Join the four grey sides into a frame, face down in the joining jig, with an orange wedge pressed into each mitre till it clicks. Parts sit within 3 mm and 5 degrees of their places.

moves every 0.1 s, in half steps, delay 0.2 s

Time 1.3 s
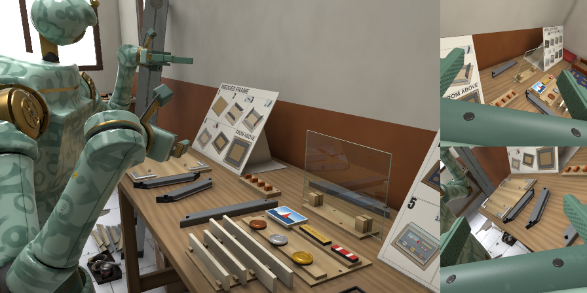C515 R470538432511517598591538483110e421587379 L471508566589507455456490411110e393566614

hold
R501504498497502501500 L501508503501500503500
R504510497493506501500 L506524506503500506500
R509520496483512502500 L516550513507500513500
R515532492473518504500 L524580519511500522500
R516534491472518506500 L530602525513500527500
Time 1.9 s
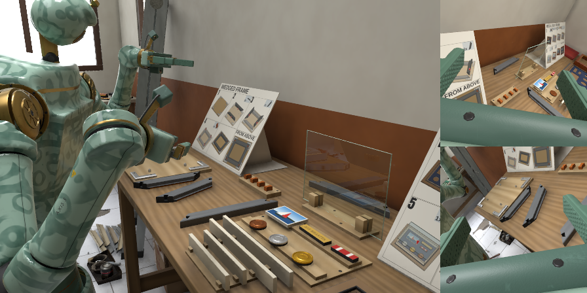C515 R471541431515523596590538477110e419586377 L472513567589513455456490411110e391567614

R514528491477514506500 L531608528514500530500
R511524492482512504500 L531610528514500533500
R508522493482512504500 L531608528515498531500
R507520495484512505500 L524590524514498525500
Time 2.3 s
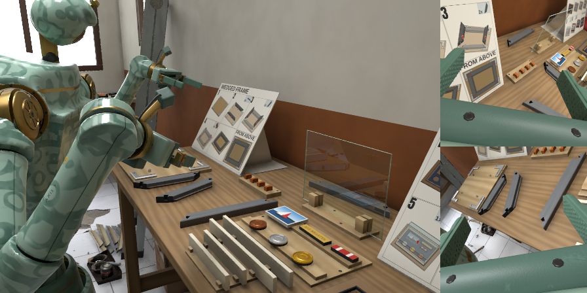C515 R474547429524540588585536461110e417582371 L479536572583535457458490410110e385568613

R507518495485510503500 L516564517510500519500
R506512494490508502500 L510536510505500512500
L503514504
hold
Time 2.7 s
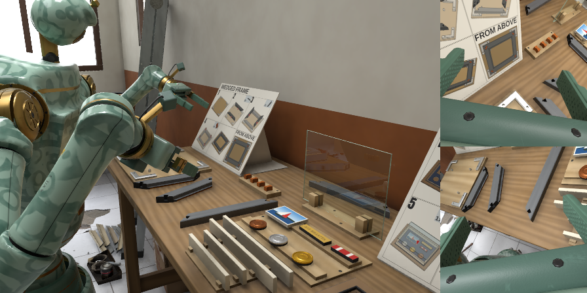C515 R476551428529549582581533451110e415579368 L483551576577550461460491409110e383564615

hold
hold
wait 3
L500496500
hold
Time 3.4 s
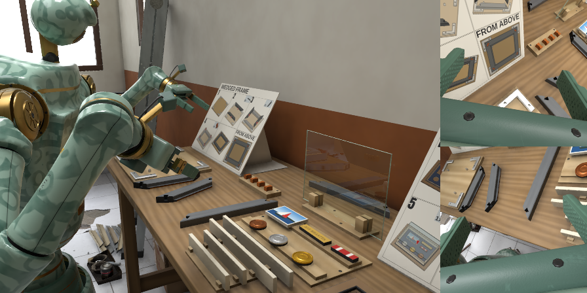C515 R476551428530550582580533450110e415579368 L483551576577550461460491409110e383564615

hold
L498500499
R499494502e498486492 L498494499
R497480501e484458475 L496480498e494474503
R496462500e471428464 L496462500501500498500e487450507
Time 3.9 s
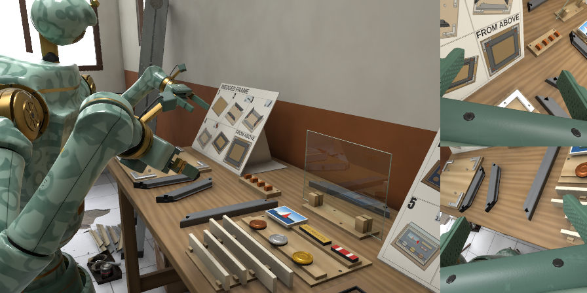C515 R476551428530549582580533451110e415578367 L483551576577550461460491409110e383564615

R494448499e471412462 L496448500e486434509
R496444500e478410465 L496442500e492428511
R500454500e484424475 L500452500e494438508
R503460499e486434484 L500460500e493446505
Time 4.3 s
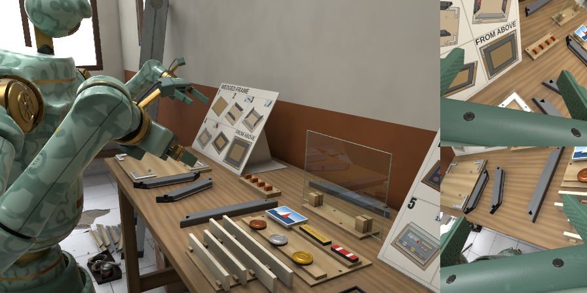C515 R475542428530550582580533451110e410562360 L482542576578549461460491409110e381551617

R500462500e486440488 L500462500e492450502
R498458499e485434485 L500460500e492444502
R500460500e485430485 L500460500e493442505
R502464501e483428484 L500464500e491442504
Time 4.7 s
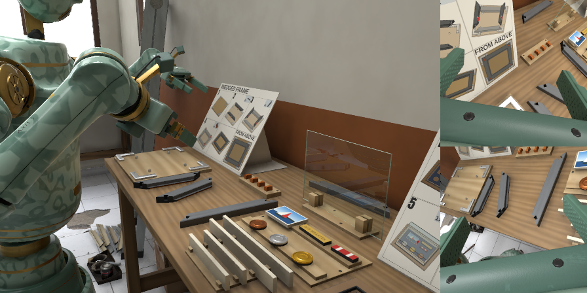C515 R475534428530550582580533451110e407548357 L483533576578549461460491409110e380540618

R500478500e482436488 L502478501499500502500e490450502
R501490498500500500500e487458491 Le493470501
R500500500
hold
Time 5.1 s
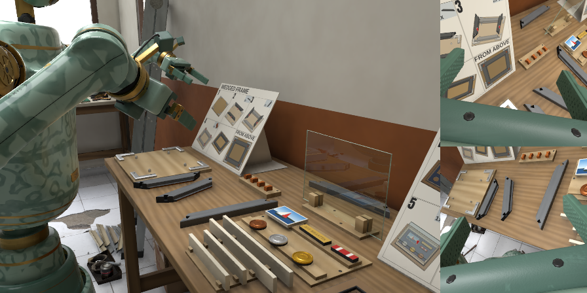C515 R476528428530550581580533450110e403535354 L483527576577550461460491409110e378530619

hold
L498496499
hold
B503497499
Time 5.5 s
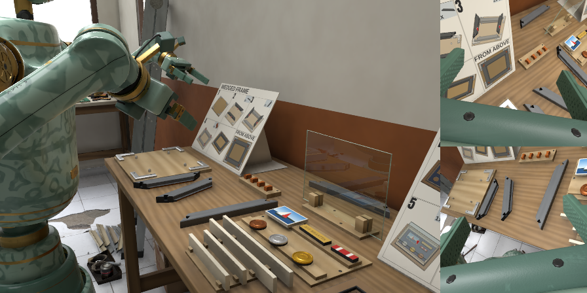C515 R476528428530550582580533450110e403535354 L483528576577550461460491409110e378530619

B508491496
B513486494
B517481492
B521477491
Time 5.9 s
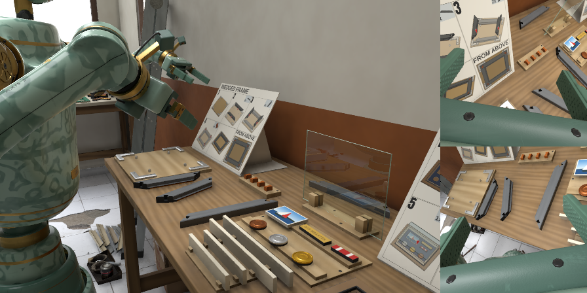C515 R477528426530550581580533450110e405535350 L486528573577550460459491409110e383530616

B525473489
B528470487
B529468486
B529467487
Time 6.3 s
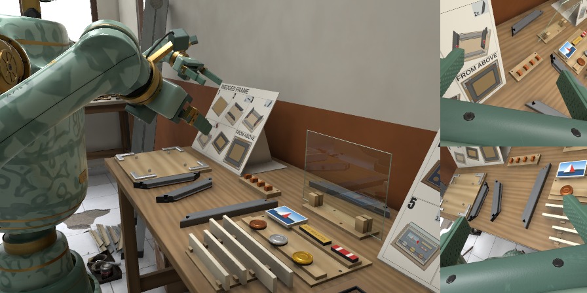C515 R486528413533550580578533447110e412535339 L499527560576550458457491410110e398530605

B530467487
B529468487
B528470487
B525472488
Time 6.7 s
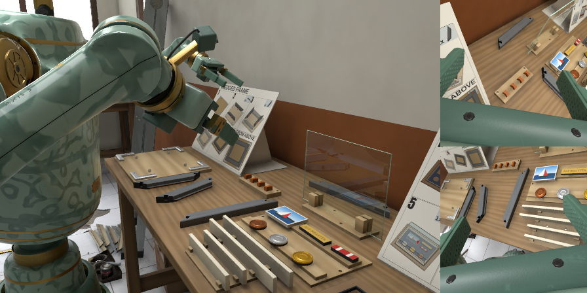C515 R497528395536550579576533445110e420535325 L515527542574550455453491412110e416530591

B522476490
B518481492
B513486494
B508491497
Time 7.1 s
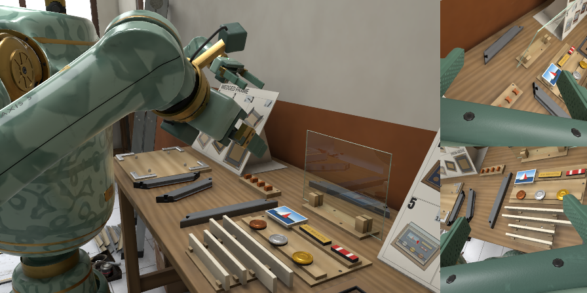C515 R505528381538550578574533442110e425535314 L528527527573550453450491414110e429530580

hold
hold
hold
hold
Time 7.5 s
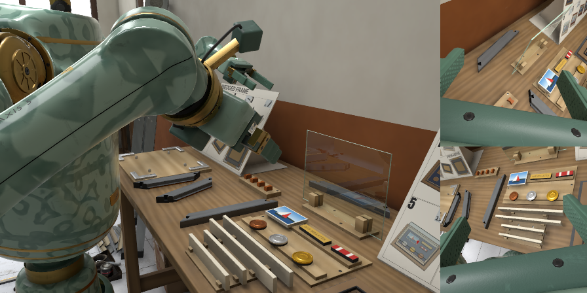C515 R507528377539550578574533442110e426535311 L531527523572550452450491414110e432530578

hold
L513510494503502503484
L527526491505506504500
L546544486508510507500e550498494
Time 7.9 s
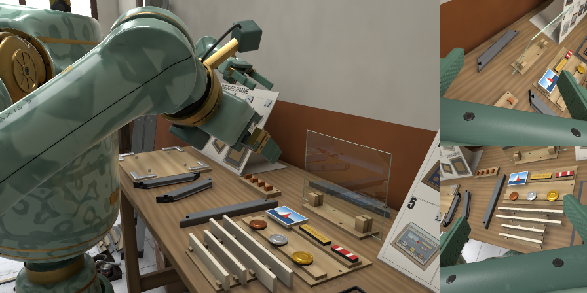C515 R507528377539550578574533442110e426535311 L532528523572550452450491414110e433528578

L561558481512514509500e573524477
L572568475515516510500e589536464
L577574472517518511500
L580578471516520513500
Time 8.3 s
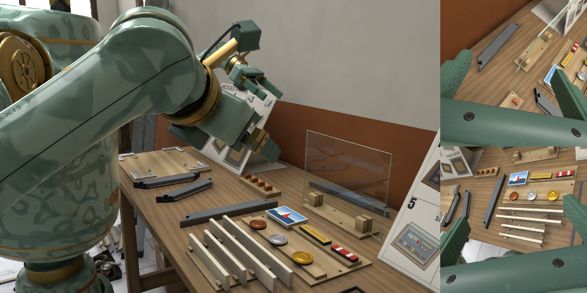C515 R507528377539550577574533441110e426535311 L542538520565558450443493418094e447531574

L580576471517520511500
L578578471517518511500
L577578472518516509500
L567582471516514508500
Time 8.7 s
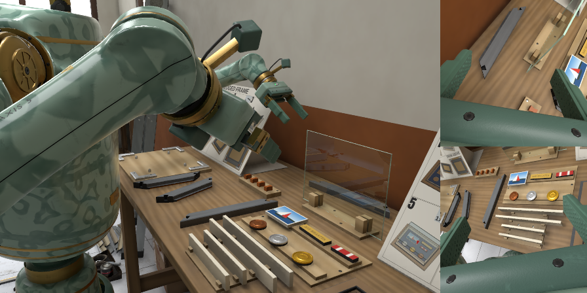C515 R507528377539550577574533441110e426535311 L558554514552569450432497426094e466536562

L556584468512512507500
L541582467509508506500
L529574470506504502500
L520556478504502501500
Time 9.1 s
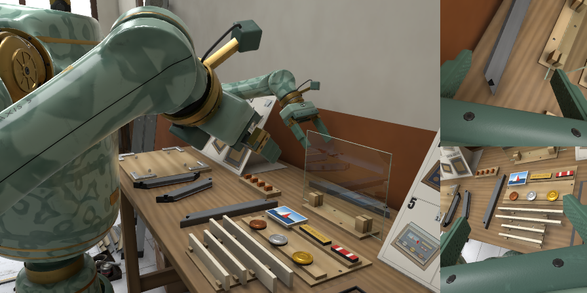C515 R507528377539550577574533441110e426535311 L571572507542577452425499433094e479537548

L512538485
L507520492
L501508498
hold
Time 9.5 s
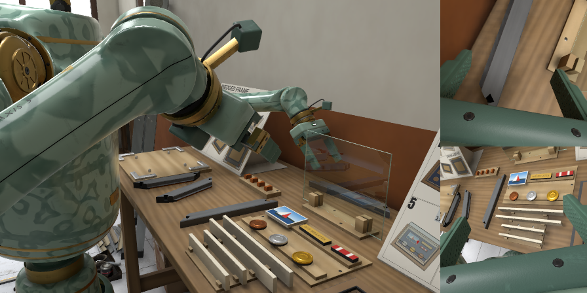C515 R507528377539550577574533441110e426535311 L575582503540578453424500435094e482540543

hold
L497514501
L497530501500502500500
L497550501
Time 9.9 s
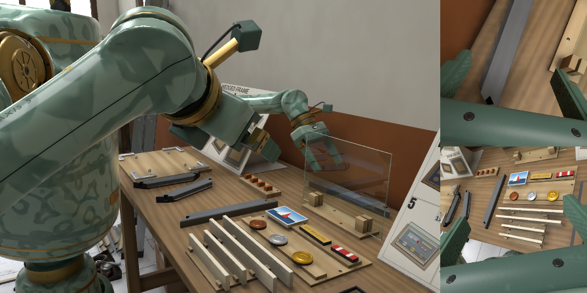C515 R507528377539550578574533442110e426535311 L575584503541578453424500435094e482540542

L497560501
L497560503501500498500
L497548501
L500532500
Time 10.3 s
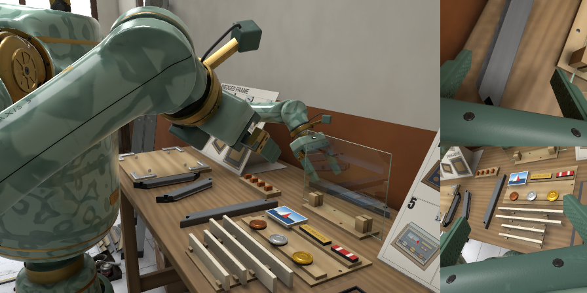C515 R507528377539550578574533442110e426535311 L574594503540578452424500435094e481544539

L500522500
hold
hold
hold
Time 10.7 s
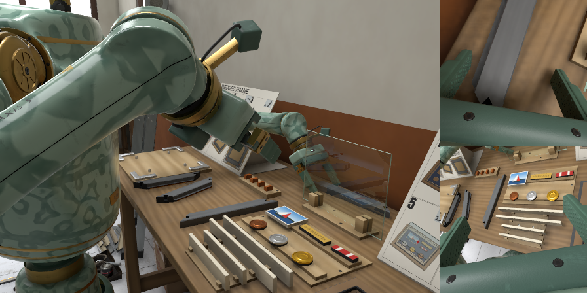C515 R507528377539550578574533442110e426535311 L574601503540578452424500436094e481546537

L500498500500500500460
L500500500500500500460
L498500499500500500460
L497500501500500500460
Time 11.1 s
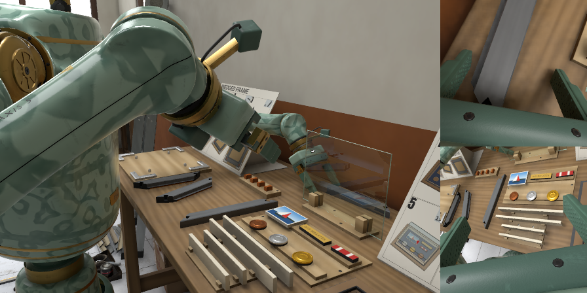C515 R507528377539550578574533442110e426535311 L575601503541578453424500436077e481546537

L499498502500500500460
L500498500500500500490
L500494500500500500490
L498484499500500500490
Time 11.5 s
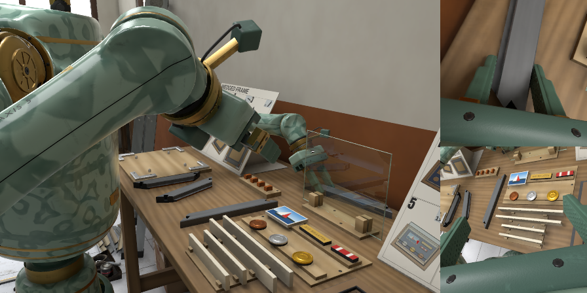C515 R507528377539550578574533442110e426535311 L574601504540578453424500436040e481546537

L498468499e496498509
L498452499
L496442499
L496438499
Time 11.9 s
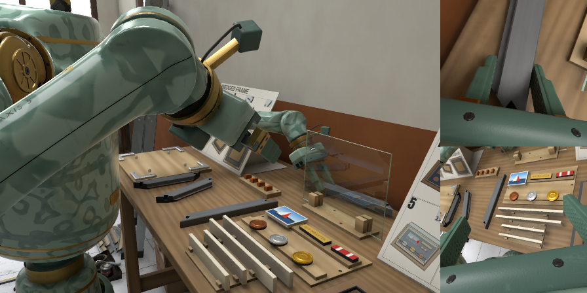C515 R507528377539550578574533442110e426535311 L574597503540578453424501435040e481545539

L496448499
L497460501
L498476499
hold
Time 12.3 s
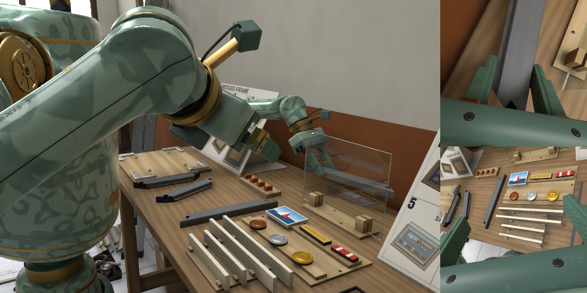C515 R507528377539550578574533442110e426535311 L574585503541578453424501435040e481541543

hold
hold
L500488500
L498476499
L496458500
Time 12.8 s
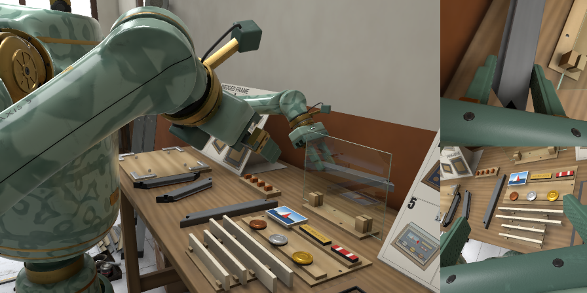C515 R507528377539550578574533442110e426535311 L574583503540578453424500435040e481540544

L496444500
L496434499
L496426499
L494418498
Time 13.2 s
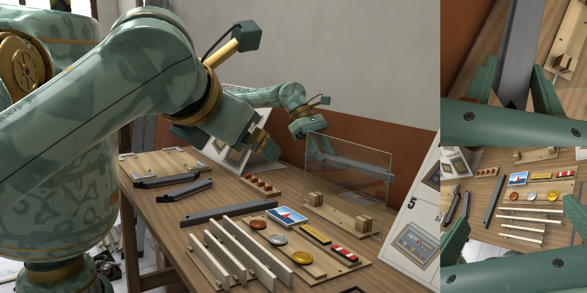C515 R507528377539550578574533442110e426535311 L574572503541578453424501435040e481536546

L494410498
L494406498
L493404497e511462504
L487412495500500500500
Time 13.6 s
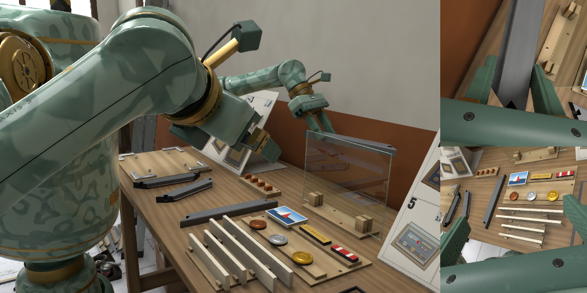C515 R507528377539550578574533442110e426535311 L573557503541578453424500435040e483528549

L477426489
L454450480
L435474468
L420492462
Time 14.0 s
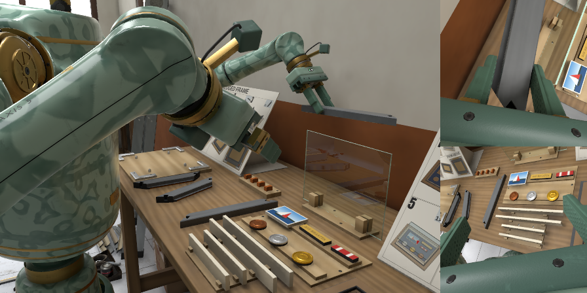C515 R507528377539550578574533442110e426535311 L568539500541578453424501435040e483522552

L414498457
L412502457
L412502457
L412502457
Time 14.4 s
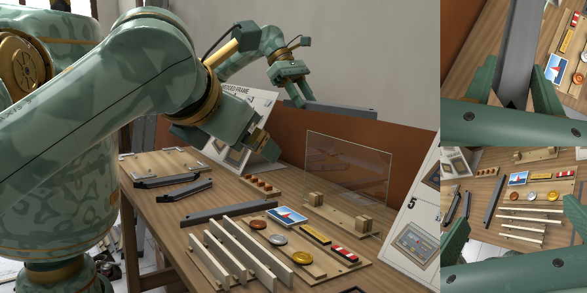C515 R507528377539550578574533442110e426535311 L553537493541578453424501435040e476525558

L412500457e480514512
L412500457e486512508
L414502457e490508505
L414502457e493506502
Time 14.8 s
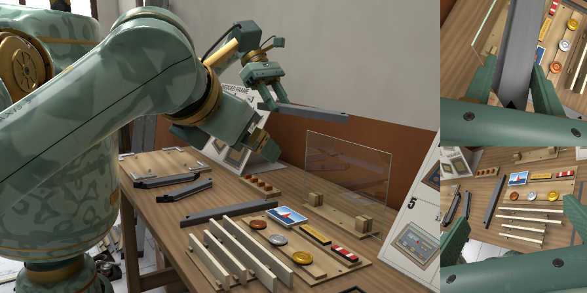C515 R507528377539550578574533442110e426535311 L535537484541578453424501435040e472528561

L418500462e499504497
L437500469
L461500480
L480500490
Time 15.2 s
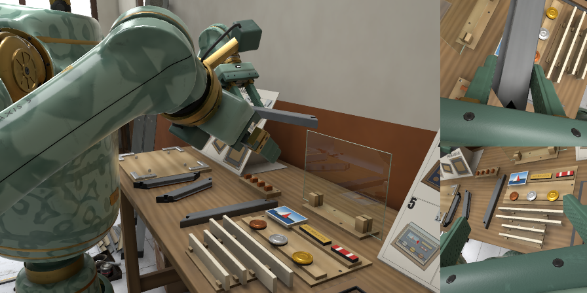C515 R507528377539550578574533442110e426535311 L517537476541578453424501435040e471528561

L493500497
hold
hold
hold
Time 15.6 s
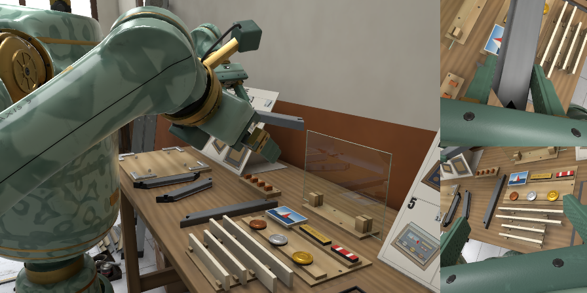C515 R507528377539550578574533442110e426535311 L514538474540578452424500435040e471529561

hold
B500501502
B498505506
B496510513
L497498503500500500500 B493516520
B491521528
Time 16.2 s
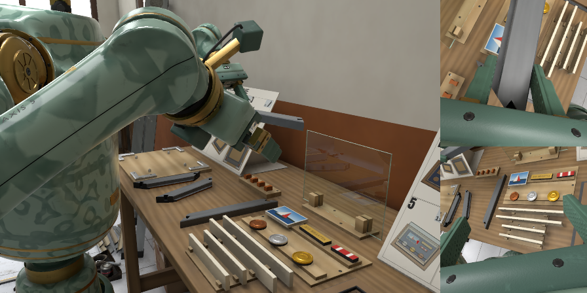C515 R508528379538550578575533442110e428535314 L513538477541578453424500434040e469529564

B488527534
B486531540
B484536546
B482540552
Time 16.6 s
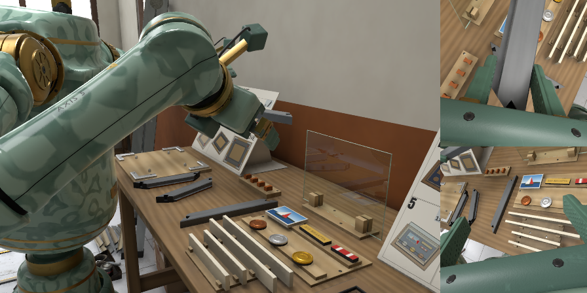C515 R509528398531550581579533449110e436535328 L506538496545578457430500428040e453528581

B480543556
B478545559
B477548562
B476550565
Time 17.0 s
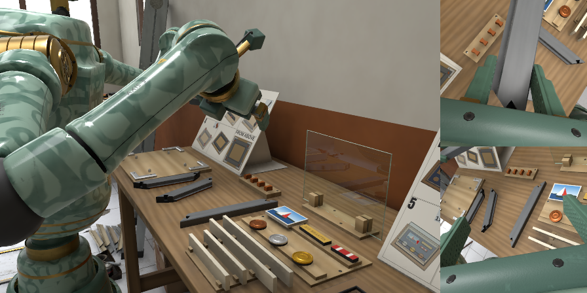C515 R506528437516550585587533464110e446535352 L486538533552578465444500417040e421528605

B476551567
B476552567
B475552568
B475551567
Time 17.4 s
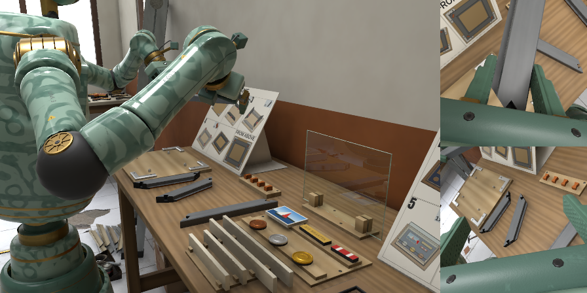C515 R496528474502550587592533479110e452535384 L461538564557578474459500409040e380528627

B476550565
B477549563
B478546561
B480543556
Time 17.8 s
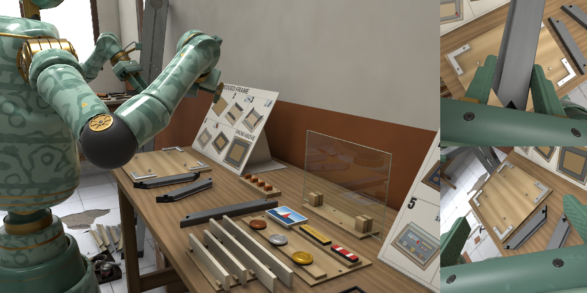C515 R476528517483550585594533499110e453535415 L421538598561578487480500402040e335528640

B482540552
B484536546
B486531541
B488527535
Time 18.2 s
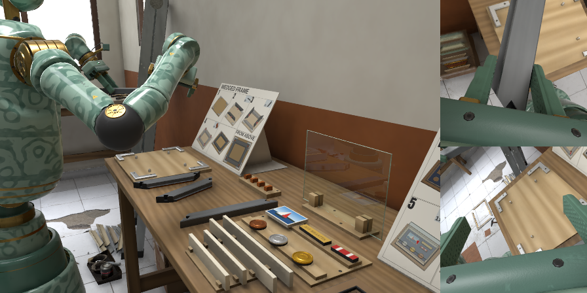C515 R458528542471550582594533512110e449535440 L393538614562578496493500400040e298528644

B491522527
B493516520
B495510514
B498505507
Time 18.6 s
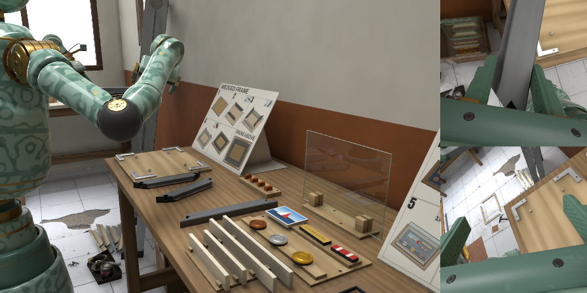C515 R444528557464550579592533521110e445535454 L372538623562578502503500400040e277528644

hold
hold
hold
hold
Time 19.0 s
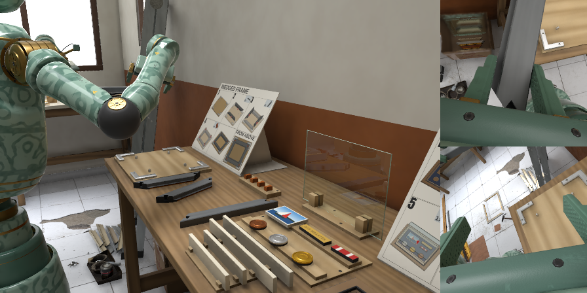C515 R441528560462550578592533523110e444535456 L368538625562578503505500400040e274528644

hold
hold
E496500
E478498
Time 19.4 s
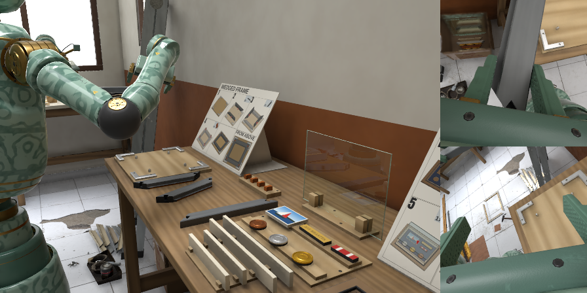C515 R441528560462550578591533523110e444535456 L368538625562578503505500400040e274528644

E449496
E415493
E385490
E362488
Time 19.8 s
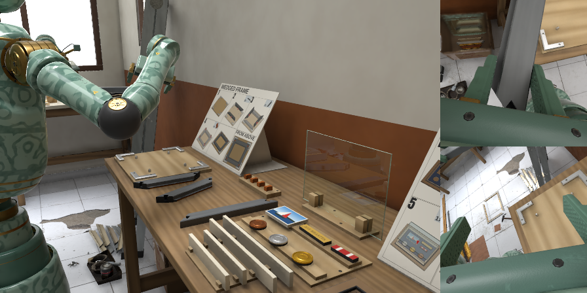C515 R441528560462550578592533523110e444535456 L368538624562578503505500400040e274528644

E350487
E348487
E358487
E379489
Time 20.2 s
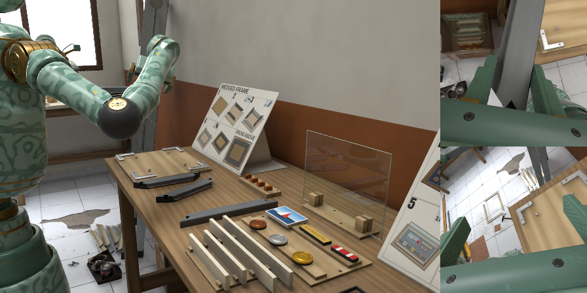C515 R441528560462550578592533523110e444535456 L368538624562578503505500400040e274528644

E410492
E446495
hold
hold
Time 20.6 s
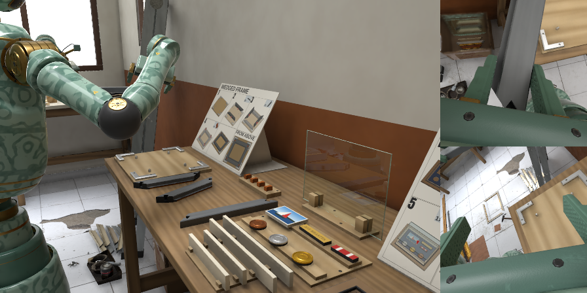C515 R441528560462550578592533523110e444535456 L368538624562578503505500400040e274528644

hold
hold
hold
hold
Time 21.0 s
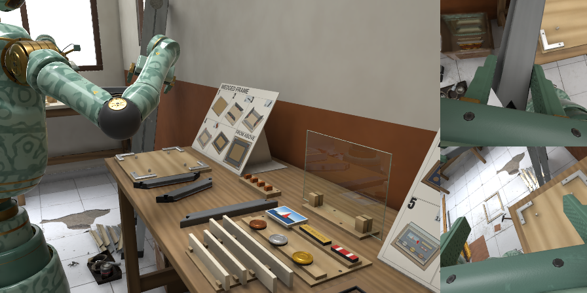C515 R441528560462550578592533523110e444535456 L368538624562578503505500400040e274528644

L508504494500504500500
L520512491500510500500
L541524484500520500500
L557534477500530498500
L569540471500536498500
L571542469500536498500
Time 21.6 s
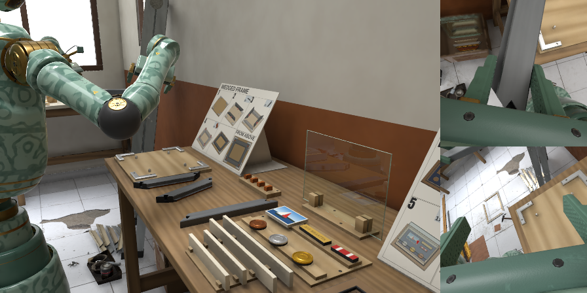C515 R441528560462550578592533523110e444535456 L374542622562579496494500400040e281532644

L574542467500538498500
L574544467500538498500
L574544467500538498500
L571544469500538498500
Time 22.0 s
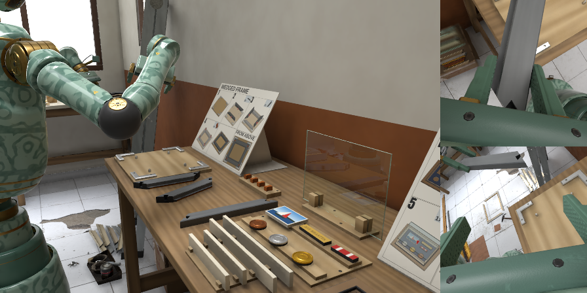C515 R441528560462550578592533523110e444535456 L390551615558578479467500406040e295537643

L571544469500538498500
L571544469500538498500
L571544469500538498500e581506472
L571544469500538498500e586502466
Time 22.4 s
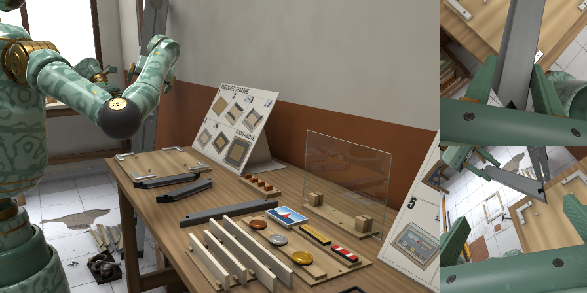C515 R441528560462550578592533523110e444535456 L405561609550578464442500418040e311539639

L571544469500536498500e588494462
L569542471500536498500e590486458
L565540473500534498500e592480452
L561538475500532498500e589476444
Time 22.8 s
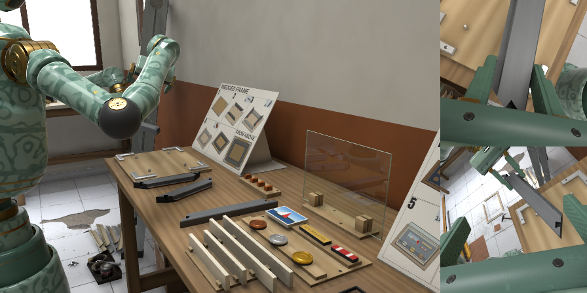C515 R441528560462550578592533523110e444535456 L420571602538578451422499438040e329537630

L547528480502524498500
L531518487502516498500
L514506495
hold
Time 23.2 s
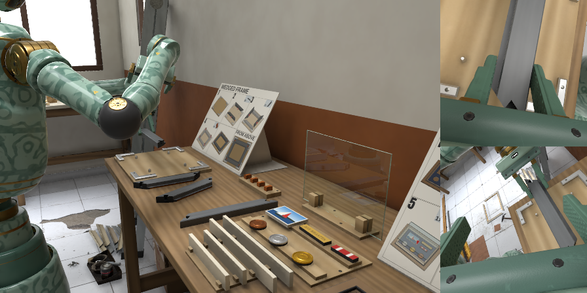C515 R442528560462550578592533523110e444535456 L431579597528578444411500455040e344533620

hold
hold
hold
hold
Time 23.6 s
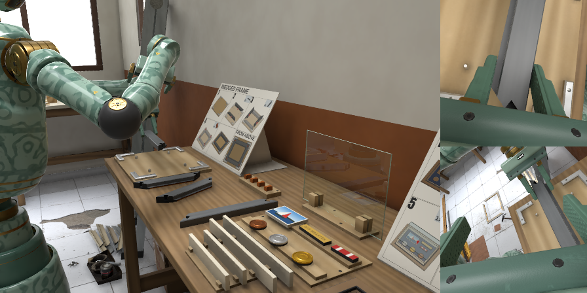C515 R442528560462550578591533523110e444535456 L432579597527578444410500457040e345532619

L498500500
L498500502
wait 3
L490504490498500500500
L479512479496498500500
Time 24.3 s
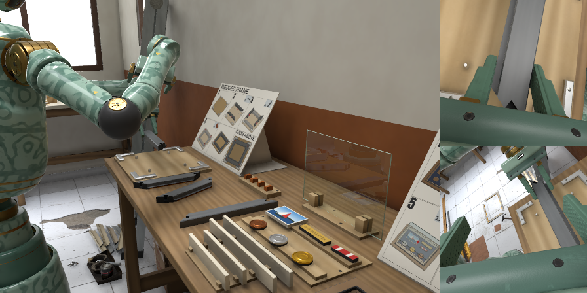C515 R442528560462550578591533523110e444535456 L432579597527578444410500457040e345533619

L464522464496498498500
L454528454494496496500
L448532448492496496500
L450534450492496498500
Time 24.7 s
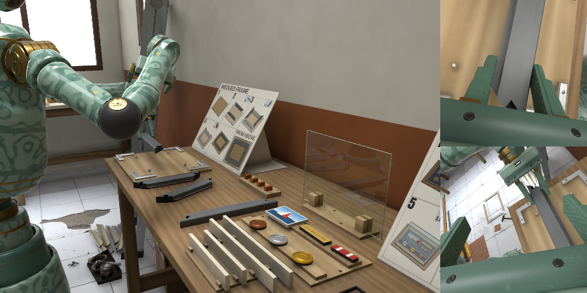C515 R442528560462550578591533523110e444535456 L425584591530577443411501455040e337541623

L460536460494498498500
L475536475
L489528487
L496520496
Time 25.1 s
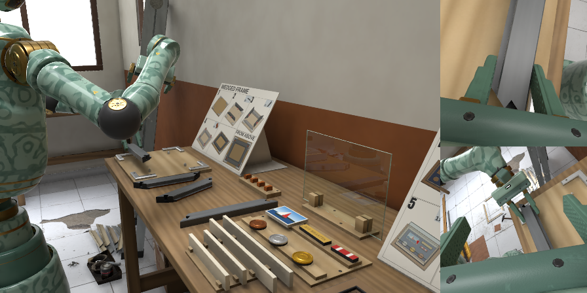C515 R441528560462550578591533523110e444535456 L417590583532574441412501453040e328550623

L498516500
L498516502e496514492
L496510504500498500500e494512494
L496506508
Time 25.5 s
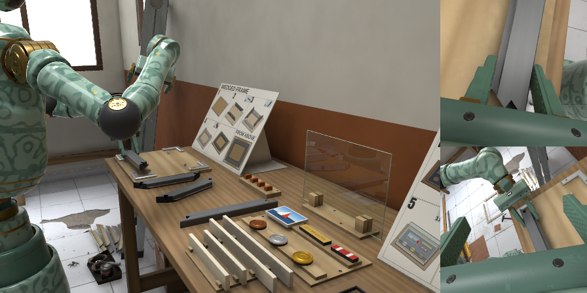C515 R441528560462550578592533523110e444535456 L416595582532574441412500453040e327552622

L496504506504498500500
L498508502506500502500
L498510500506500504500
L498508498
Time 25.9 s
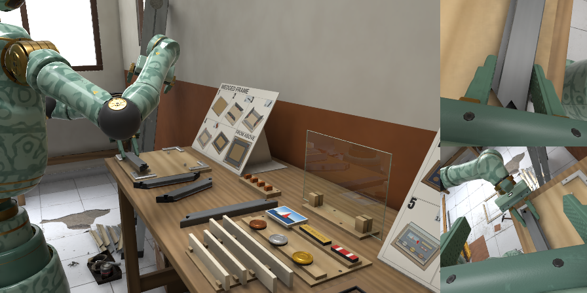C515 R441528559462550578592533523110e444535456 L416597582532575443412501452040e326552621

L498504498502500502500
L498504500502500500500
hold
hold
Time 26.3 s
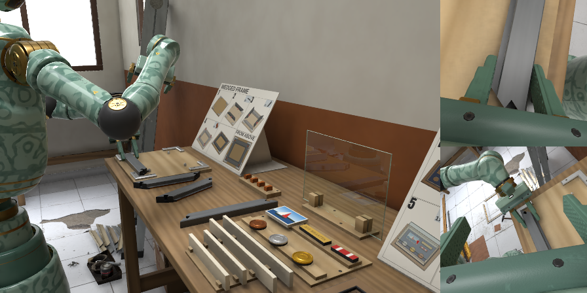C515 R441528560462550578592533523110e444535456 L416598582530577444412500453040e327552621

L500498500
hold
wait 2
R506504492500504498460 L498500500500500500515
R517510483498510496460 L498498500
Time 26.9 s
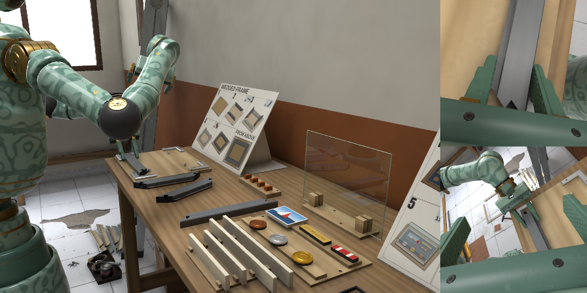C515 R442528560463550578592533523108e444535456 L416598582531577444412501453040e327552621

R534522467496518494460 L498488500
R550530452494526492481 L496476500
R561538441492530492500 L490460504500498500500
R567542437490534490500 L480448509500496500500
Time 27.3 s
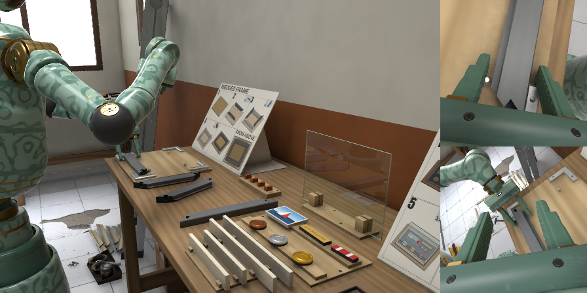C515 R448532553474553581595530511051e438539450 L415596583531577444412501453055e327551622

R567542435490534490500 L455454526500488500500
R567542433488534491500 L432464539500482500500
R567542433488534491500 L416474548500480500500
R567542433488534491500 L408478550500478502500e393504529
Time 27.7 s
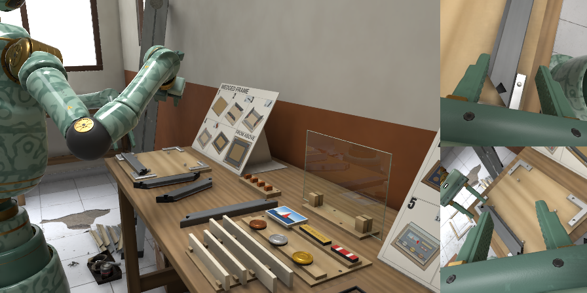C515 R462541539497559581596524486051e427544443 L407586588536577447416501445055e317550630

R569542433488534493500 L408480552500476502500
R569542431486534495500 L406480552498476500500
R569542431486536495500 L405480554498478500500
R569542429486536495500 L403480554500478502500
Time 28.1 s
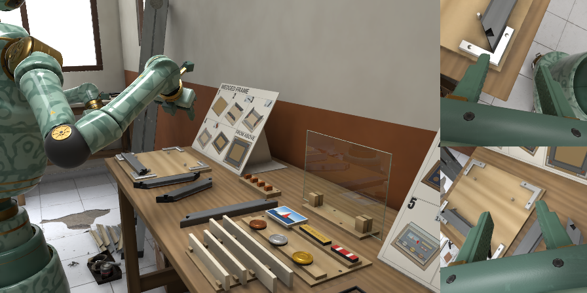C515 R476550525519565574591517462051e419546439 L388582599544577454427501432055e293549635

R569542427486536497500e482506493 L405480554500478502500
R569544425486534499500 L407480554500476500500
R570544425486536499500 L407480554498476500500
R570546423486536499500 L405480554498478500500
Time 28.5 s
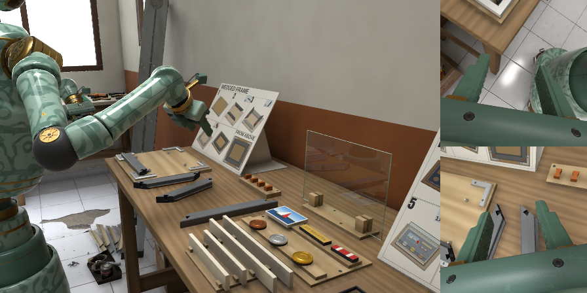C515 R490559509536571561579511439051e415547437 L369577610551577462439501421055e269543636

R570546421486536501500 L405478554500478502500
R572546419486536503500 L405478554500476502500
R570546421486536505500 L406480552498476500500
R568546423488536505500 L408480552498476500500
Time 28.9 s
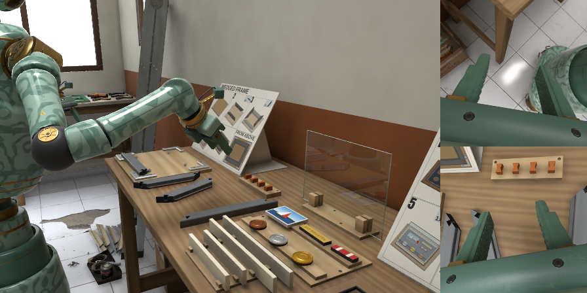C515 R504568493548576543561506421051e416546437 L349572622557577471454501411055e246528631

R557548435490532504500 L410480552500478500500
R544548450492524504500e515510517 L416482548500480500500
R527540469494514502500e509512514 L432484541500484500500
R513530487496508500500 L455490528500488500500
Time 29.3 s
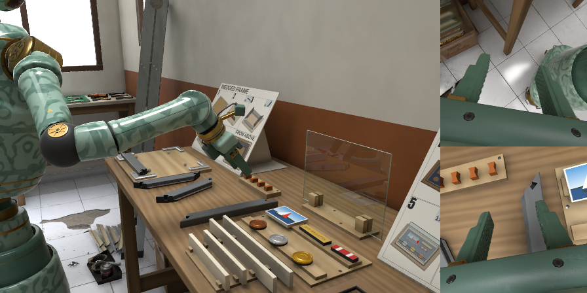C515 R516578479553581526543501410051e420545439 L330568633561577481469501405055e232499624

R502516496 L477494515
L492498504
hold
hold
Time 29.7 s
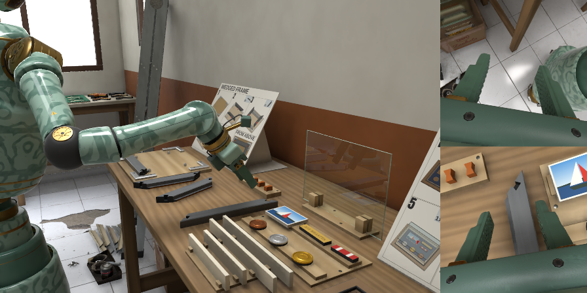C515 R517582477554581523539500408051e420547440 L324566637562577484474501403055e231491621

hold
hold
L500500498
R500500500
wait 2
R502512500 L500500500
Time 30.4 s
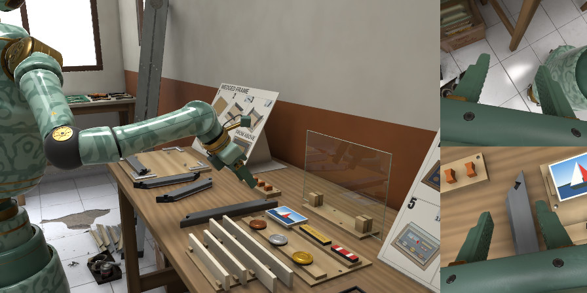C515 R517582477554581523539500408051e420547440 L324567637562577484474501403055e231491621

R504528498500498500500
R504548498
R502558498502498500500
R500558500
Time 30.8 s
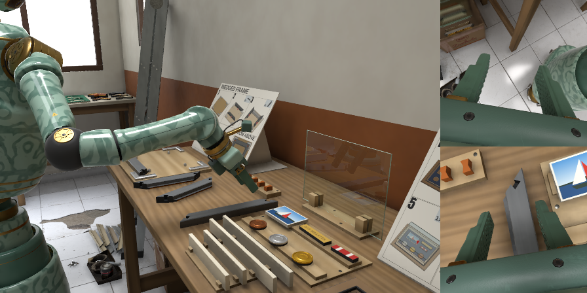C515 R518588477554581523540500409051e420549441 L324567637562577484474501403055e231491621

R500548500
R500534500
R500522500
hold
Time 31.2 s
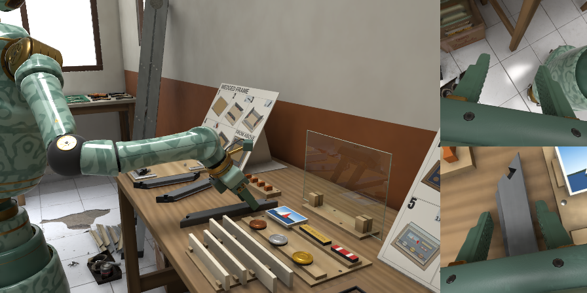C515 R518598477553581524541501409051e419553444 L324567637562577484474501403055e231491621

hold
hold
hold
R500500500500500500460
R500500500500500500460
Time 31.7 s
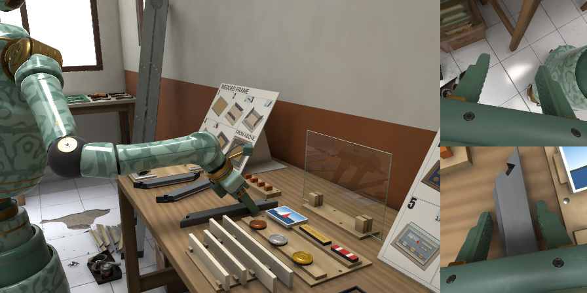C515 R518600477553581524541500409051e419553445 L324567637562577484474501403055e231491621

R498500500500500500460
R498498500500500500490
R500498498500500500490
R500490498500500500490
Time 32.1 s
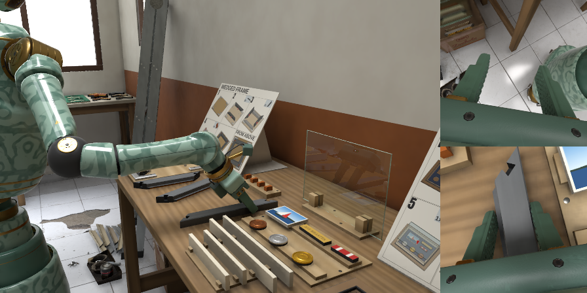C515 R518600477553581524541500409040e419553444 L324567637562577484474501403055e231491621

R500478500
R498462502
R496450506500496502500
R485448521500490502500e505484488
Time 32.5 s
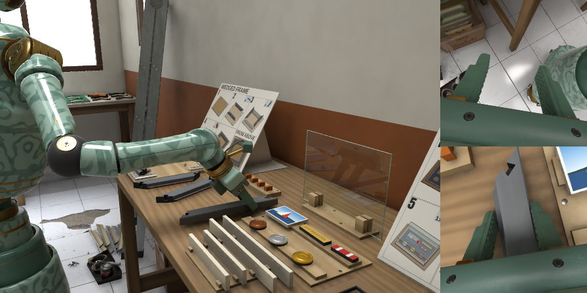C515 R518596477554581524541500409040e419552443 L324567637562577484474501403055e231491621

R474454543500484500500e500488490
R461466564500476500500e498490492
R452470580500470500500e502490494
R446476588500466500500
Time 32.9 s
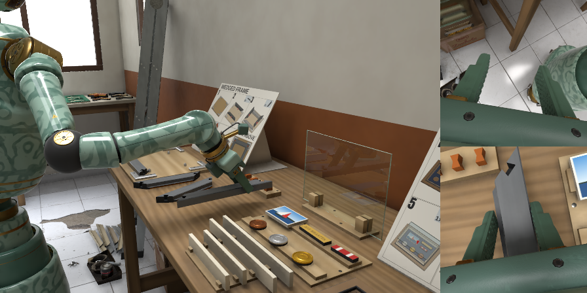C515 R513586485550581530551500414040e419548441 L324567637562577484474501403055e231491621

R446480590500464500500
R446484590500464500500
R444490590500464502500
R442494593502464502500
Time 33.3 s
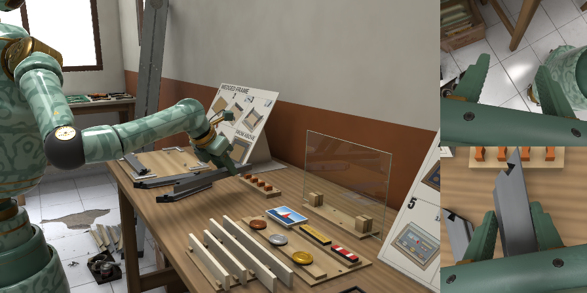C515 R503582504542581540570499429040e421546440 L324567637562577484474501403055e231491621

R442496593502464500500
R442496591502464500500e527500521
R442496589500464500500e531498525
R442496591500464500500
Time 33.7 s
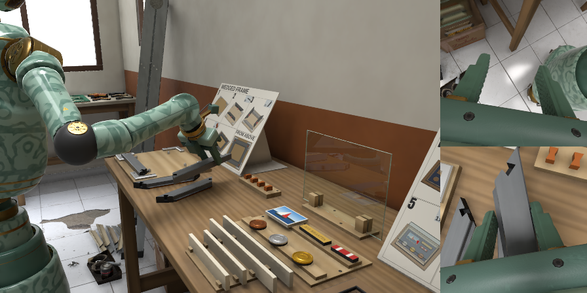C515 R491581524530581550586500449040e426545443 L324567637562577484474501403055e231491621

R442496591500464500500
R442496591502464500500
R442496589502464500500e540502548
R442496589502464500500e535510556
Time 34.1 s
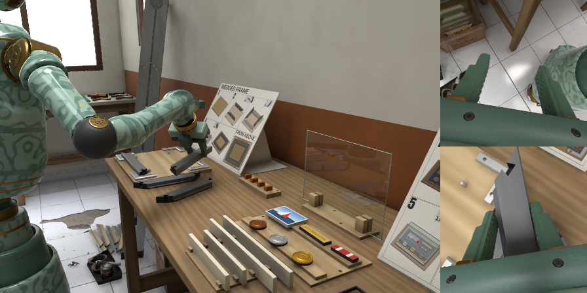C515 R477581545514582556597500475040e435543450 L324567637562577484474501403055e231491621

R442494589502464500500e533514564
R442494589502464500500e529518571
R442496589500464502500e524522579
R442494589500464500500
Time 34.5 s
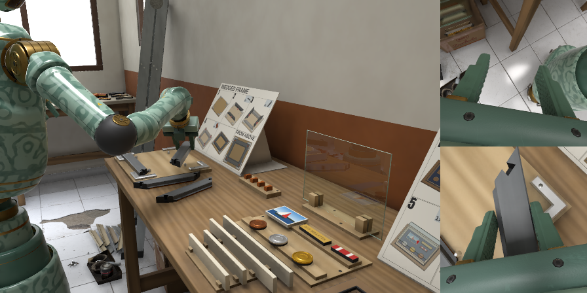C515 R465581564499582558600500501040e442546463 L324567637562577484474501403055e231491621

R442492589502464500500
R442490587502466500500
R444490584500468500500
R450490576500470500500
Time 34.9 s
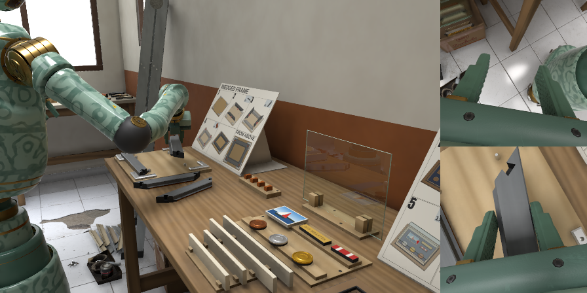C515 R455580580486581556597500523040e446550481 L324567637562577484474501403055e231491621

R457490566502472500500
R468492549502480500500e497504556
R479494531500488498500e496504538
R489496514500494498500
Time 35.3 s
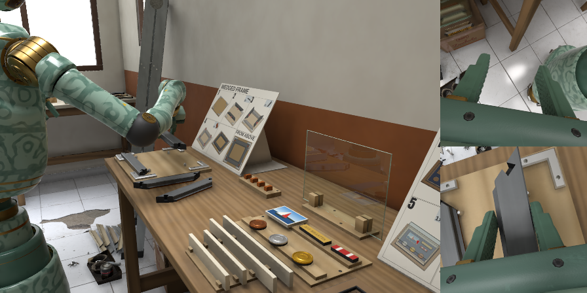C515 R446578595475581553591501542040e447550496 L324567637562577484474501403055e231491621

hold
hold
R512510503
R526522507498500500500
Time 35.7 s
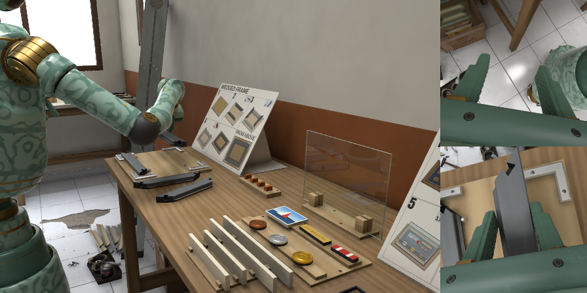C515 R445578596475582552590500544040e447550499 L324567637562577484474501403055e231491621

R543538512494500500500
R553548514494502498500
R547552512496502498500
R534546508496502498500
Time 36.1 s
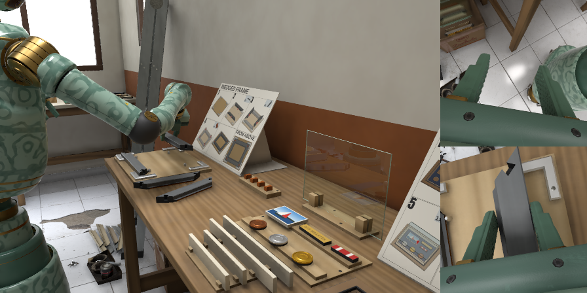C515 R453586599474583549590501544040e447550503 L324567637562577484474501403055e231491621

R516534503498500498500
R504524500
R500518500
R500514502
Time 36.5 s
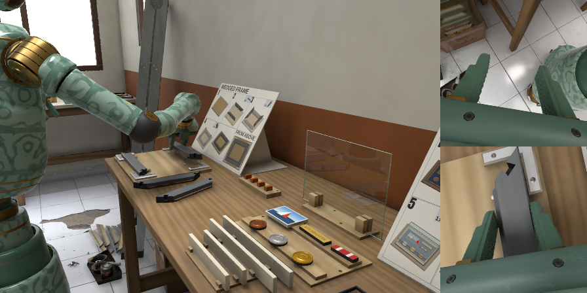C515 R457594600475584548590501544040e446551505 L324567637562577484474501403055e231491621

R498510504
R496506506500502500500
R498504504504502502500
R500506502506500502500
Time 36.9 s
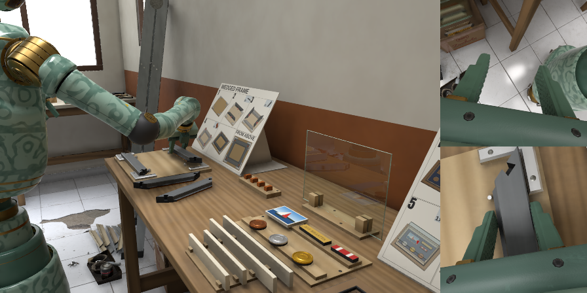C515 R457596600476584548590501543040e445552506 L324567637562577484474501403055e231491621

R502506502506500502500
R502508500504500502500
R502506500
hold
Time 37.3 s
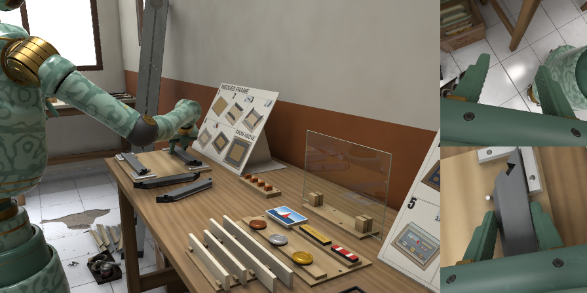C515 R457598600474581552590501544040e444553505 L324567637562577484474501403055e231491621

hold
R500500500500500500500
hold
hold
hold
R500498500
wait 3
R500500500500500500515
hold
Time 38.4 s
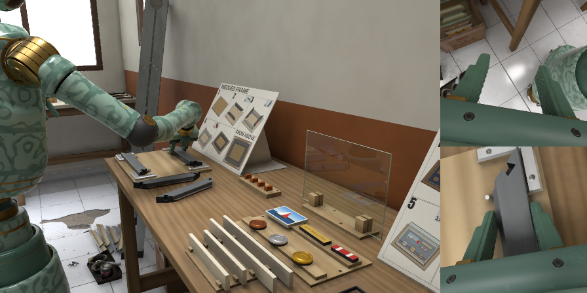C515 R457597600473581552590502544040e444553505 L324567637562577484474501403055e231491621

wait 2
R500496498
R500488498
R502476498500502500507
R504460490498504498500
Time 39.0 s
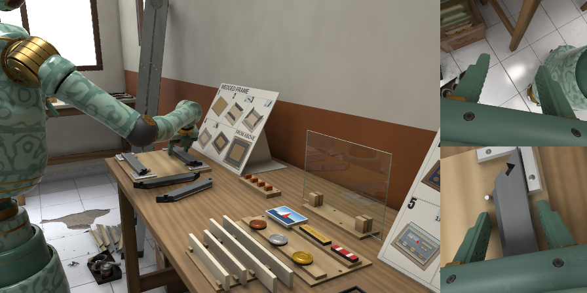C515 R458597600473581552590502544055e445553505 L324567637562577484474501403055e231491621

R509450474496510498500
R516452453492518496500
R523462433486526495500
R526472421484532495500
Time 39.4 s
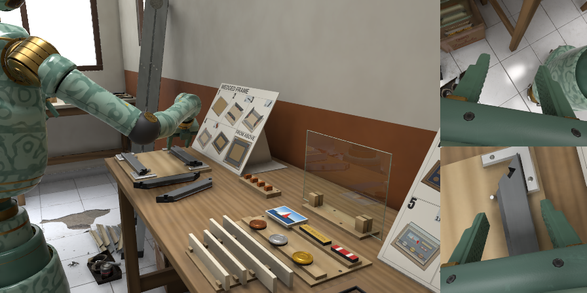C515 R460588595479583551593501537062e448549499 L324567637562577484474501403055e231491621

R528478417484534495500
R528486417482532497500e507480438
R526494417482532499500
R526498417482534499500
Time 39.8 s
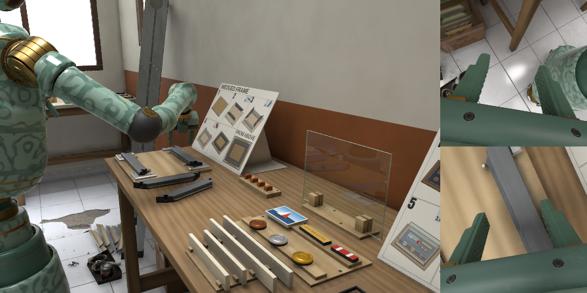C515 R464583581492588546599500517062e450545485 L324567637562577484474501403055e231491621

R528500415482534499500
R526500415482532501500
R526498415482534501500
R524498413480534503500
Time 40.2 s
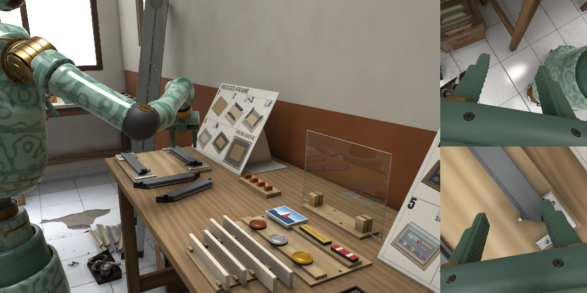C515 R470582561503594534599501490062e451539473 L324567637562577484474501403055e231491621

R524498415482532505500
R524500415482532505500
R524498415482534505500
R522496415484534507500e494460462
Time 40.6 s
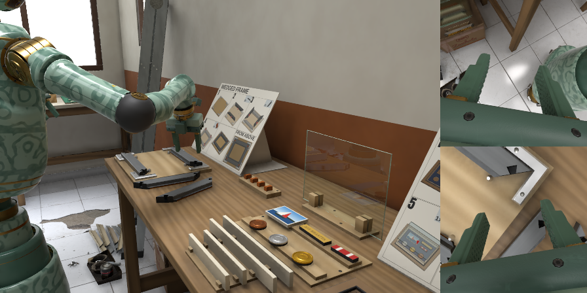C515 R475582543507598521594501466062e450530463 L324567637562577484474501403055e231491621

R522494415484534507500
R522494415484532509500
R520494419486530509500
R517502429488528509500
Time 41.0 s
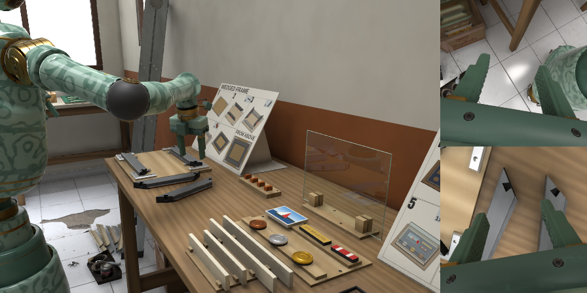C515 R479581527506599509584500446062e449520454 L324567637562577484474501403055e231491621

R513510445490522508500
R508518466494514504500
R503520486
R500512496
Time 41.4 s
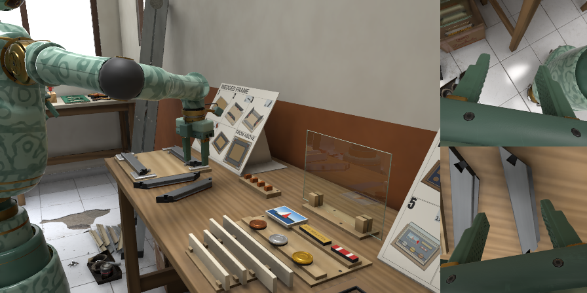C515 R482582514500600501573500432062e448511451 L324567637562577484474501403055e231491621

hold
hold
R500502500
R502512500
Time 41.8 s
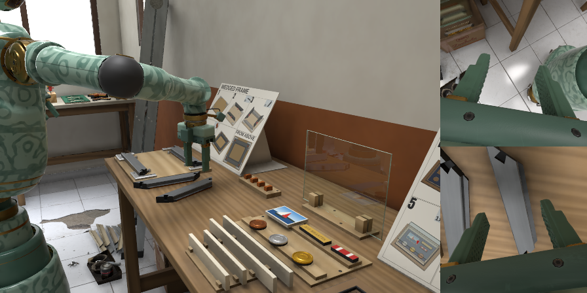C515 R482584513500600501572500431062e448512451 L324567637562577484474501403055e231491621

R504528500498500502500
R504546500
R504558502
R502556502
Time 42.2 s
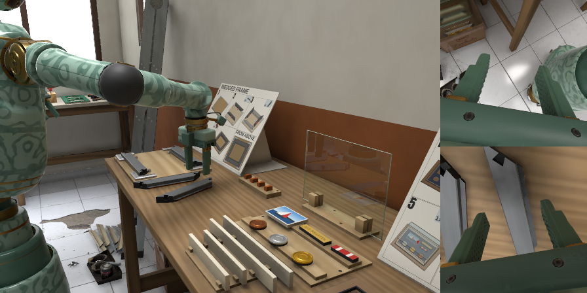C515 R483591513499600500572500431062e448519452 L324567637562577484474501403055e231491621

R500546502
R500532500
R500520500
R500510500
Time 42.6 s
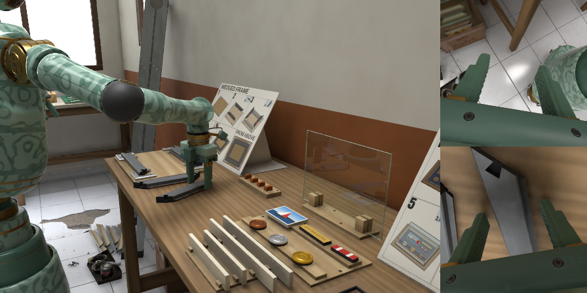C515 R483601513499600500572500431062e447526454 L324567637562577484474501403055e231491621

hold
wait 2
R500498498
R500498498500500500460
R500498500500500500460
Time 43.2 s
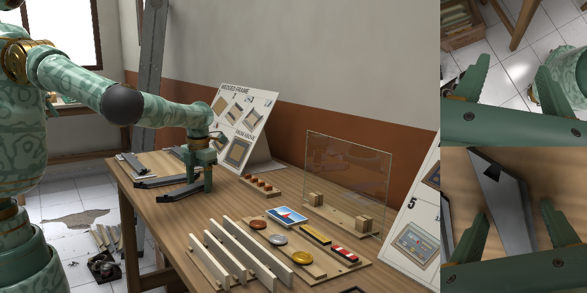C515 R483601513500600500573500431062e447527454 L324567637562577484474501403055e231491621

R500500500500500500460
R500500500500500500490
R500498500500500500490
R500490500500500500490
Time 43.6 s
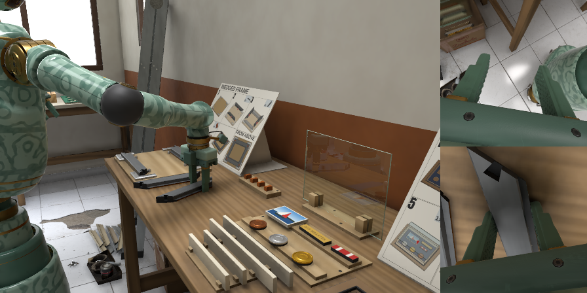C515 R484601513500600499573500431040e447527454 L324567637562577484474501403055e231491621

R498478500
R498462498502498500500
R498452500502496500500
R496452502500490500500
R494458504500482500500
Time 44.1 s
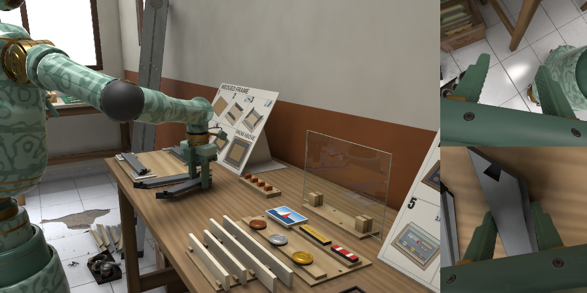C515 R483596513500600500573500432040e447522453 L324567637562577484474501403055e231491621

R490470506500472500500
R488478507500466500500
R486482507500462500500
R486482507500462500500
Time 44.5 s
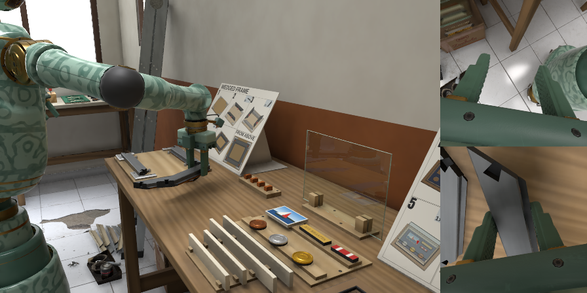C515 R482588514500600500583500444040e448517452 L324567637562577484474501403055e231491621

R486482507500462500500
R486482509502462500500
R488486509502462502500
R488492507500462502500
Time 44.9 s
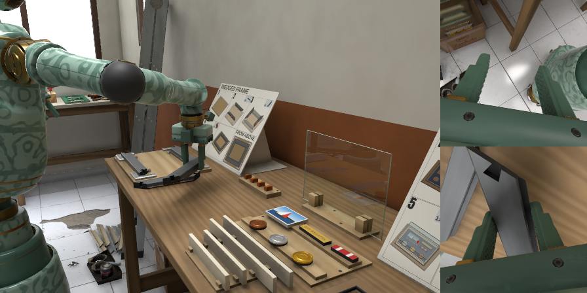C515 R479584517500600501596500473040e449514452 L324567637562577484474501403055e231491621

R486496507500462500500
R486496509500462500500
R486496507500464500500
R486498507500464500500
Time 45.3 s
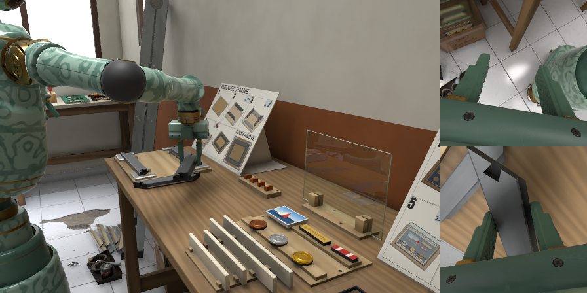C515 R476583518500600501600500497040e449514453 L324567637562577484474501403055e231491621

R488498507500462500500
R488498509500462500500
R486498509500462500500
R486498507500462500500
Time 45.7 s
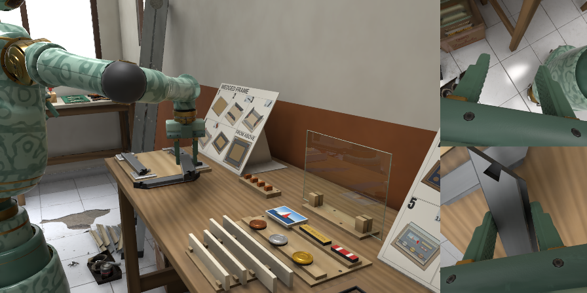C515 R474583520499600500597501524040e449515453 L324567637562577484474501403055e231491621

R488498507500464500500
R486498507500464500500
R486498509500462500500
R488496509500462500500
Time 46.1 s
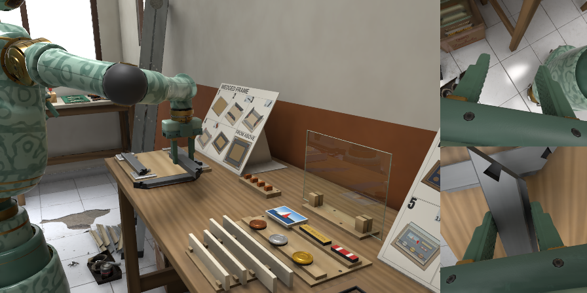C515 R471582522499600500587501550040e449517454 L324567637562577484474501403055e231491621

R488498507500462500500
R486498507502464500500
R486498509500464500500
R486498507500462500500
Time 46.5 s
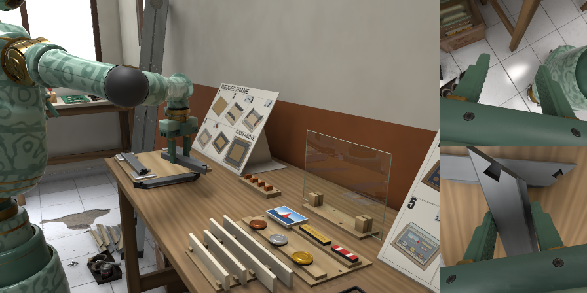C515 R468582524499600500570501572040e450517455 L324567637562577484474501403055e231491621

R488498509500462500500
R488498507500462500500
R486498507500462500500
R486498507500464500500
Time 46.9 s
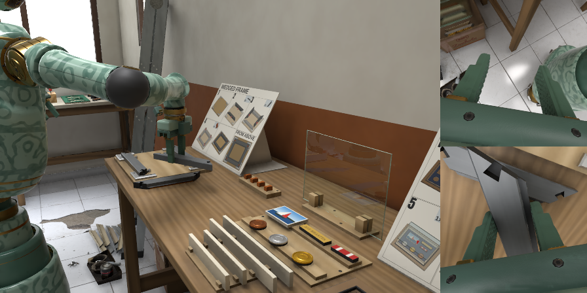C515 R465582526499600500544501590040e450519456 L324567637562577484474501403055e231491621

R488498509500464500500
R488496509500462500500
R486496507500462500500
R486496507502462498500
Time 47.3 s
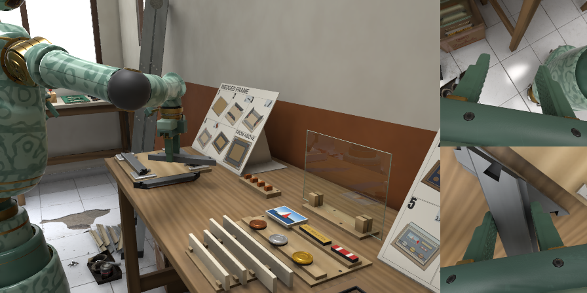C515 R463582528499600499521501598040e451520457 L324567637562577484474501403055e231491621

R486496507502462500500
R488494507500462500500e502512508
R488494509500462500500
R486494509500462500500
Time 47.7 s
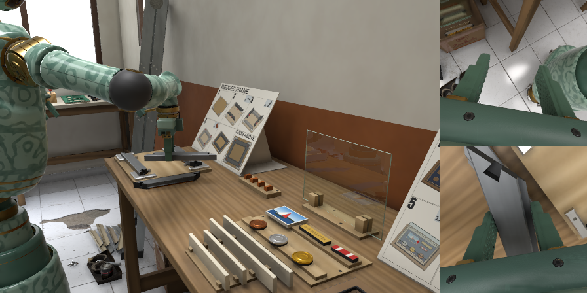C515 R460581530500600500493500600040e451521458 L324567637562577484474501403055e231491621

R486492509500464500500
R486494507500466500500
R492496506500474500500
R494498504500482500500
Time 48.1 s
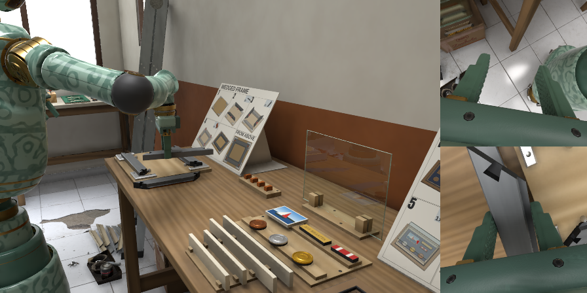C515 R457580532500600500467500594040e452522460 L324567637562577484474501403055e231491621

hold
R498498500500496500500
hold
hold
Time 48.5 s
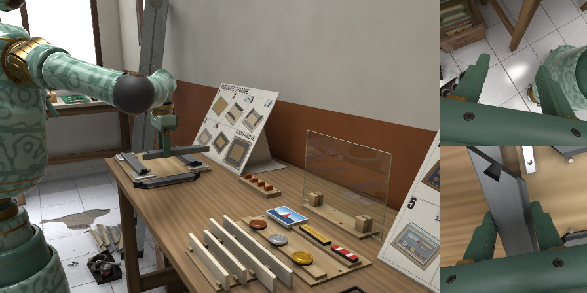C515 R456580533500600500456500590040e452522461 L324567637562577484474501403055e231491621

R493508512502502498500
R487518527502502496500
R478532545502500494500
R475542557504500494500
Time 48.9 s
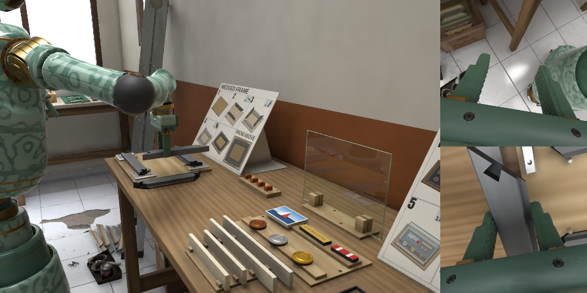C515 R455581535501600500456500590040e452525463 L324567637562577484474501403055e231491621

R478548551e502542546
R484544535502500498500e501526532
R491534518502500498500e497518516
R496522506
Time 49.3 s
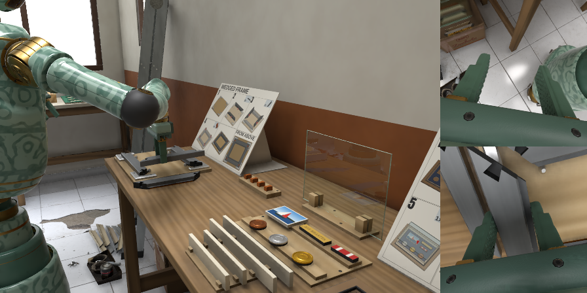C515 R451591545503600501456500590040e453534472 L324567637562577484474501403055e231491621

R498514504502502500500
R500510506500504498500
R500512506500504496500e502500506
R498512502502502496500e502494502
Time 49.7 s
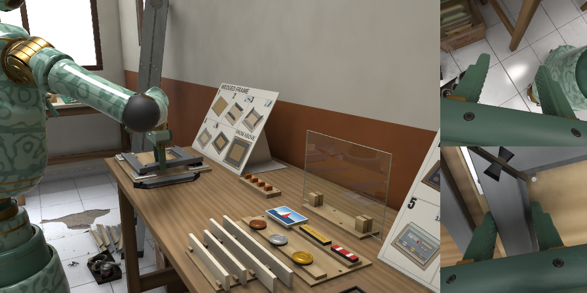C515 R450595546504600503457499590040e452536473 L324567637562577484474501403055e231491621

R494508498502496498500
R490502496502494500500
R492502498500496500500
R496502500498498502500
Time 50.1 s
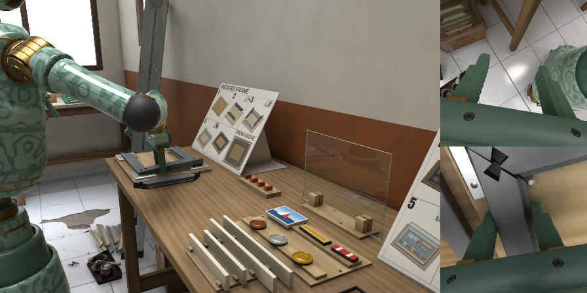C515 R449597547506600503456500590040e452535473 L324567637562577484474501403055e231491621

R498504500498498504500
R500506500498500506500
R500508500498500506500
R502508498498502504500
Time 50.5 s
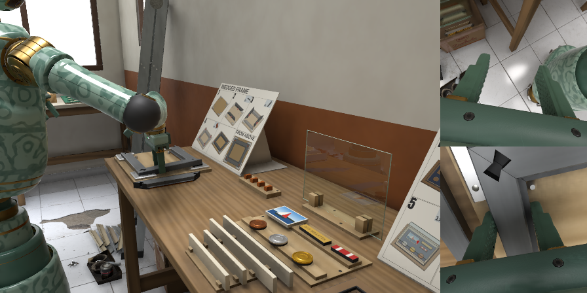C515 R449598547504600503455500589040e452536474 L324567637562577484474501403055e231491621

hold
hold
hold
R500500500500500500500
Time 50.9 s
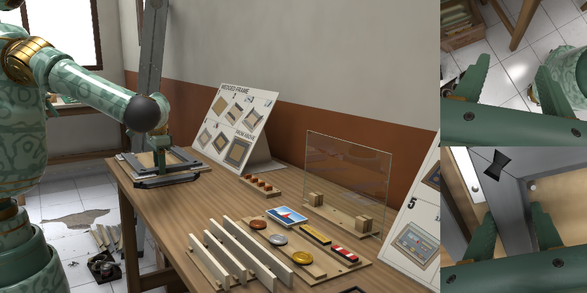C515 R449598547501600501456500590040e452536474 L324567637562577484474501403055e231491621

hold
hold
hold
R500500498500500500515
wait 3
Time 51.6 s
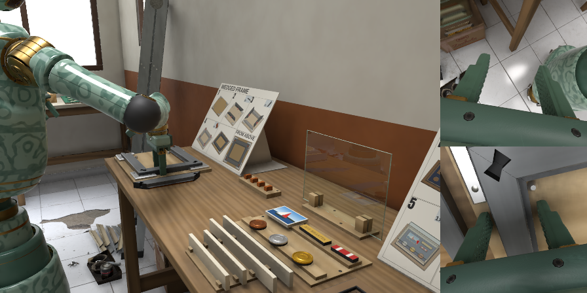C515 R449599546501600500456500590055e452536474 L324567637562577484474501403055e231491621

R500498500
R500492500
R502484500502500498500
R502464500
R500444500
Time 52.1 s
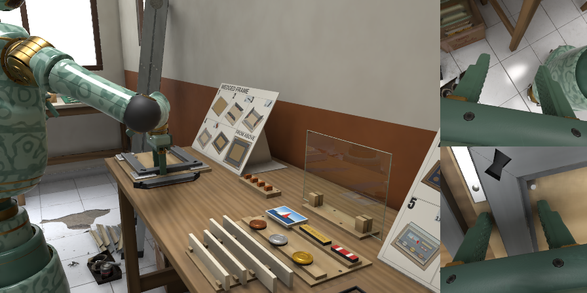C515 R449597546502600501456500590055e453535474 L324567637562577484474501403055e231491621

R498434498
R498434498500500500496
R500444500
R500460500
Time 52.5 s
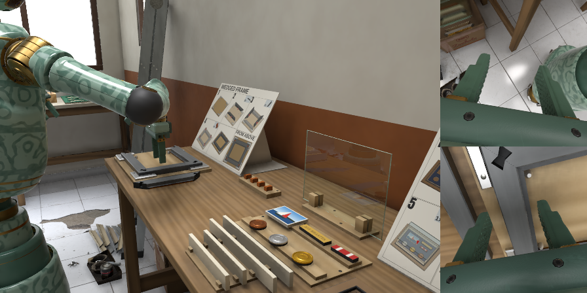C515 R449584546502600502456499590051e455529474 L324567637562577484474501403055e231491621

R500478498
hold
hold
hold
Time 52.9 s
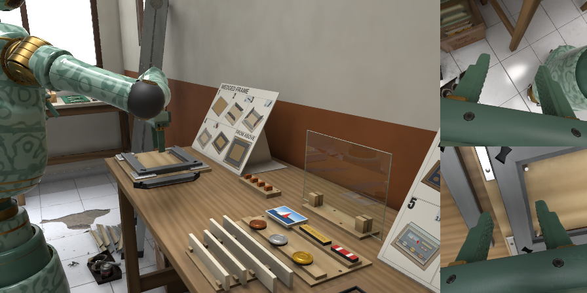C515 R450579546502600502456499590051e455527474 L324567637562577484474501403055e231491621

R498498500 L500498498
R498486500e502480502 L500486498e498490498
R500470500e502454500 L498470500e496476496
R500454500e500438500 L498454500e494466496
R498446498e498434500 L498446498e494462494
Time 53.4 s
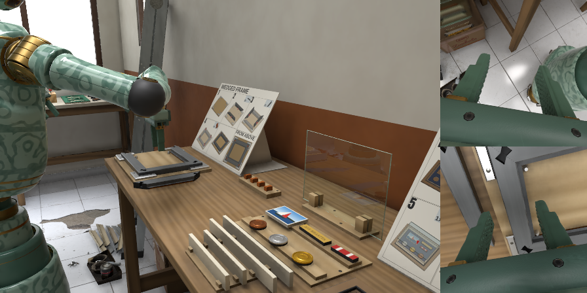C515 R450576547502600502456499590051e456523474 L324564637562577484474501403055e230488620

R500444498e498436500 L498446498e494462494
R500454500e498444500 L500454500e494468496
R500460500e496452500 L500460500e494474496
R500460500e496452500 L500460500e494474498
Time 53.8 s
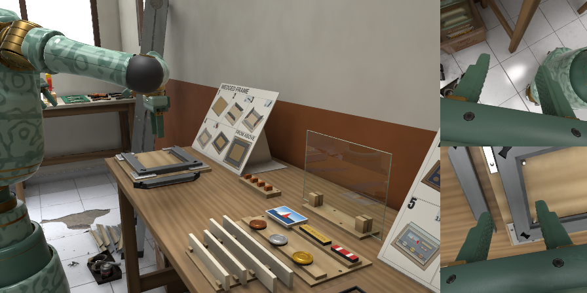C515 R449564546502600502456499590051e456509474 L324552637562577484474501403055e229481619

R500458500e496448500 L500458500e496472498
R498466500e496450502 L500466500e496476500
R498482500e498462502 L500480500e498488500
Re500480502 L500494500e498496502
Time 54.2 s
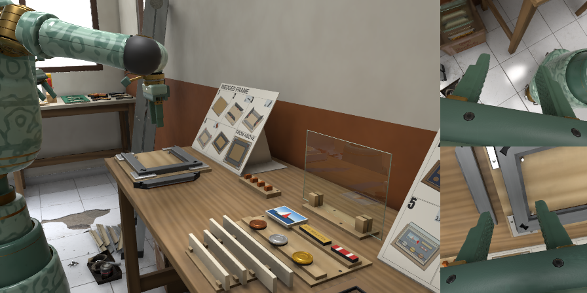C515 R449557546502600502456499590051e455499474 L324545637562577484474501403055e228475619

hold
hold
hold
hold
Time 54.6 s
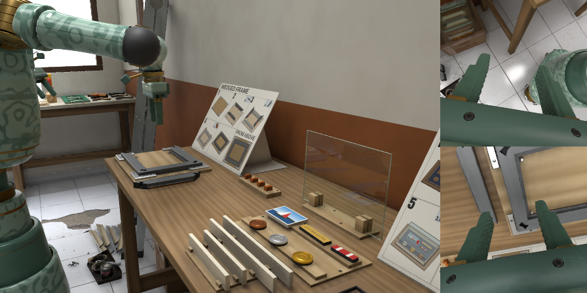C515 R449556547502600502456499590051e455497474 L324544637562577484474501403055e228475619

B502498501
B507492505
B514484511
B520478515
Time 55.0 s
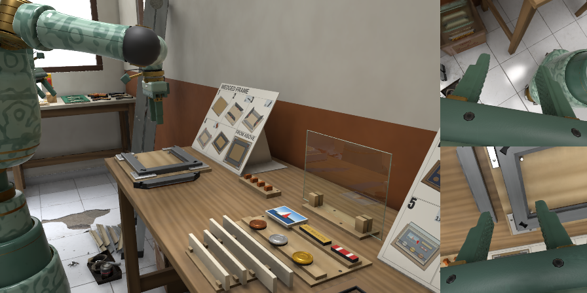C515 R451556548502600502455499589051e457497475 L325544637562577485475501403055e229475618

B523475516
R502500500 B522476515
B517481512
B509490507
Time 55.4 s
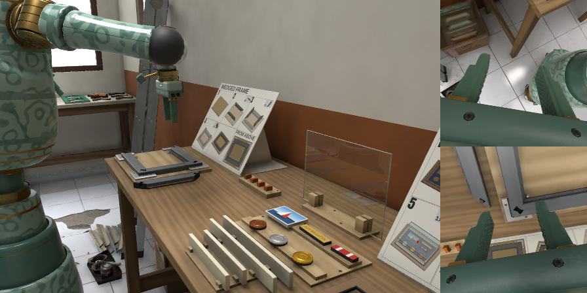C515 R463556554502600502451499587051e472497481 L333544638562577487479501402055e238475615

hold
hold
hold
hold
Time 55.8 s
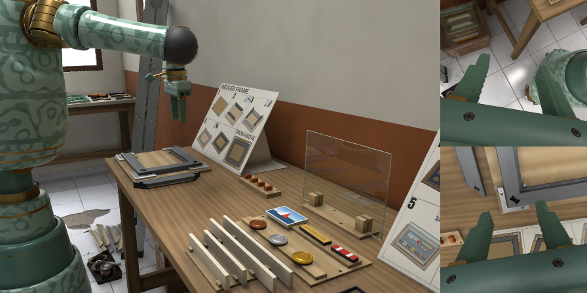C515 R466556556502600502450499587051e475497483 L334544638563577488480501402055e240475614

hold
hold
hold
R498500500
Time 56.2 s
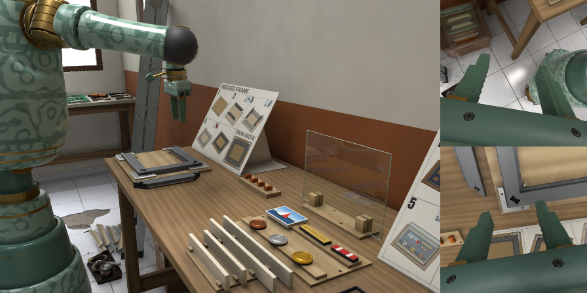C515 R466556556502600502450499587051e475497483 L335544638563577488480501402055e240475614

R494502501502500504500
R485504506503500508500
R475506511507500513500
R462508516508498519500
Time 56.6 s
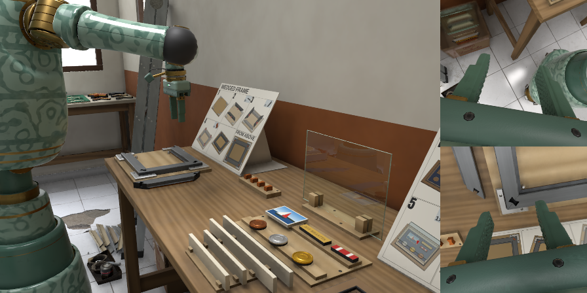C515 R464557556499600503450497587051e475497483 L335544638563577488480501402055e240475614

R452510519511500525500
R441508524515502532500
R431504529516504536500e496516498
R424498534518508542500e496514498
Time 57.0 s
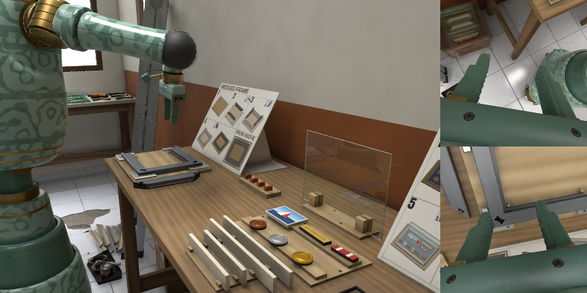C515 R455559560482598511452482586051e474501483 L335544638563577488480501402055e240475614

R419490540521512549500
R421480546522518553500
R422468550524524559500
R429456557525530563500e487532489
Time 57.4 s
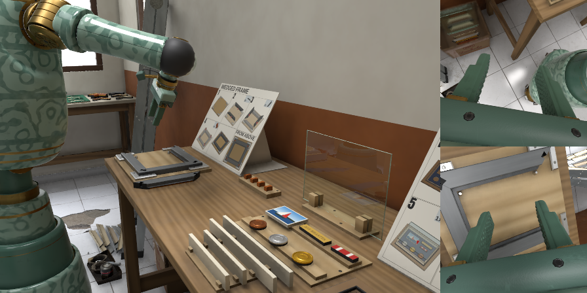C515 R439557569454584527470456585051e473505483 L335544638563577488480501402055e240475614

R441444564525538567500e485532486
R458432570525546569500e483536486
R480424574526552571500e478542482
R500420572527558567500e476542481
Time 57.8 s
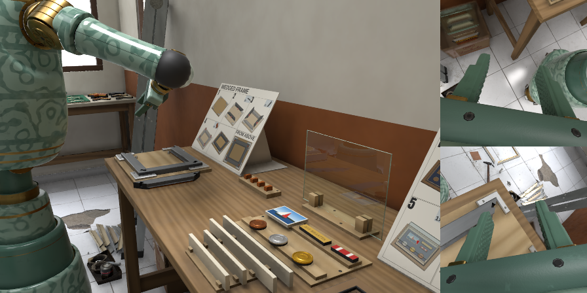C515 R426546582433550555517438577051e470512481 L335544638563577488480501402055e240475614

R523422565523562563500e472544479
R547432553520564560500e468546476
R570448540514568560500e467544474
R588470526508572559500e463544472
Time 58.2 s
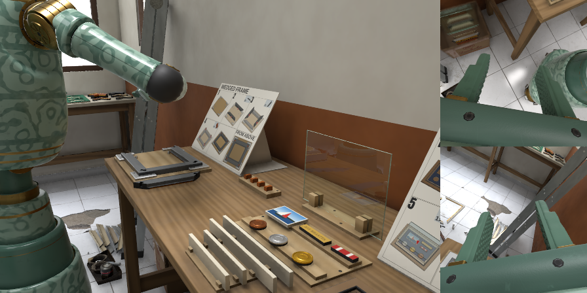C515 R431531596450511586571447547051e465521477 L335544638563577488480501402055e240475614

R602496507500574558500e459544469
R608524488492572557500e457540467
R608548469484572555500e458536465
R602570451478570552500e456532465
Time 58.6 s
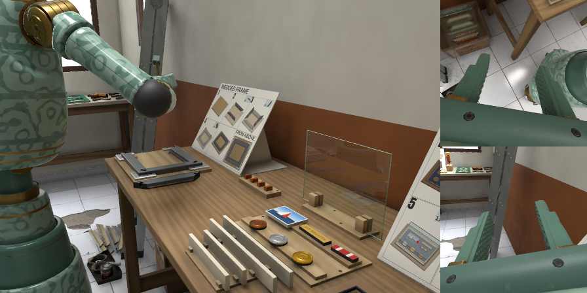C515 R451530598498499600598483502051e458528471 L335544638563577488480501402055e240475614

R588588433473566549500e456528463
R571598417467560545500e456524463
R557602406463556542500e458520463
R539602398461552540500e459516465
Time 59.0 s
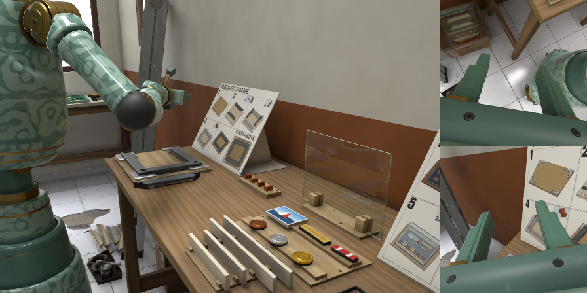C515 R470549581543528586587515452051e449533463 L335544638563577488480501402055e240475614

R522598392460546536500e459512467
R508588390460540532500e463508468
R498578393463534528500e465508472
R491566400463530524500e469506474
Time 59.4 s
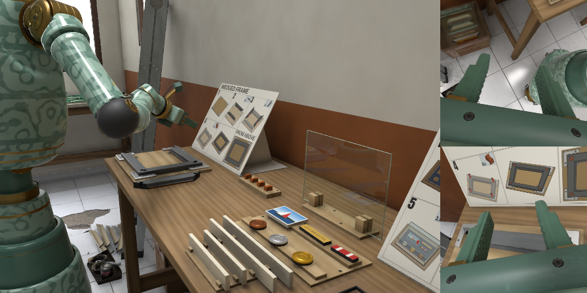C515 R474567562554557562566518427051e441535455 L335544638563577488480501402055e240475614

R486554408466524520500e472504479
R483544418470520519500e474502481
R482536428474516515500e478500483
R484526440479512512500e483500486
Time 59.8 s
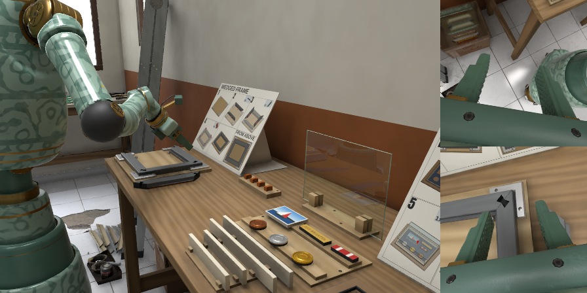C515 R471578542552577537549508413051e435536450 L335544638563577488480501402055e240475614

R487518454483508510500e487500491
R491512469487506507500
R496506483
R499502494498502502500
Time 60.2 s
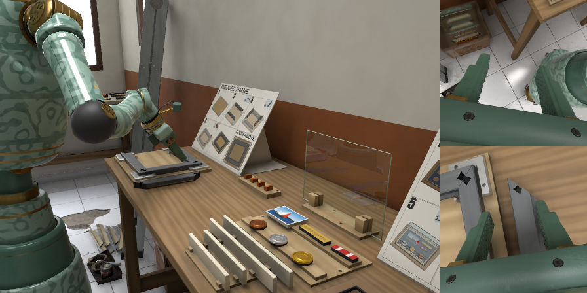C515 R468582532548584524543501410051e432535448 L335544638563577488480501402055e240475614

hold
hold
hold
R500512496
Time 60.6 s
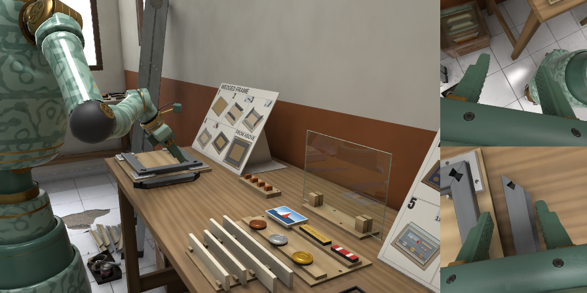C515 R467583532548585523542500409051e432535448 L335544638563577488480501402055e240475614

R499528494
R499546494
R500560496
R500558496
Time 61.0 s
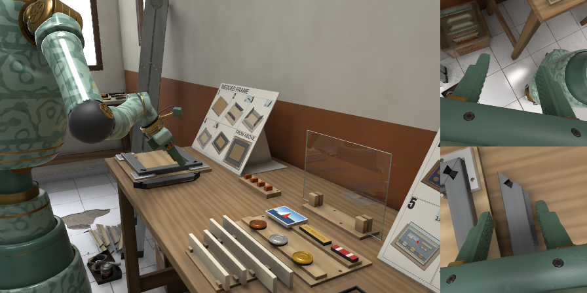C515 R467590531548585522542500409051e431535447 L335544638563577488480501402055e240475614

R500550498
R498534500
R500520500
R498510500
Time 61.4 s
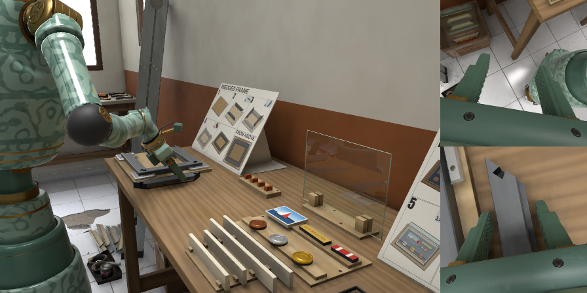C515 R467599530548585522542500409051e429537448 L335544638563577488480501402055e240475614

hold
hold
hold
R500498498500500500460
R500498500500500500460
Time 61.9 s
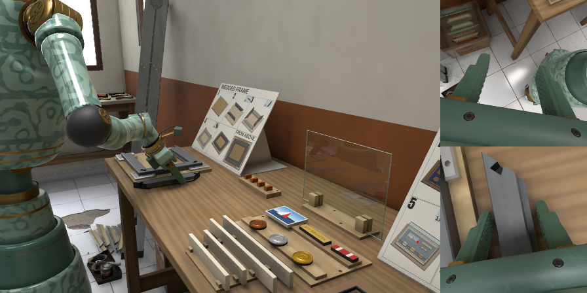C515 R467600530548585523542500409051e429537448 L335544638563577488480501402055e240475614

R500500500500500500460
hold
R500494498
R500484498
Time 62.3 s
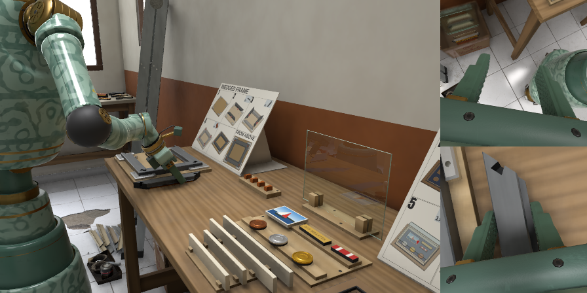C515 R467600530548585523542500409040e429537448 L335544638563577488480501402055e240475614

R500470500e500498496
R500454504e502498496
R494444515e503504508
R488440535e503520528
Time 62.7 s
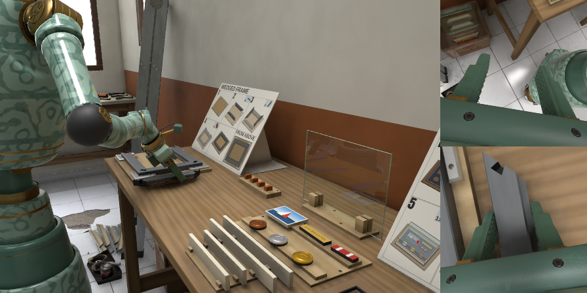C515 R467594530548585523542500409040e430537447 L335544638563577488480501402055e240475614

R482448558498498500500e496542556
R475458578e489560581
R470472593
R467484601
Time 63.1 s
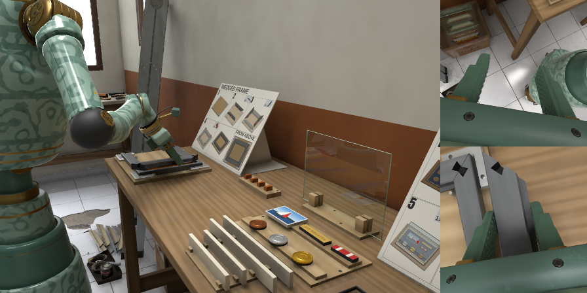C515 R465584539548585522543499410040e429544458 L335544638563577488480501402055e240475614

R467490603
R466492605502498500500
R465492603
R467492599
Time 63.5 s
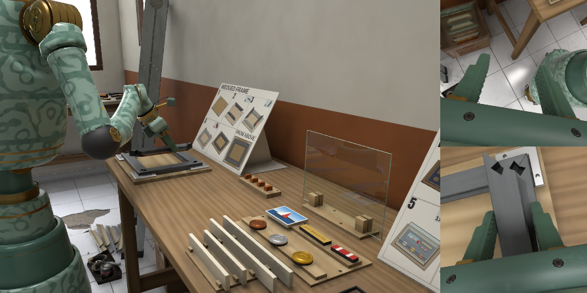C515 R458581561548585522543499410040e425555482 L335544638563577488480501402055e240475614

R468490593502498500500
R471488583
R479490566
R485492545
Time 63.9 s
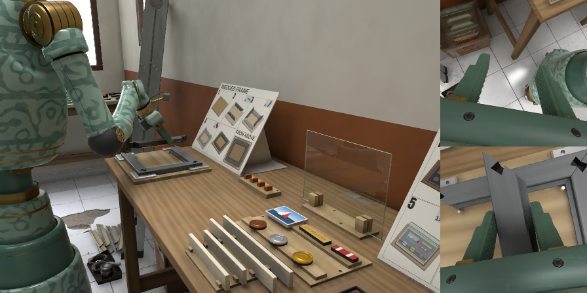C515 R452580582548585523544499410040e421556503 L335544638563577488480501402055e240475614

R491494525
hold
hold
hold
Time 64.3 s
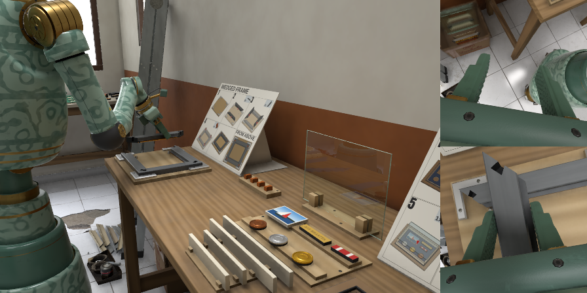C515 R449578590548585523545500410040e420556510 L335544638563577488480501402055e240475614

hold
R488510515500500502500
R476520532498500504500
R462532552498498504500
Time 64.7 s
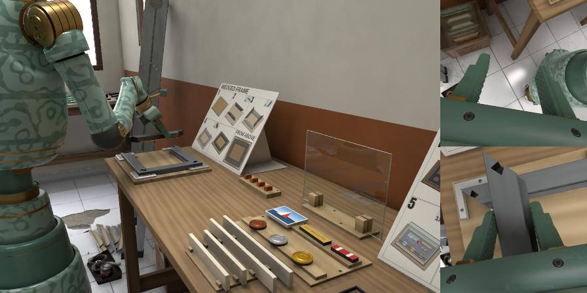C515 R449578590548585524545500410040e420556510 L335544638563577488480501402055e240475614

R455540564500498504500
R460544556500500504500
R467544541500500504500
R482536520
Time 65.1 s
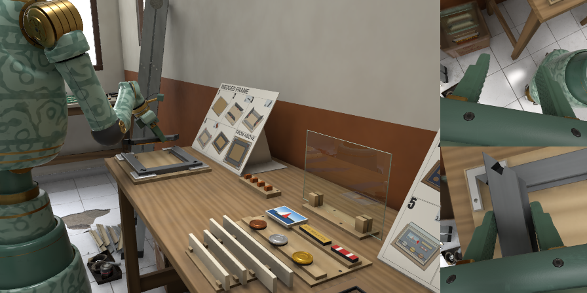C515 R442586602545586522545500411040e417553520 L335544638563577488480501402055e240475614

R493528505
R501518494502502500500
R501512490500504502500
R501510492
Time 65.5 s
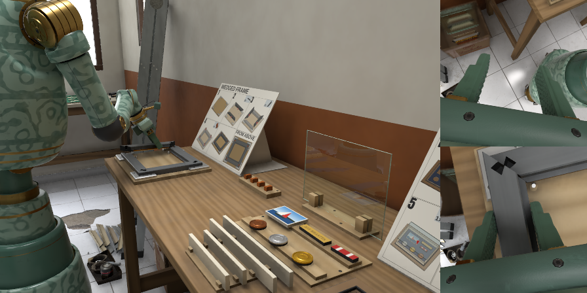C515 R439594605545587522544500410040e417553521 L335544638563577488480501402055e240475614

R502512496498500504500
R504510498498496502500
R508506501500494500500
R506504499
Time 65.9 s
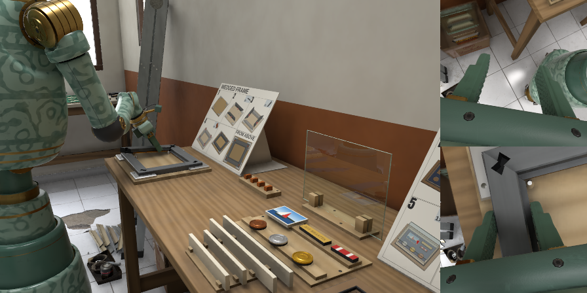C515 R439595605543588521543500410040e418553521 L335544638563577488480501402055e240475614

R504504498500498498500
R502508496500498496500
R502510498500498496500
R500510498500500496500
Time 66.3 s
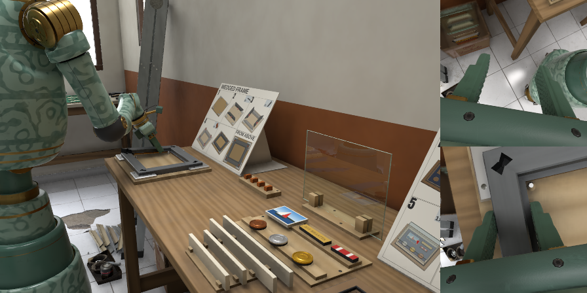C515 R439596605544587523545501411040e419553520 L335544638563577488480501402055e240475614

R498510498
hold
hold
R500500500500500500500
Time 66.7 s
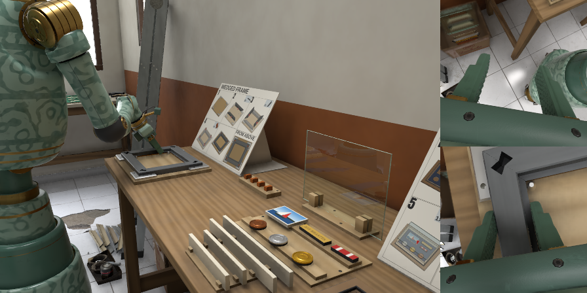C515 R439597605546585524546500411040e419553520 L335544638563577488480501402055e240475614

hold
hold
hold
R500500500500500500515
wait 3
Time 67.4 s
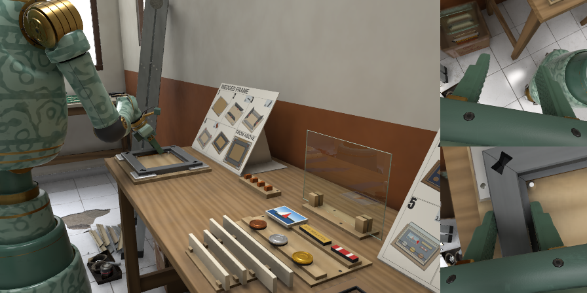C515 R439597605547585524546500411055e419553520 L335544638563577488480501402055e240475614

R500498498
R500492498
R500484496500500502500
R507470491500504502500
R516456482500508500500
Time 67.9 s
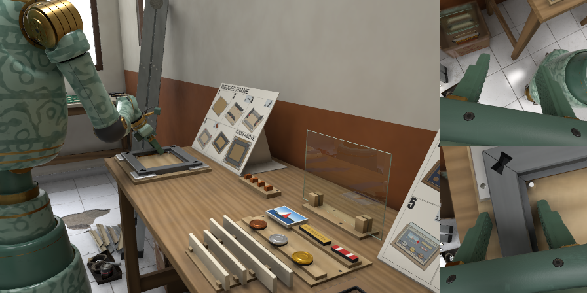C515 R439596605546585524546500411055e419553520 L335544638563577488480501402055e240475614

R536452464500516500500
R556460446500526500475
R570468431498532498500
R575472424498536498500
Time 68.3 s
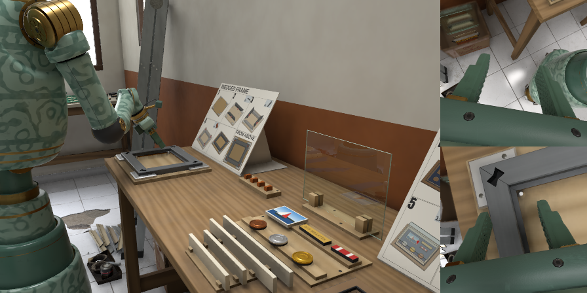C515 R444588600547586520538501408055e418554517 L335544638563577488480501402055e240475614

R577480422498538498500
R577488422498538500500
R577494422500538500500
R577496420500538498500
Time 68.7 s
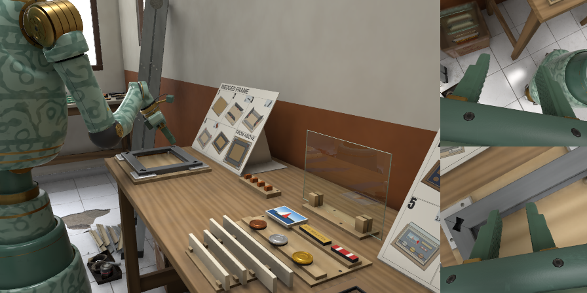C515 R459583584551585507514500401030e418556511 L335544638563577488480501402055e240475614

R577498420498538498500
R577500422498536498500
R575500422498536500500
R575500420498538500500
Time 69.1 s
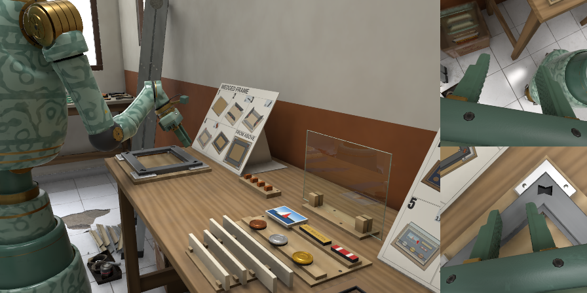C515 R477582566552585492484500401030e420556507 L335544638563577488480501402055e240475614

R575500422498538498500
R573500423498536498500
R573498423500536498500
R573498423500536500500
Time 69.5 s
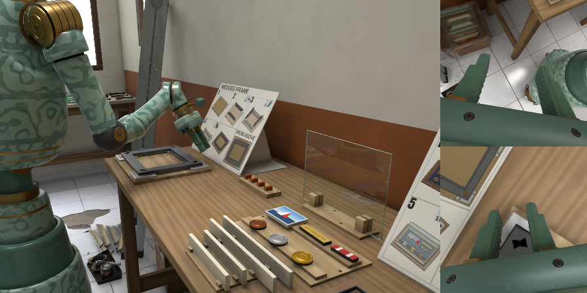C515 R492582549548585478458500409030e424555505 L335544638563577488480501402055e240475614

R573498423500536500500
R573498423498536500500
R570498425498536498500
R570494425500536498500
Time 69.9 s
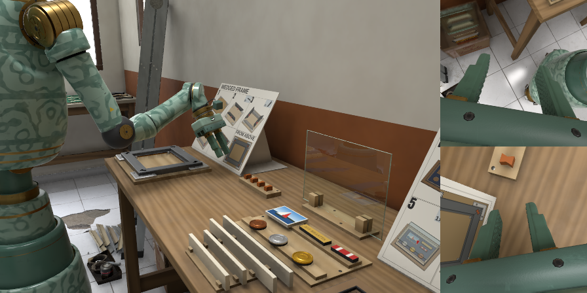C515 R506582534542585467438500421030e432552505 L335544638563577488480501402055e240475614

R570492425500536498500
R568492427500536500500
R561498434498532500500
R552504443498526500500
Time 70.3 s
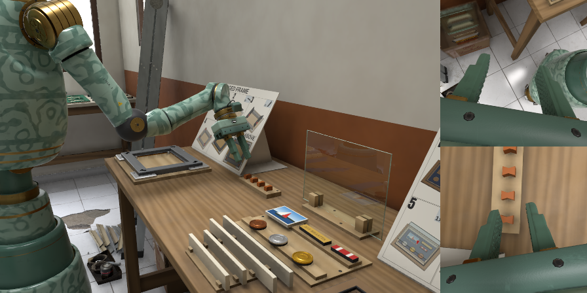C515 R522581516530584456418500443030e443546505 L335544638563577488480501402055e240475614

R534518463500516498500
R518528484500508498500
R506528497
R502520500
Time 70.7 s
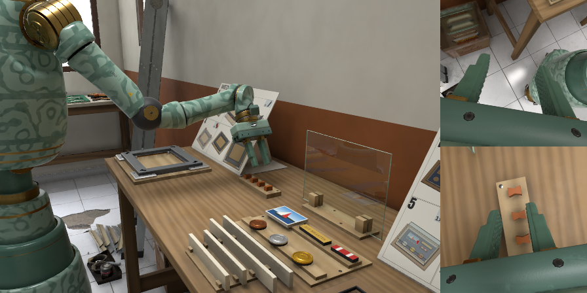C515 R529584508524584452411500455030e451540504 L335544638563577488480501402055e240475614

R498512500
hold
hold
hold
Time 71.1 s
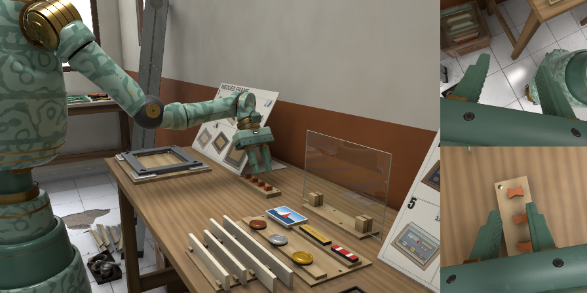C515 R530587508524584451411500455030e451540503 L335544638563577488480501402055e240475614

R500506500
R498512500
R496520500500502500500
R494526499
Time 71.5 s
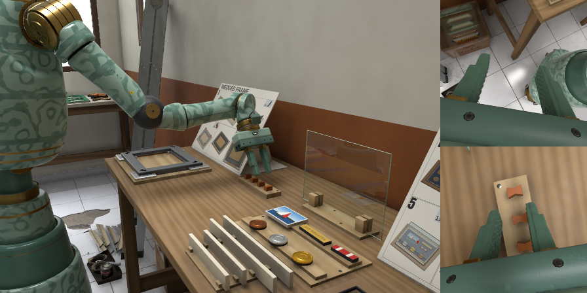C515 R529589508524584451411500455030e451540503 L335544638563577488480501402055e240475614

R496526500
R498522500
R500516500
R500510500
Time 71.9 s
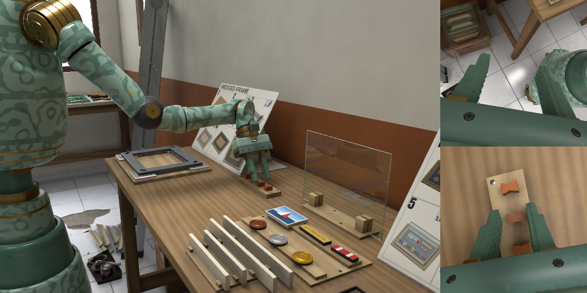C515 R529594508524584451410500456030e451540503 L335544638563577488480501402055e240475614

hold
hold
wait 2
R500500500502500500470
hold
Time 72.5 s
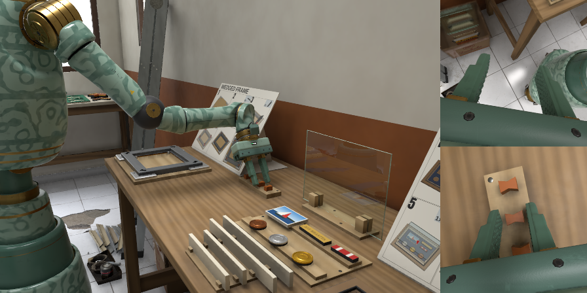C515 R529595508524584451410500456030e451540503 L335544638563577488480501402055e240475614

hold
hold
R500498498
R498488498
R496478502
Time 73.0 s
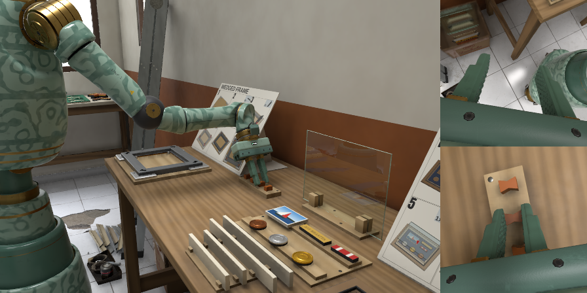C515 R529596508524584452410500456019e451540503 L335544638563577488480501402055e240475614

R485466512500494500500
R469458527498488500500
R449458543498480500500e454534499
R431466557498474500500
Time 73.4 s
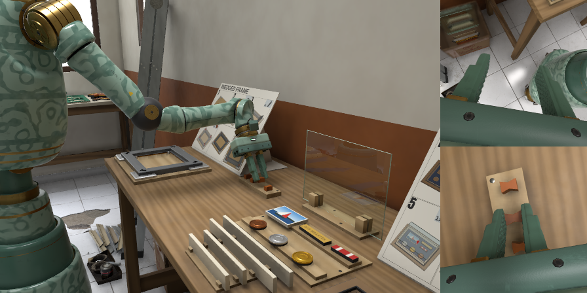C515 R527590510526584453412500453019e447543503 L335544638563577488480501402055e240475614

R422478566500472500500
R420490570500470500500
R420496570498470500500
R418500574498468502500
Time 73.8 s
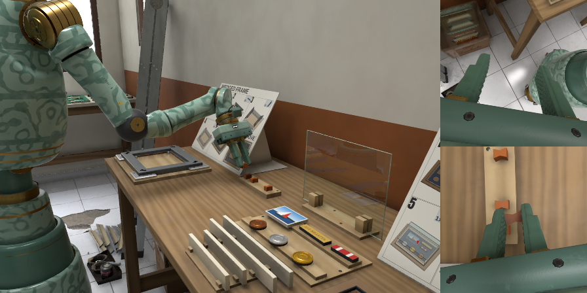C515 R511584524536584459424501435019e434551504 L335544638563577488480501402055e240475614

R418500574500468502500
R415500575500468500500
R416500573500468500500
R418500574500468500500
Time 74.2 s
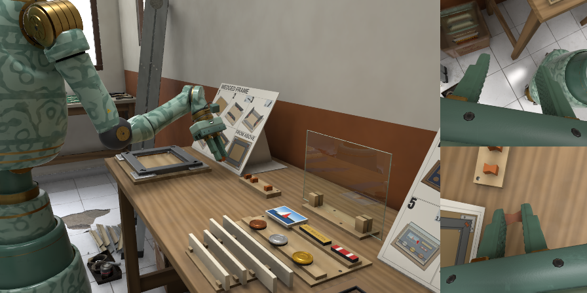C515 R496584538543584467439500421019e423556506 L335544638563577488480501402055e240475614

R418502574500468500500
R422502570500470502500e473506505
R438508556500476502500e484504502
R455516539502484500500
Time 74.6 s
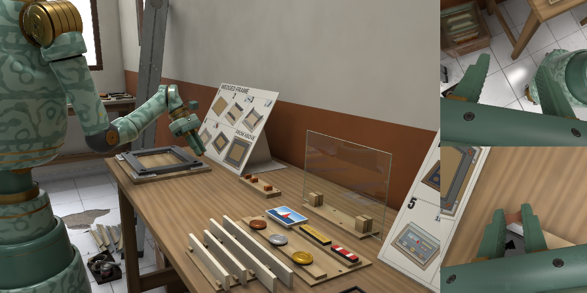C515 R477584555550584479461500408019e414557507 L335544638563577488480501402055e240475614

R476518521502492500500
R491516507
hold
hold
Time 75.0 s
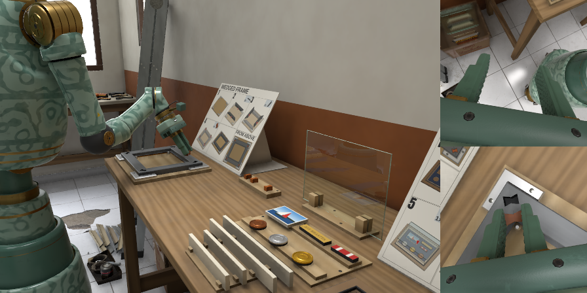C515 R471587561552584483468501405019e413558507 L335544638563577488480501402055e240475614

hold
hold
R508502499498498500500
R517504496
R527508493498498500500
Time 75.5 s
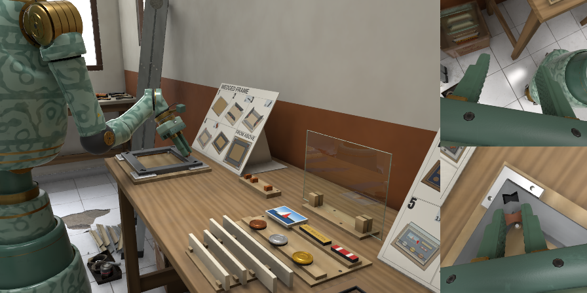C515 R471588561552584483468501405019e414558506 L335544638563577488480501402055e240475614

R531510491496498500500
R525510495
R514510498
R506510499
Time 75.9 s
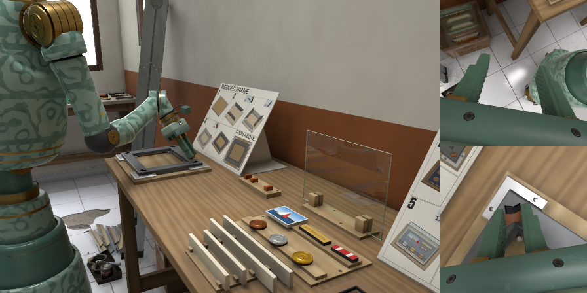C515 R477590559552583481469498405019e418557506 L335544638563577488480501402055e240475614

R502510498
R500508498
R500506500
hold
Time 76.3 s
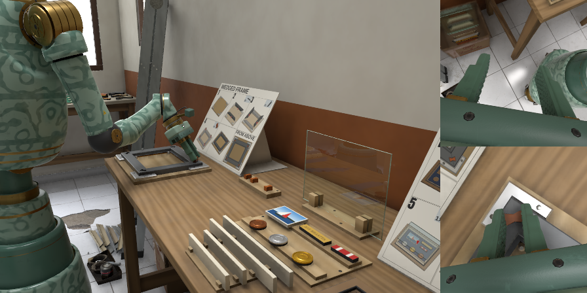C515 R478592559552583481469498405019e419557505 L335544638563577488480501402055e240475614

hold
hold
hold
R500500498500500498510
R500500498500500498506
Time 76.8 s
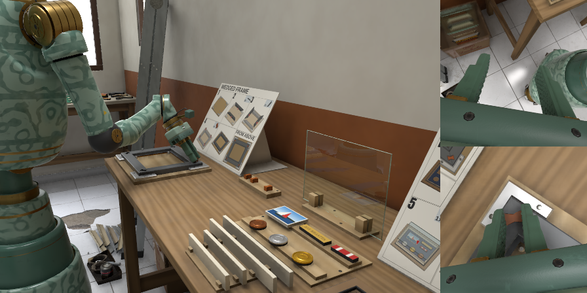C515 R478592559552583481469498405019e419557505 L335544638563577488480501402055e240475614

R500500500500500500500
hold
R502494500
R504484498
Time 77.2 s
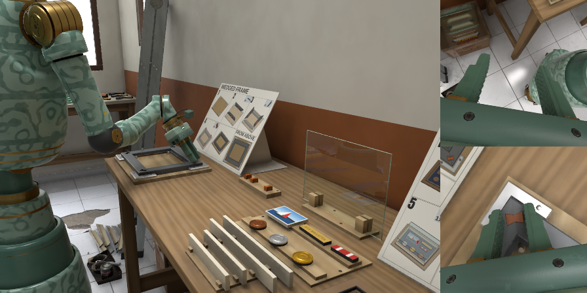C515 R478592559553583481469498405025e419557505 L335544638563577488480501402055e240475614

R506480499500500500475
hold
hold
hold
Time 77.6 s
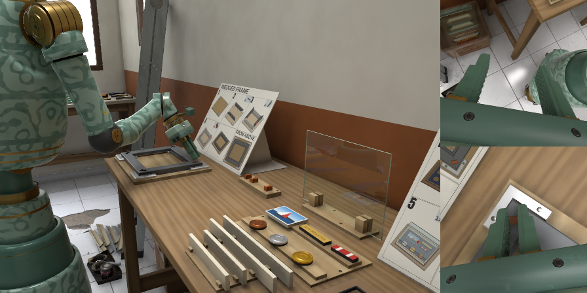C515 R479590559552583481469498405000e419557505 L335544638563577488480501402055e240475614

R500504498
R500512498
R500518500
R498520500
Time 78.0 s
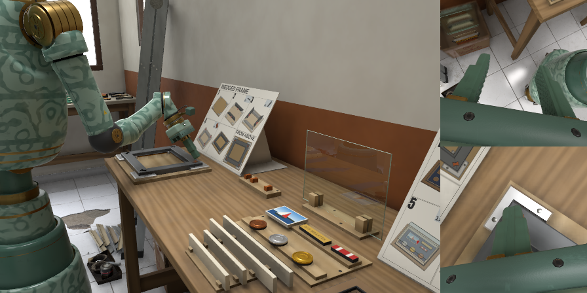C515 R479591559552583481469498405000e420557505 L335544638563577488480501402055e240475614

R498518500
R498520500
R500522500
hold
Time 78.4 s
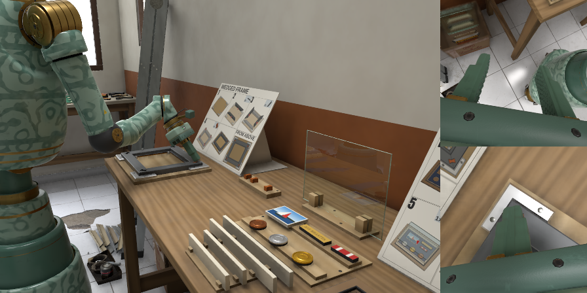C515 R479593559554582481469498405000e420556504 L334544638563577488480501402055e240475614

hold
hold
R498510498
R500496496500500504530
R509474489500504502500
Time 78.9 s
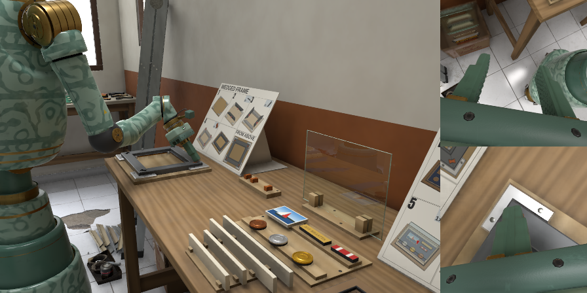C515 R479593559554582481469498405000e420557504 L334544638563577488480501402055e240475614

R520454478502508502500
R539452458502516500500
R557462440500522500500
R570474427500528500500
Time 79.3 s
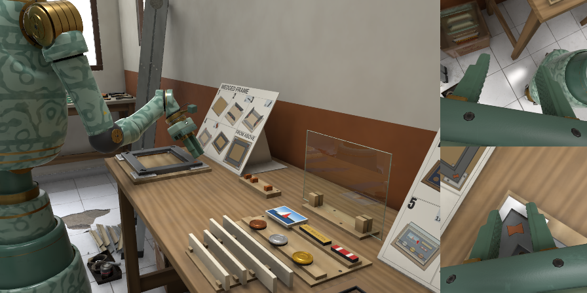C515 R483585555551583479464499407030e420557505 L335544638563577488480501402055e240475614

R573484421500530500500
R575492418500532498500
R575496420498530498500
R577498420500530500500
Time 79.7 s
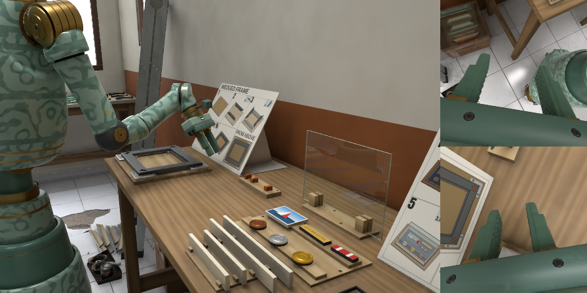C515 R500582536545583467442499418030e426555504 L335544638563577488480501402055e240475614

R575498420500530500500
R575496420500532498500e556474484
R575496420500532498500
R575496422500530498500
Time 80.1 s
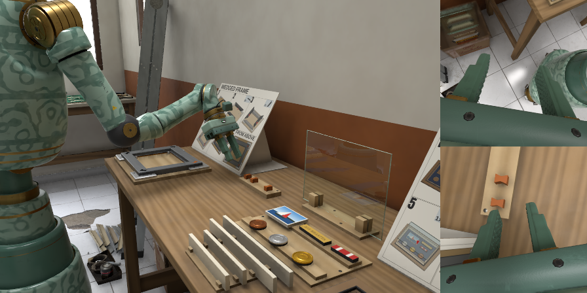C515 R516581519537583458425499433030e437550501 L335544638563577488480501402055e240475614

R575496424500530498500
R566498431500526498500
R555504442500522500500
R534518463500514500500
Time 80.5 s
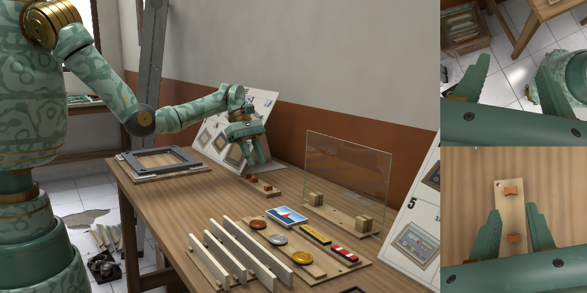C515 R530581503528583451413500450030e449542499 L335544638563577488480501402055e240475614

R518528482500506498500
R507530495
R500522500
hold
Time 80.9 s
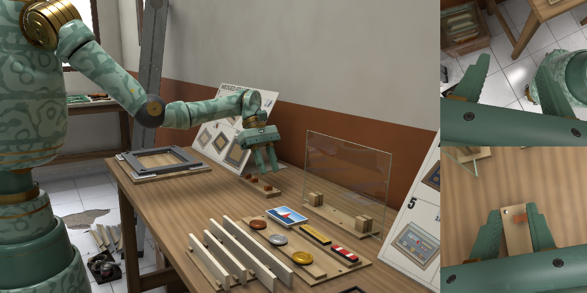C515 R534586499525583450411500454030e454538498 L335544638563577488480501402055e240475614

R500502500500500500500
hold
R500500500
hold
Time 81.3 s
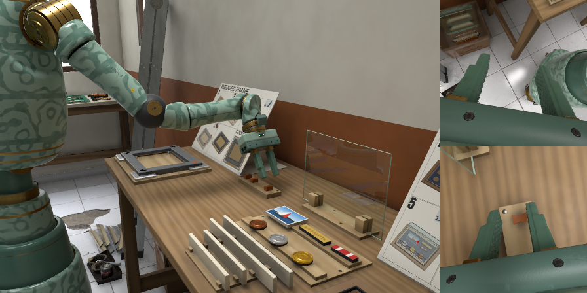C515 R534587499525583450411500455030e454538498 L335544638563577488480501402055e240475614

R498506500
R496512498500502500500
R496522498
R496528498
R496526498500502500500
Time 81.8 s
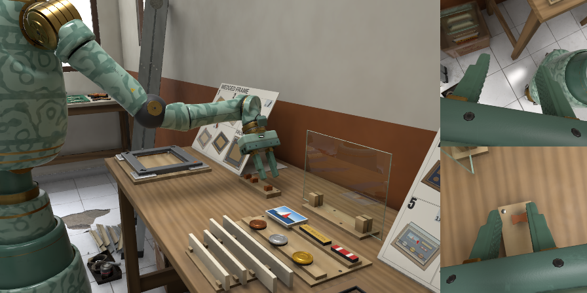C515 R533589499525583450411500455030e453538498 L335544638563577488480501402055e240475614

R498522498
R500514500
R500510500
hold
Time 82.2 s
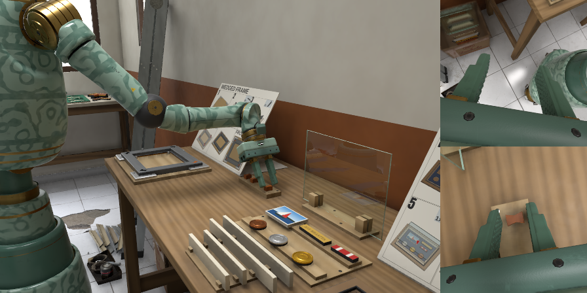C515 R533594499524583449410500456030e454538498 L335544638563577488480501402055e240475614

hold
hold
hold
R500500500500500500470
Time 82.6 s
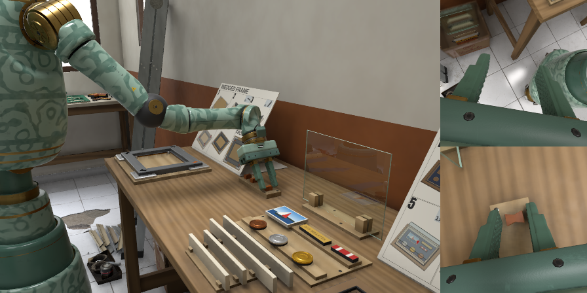C515 R533595499525583449410500456030e454538498 L335544638563577488480501402055e240475614

hold
hold
hold
R498496498
R498488498
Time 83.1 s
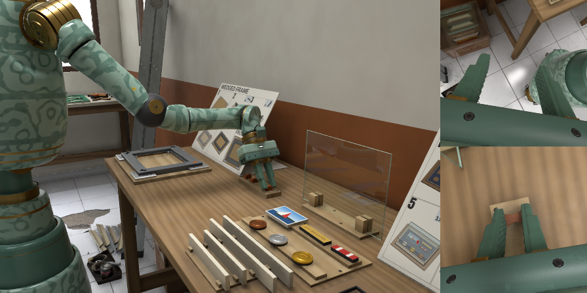C515 R533595499525583449410500456019e454538499 L335544638563577488480501402055e240475614

R498480502500498500500
R493472509500494500500
R484466518500486500500
R472470533500478500500
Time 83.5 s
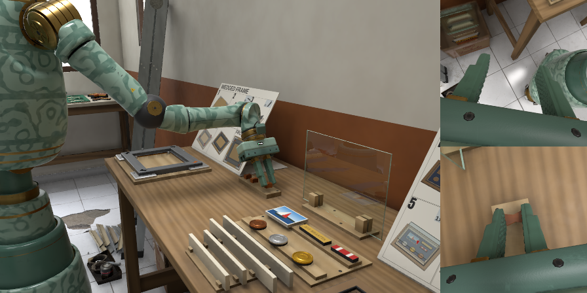C515 R532592500526583450411500454019e452539497 L335544638563577488480501402055e240475614

R465478544500470500500
R460484552500466500500
R460486552500466500500
R458488556500464500500
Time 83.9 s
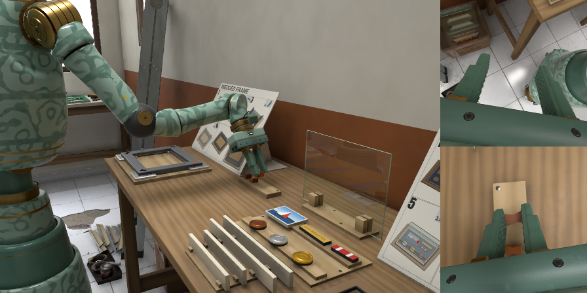C515 R526586509535583456422500437019e445545495 L335544638563577488480501402055e240475614

R458488554500464500500
R458492556500464500500
R458494556500464500500
R456498556500464500500
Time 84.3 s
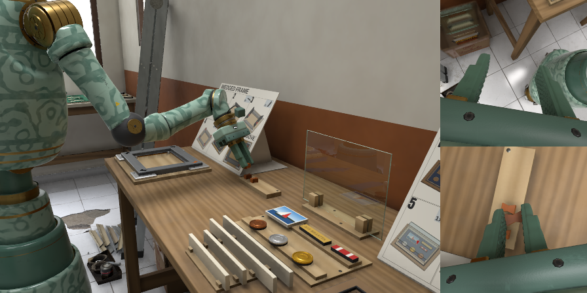C515 R517584520546583467441500419019e438550492 L335544638563577488480501402055e240475614

R456500558500464500500
R456500558500464500500
R456498558500462500500
R456498558502462500500
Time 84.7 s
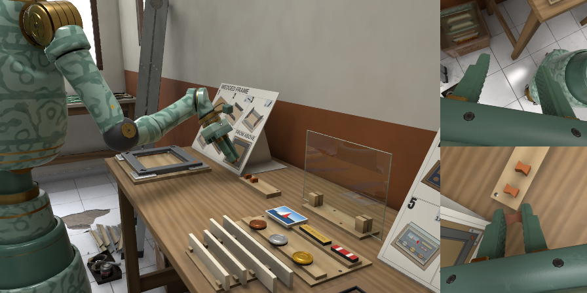C515 R508584533553582480464500407019e434552489 L335544638563577488480501402055e240475614

R456500556502464500500
R456500558500464500500
R454498557500464500500
R454498557500462500500
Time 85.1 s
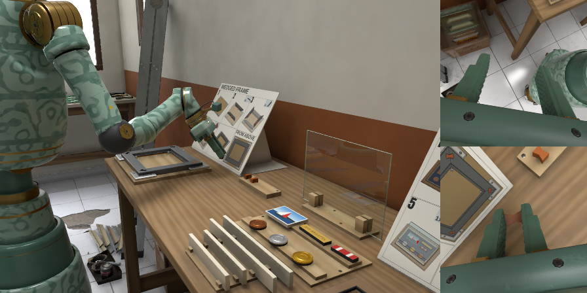C515 R499584545556583495490500400019e433552486 L335544638563577488480501402055e240475614

R454500557502462500500
R454500557502464500500
R452500557500464500500
R452498557500462500500
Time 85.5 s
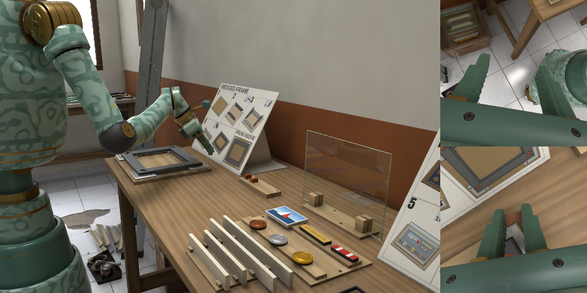C515 R488584559555583512520500402019e433552486 L335544638563577488480501402055e240475614

R452498557502462500500
R452498557502464500500
R452498555500464500500
R452498557500462500500
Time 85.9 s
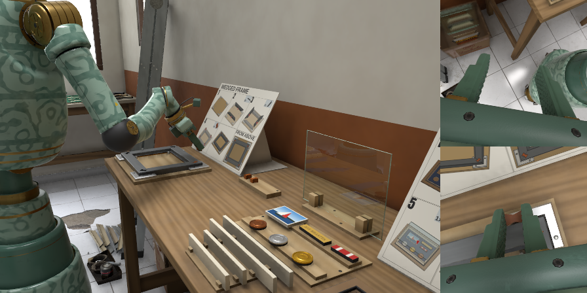C515 R479584570551583524543500410019e436551487 L335544638563577488480501402055e240475614

R452498557502462500500
R450498555502464500500
R450500553500464500500e506498523
R450498555500464500500e505498527
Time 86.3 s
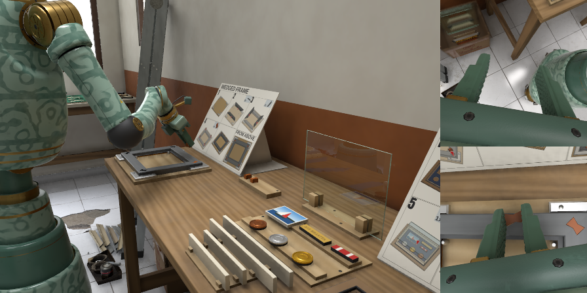C515 R469584582543583537565500424019e438550491 L335544638563577488480501402055e240475614

R450498555502464502500e507496527
R450498553502464502500e509494529
R450498553500464500500e507492531
R450498551500464500500e506492533
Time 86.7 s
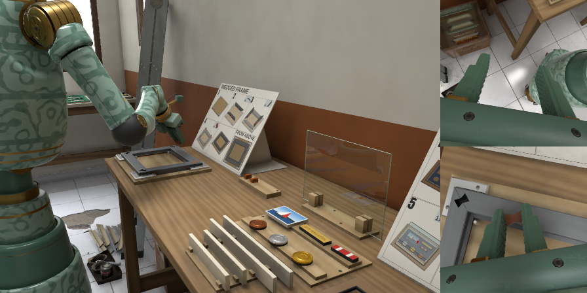C515 R459584593531583547583500444019e440549496 L335544638563577488480501402055e240475614

R454500549502466500500e507494531
R464508538502474500500
R473514527500482500500
R487516513500490500500
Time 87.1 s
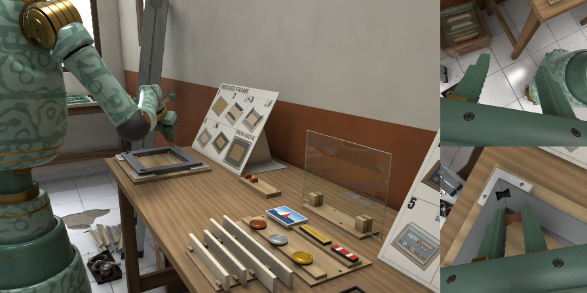C515 R449585604519583553594500466019e441548503 L335544638563577488480501402055e240475614

R496512504
R500508498
hold
hold
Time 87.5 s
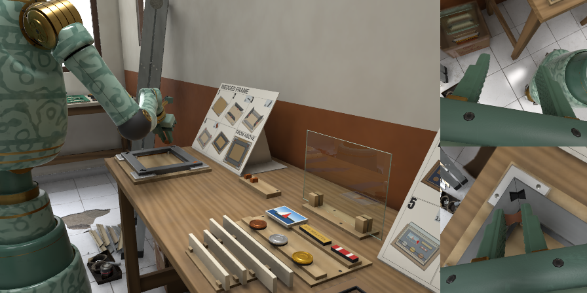C515 R448588605517583553595500469019e440548504 L335544638563577488480501402055e240475614

R500498500
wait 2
R505502509
R510506517
R515508528
R517510532500502498500
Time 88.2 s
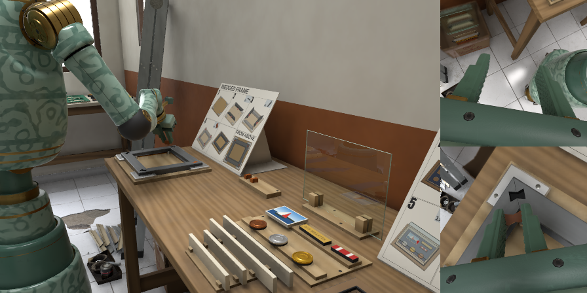C515 R449588607517583553595500469019e441547506 L335544638563577488480501402055e240475614

R513512526
R508512515
R503512506
R502512502
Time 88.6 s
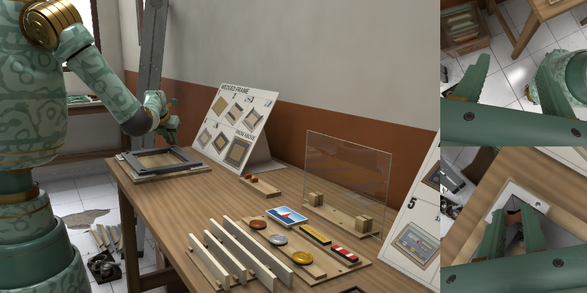C515 R452591612518583553595499468019e440546511 L335544638563577488480501402055e240475614

R500510500
R500506498
R498506498
hold
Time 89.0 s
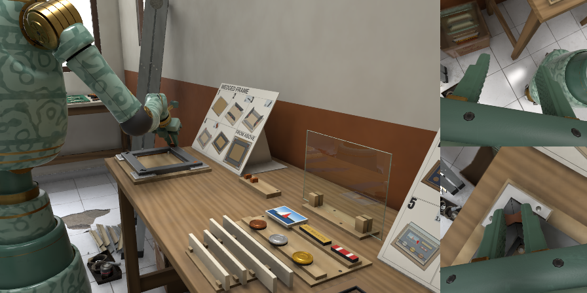C515 R452593613519583553595499468019e440546511 L335544638563577488480501402055e240475614

hold
R502496500
hold
hold
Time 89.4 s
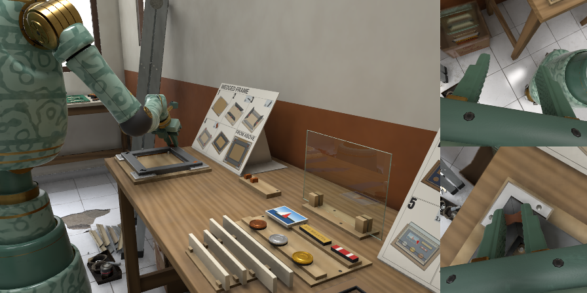C515 R452593613519583553595499468019e440547511 L335544638563577488480501402055e240475614

hold
R500500500500500498510
R500500500500500498506
hold
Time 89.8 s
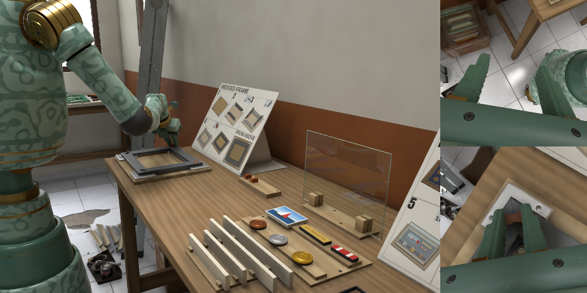C515 R452593613518583553595499468021e440546511 L335544638563577488480501402055e240475614

hold
hold
R500492502
R502484504500500502475
R502484504
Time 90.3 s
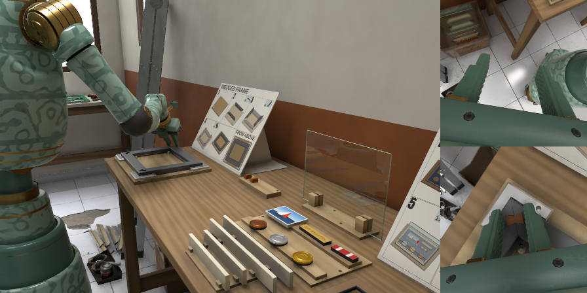C515 R452593613519583553595499468025e440546512 L335544638563577488480501402055e240475614

hold
R500504500
R500514500
R500518500
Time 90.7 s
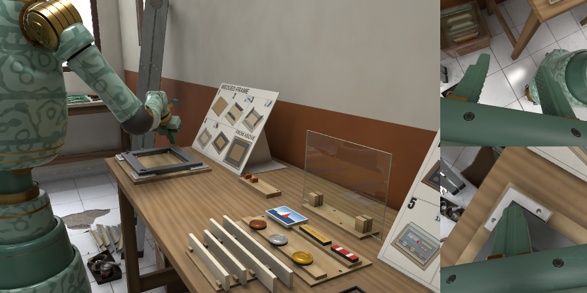C515 R453591614518583553595500468000e441546512 L335544638563577488480501402055e240475614

R500518498
R498516498
R498522498
R498524498
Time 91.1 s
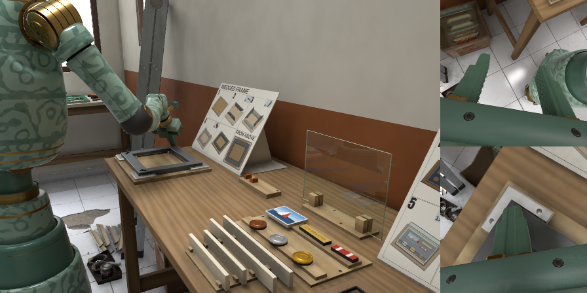C515 R453593614519582554595500468000e440546512 L335544638563577488480501402055e240475614

hold
hold
R498510498
R500498496
R505478489496502500500
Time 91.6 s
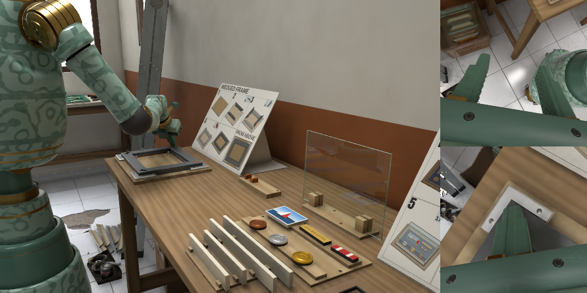C515 R453593614519582554595499468000e440546512 L335544637563577488480501402055e240475614

R517458478498506500524
R533456459500512502500e516496467
R549466441500516502500e519496452
R560476428498518502500e522494442
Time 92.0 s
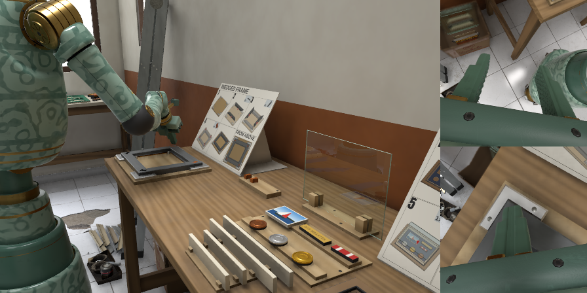C515 R455588610520583552594499465021e443546508 L335544638563577488480501402055e240475614

R567482421498520502500
R569488419498520500500
R570494415498522500500
R569498417498522502500e517482433
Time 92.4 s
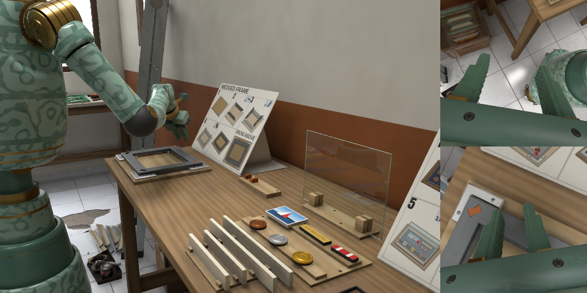C515 R467583595526583549588500452024e448543495 L335544638563577488480501402055e240475614

R570500415498522502500e513480435
R570500415498522500500e515476435
R570500415498522500500e515472437
R572500415500522502500e514470441
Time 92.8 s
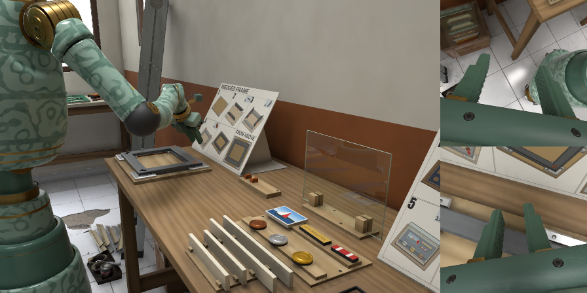C515 R482582577533584543579500439024e451539481 L335544638563577488480501402055e240475614

R569500417500522502500
R570500415498522502500
R570500415498522500500
R569500417498522500500e507464456
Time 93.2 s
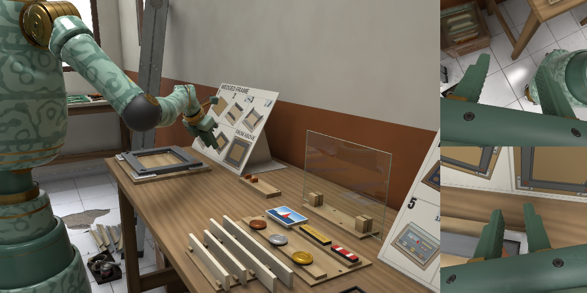C515 R496582559539584537569500427024e454532468 L335544638563577488480501402055e240475614

R567498417500522502500e504466460
R567496417500522502500e506464462
R563496420498520502500e507466469
R556502432498518500500
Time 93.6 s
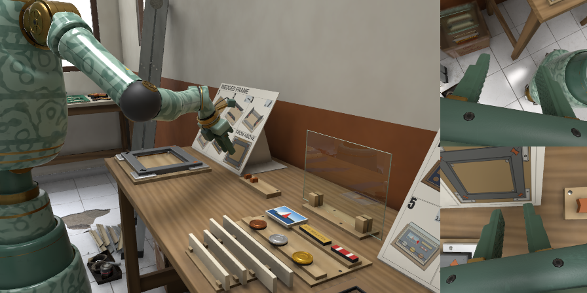C515 R510582541543585530556501417024e455524459 L335544638563577488480501402055e240475614

R544510446500514500500
R528522465500510500500
R512530483
R503528494
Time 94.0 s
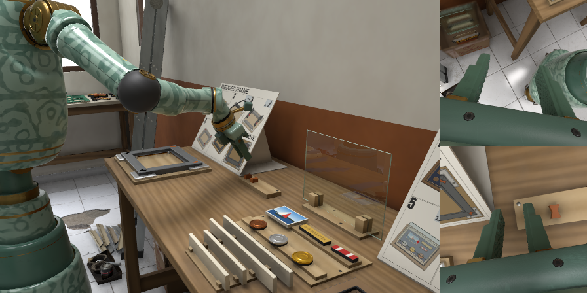C515 R521583528546585525546501411024e456520456 L335544638563577488480501402055e240475614

R500520500
R500510500
hold
hold
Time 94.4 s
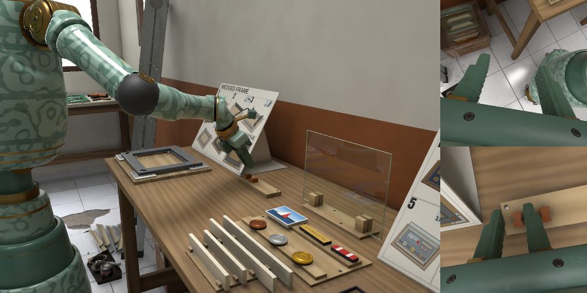C515 R522589526546585524545500411024e455523457 L335544638563577488480501402055e240475614

R498504500
R496512498498502500500
R496520498
R496524498500502500500
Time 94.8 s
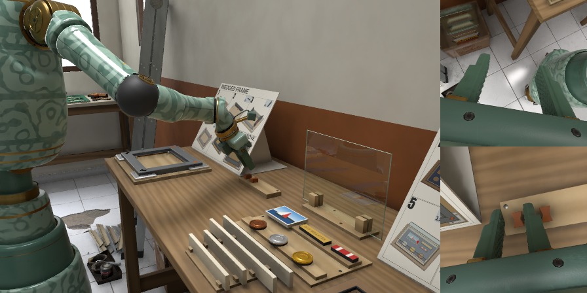C515 R521590526546585523545500411024e454523457 L335544638563577488480501402055e240475614

R498524498
R498522498
R500516498
R500508500
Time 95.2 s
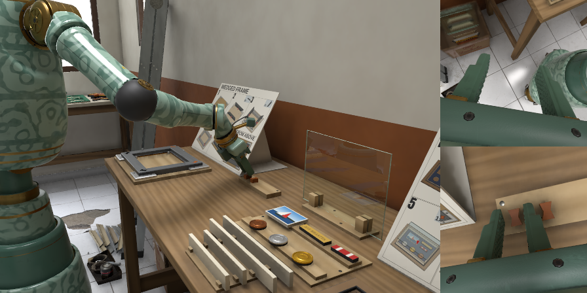C515 R521595526547586523544500410024e453526459 L335544638563577488480501402055e240475614

hold
R500500500
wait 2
R500500500500500500476
hold
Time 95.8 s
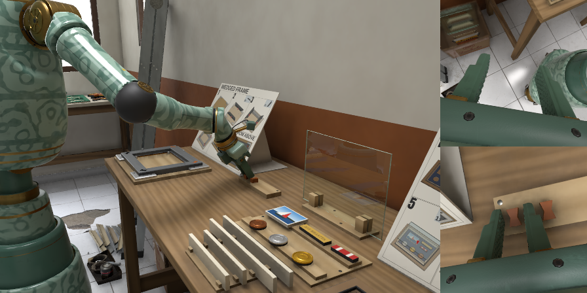C515 R521596526547585523544500410024e453527459 L335544638563577488480501402055e240475614

hold
hold
R498494498
R498484500e498498496
R490470501500504500500
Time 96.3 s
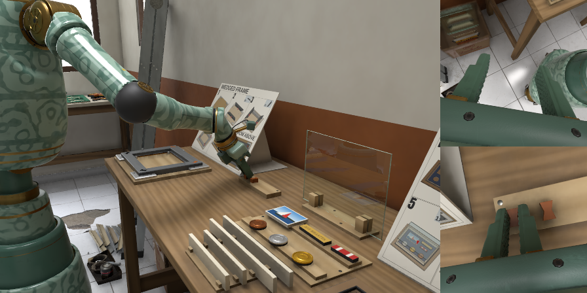C515 R521596526547585523544500410013e453527459 L335544638563577488480501402055e240475614

R472462503500508500500
R447458506500512500500
R422464512500518502500
R404474514500524502500e471528493
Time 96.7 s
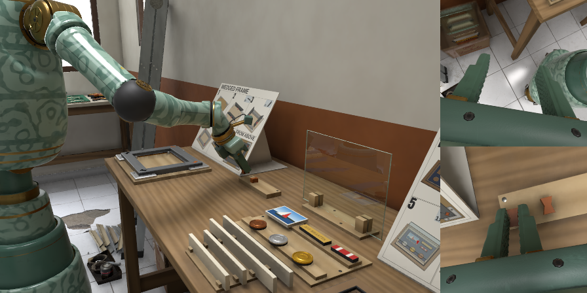C515 R517590526548585521540500409013e452525455 L335544638563577488480501402055e240475614

R396484515498526502500e461546504
R394492515498528502500e454556515
R392498516500528502500e447564524
R389500518500530502500e434572533
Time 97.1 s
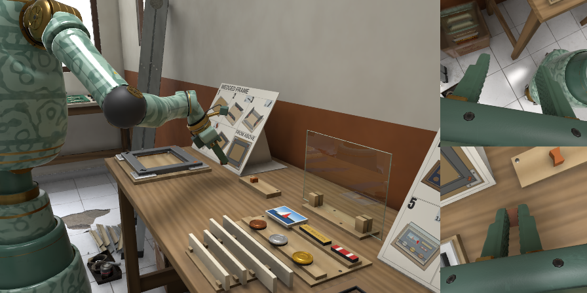C515 R494584530550586511522500403013e444532455 L335544638563577488480501402055e240475614

R387502518500530500500e423574544
R387500518498528500500e410574551
R386500516498528502500
R388500516500528502500
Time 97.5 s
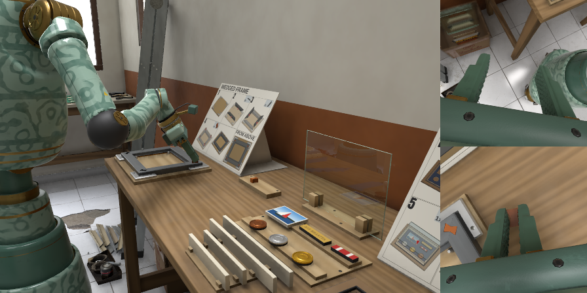C515 R474584534552585503504500400013e429547463 L335544638563577488480501402055e240475614

R387502518500530500500
R387502518498530500500
R387502518498528502500
R400508515500524502500
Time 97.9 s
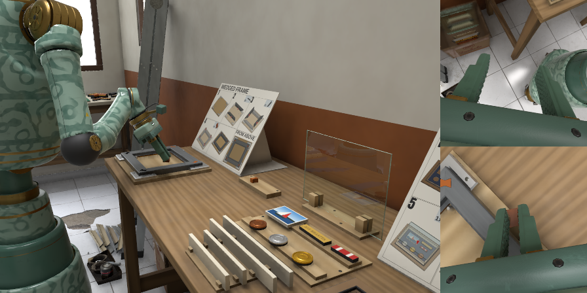C515 R451584538551585492484501401013e405558476 L335544638563577488480501402055e240475614

R424514512500518500500
R453518507500512500500
R478518502
R494512499
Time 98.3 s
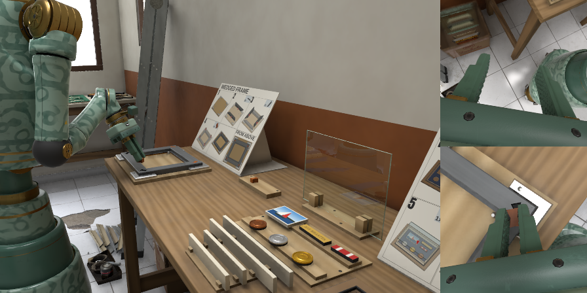C515 R432586541550585484469500405013e390558482 L335544638563577488480501402055e240475614

R500506500
hold
hold
R508500497
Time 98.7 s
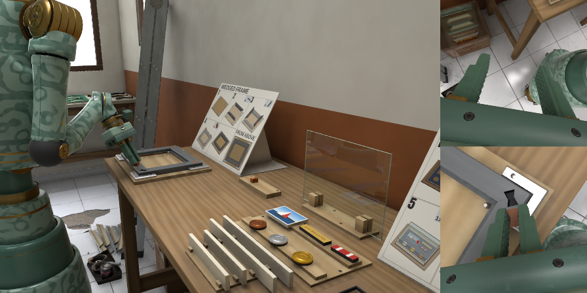C515 R431588541549586483468500405013e390558481 L335544638563577488480501402055e240475614

R519502496498500500500
R527506493498498500500
R531508493498498500500
R523510494498498500500
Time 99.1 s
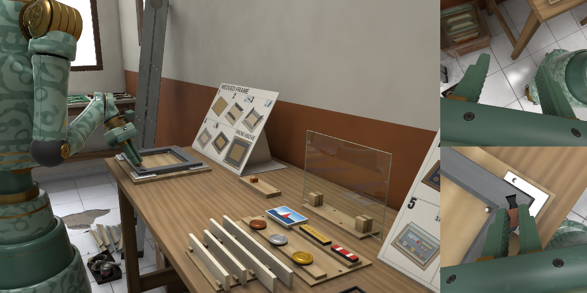C515 R434589540549585483468499405013e392559481 L335544638563577488480501402055e240475614

R513510495
R504512498
R500510500
R500508500
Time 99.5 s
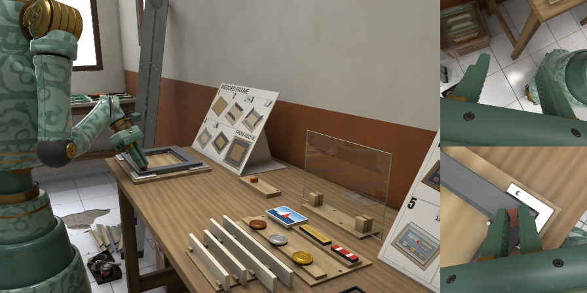C515 R437591539549585482469498405013e396559480 L335544638563577488480501402055e240475614

R500506500
hold
hold
R500502500500500500510
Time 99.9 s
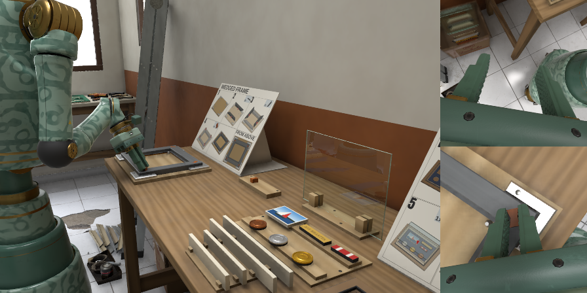C515 R437592539550585482469498405013e396559480 L335544638563577488480501402055e240475614

R500502500500500500506
hold
hold
R500500498
R502494498
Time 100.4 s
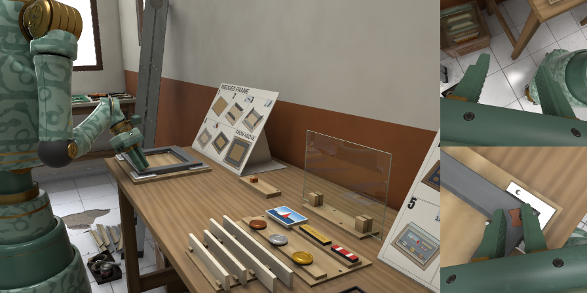C515 R437592539550585482469498405019e396559480 L335544638563577488480501402055e240475614

R504488496
R504484498
R504484498
hold
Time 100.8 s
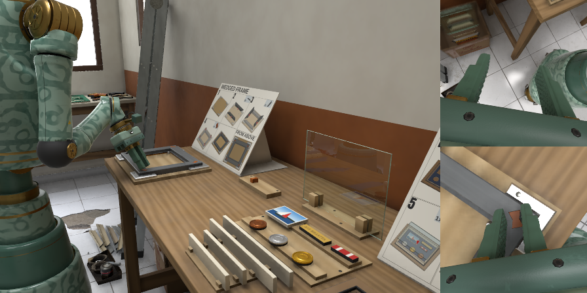C515 R438591539549585482469498405019e395559480 L335544638563577488480501402055e240475614

hold
hold
R500498500500500500481
hold
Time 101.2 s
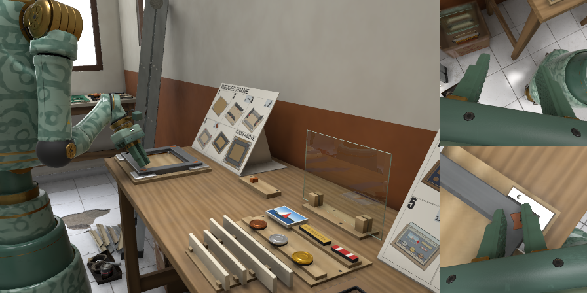C515 R438589539549585482469498405019e395559480 L335544638563577488480501402055e240475614

hold
hold
R500504498
R500510498
R500514500
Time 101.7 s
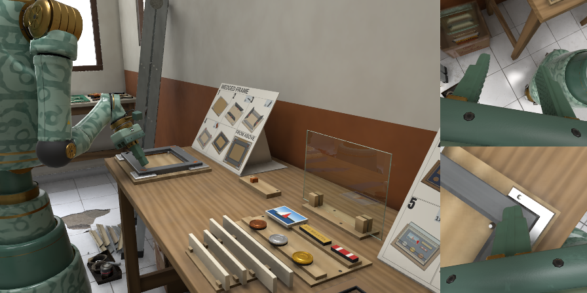C515 R438589539549585482469498405000e395559480 L335544638563577488480501402055e240475614

R500516500
R500516500
R500514500
R498516500
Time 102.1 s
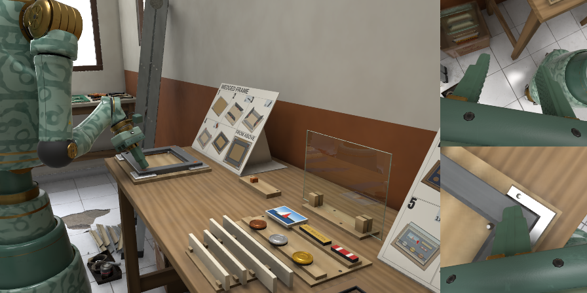C515 R439592539550585482469498405000e397559479 L335544638563577488480501402055e240475614

R500520500
R500520500
hold
hold
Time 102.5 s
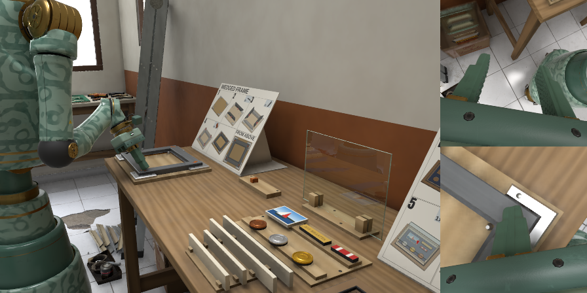C515 R438593539551584482469499405000e397558479 L334544638563577488480501402055e240475614

R500510498
R502496498500500504524
R513476495500496504500e504500500
R529454493502492500500
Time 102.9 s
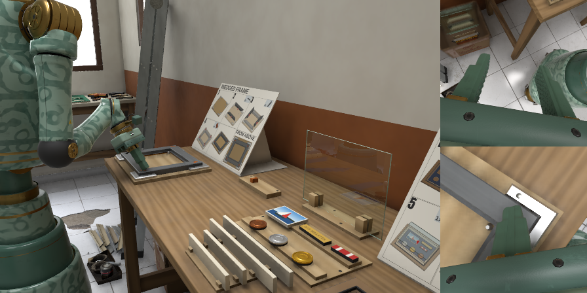C515 R439592539550585482469498405015e396559480 L335544638563577488480501402055e240475614

R556452488502486498500
R582462483500480498500
R599474479500476500500
R603482477500474500500
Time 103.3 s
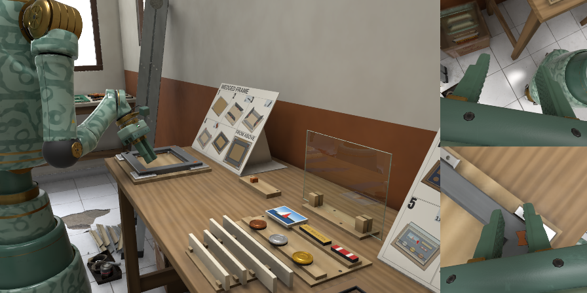C515 R449584537551585487478498402024e404558477 L335544638563577488480501402055e240475614

R603490479500472498500
R601494479502472498500
R601498479502472498500
R603498477502472498500
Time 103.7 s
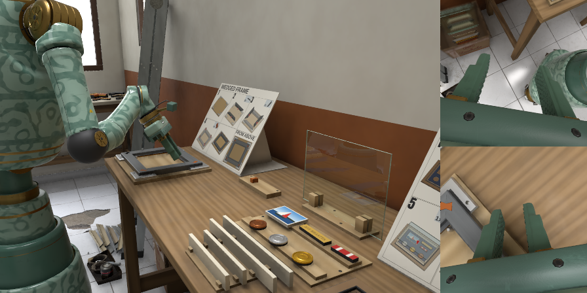C515 R471582532553585497497498400024e426549464 L335544638563577488480501402055e240475614

R603498479502472498500
R603498479502474500500
R603498477502474500500
R603498477502472498500e543434476
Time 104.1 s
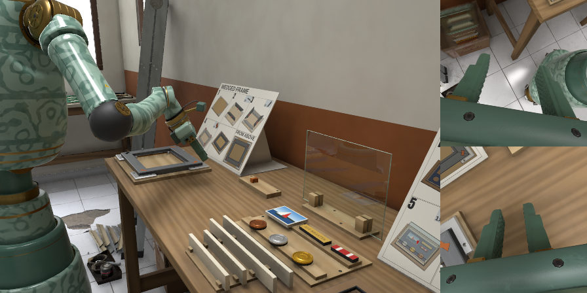C515 R493582527553585508517499401024e443532453 L335544638563577488480501402055e240475614

R601496477502472498500e538444486
R599496477500474498500e535450494
R589500479500476498500e530460503
R574506482502480498500e523474509
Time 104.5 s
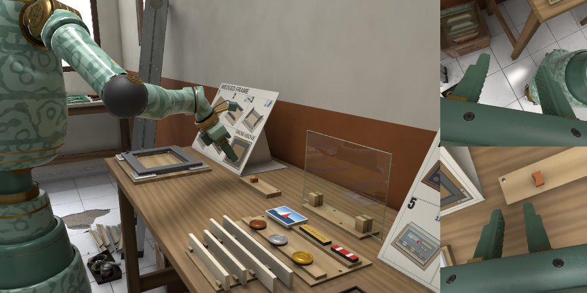C515 R514581522550585519536500407024e452520450 L335544638563577488480501402055e240475614

R548520487502488498500
R523532492500494498500
R506532497
R498524498
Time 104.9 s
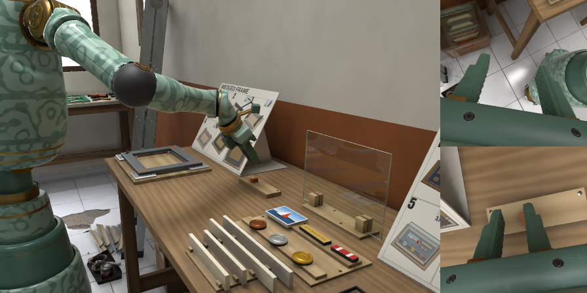C515 R526584519548584525545500411024e455517452 L335544638563577488480501402055e240475614

R498514500
R498506500
hold
hold
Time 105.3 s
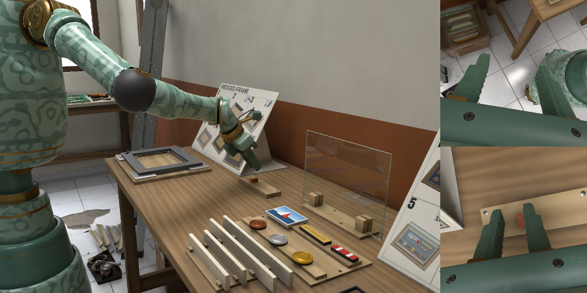C515 R526587519549584525545500411024e454519453 L335544638563577488480501402055e240475614

R498506496
R499512494500502500500
R499520492
R499526492
R499528494
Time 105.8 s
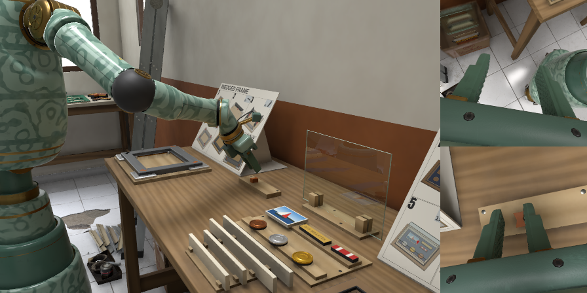C515 R525590518549584524545500410024e453520453 L335544638563577488480501402055e240475614

R498522498
R500516500500502500500
R500510500
hold
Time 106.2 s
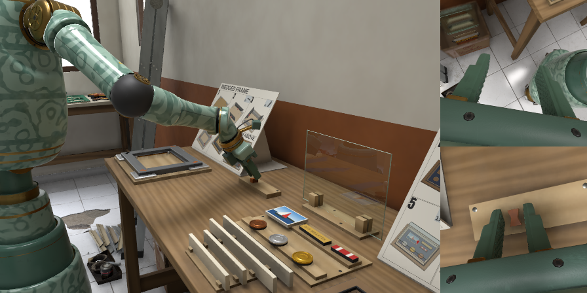C515 R525594517549584524545500410024e452523454 L335544638563577488480501402055e240475614

hold
hold
R500502500
R500504500
hold
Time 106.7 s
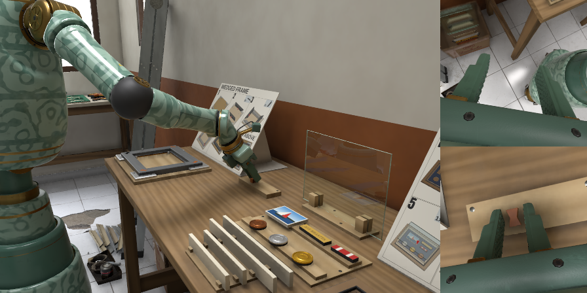C515 R525595517549584524544500410024e452524455 L335544638563577488480501402055e240475614

hold
R500500500500500500476
hold
hold
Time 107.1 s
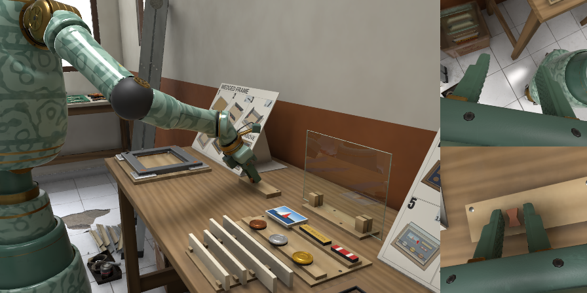C515 R525596517549584524544500410024e452524455 L335544638563577488480501402055e240475614

hold
R498498500
R498490500
R496478502500498500500e501492492
R483468508500496500500
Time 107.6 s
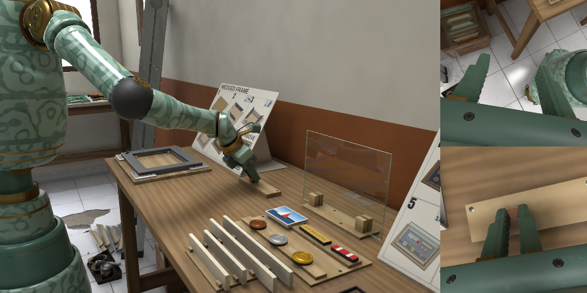C515 R525596517549584524544500410013e452524455 L335544638563577488480501402055e240475614

R466462518500494500500
R440466534500488500500
R421472546500484502500e492494483
R410478551500482502500e487504489
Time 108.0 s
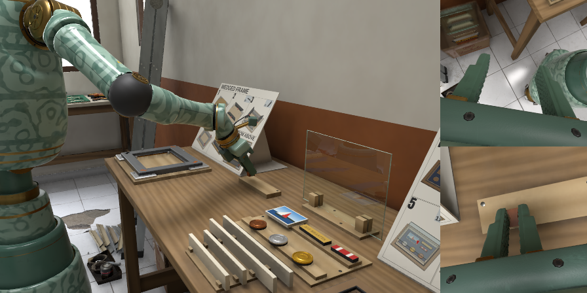C515 R520589520548584525547500412013e452520451 L335544638563577488480501402055e240475614

R406482552500482500500e487510495
R406488554502482500500e486516500
R406494552502482502500e485524506
R404498554500480502500e485532510
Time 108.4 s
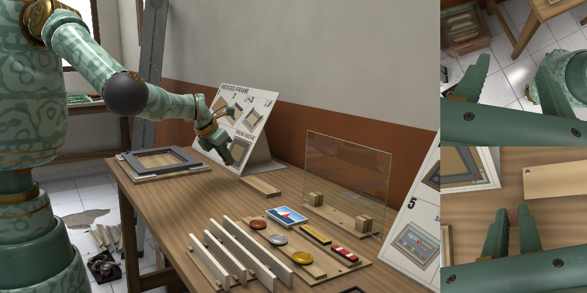C515 R502585531545584531558499418013e449522450 L335544638563577488480501402055e240475614

R404498554500480500500e482536516
R404498554500482500500e480540522
R404498554502482500500e479542526
R402500554500480500500e477544530
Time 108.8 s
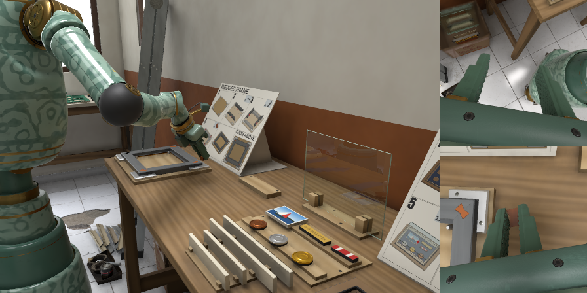C515 R482584543540584537568500427013e445530453 L335544638563577488480501402055e240475614

R404500552500480500500e474546535
R406500552500482502500e472546539
R404500554502482502500e467548543
R404498554502482500500e465546546
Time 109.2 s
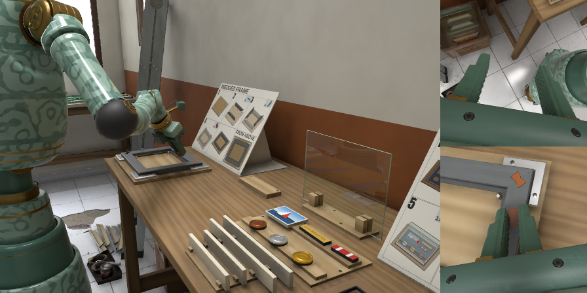C515 R462584554534584542578500437013e440540460 L335544638563577488480501402055e240475614

R404500552500482500500e463544548
R406500552500482500500e460540552
R404498552500480500500e458538554
R404500552500480502500e456534554
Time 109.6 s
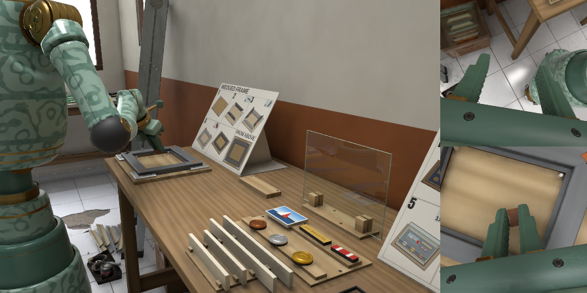C515 R442584566528584546585500448013e432549471 L335544638563577488480501402055e240475614

R406500550500482502500e456530556
R410500551502482500500e458526554
R412502547502484500500e460520550
R430510537500486502500e470512539
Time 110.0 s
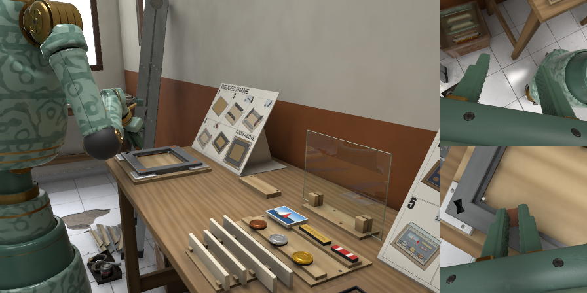C515 R420585579521584550592500461013e423556483 L335544638563577488480501402055e240475614

R451514525500490502500e483506526
R474518513
R492514503
R500508500
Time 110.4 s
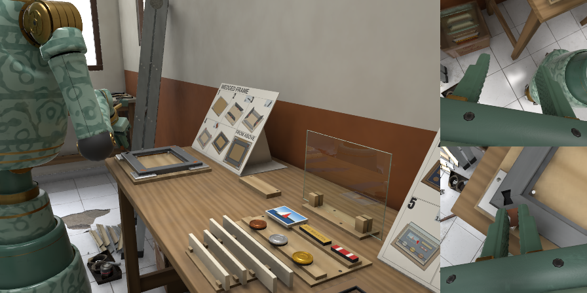C515 R409587585517584551595500468013e418558489 L335544638563577488480501402055e240475614

hold
hold
hold
R501502506
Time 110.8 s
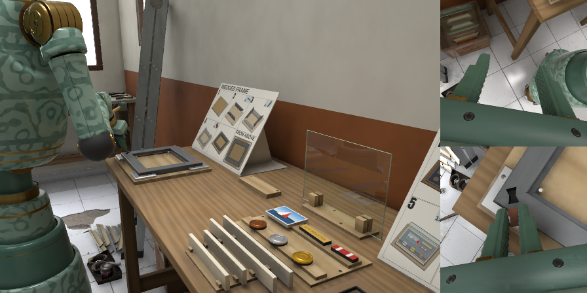C515 R409589585517584551595501468013e418557489 L335544638563577488480501402055e240475614

R504504517500500498500
R509506527
R511510531
R509510525500500498500
R504510517
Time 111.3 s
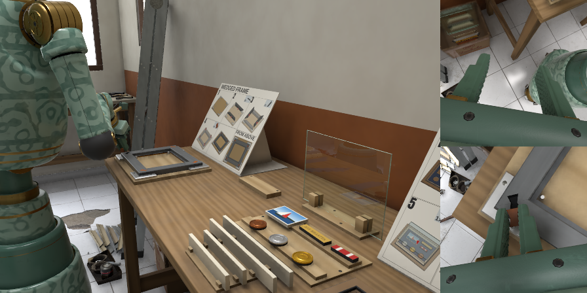C515 R410590590517584551595500468013e419557493 L335544638563577488480501402055e240475614

R501510508
R500510502
R500510498
R500506498
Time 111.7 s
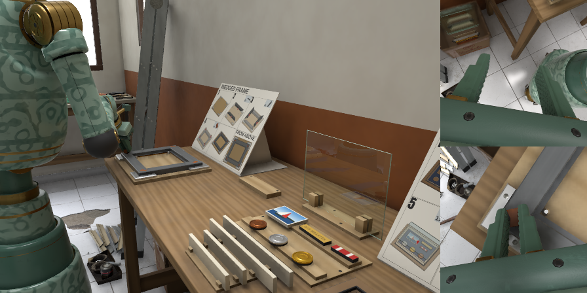C515 R411592592518584551595499468013e420557495 L335544638563577488480501402055e240475614

hold
R500502500
hold
hold
R500500500
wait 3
R500500500500500500510
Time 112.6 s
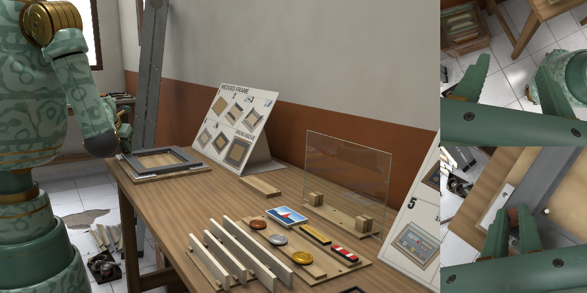C515 R411593592518584551595499468013e420557495 L335544638563577488480501402055e240475614

R500500500500500500506
hold
hold
R500498500
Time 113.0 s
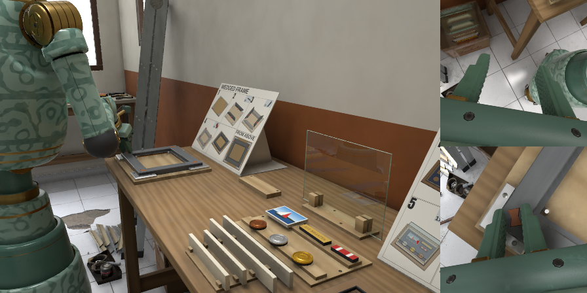C515 R411593592518584551595499468019e420557495 L335544638563577488480501402055e240475614

R500492502
R502488504
R502484504
R502486502
hold
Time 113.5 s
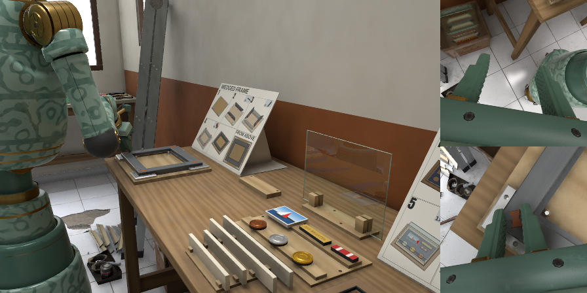C515 R411591593518584551595499468019e420557496 L335544638563577488480501402055e240475614

R500496500
R500498500500500500481
hold
hold
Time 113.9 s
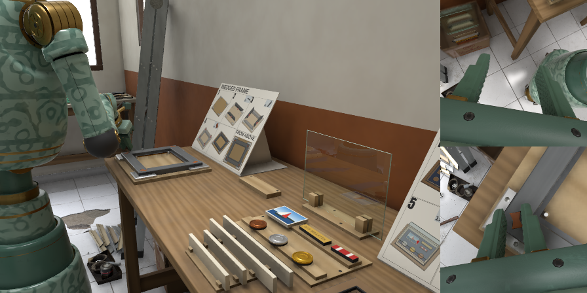C515 R411590593518584551595499468001e420557496 L335544638563577488480501402055e240475614

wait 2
R500506500
R500512500
R500514500
R500516500
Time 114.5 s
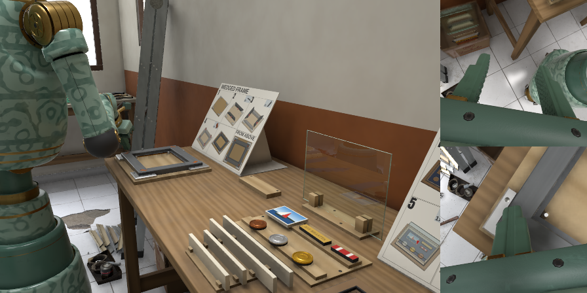C515 R411591593518584551595499468000e420557496 L335544638563577488480501402055e240475614

R500516500
R500514498
R500518498
R500522498
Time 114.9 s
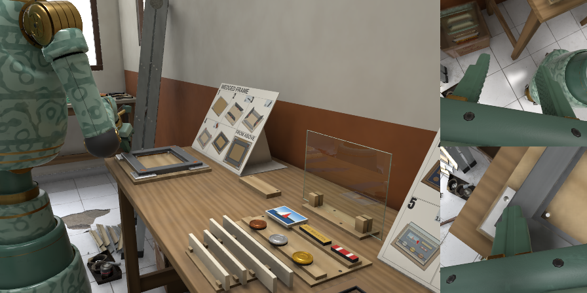C515 R411593593518583552595499468000e420557496 L335544638563577488480501402055e240475614

R500522498
hold
hold
R502510498
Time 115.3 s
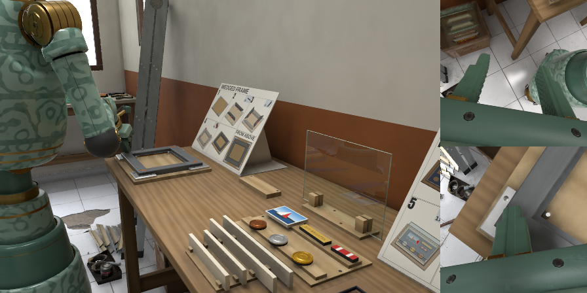C515 R411593593519583553595499468000e420557496 L335544637563577488480501402055e240475614

R502494498
R511470493
R522444484498500500540
R546438467500500500540e521492474
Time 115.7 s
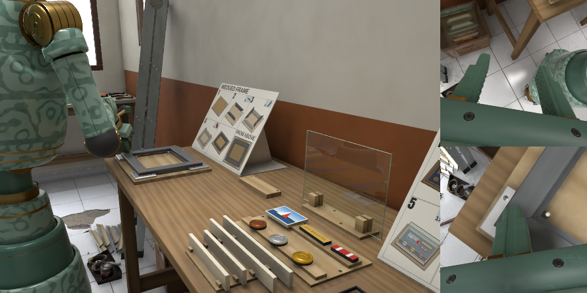C515 R411592593518584552595499468000e421557496 L335544638563577488480501402055e240475614

R565446453500500500540e537486456
R565460453500500500527e543482454
R554470462e538482462
R548476467e534482465
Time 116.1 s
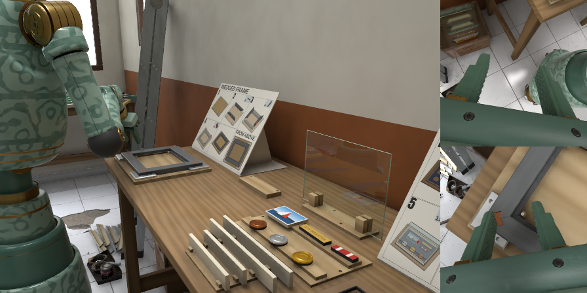C515 R422581586518584552595499468056e427555489 L335544638563577488480501402055e240475614

R546476469500500498500e534480465
R546476469e536478466
R546476467e536476464
R546476467500500500500e534474463
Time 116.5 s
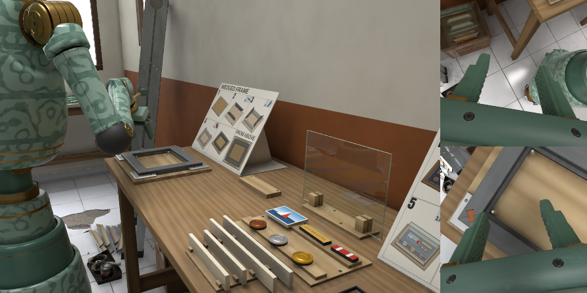C515 R433575578518583552595499468060e434550481 L335544638563577488480501402055e240475614

R548474467e537468460
R561468456502500500500e546452447
R574462448e553438435
R565466455
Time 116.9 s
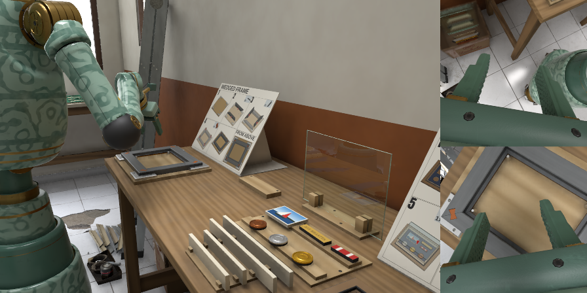C515 R442570571518583552595499468060e443543472 L335544638563577488480501402055e240475614

R543476471500500498500
R522488486
R507496495
hold
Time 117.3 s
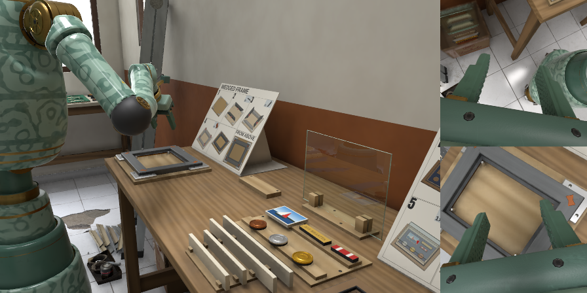C515 R454564563519583553595499468060e449533463 L335544638563577488480501402055e240475614

hold
R500500500
hold
hold
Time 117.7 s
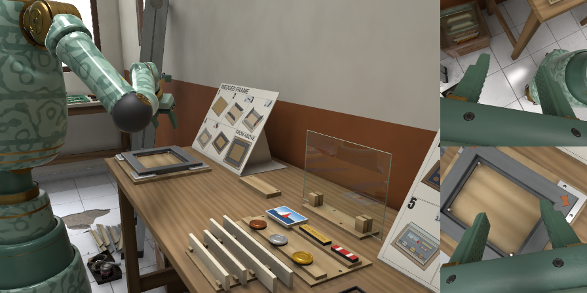C515 R454564563519583553595499468060e449533463 L335544638563577488480501402055e240475614

hold
hold
hold
hold
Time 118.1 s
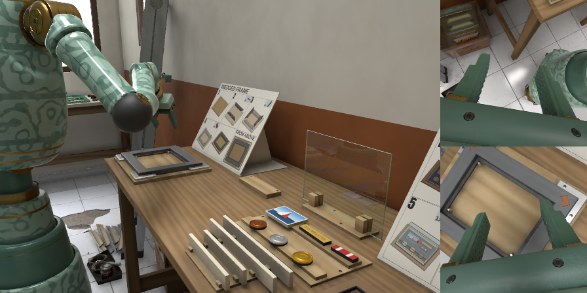C515 R454564563519583553595499468060e450533463 L335544638563577488480501402055e240475614

done
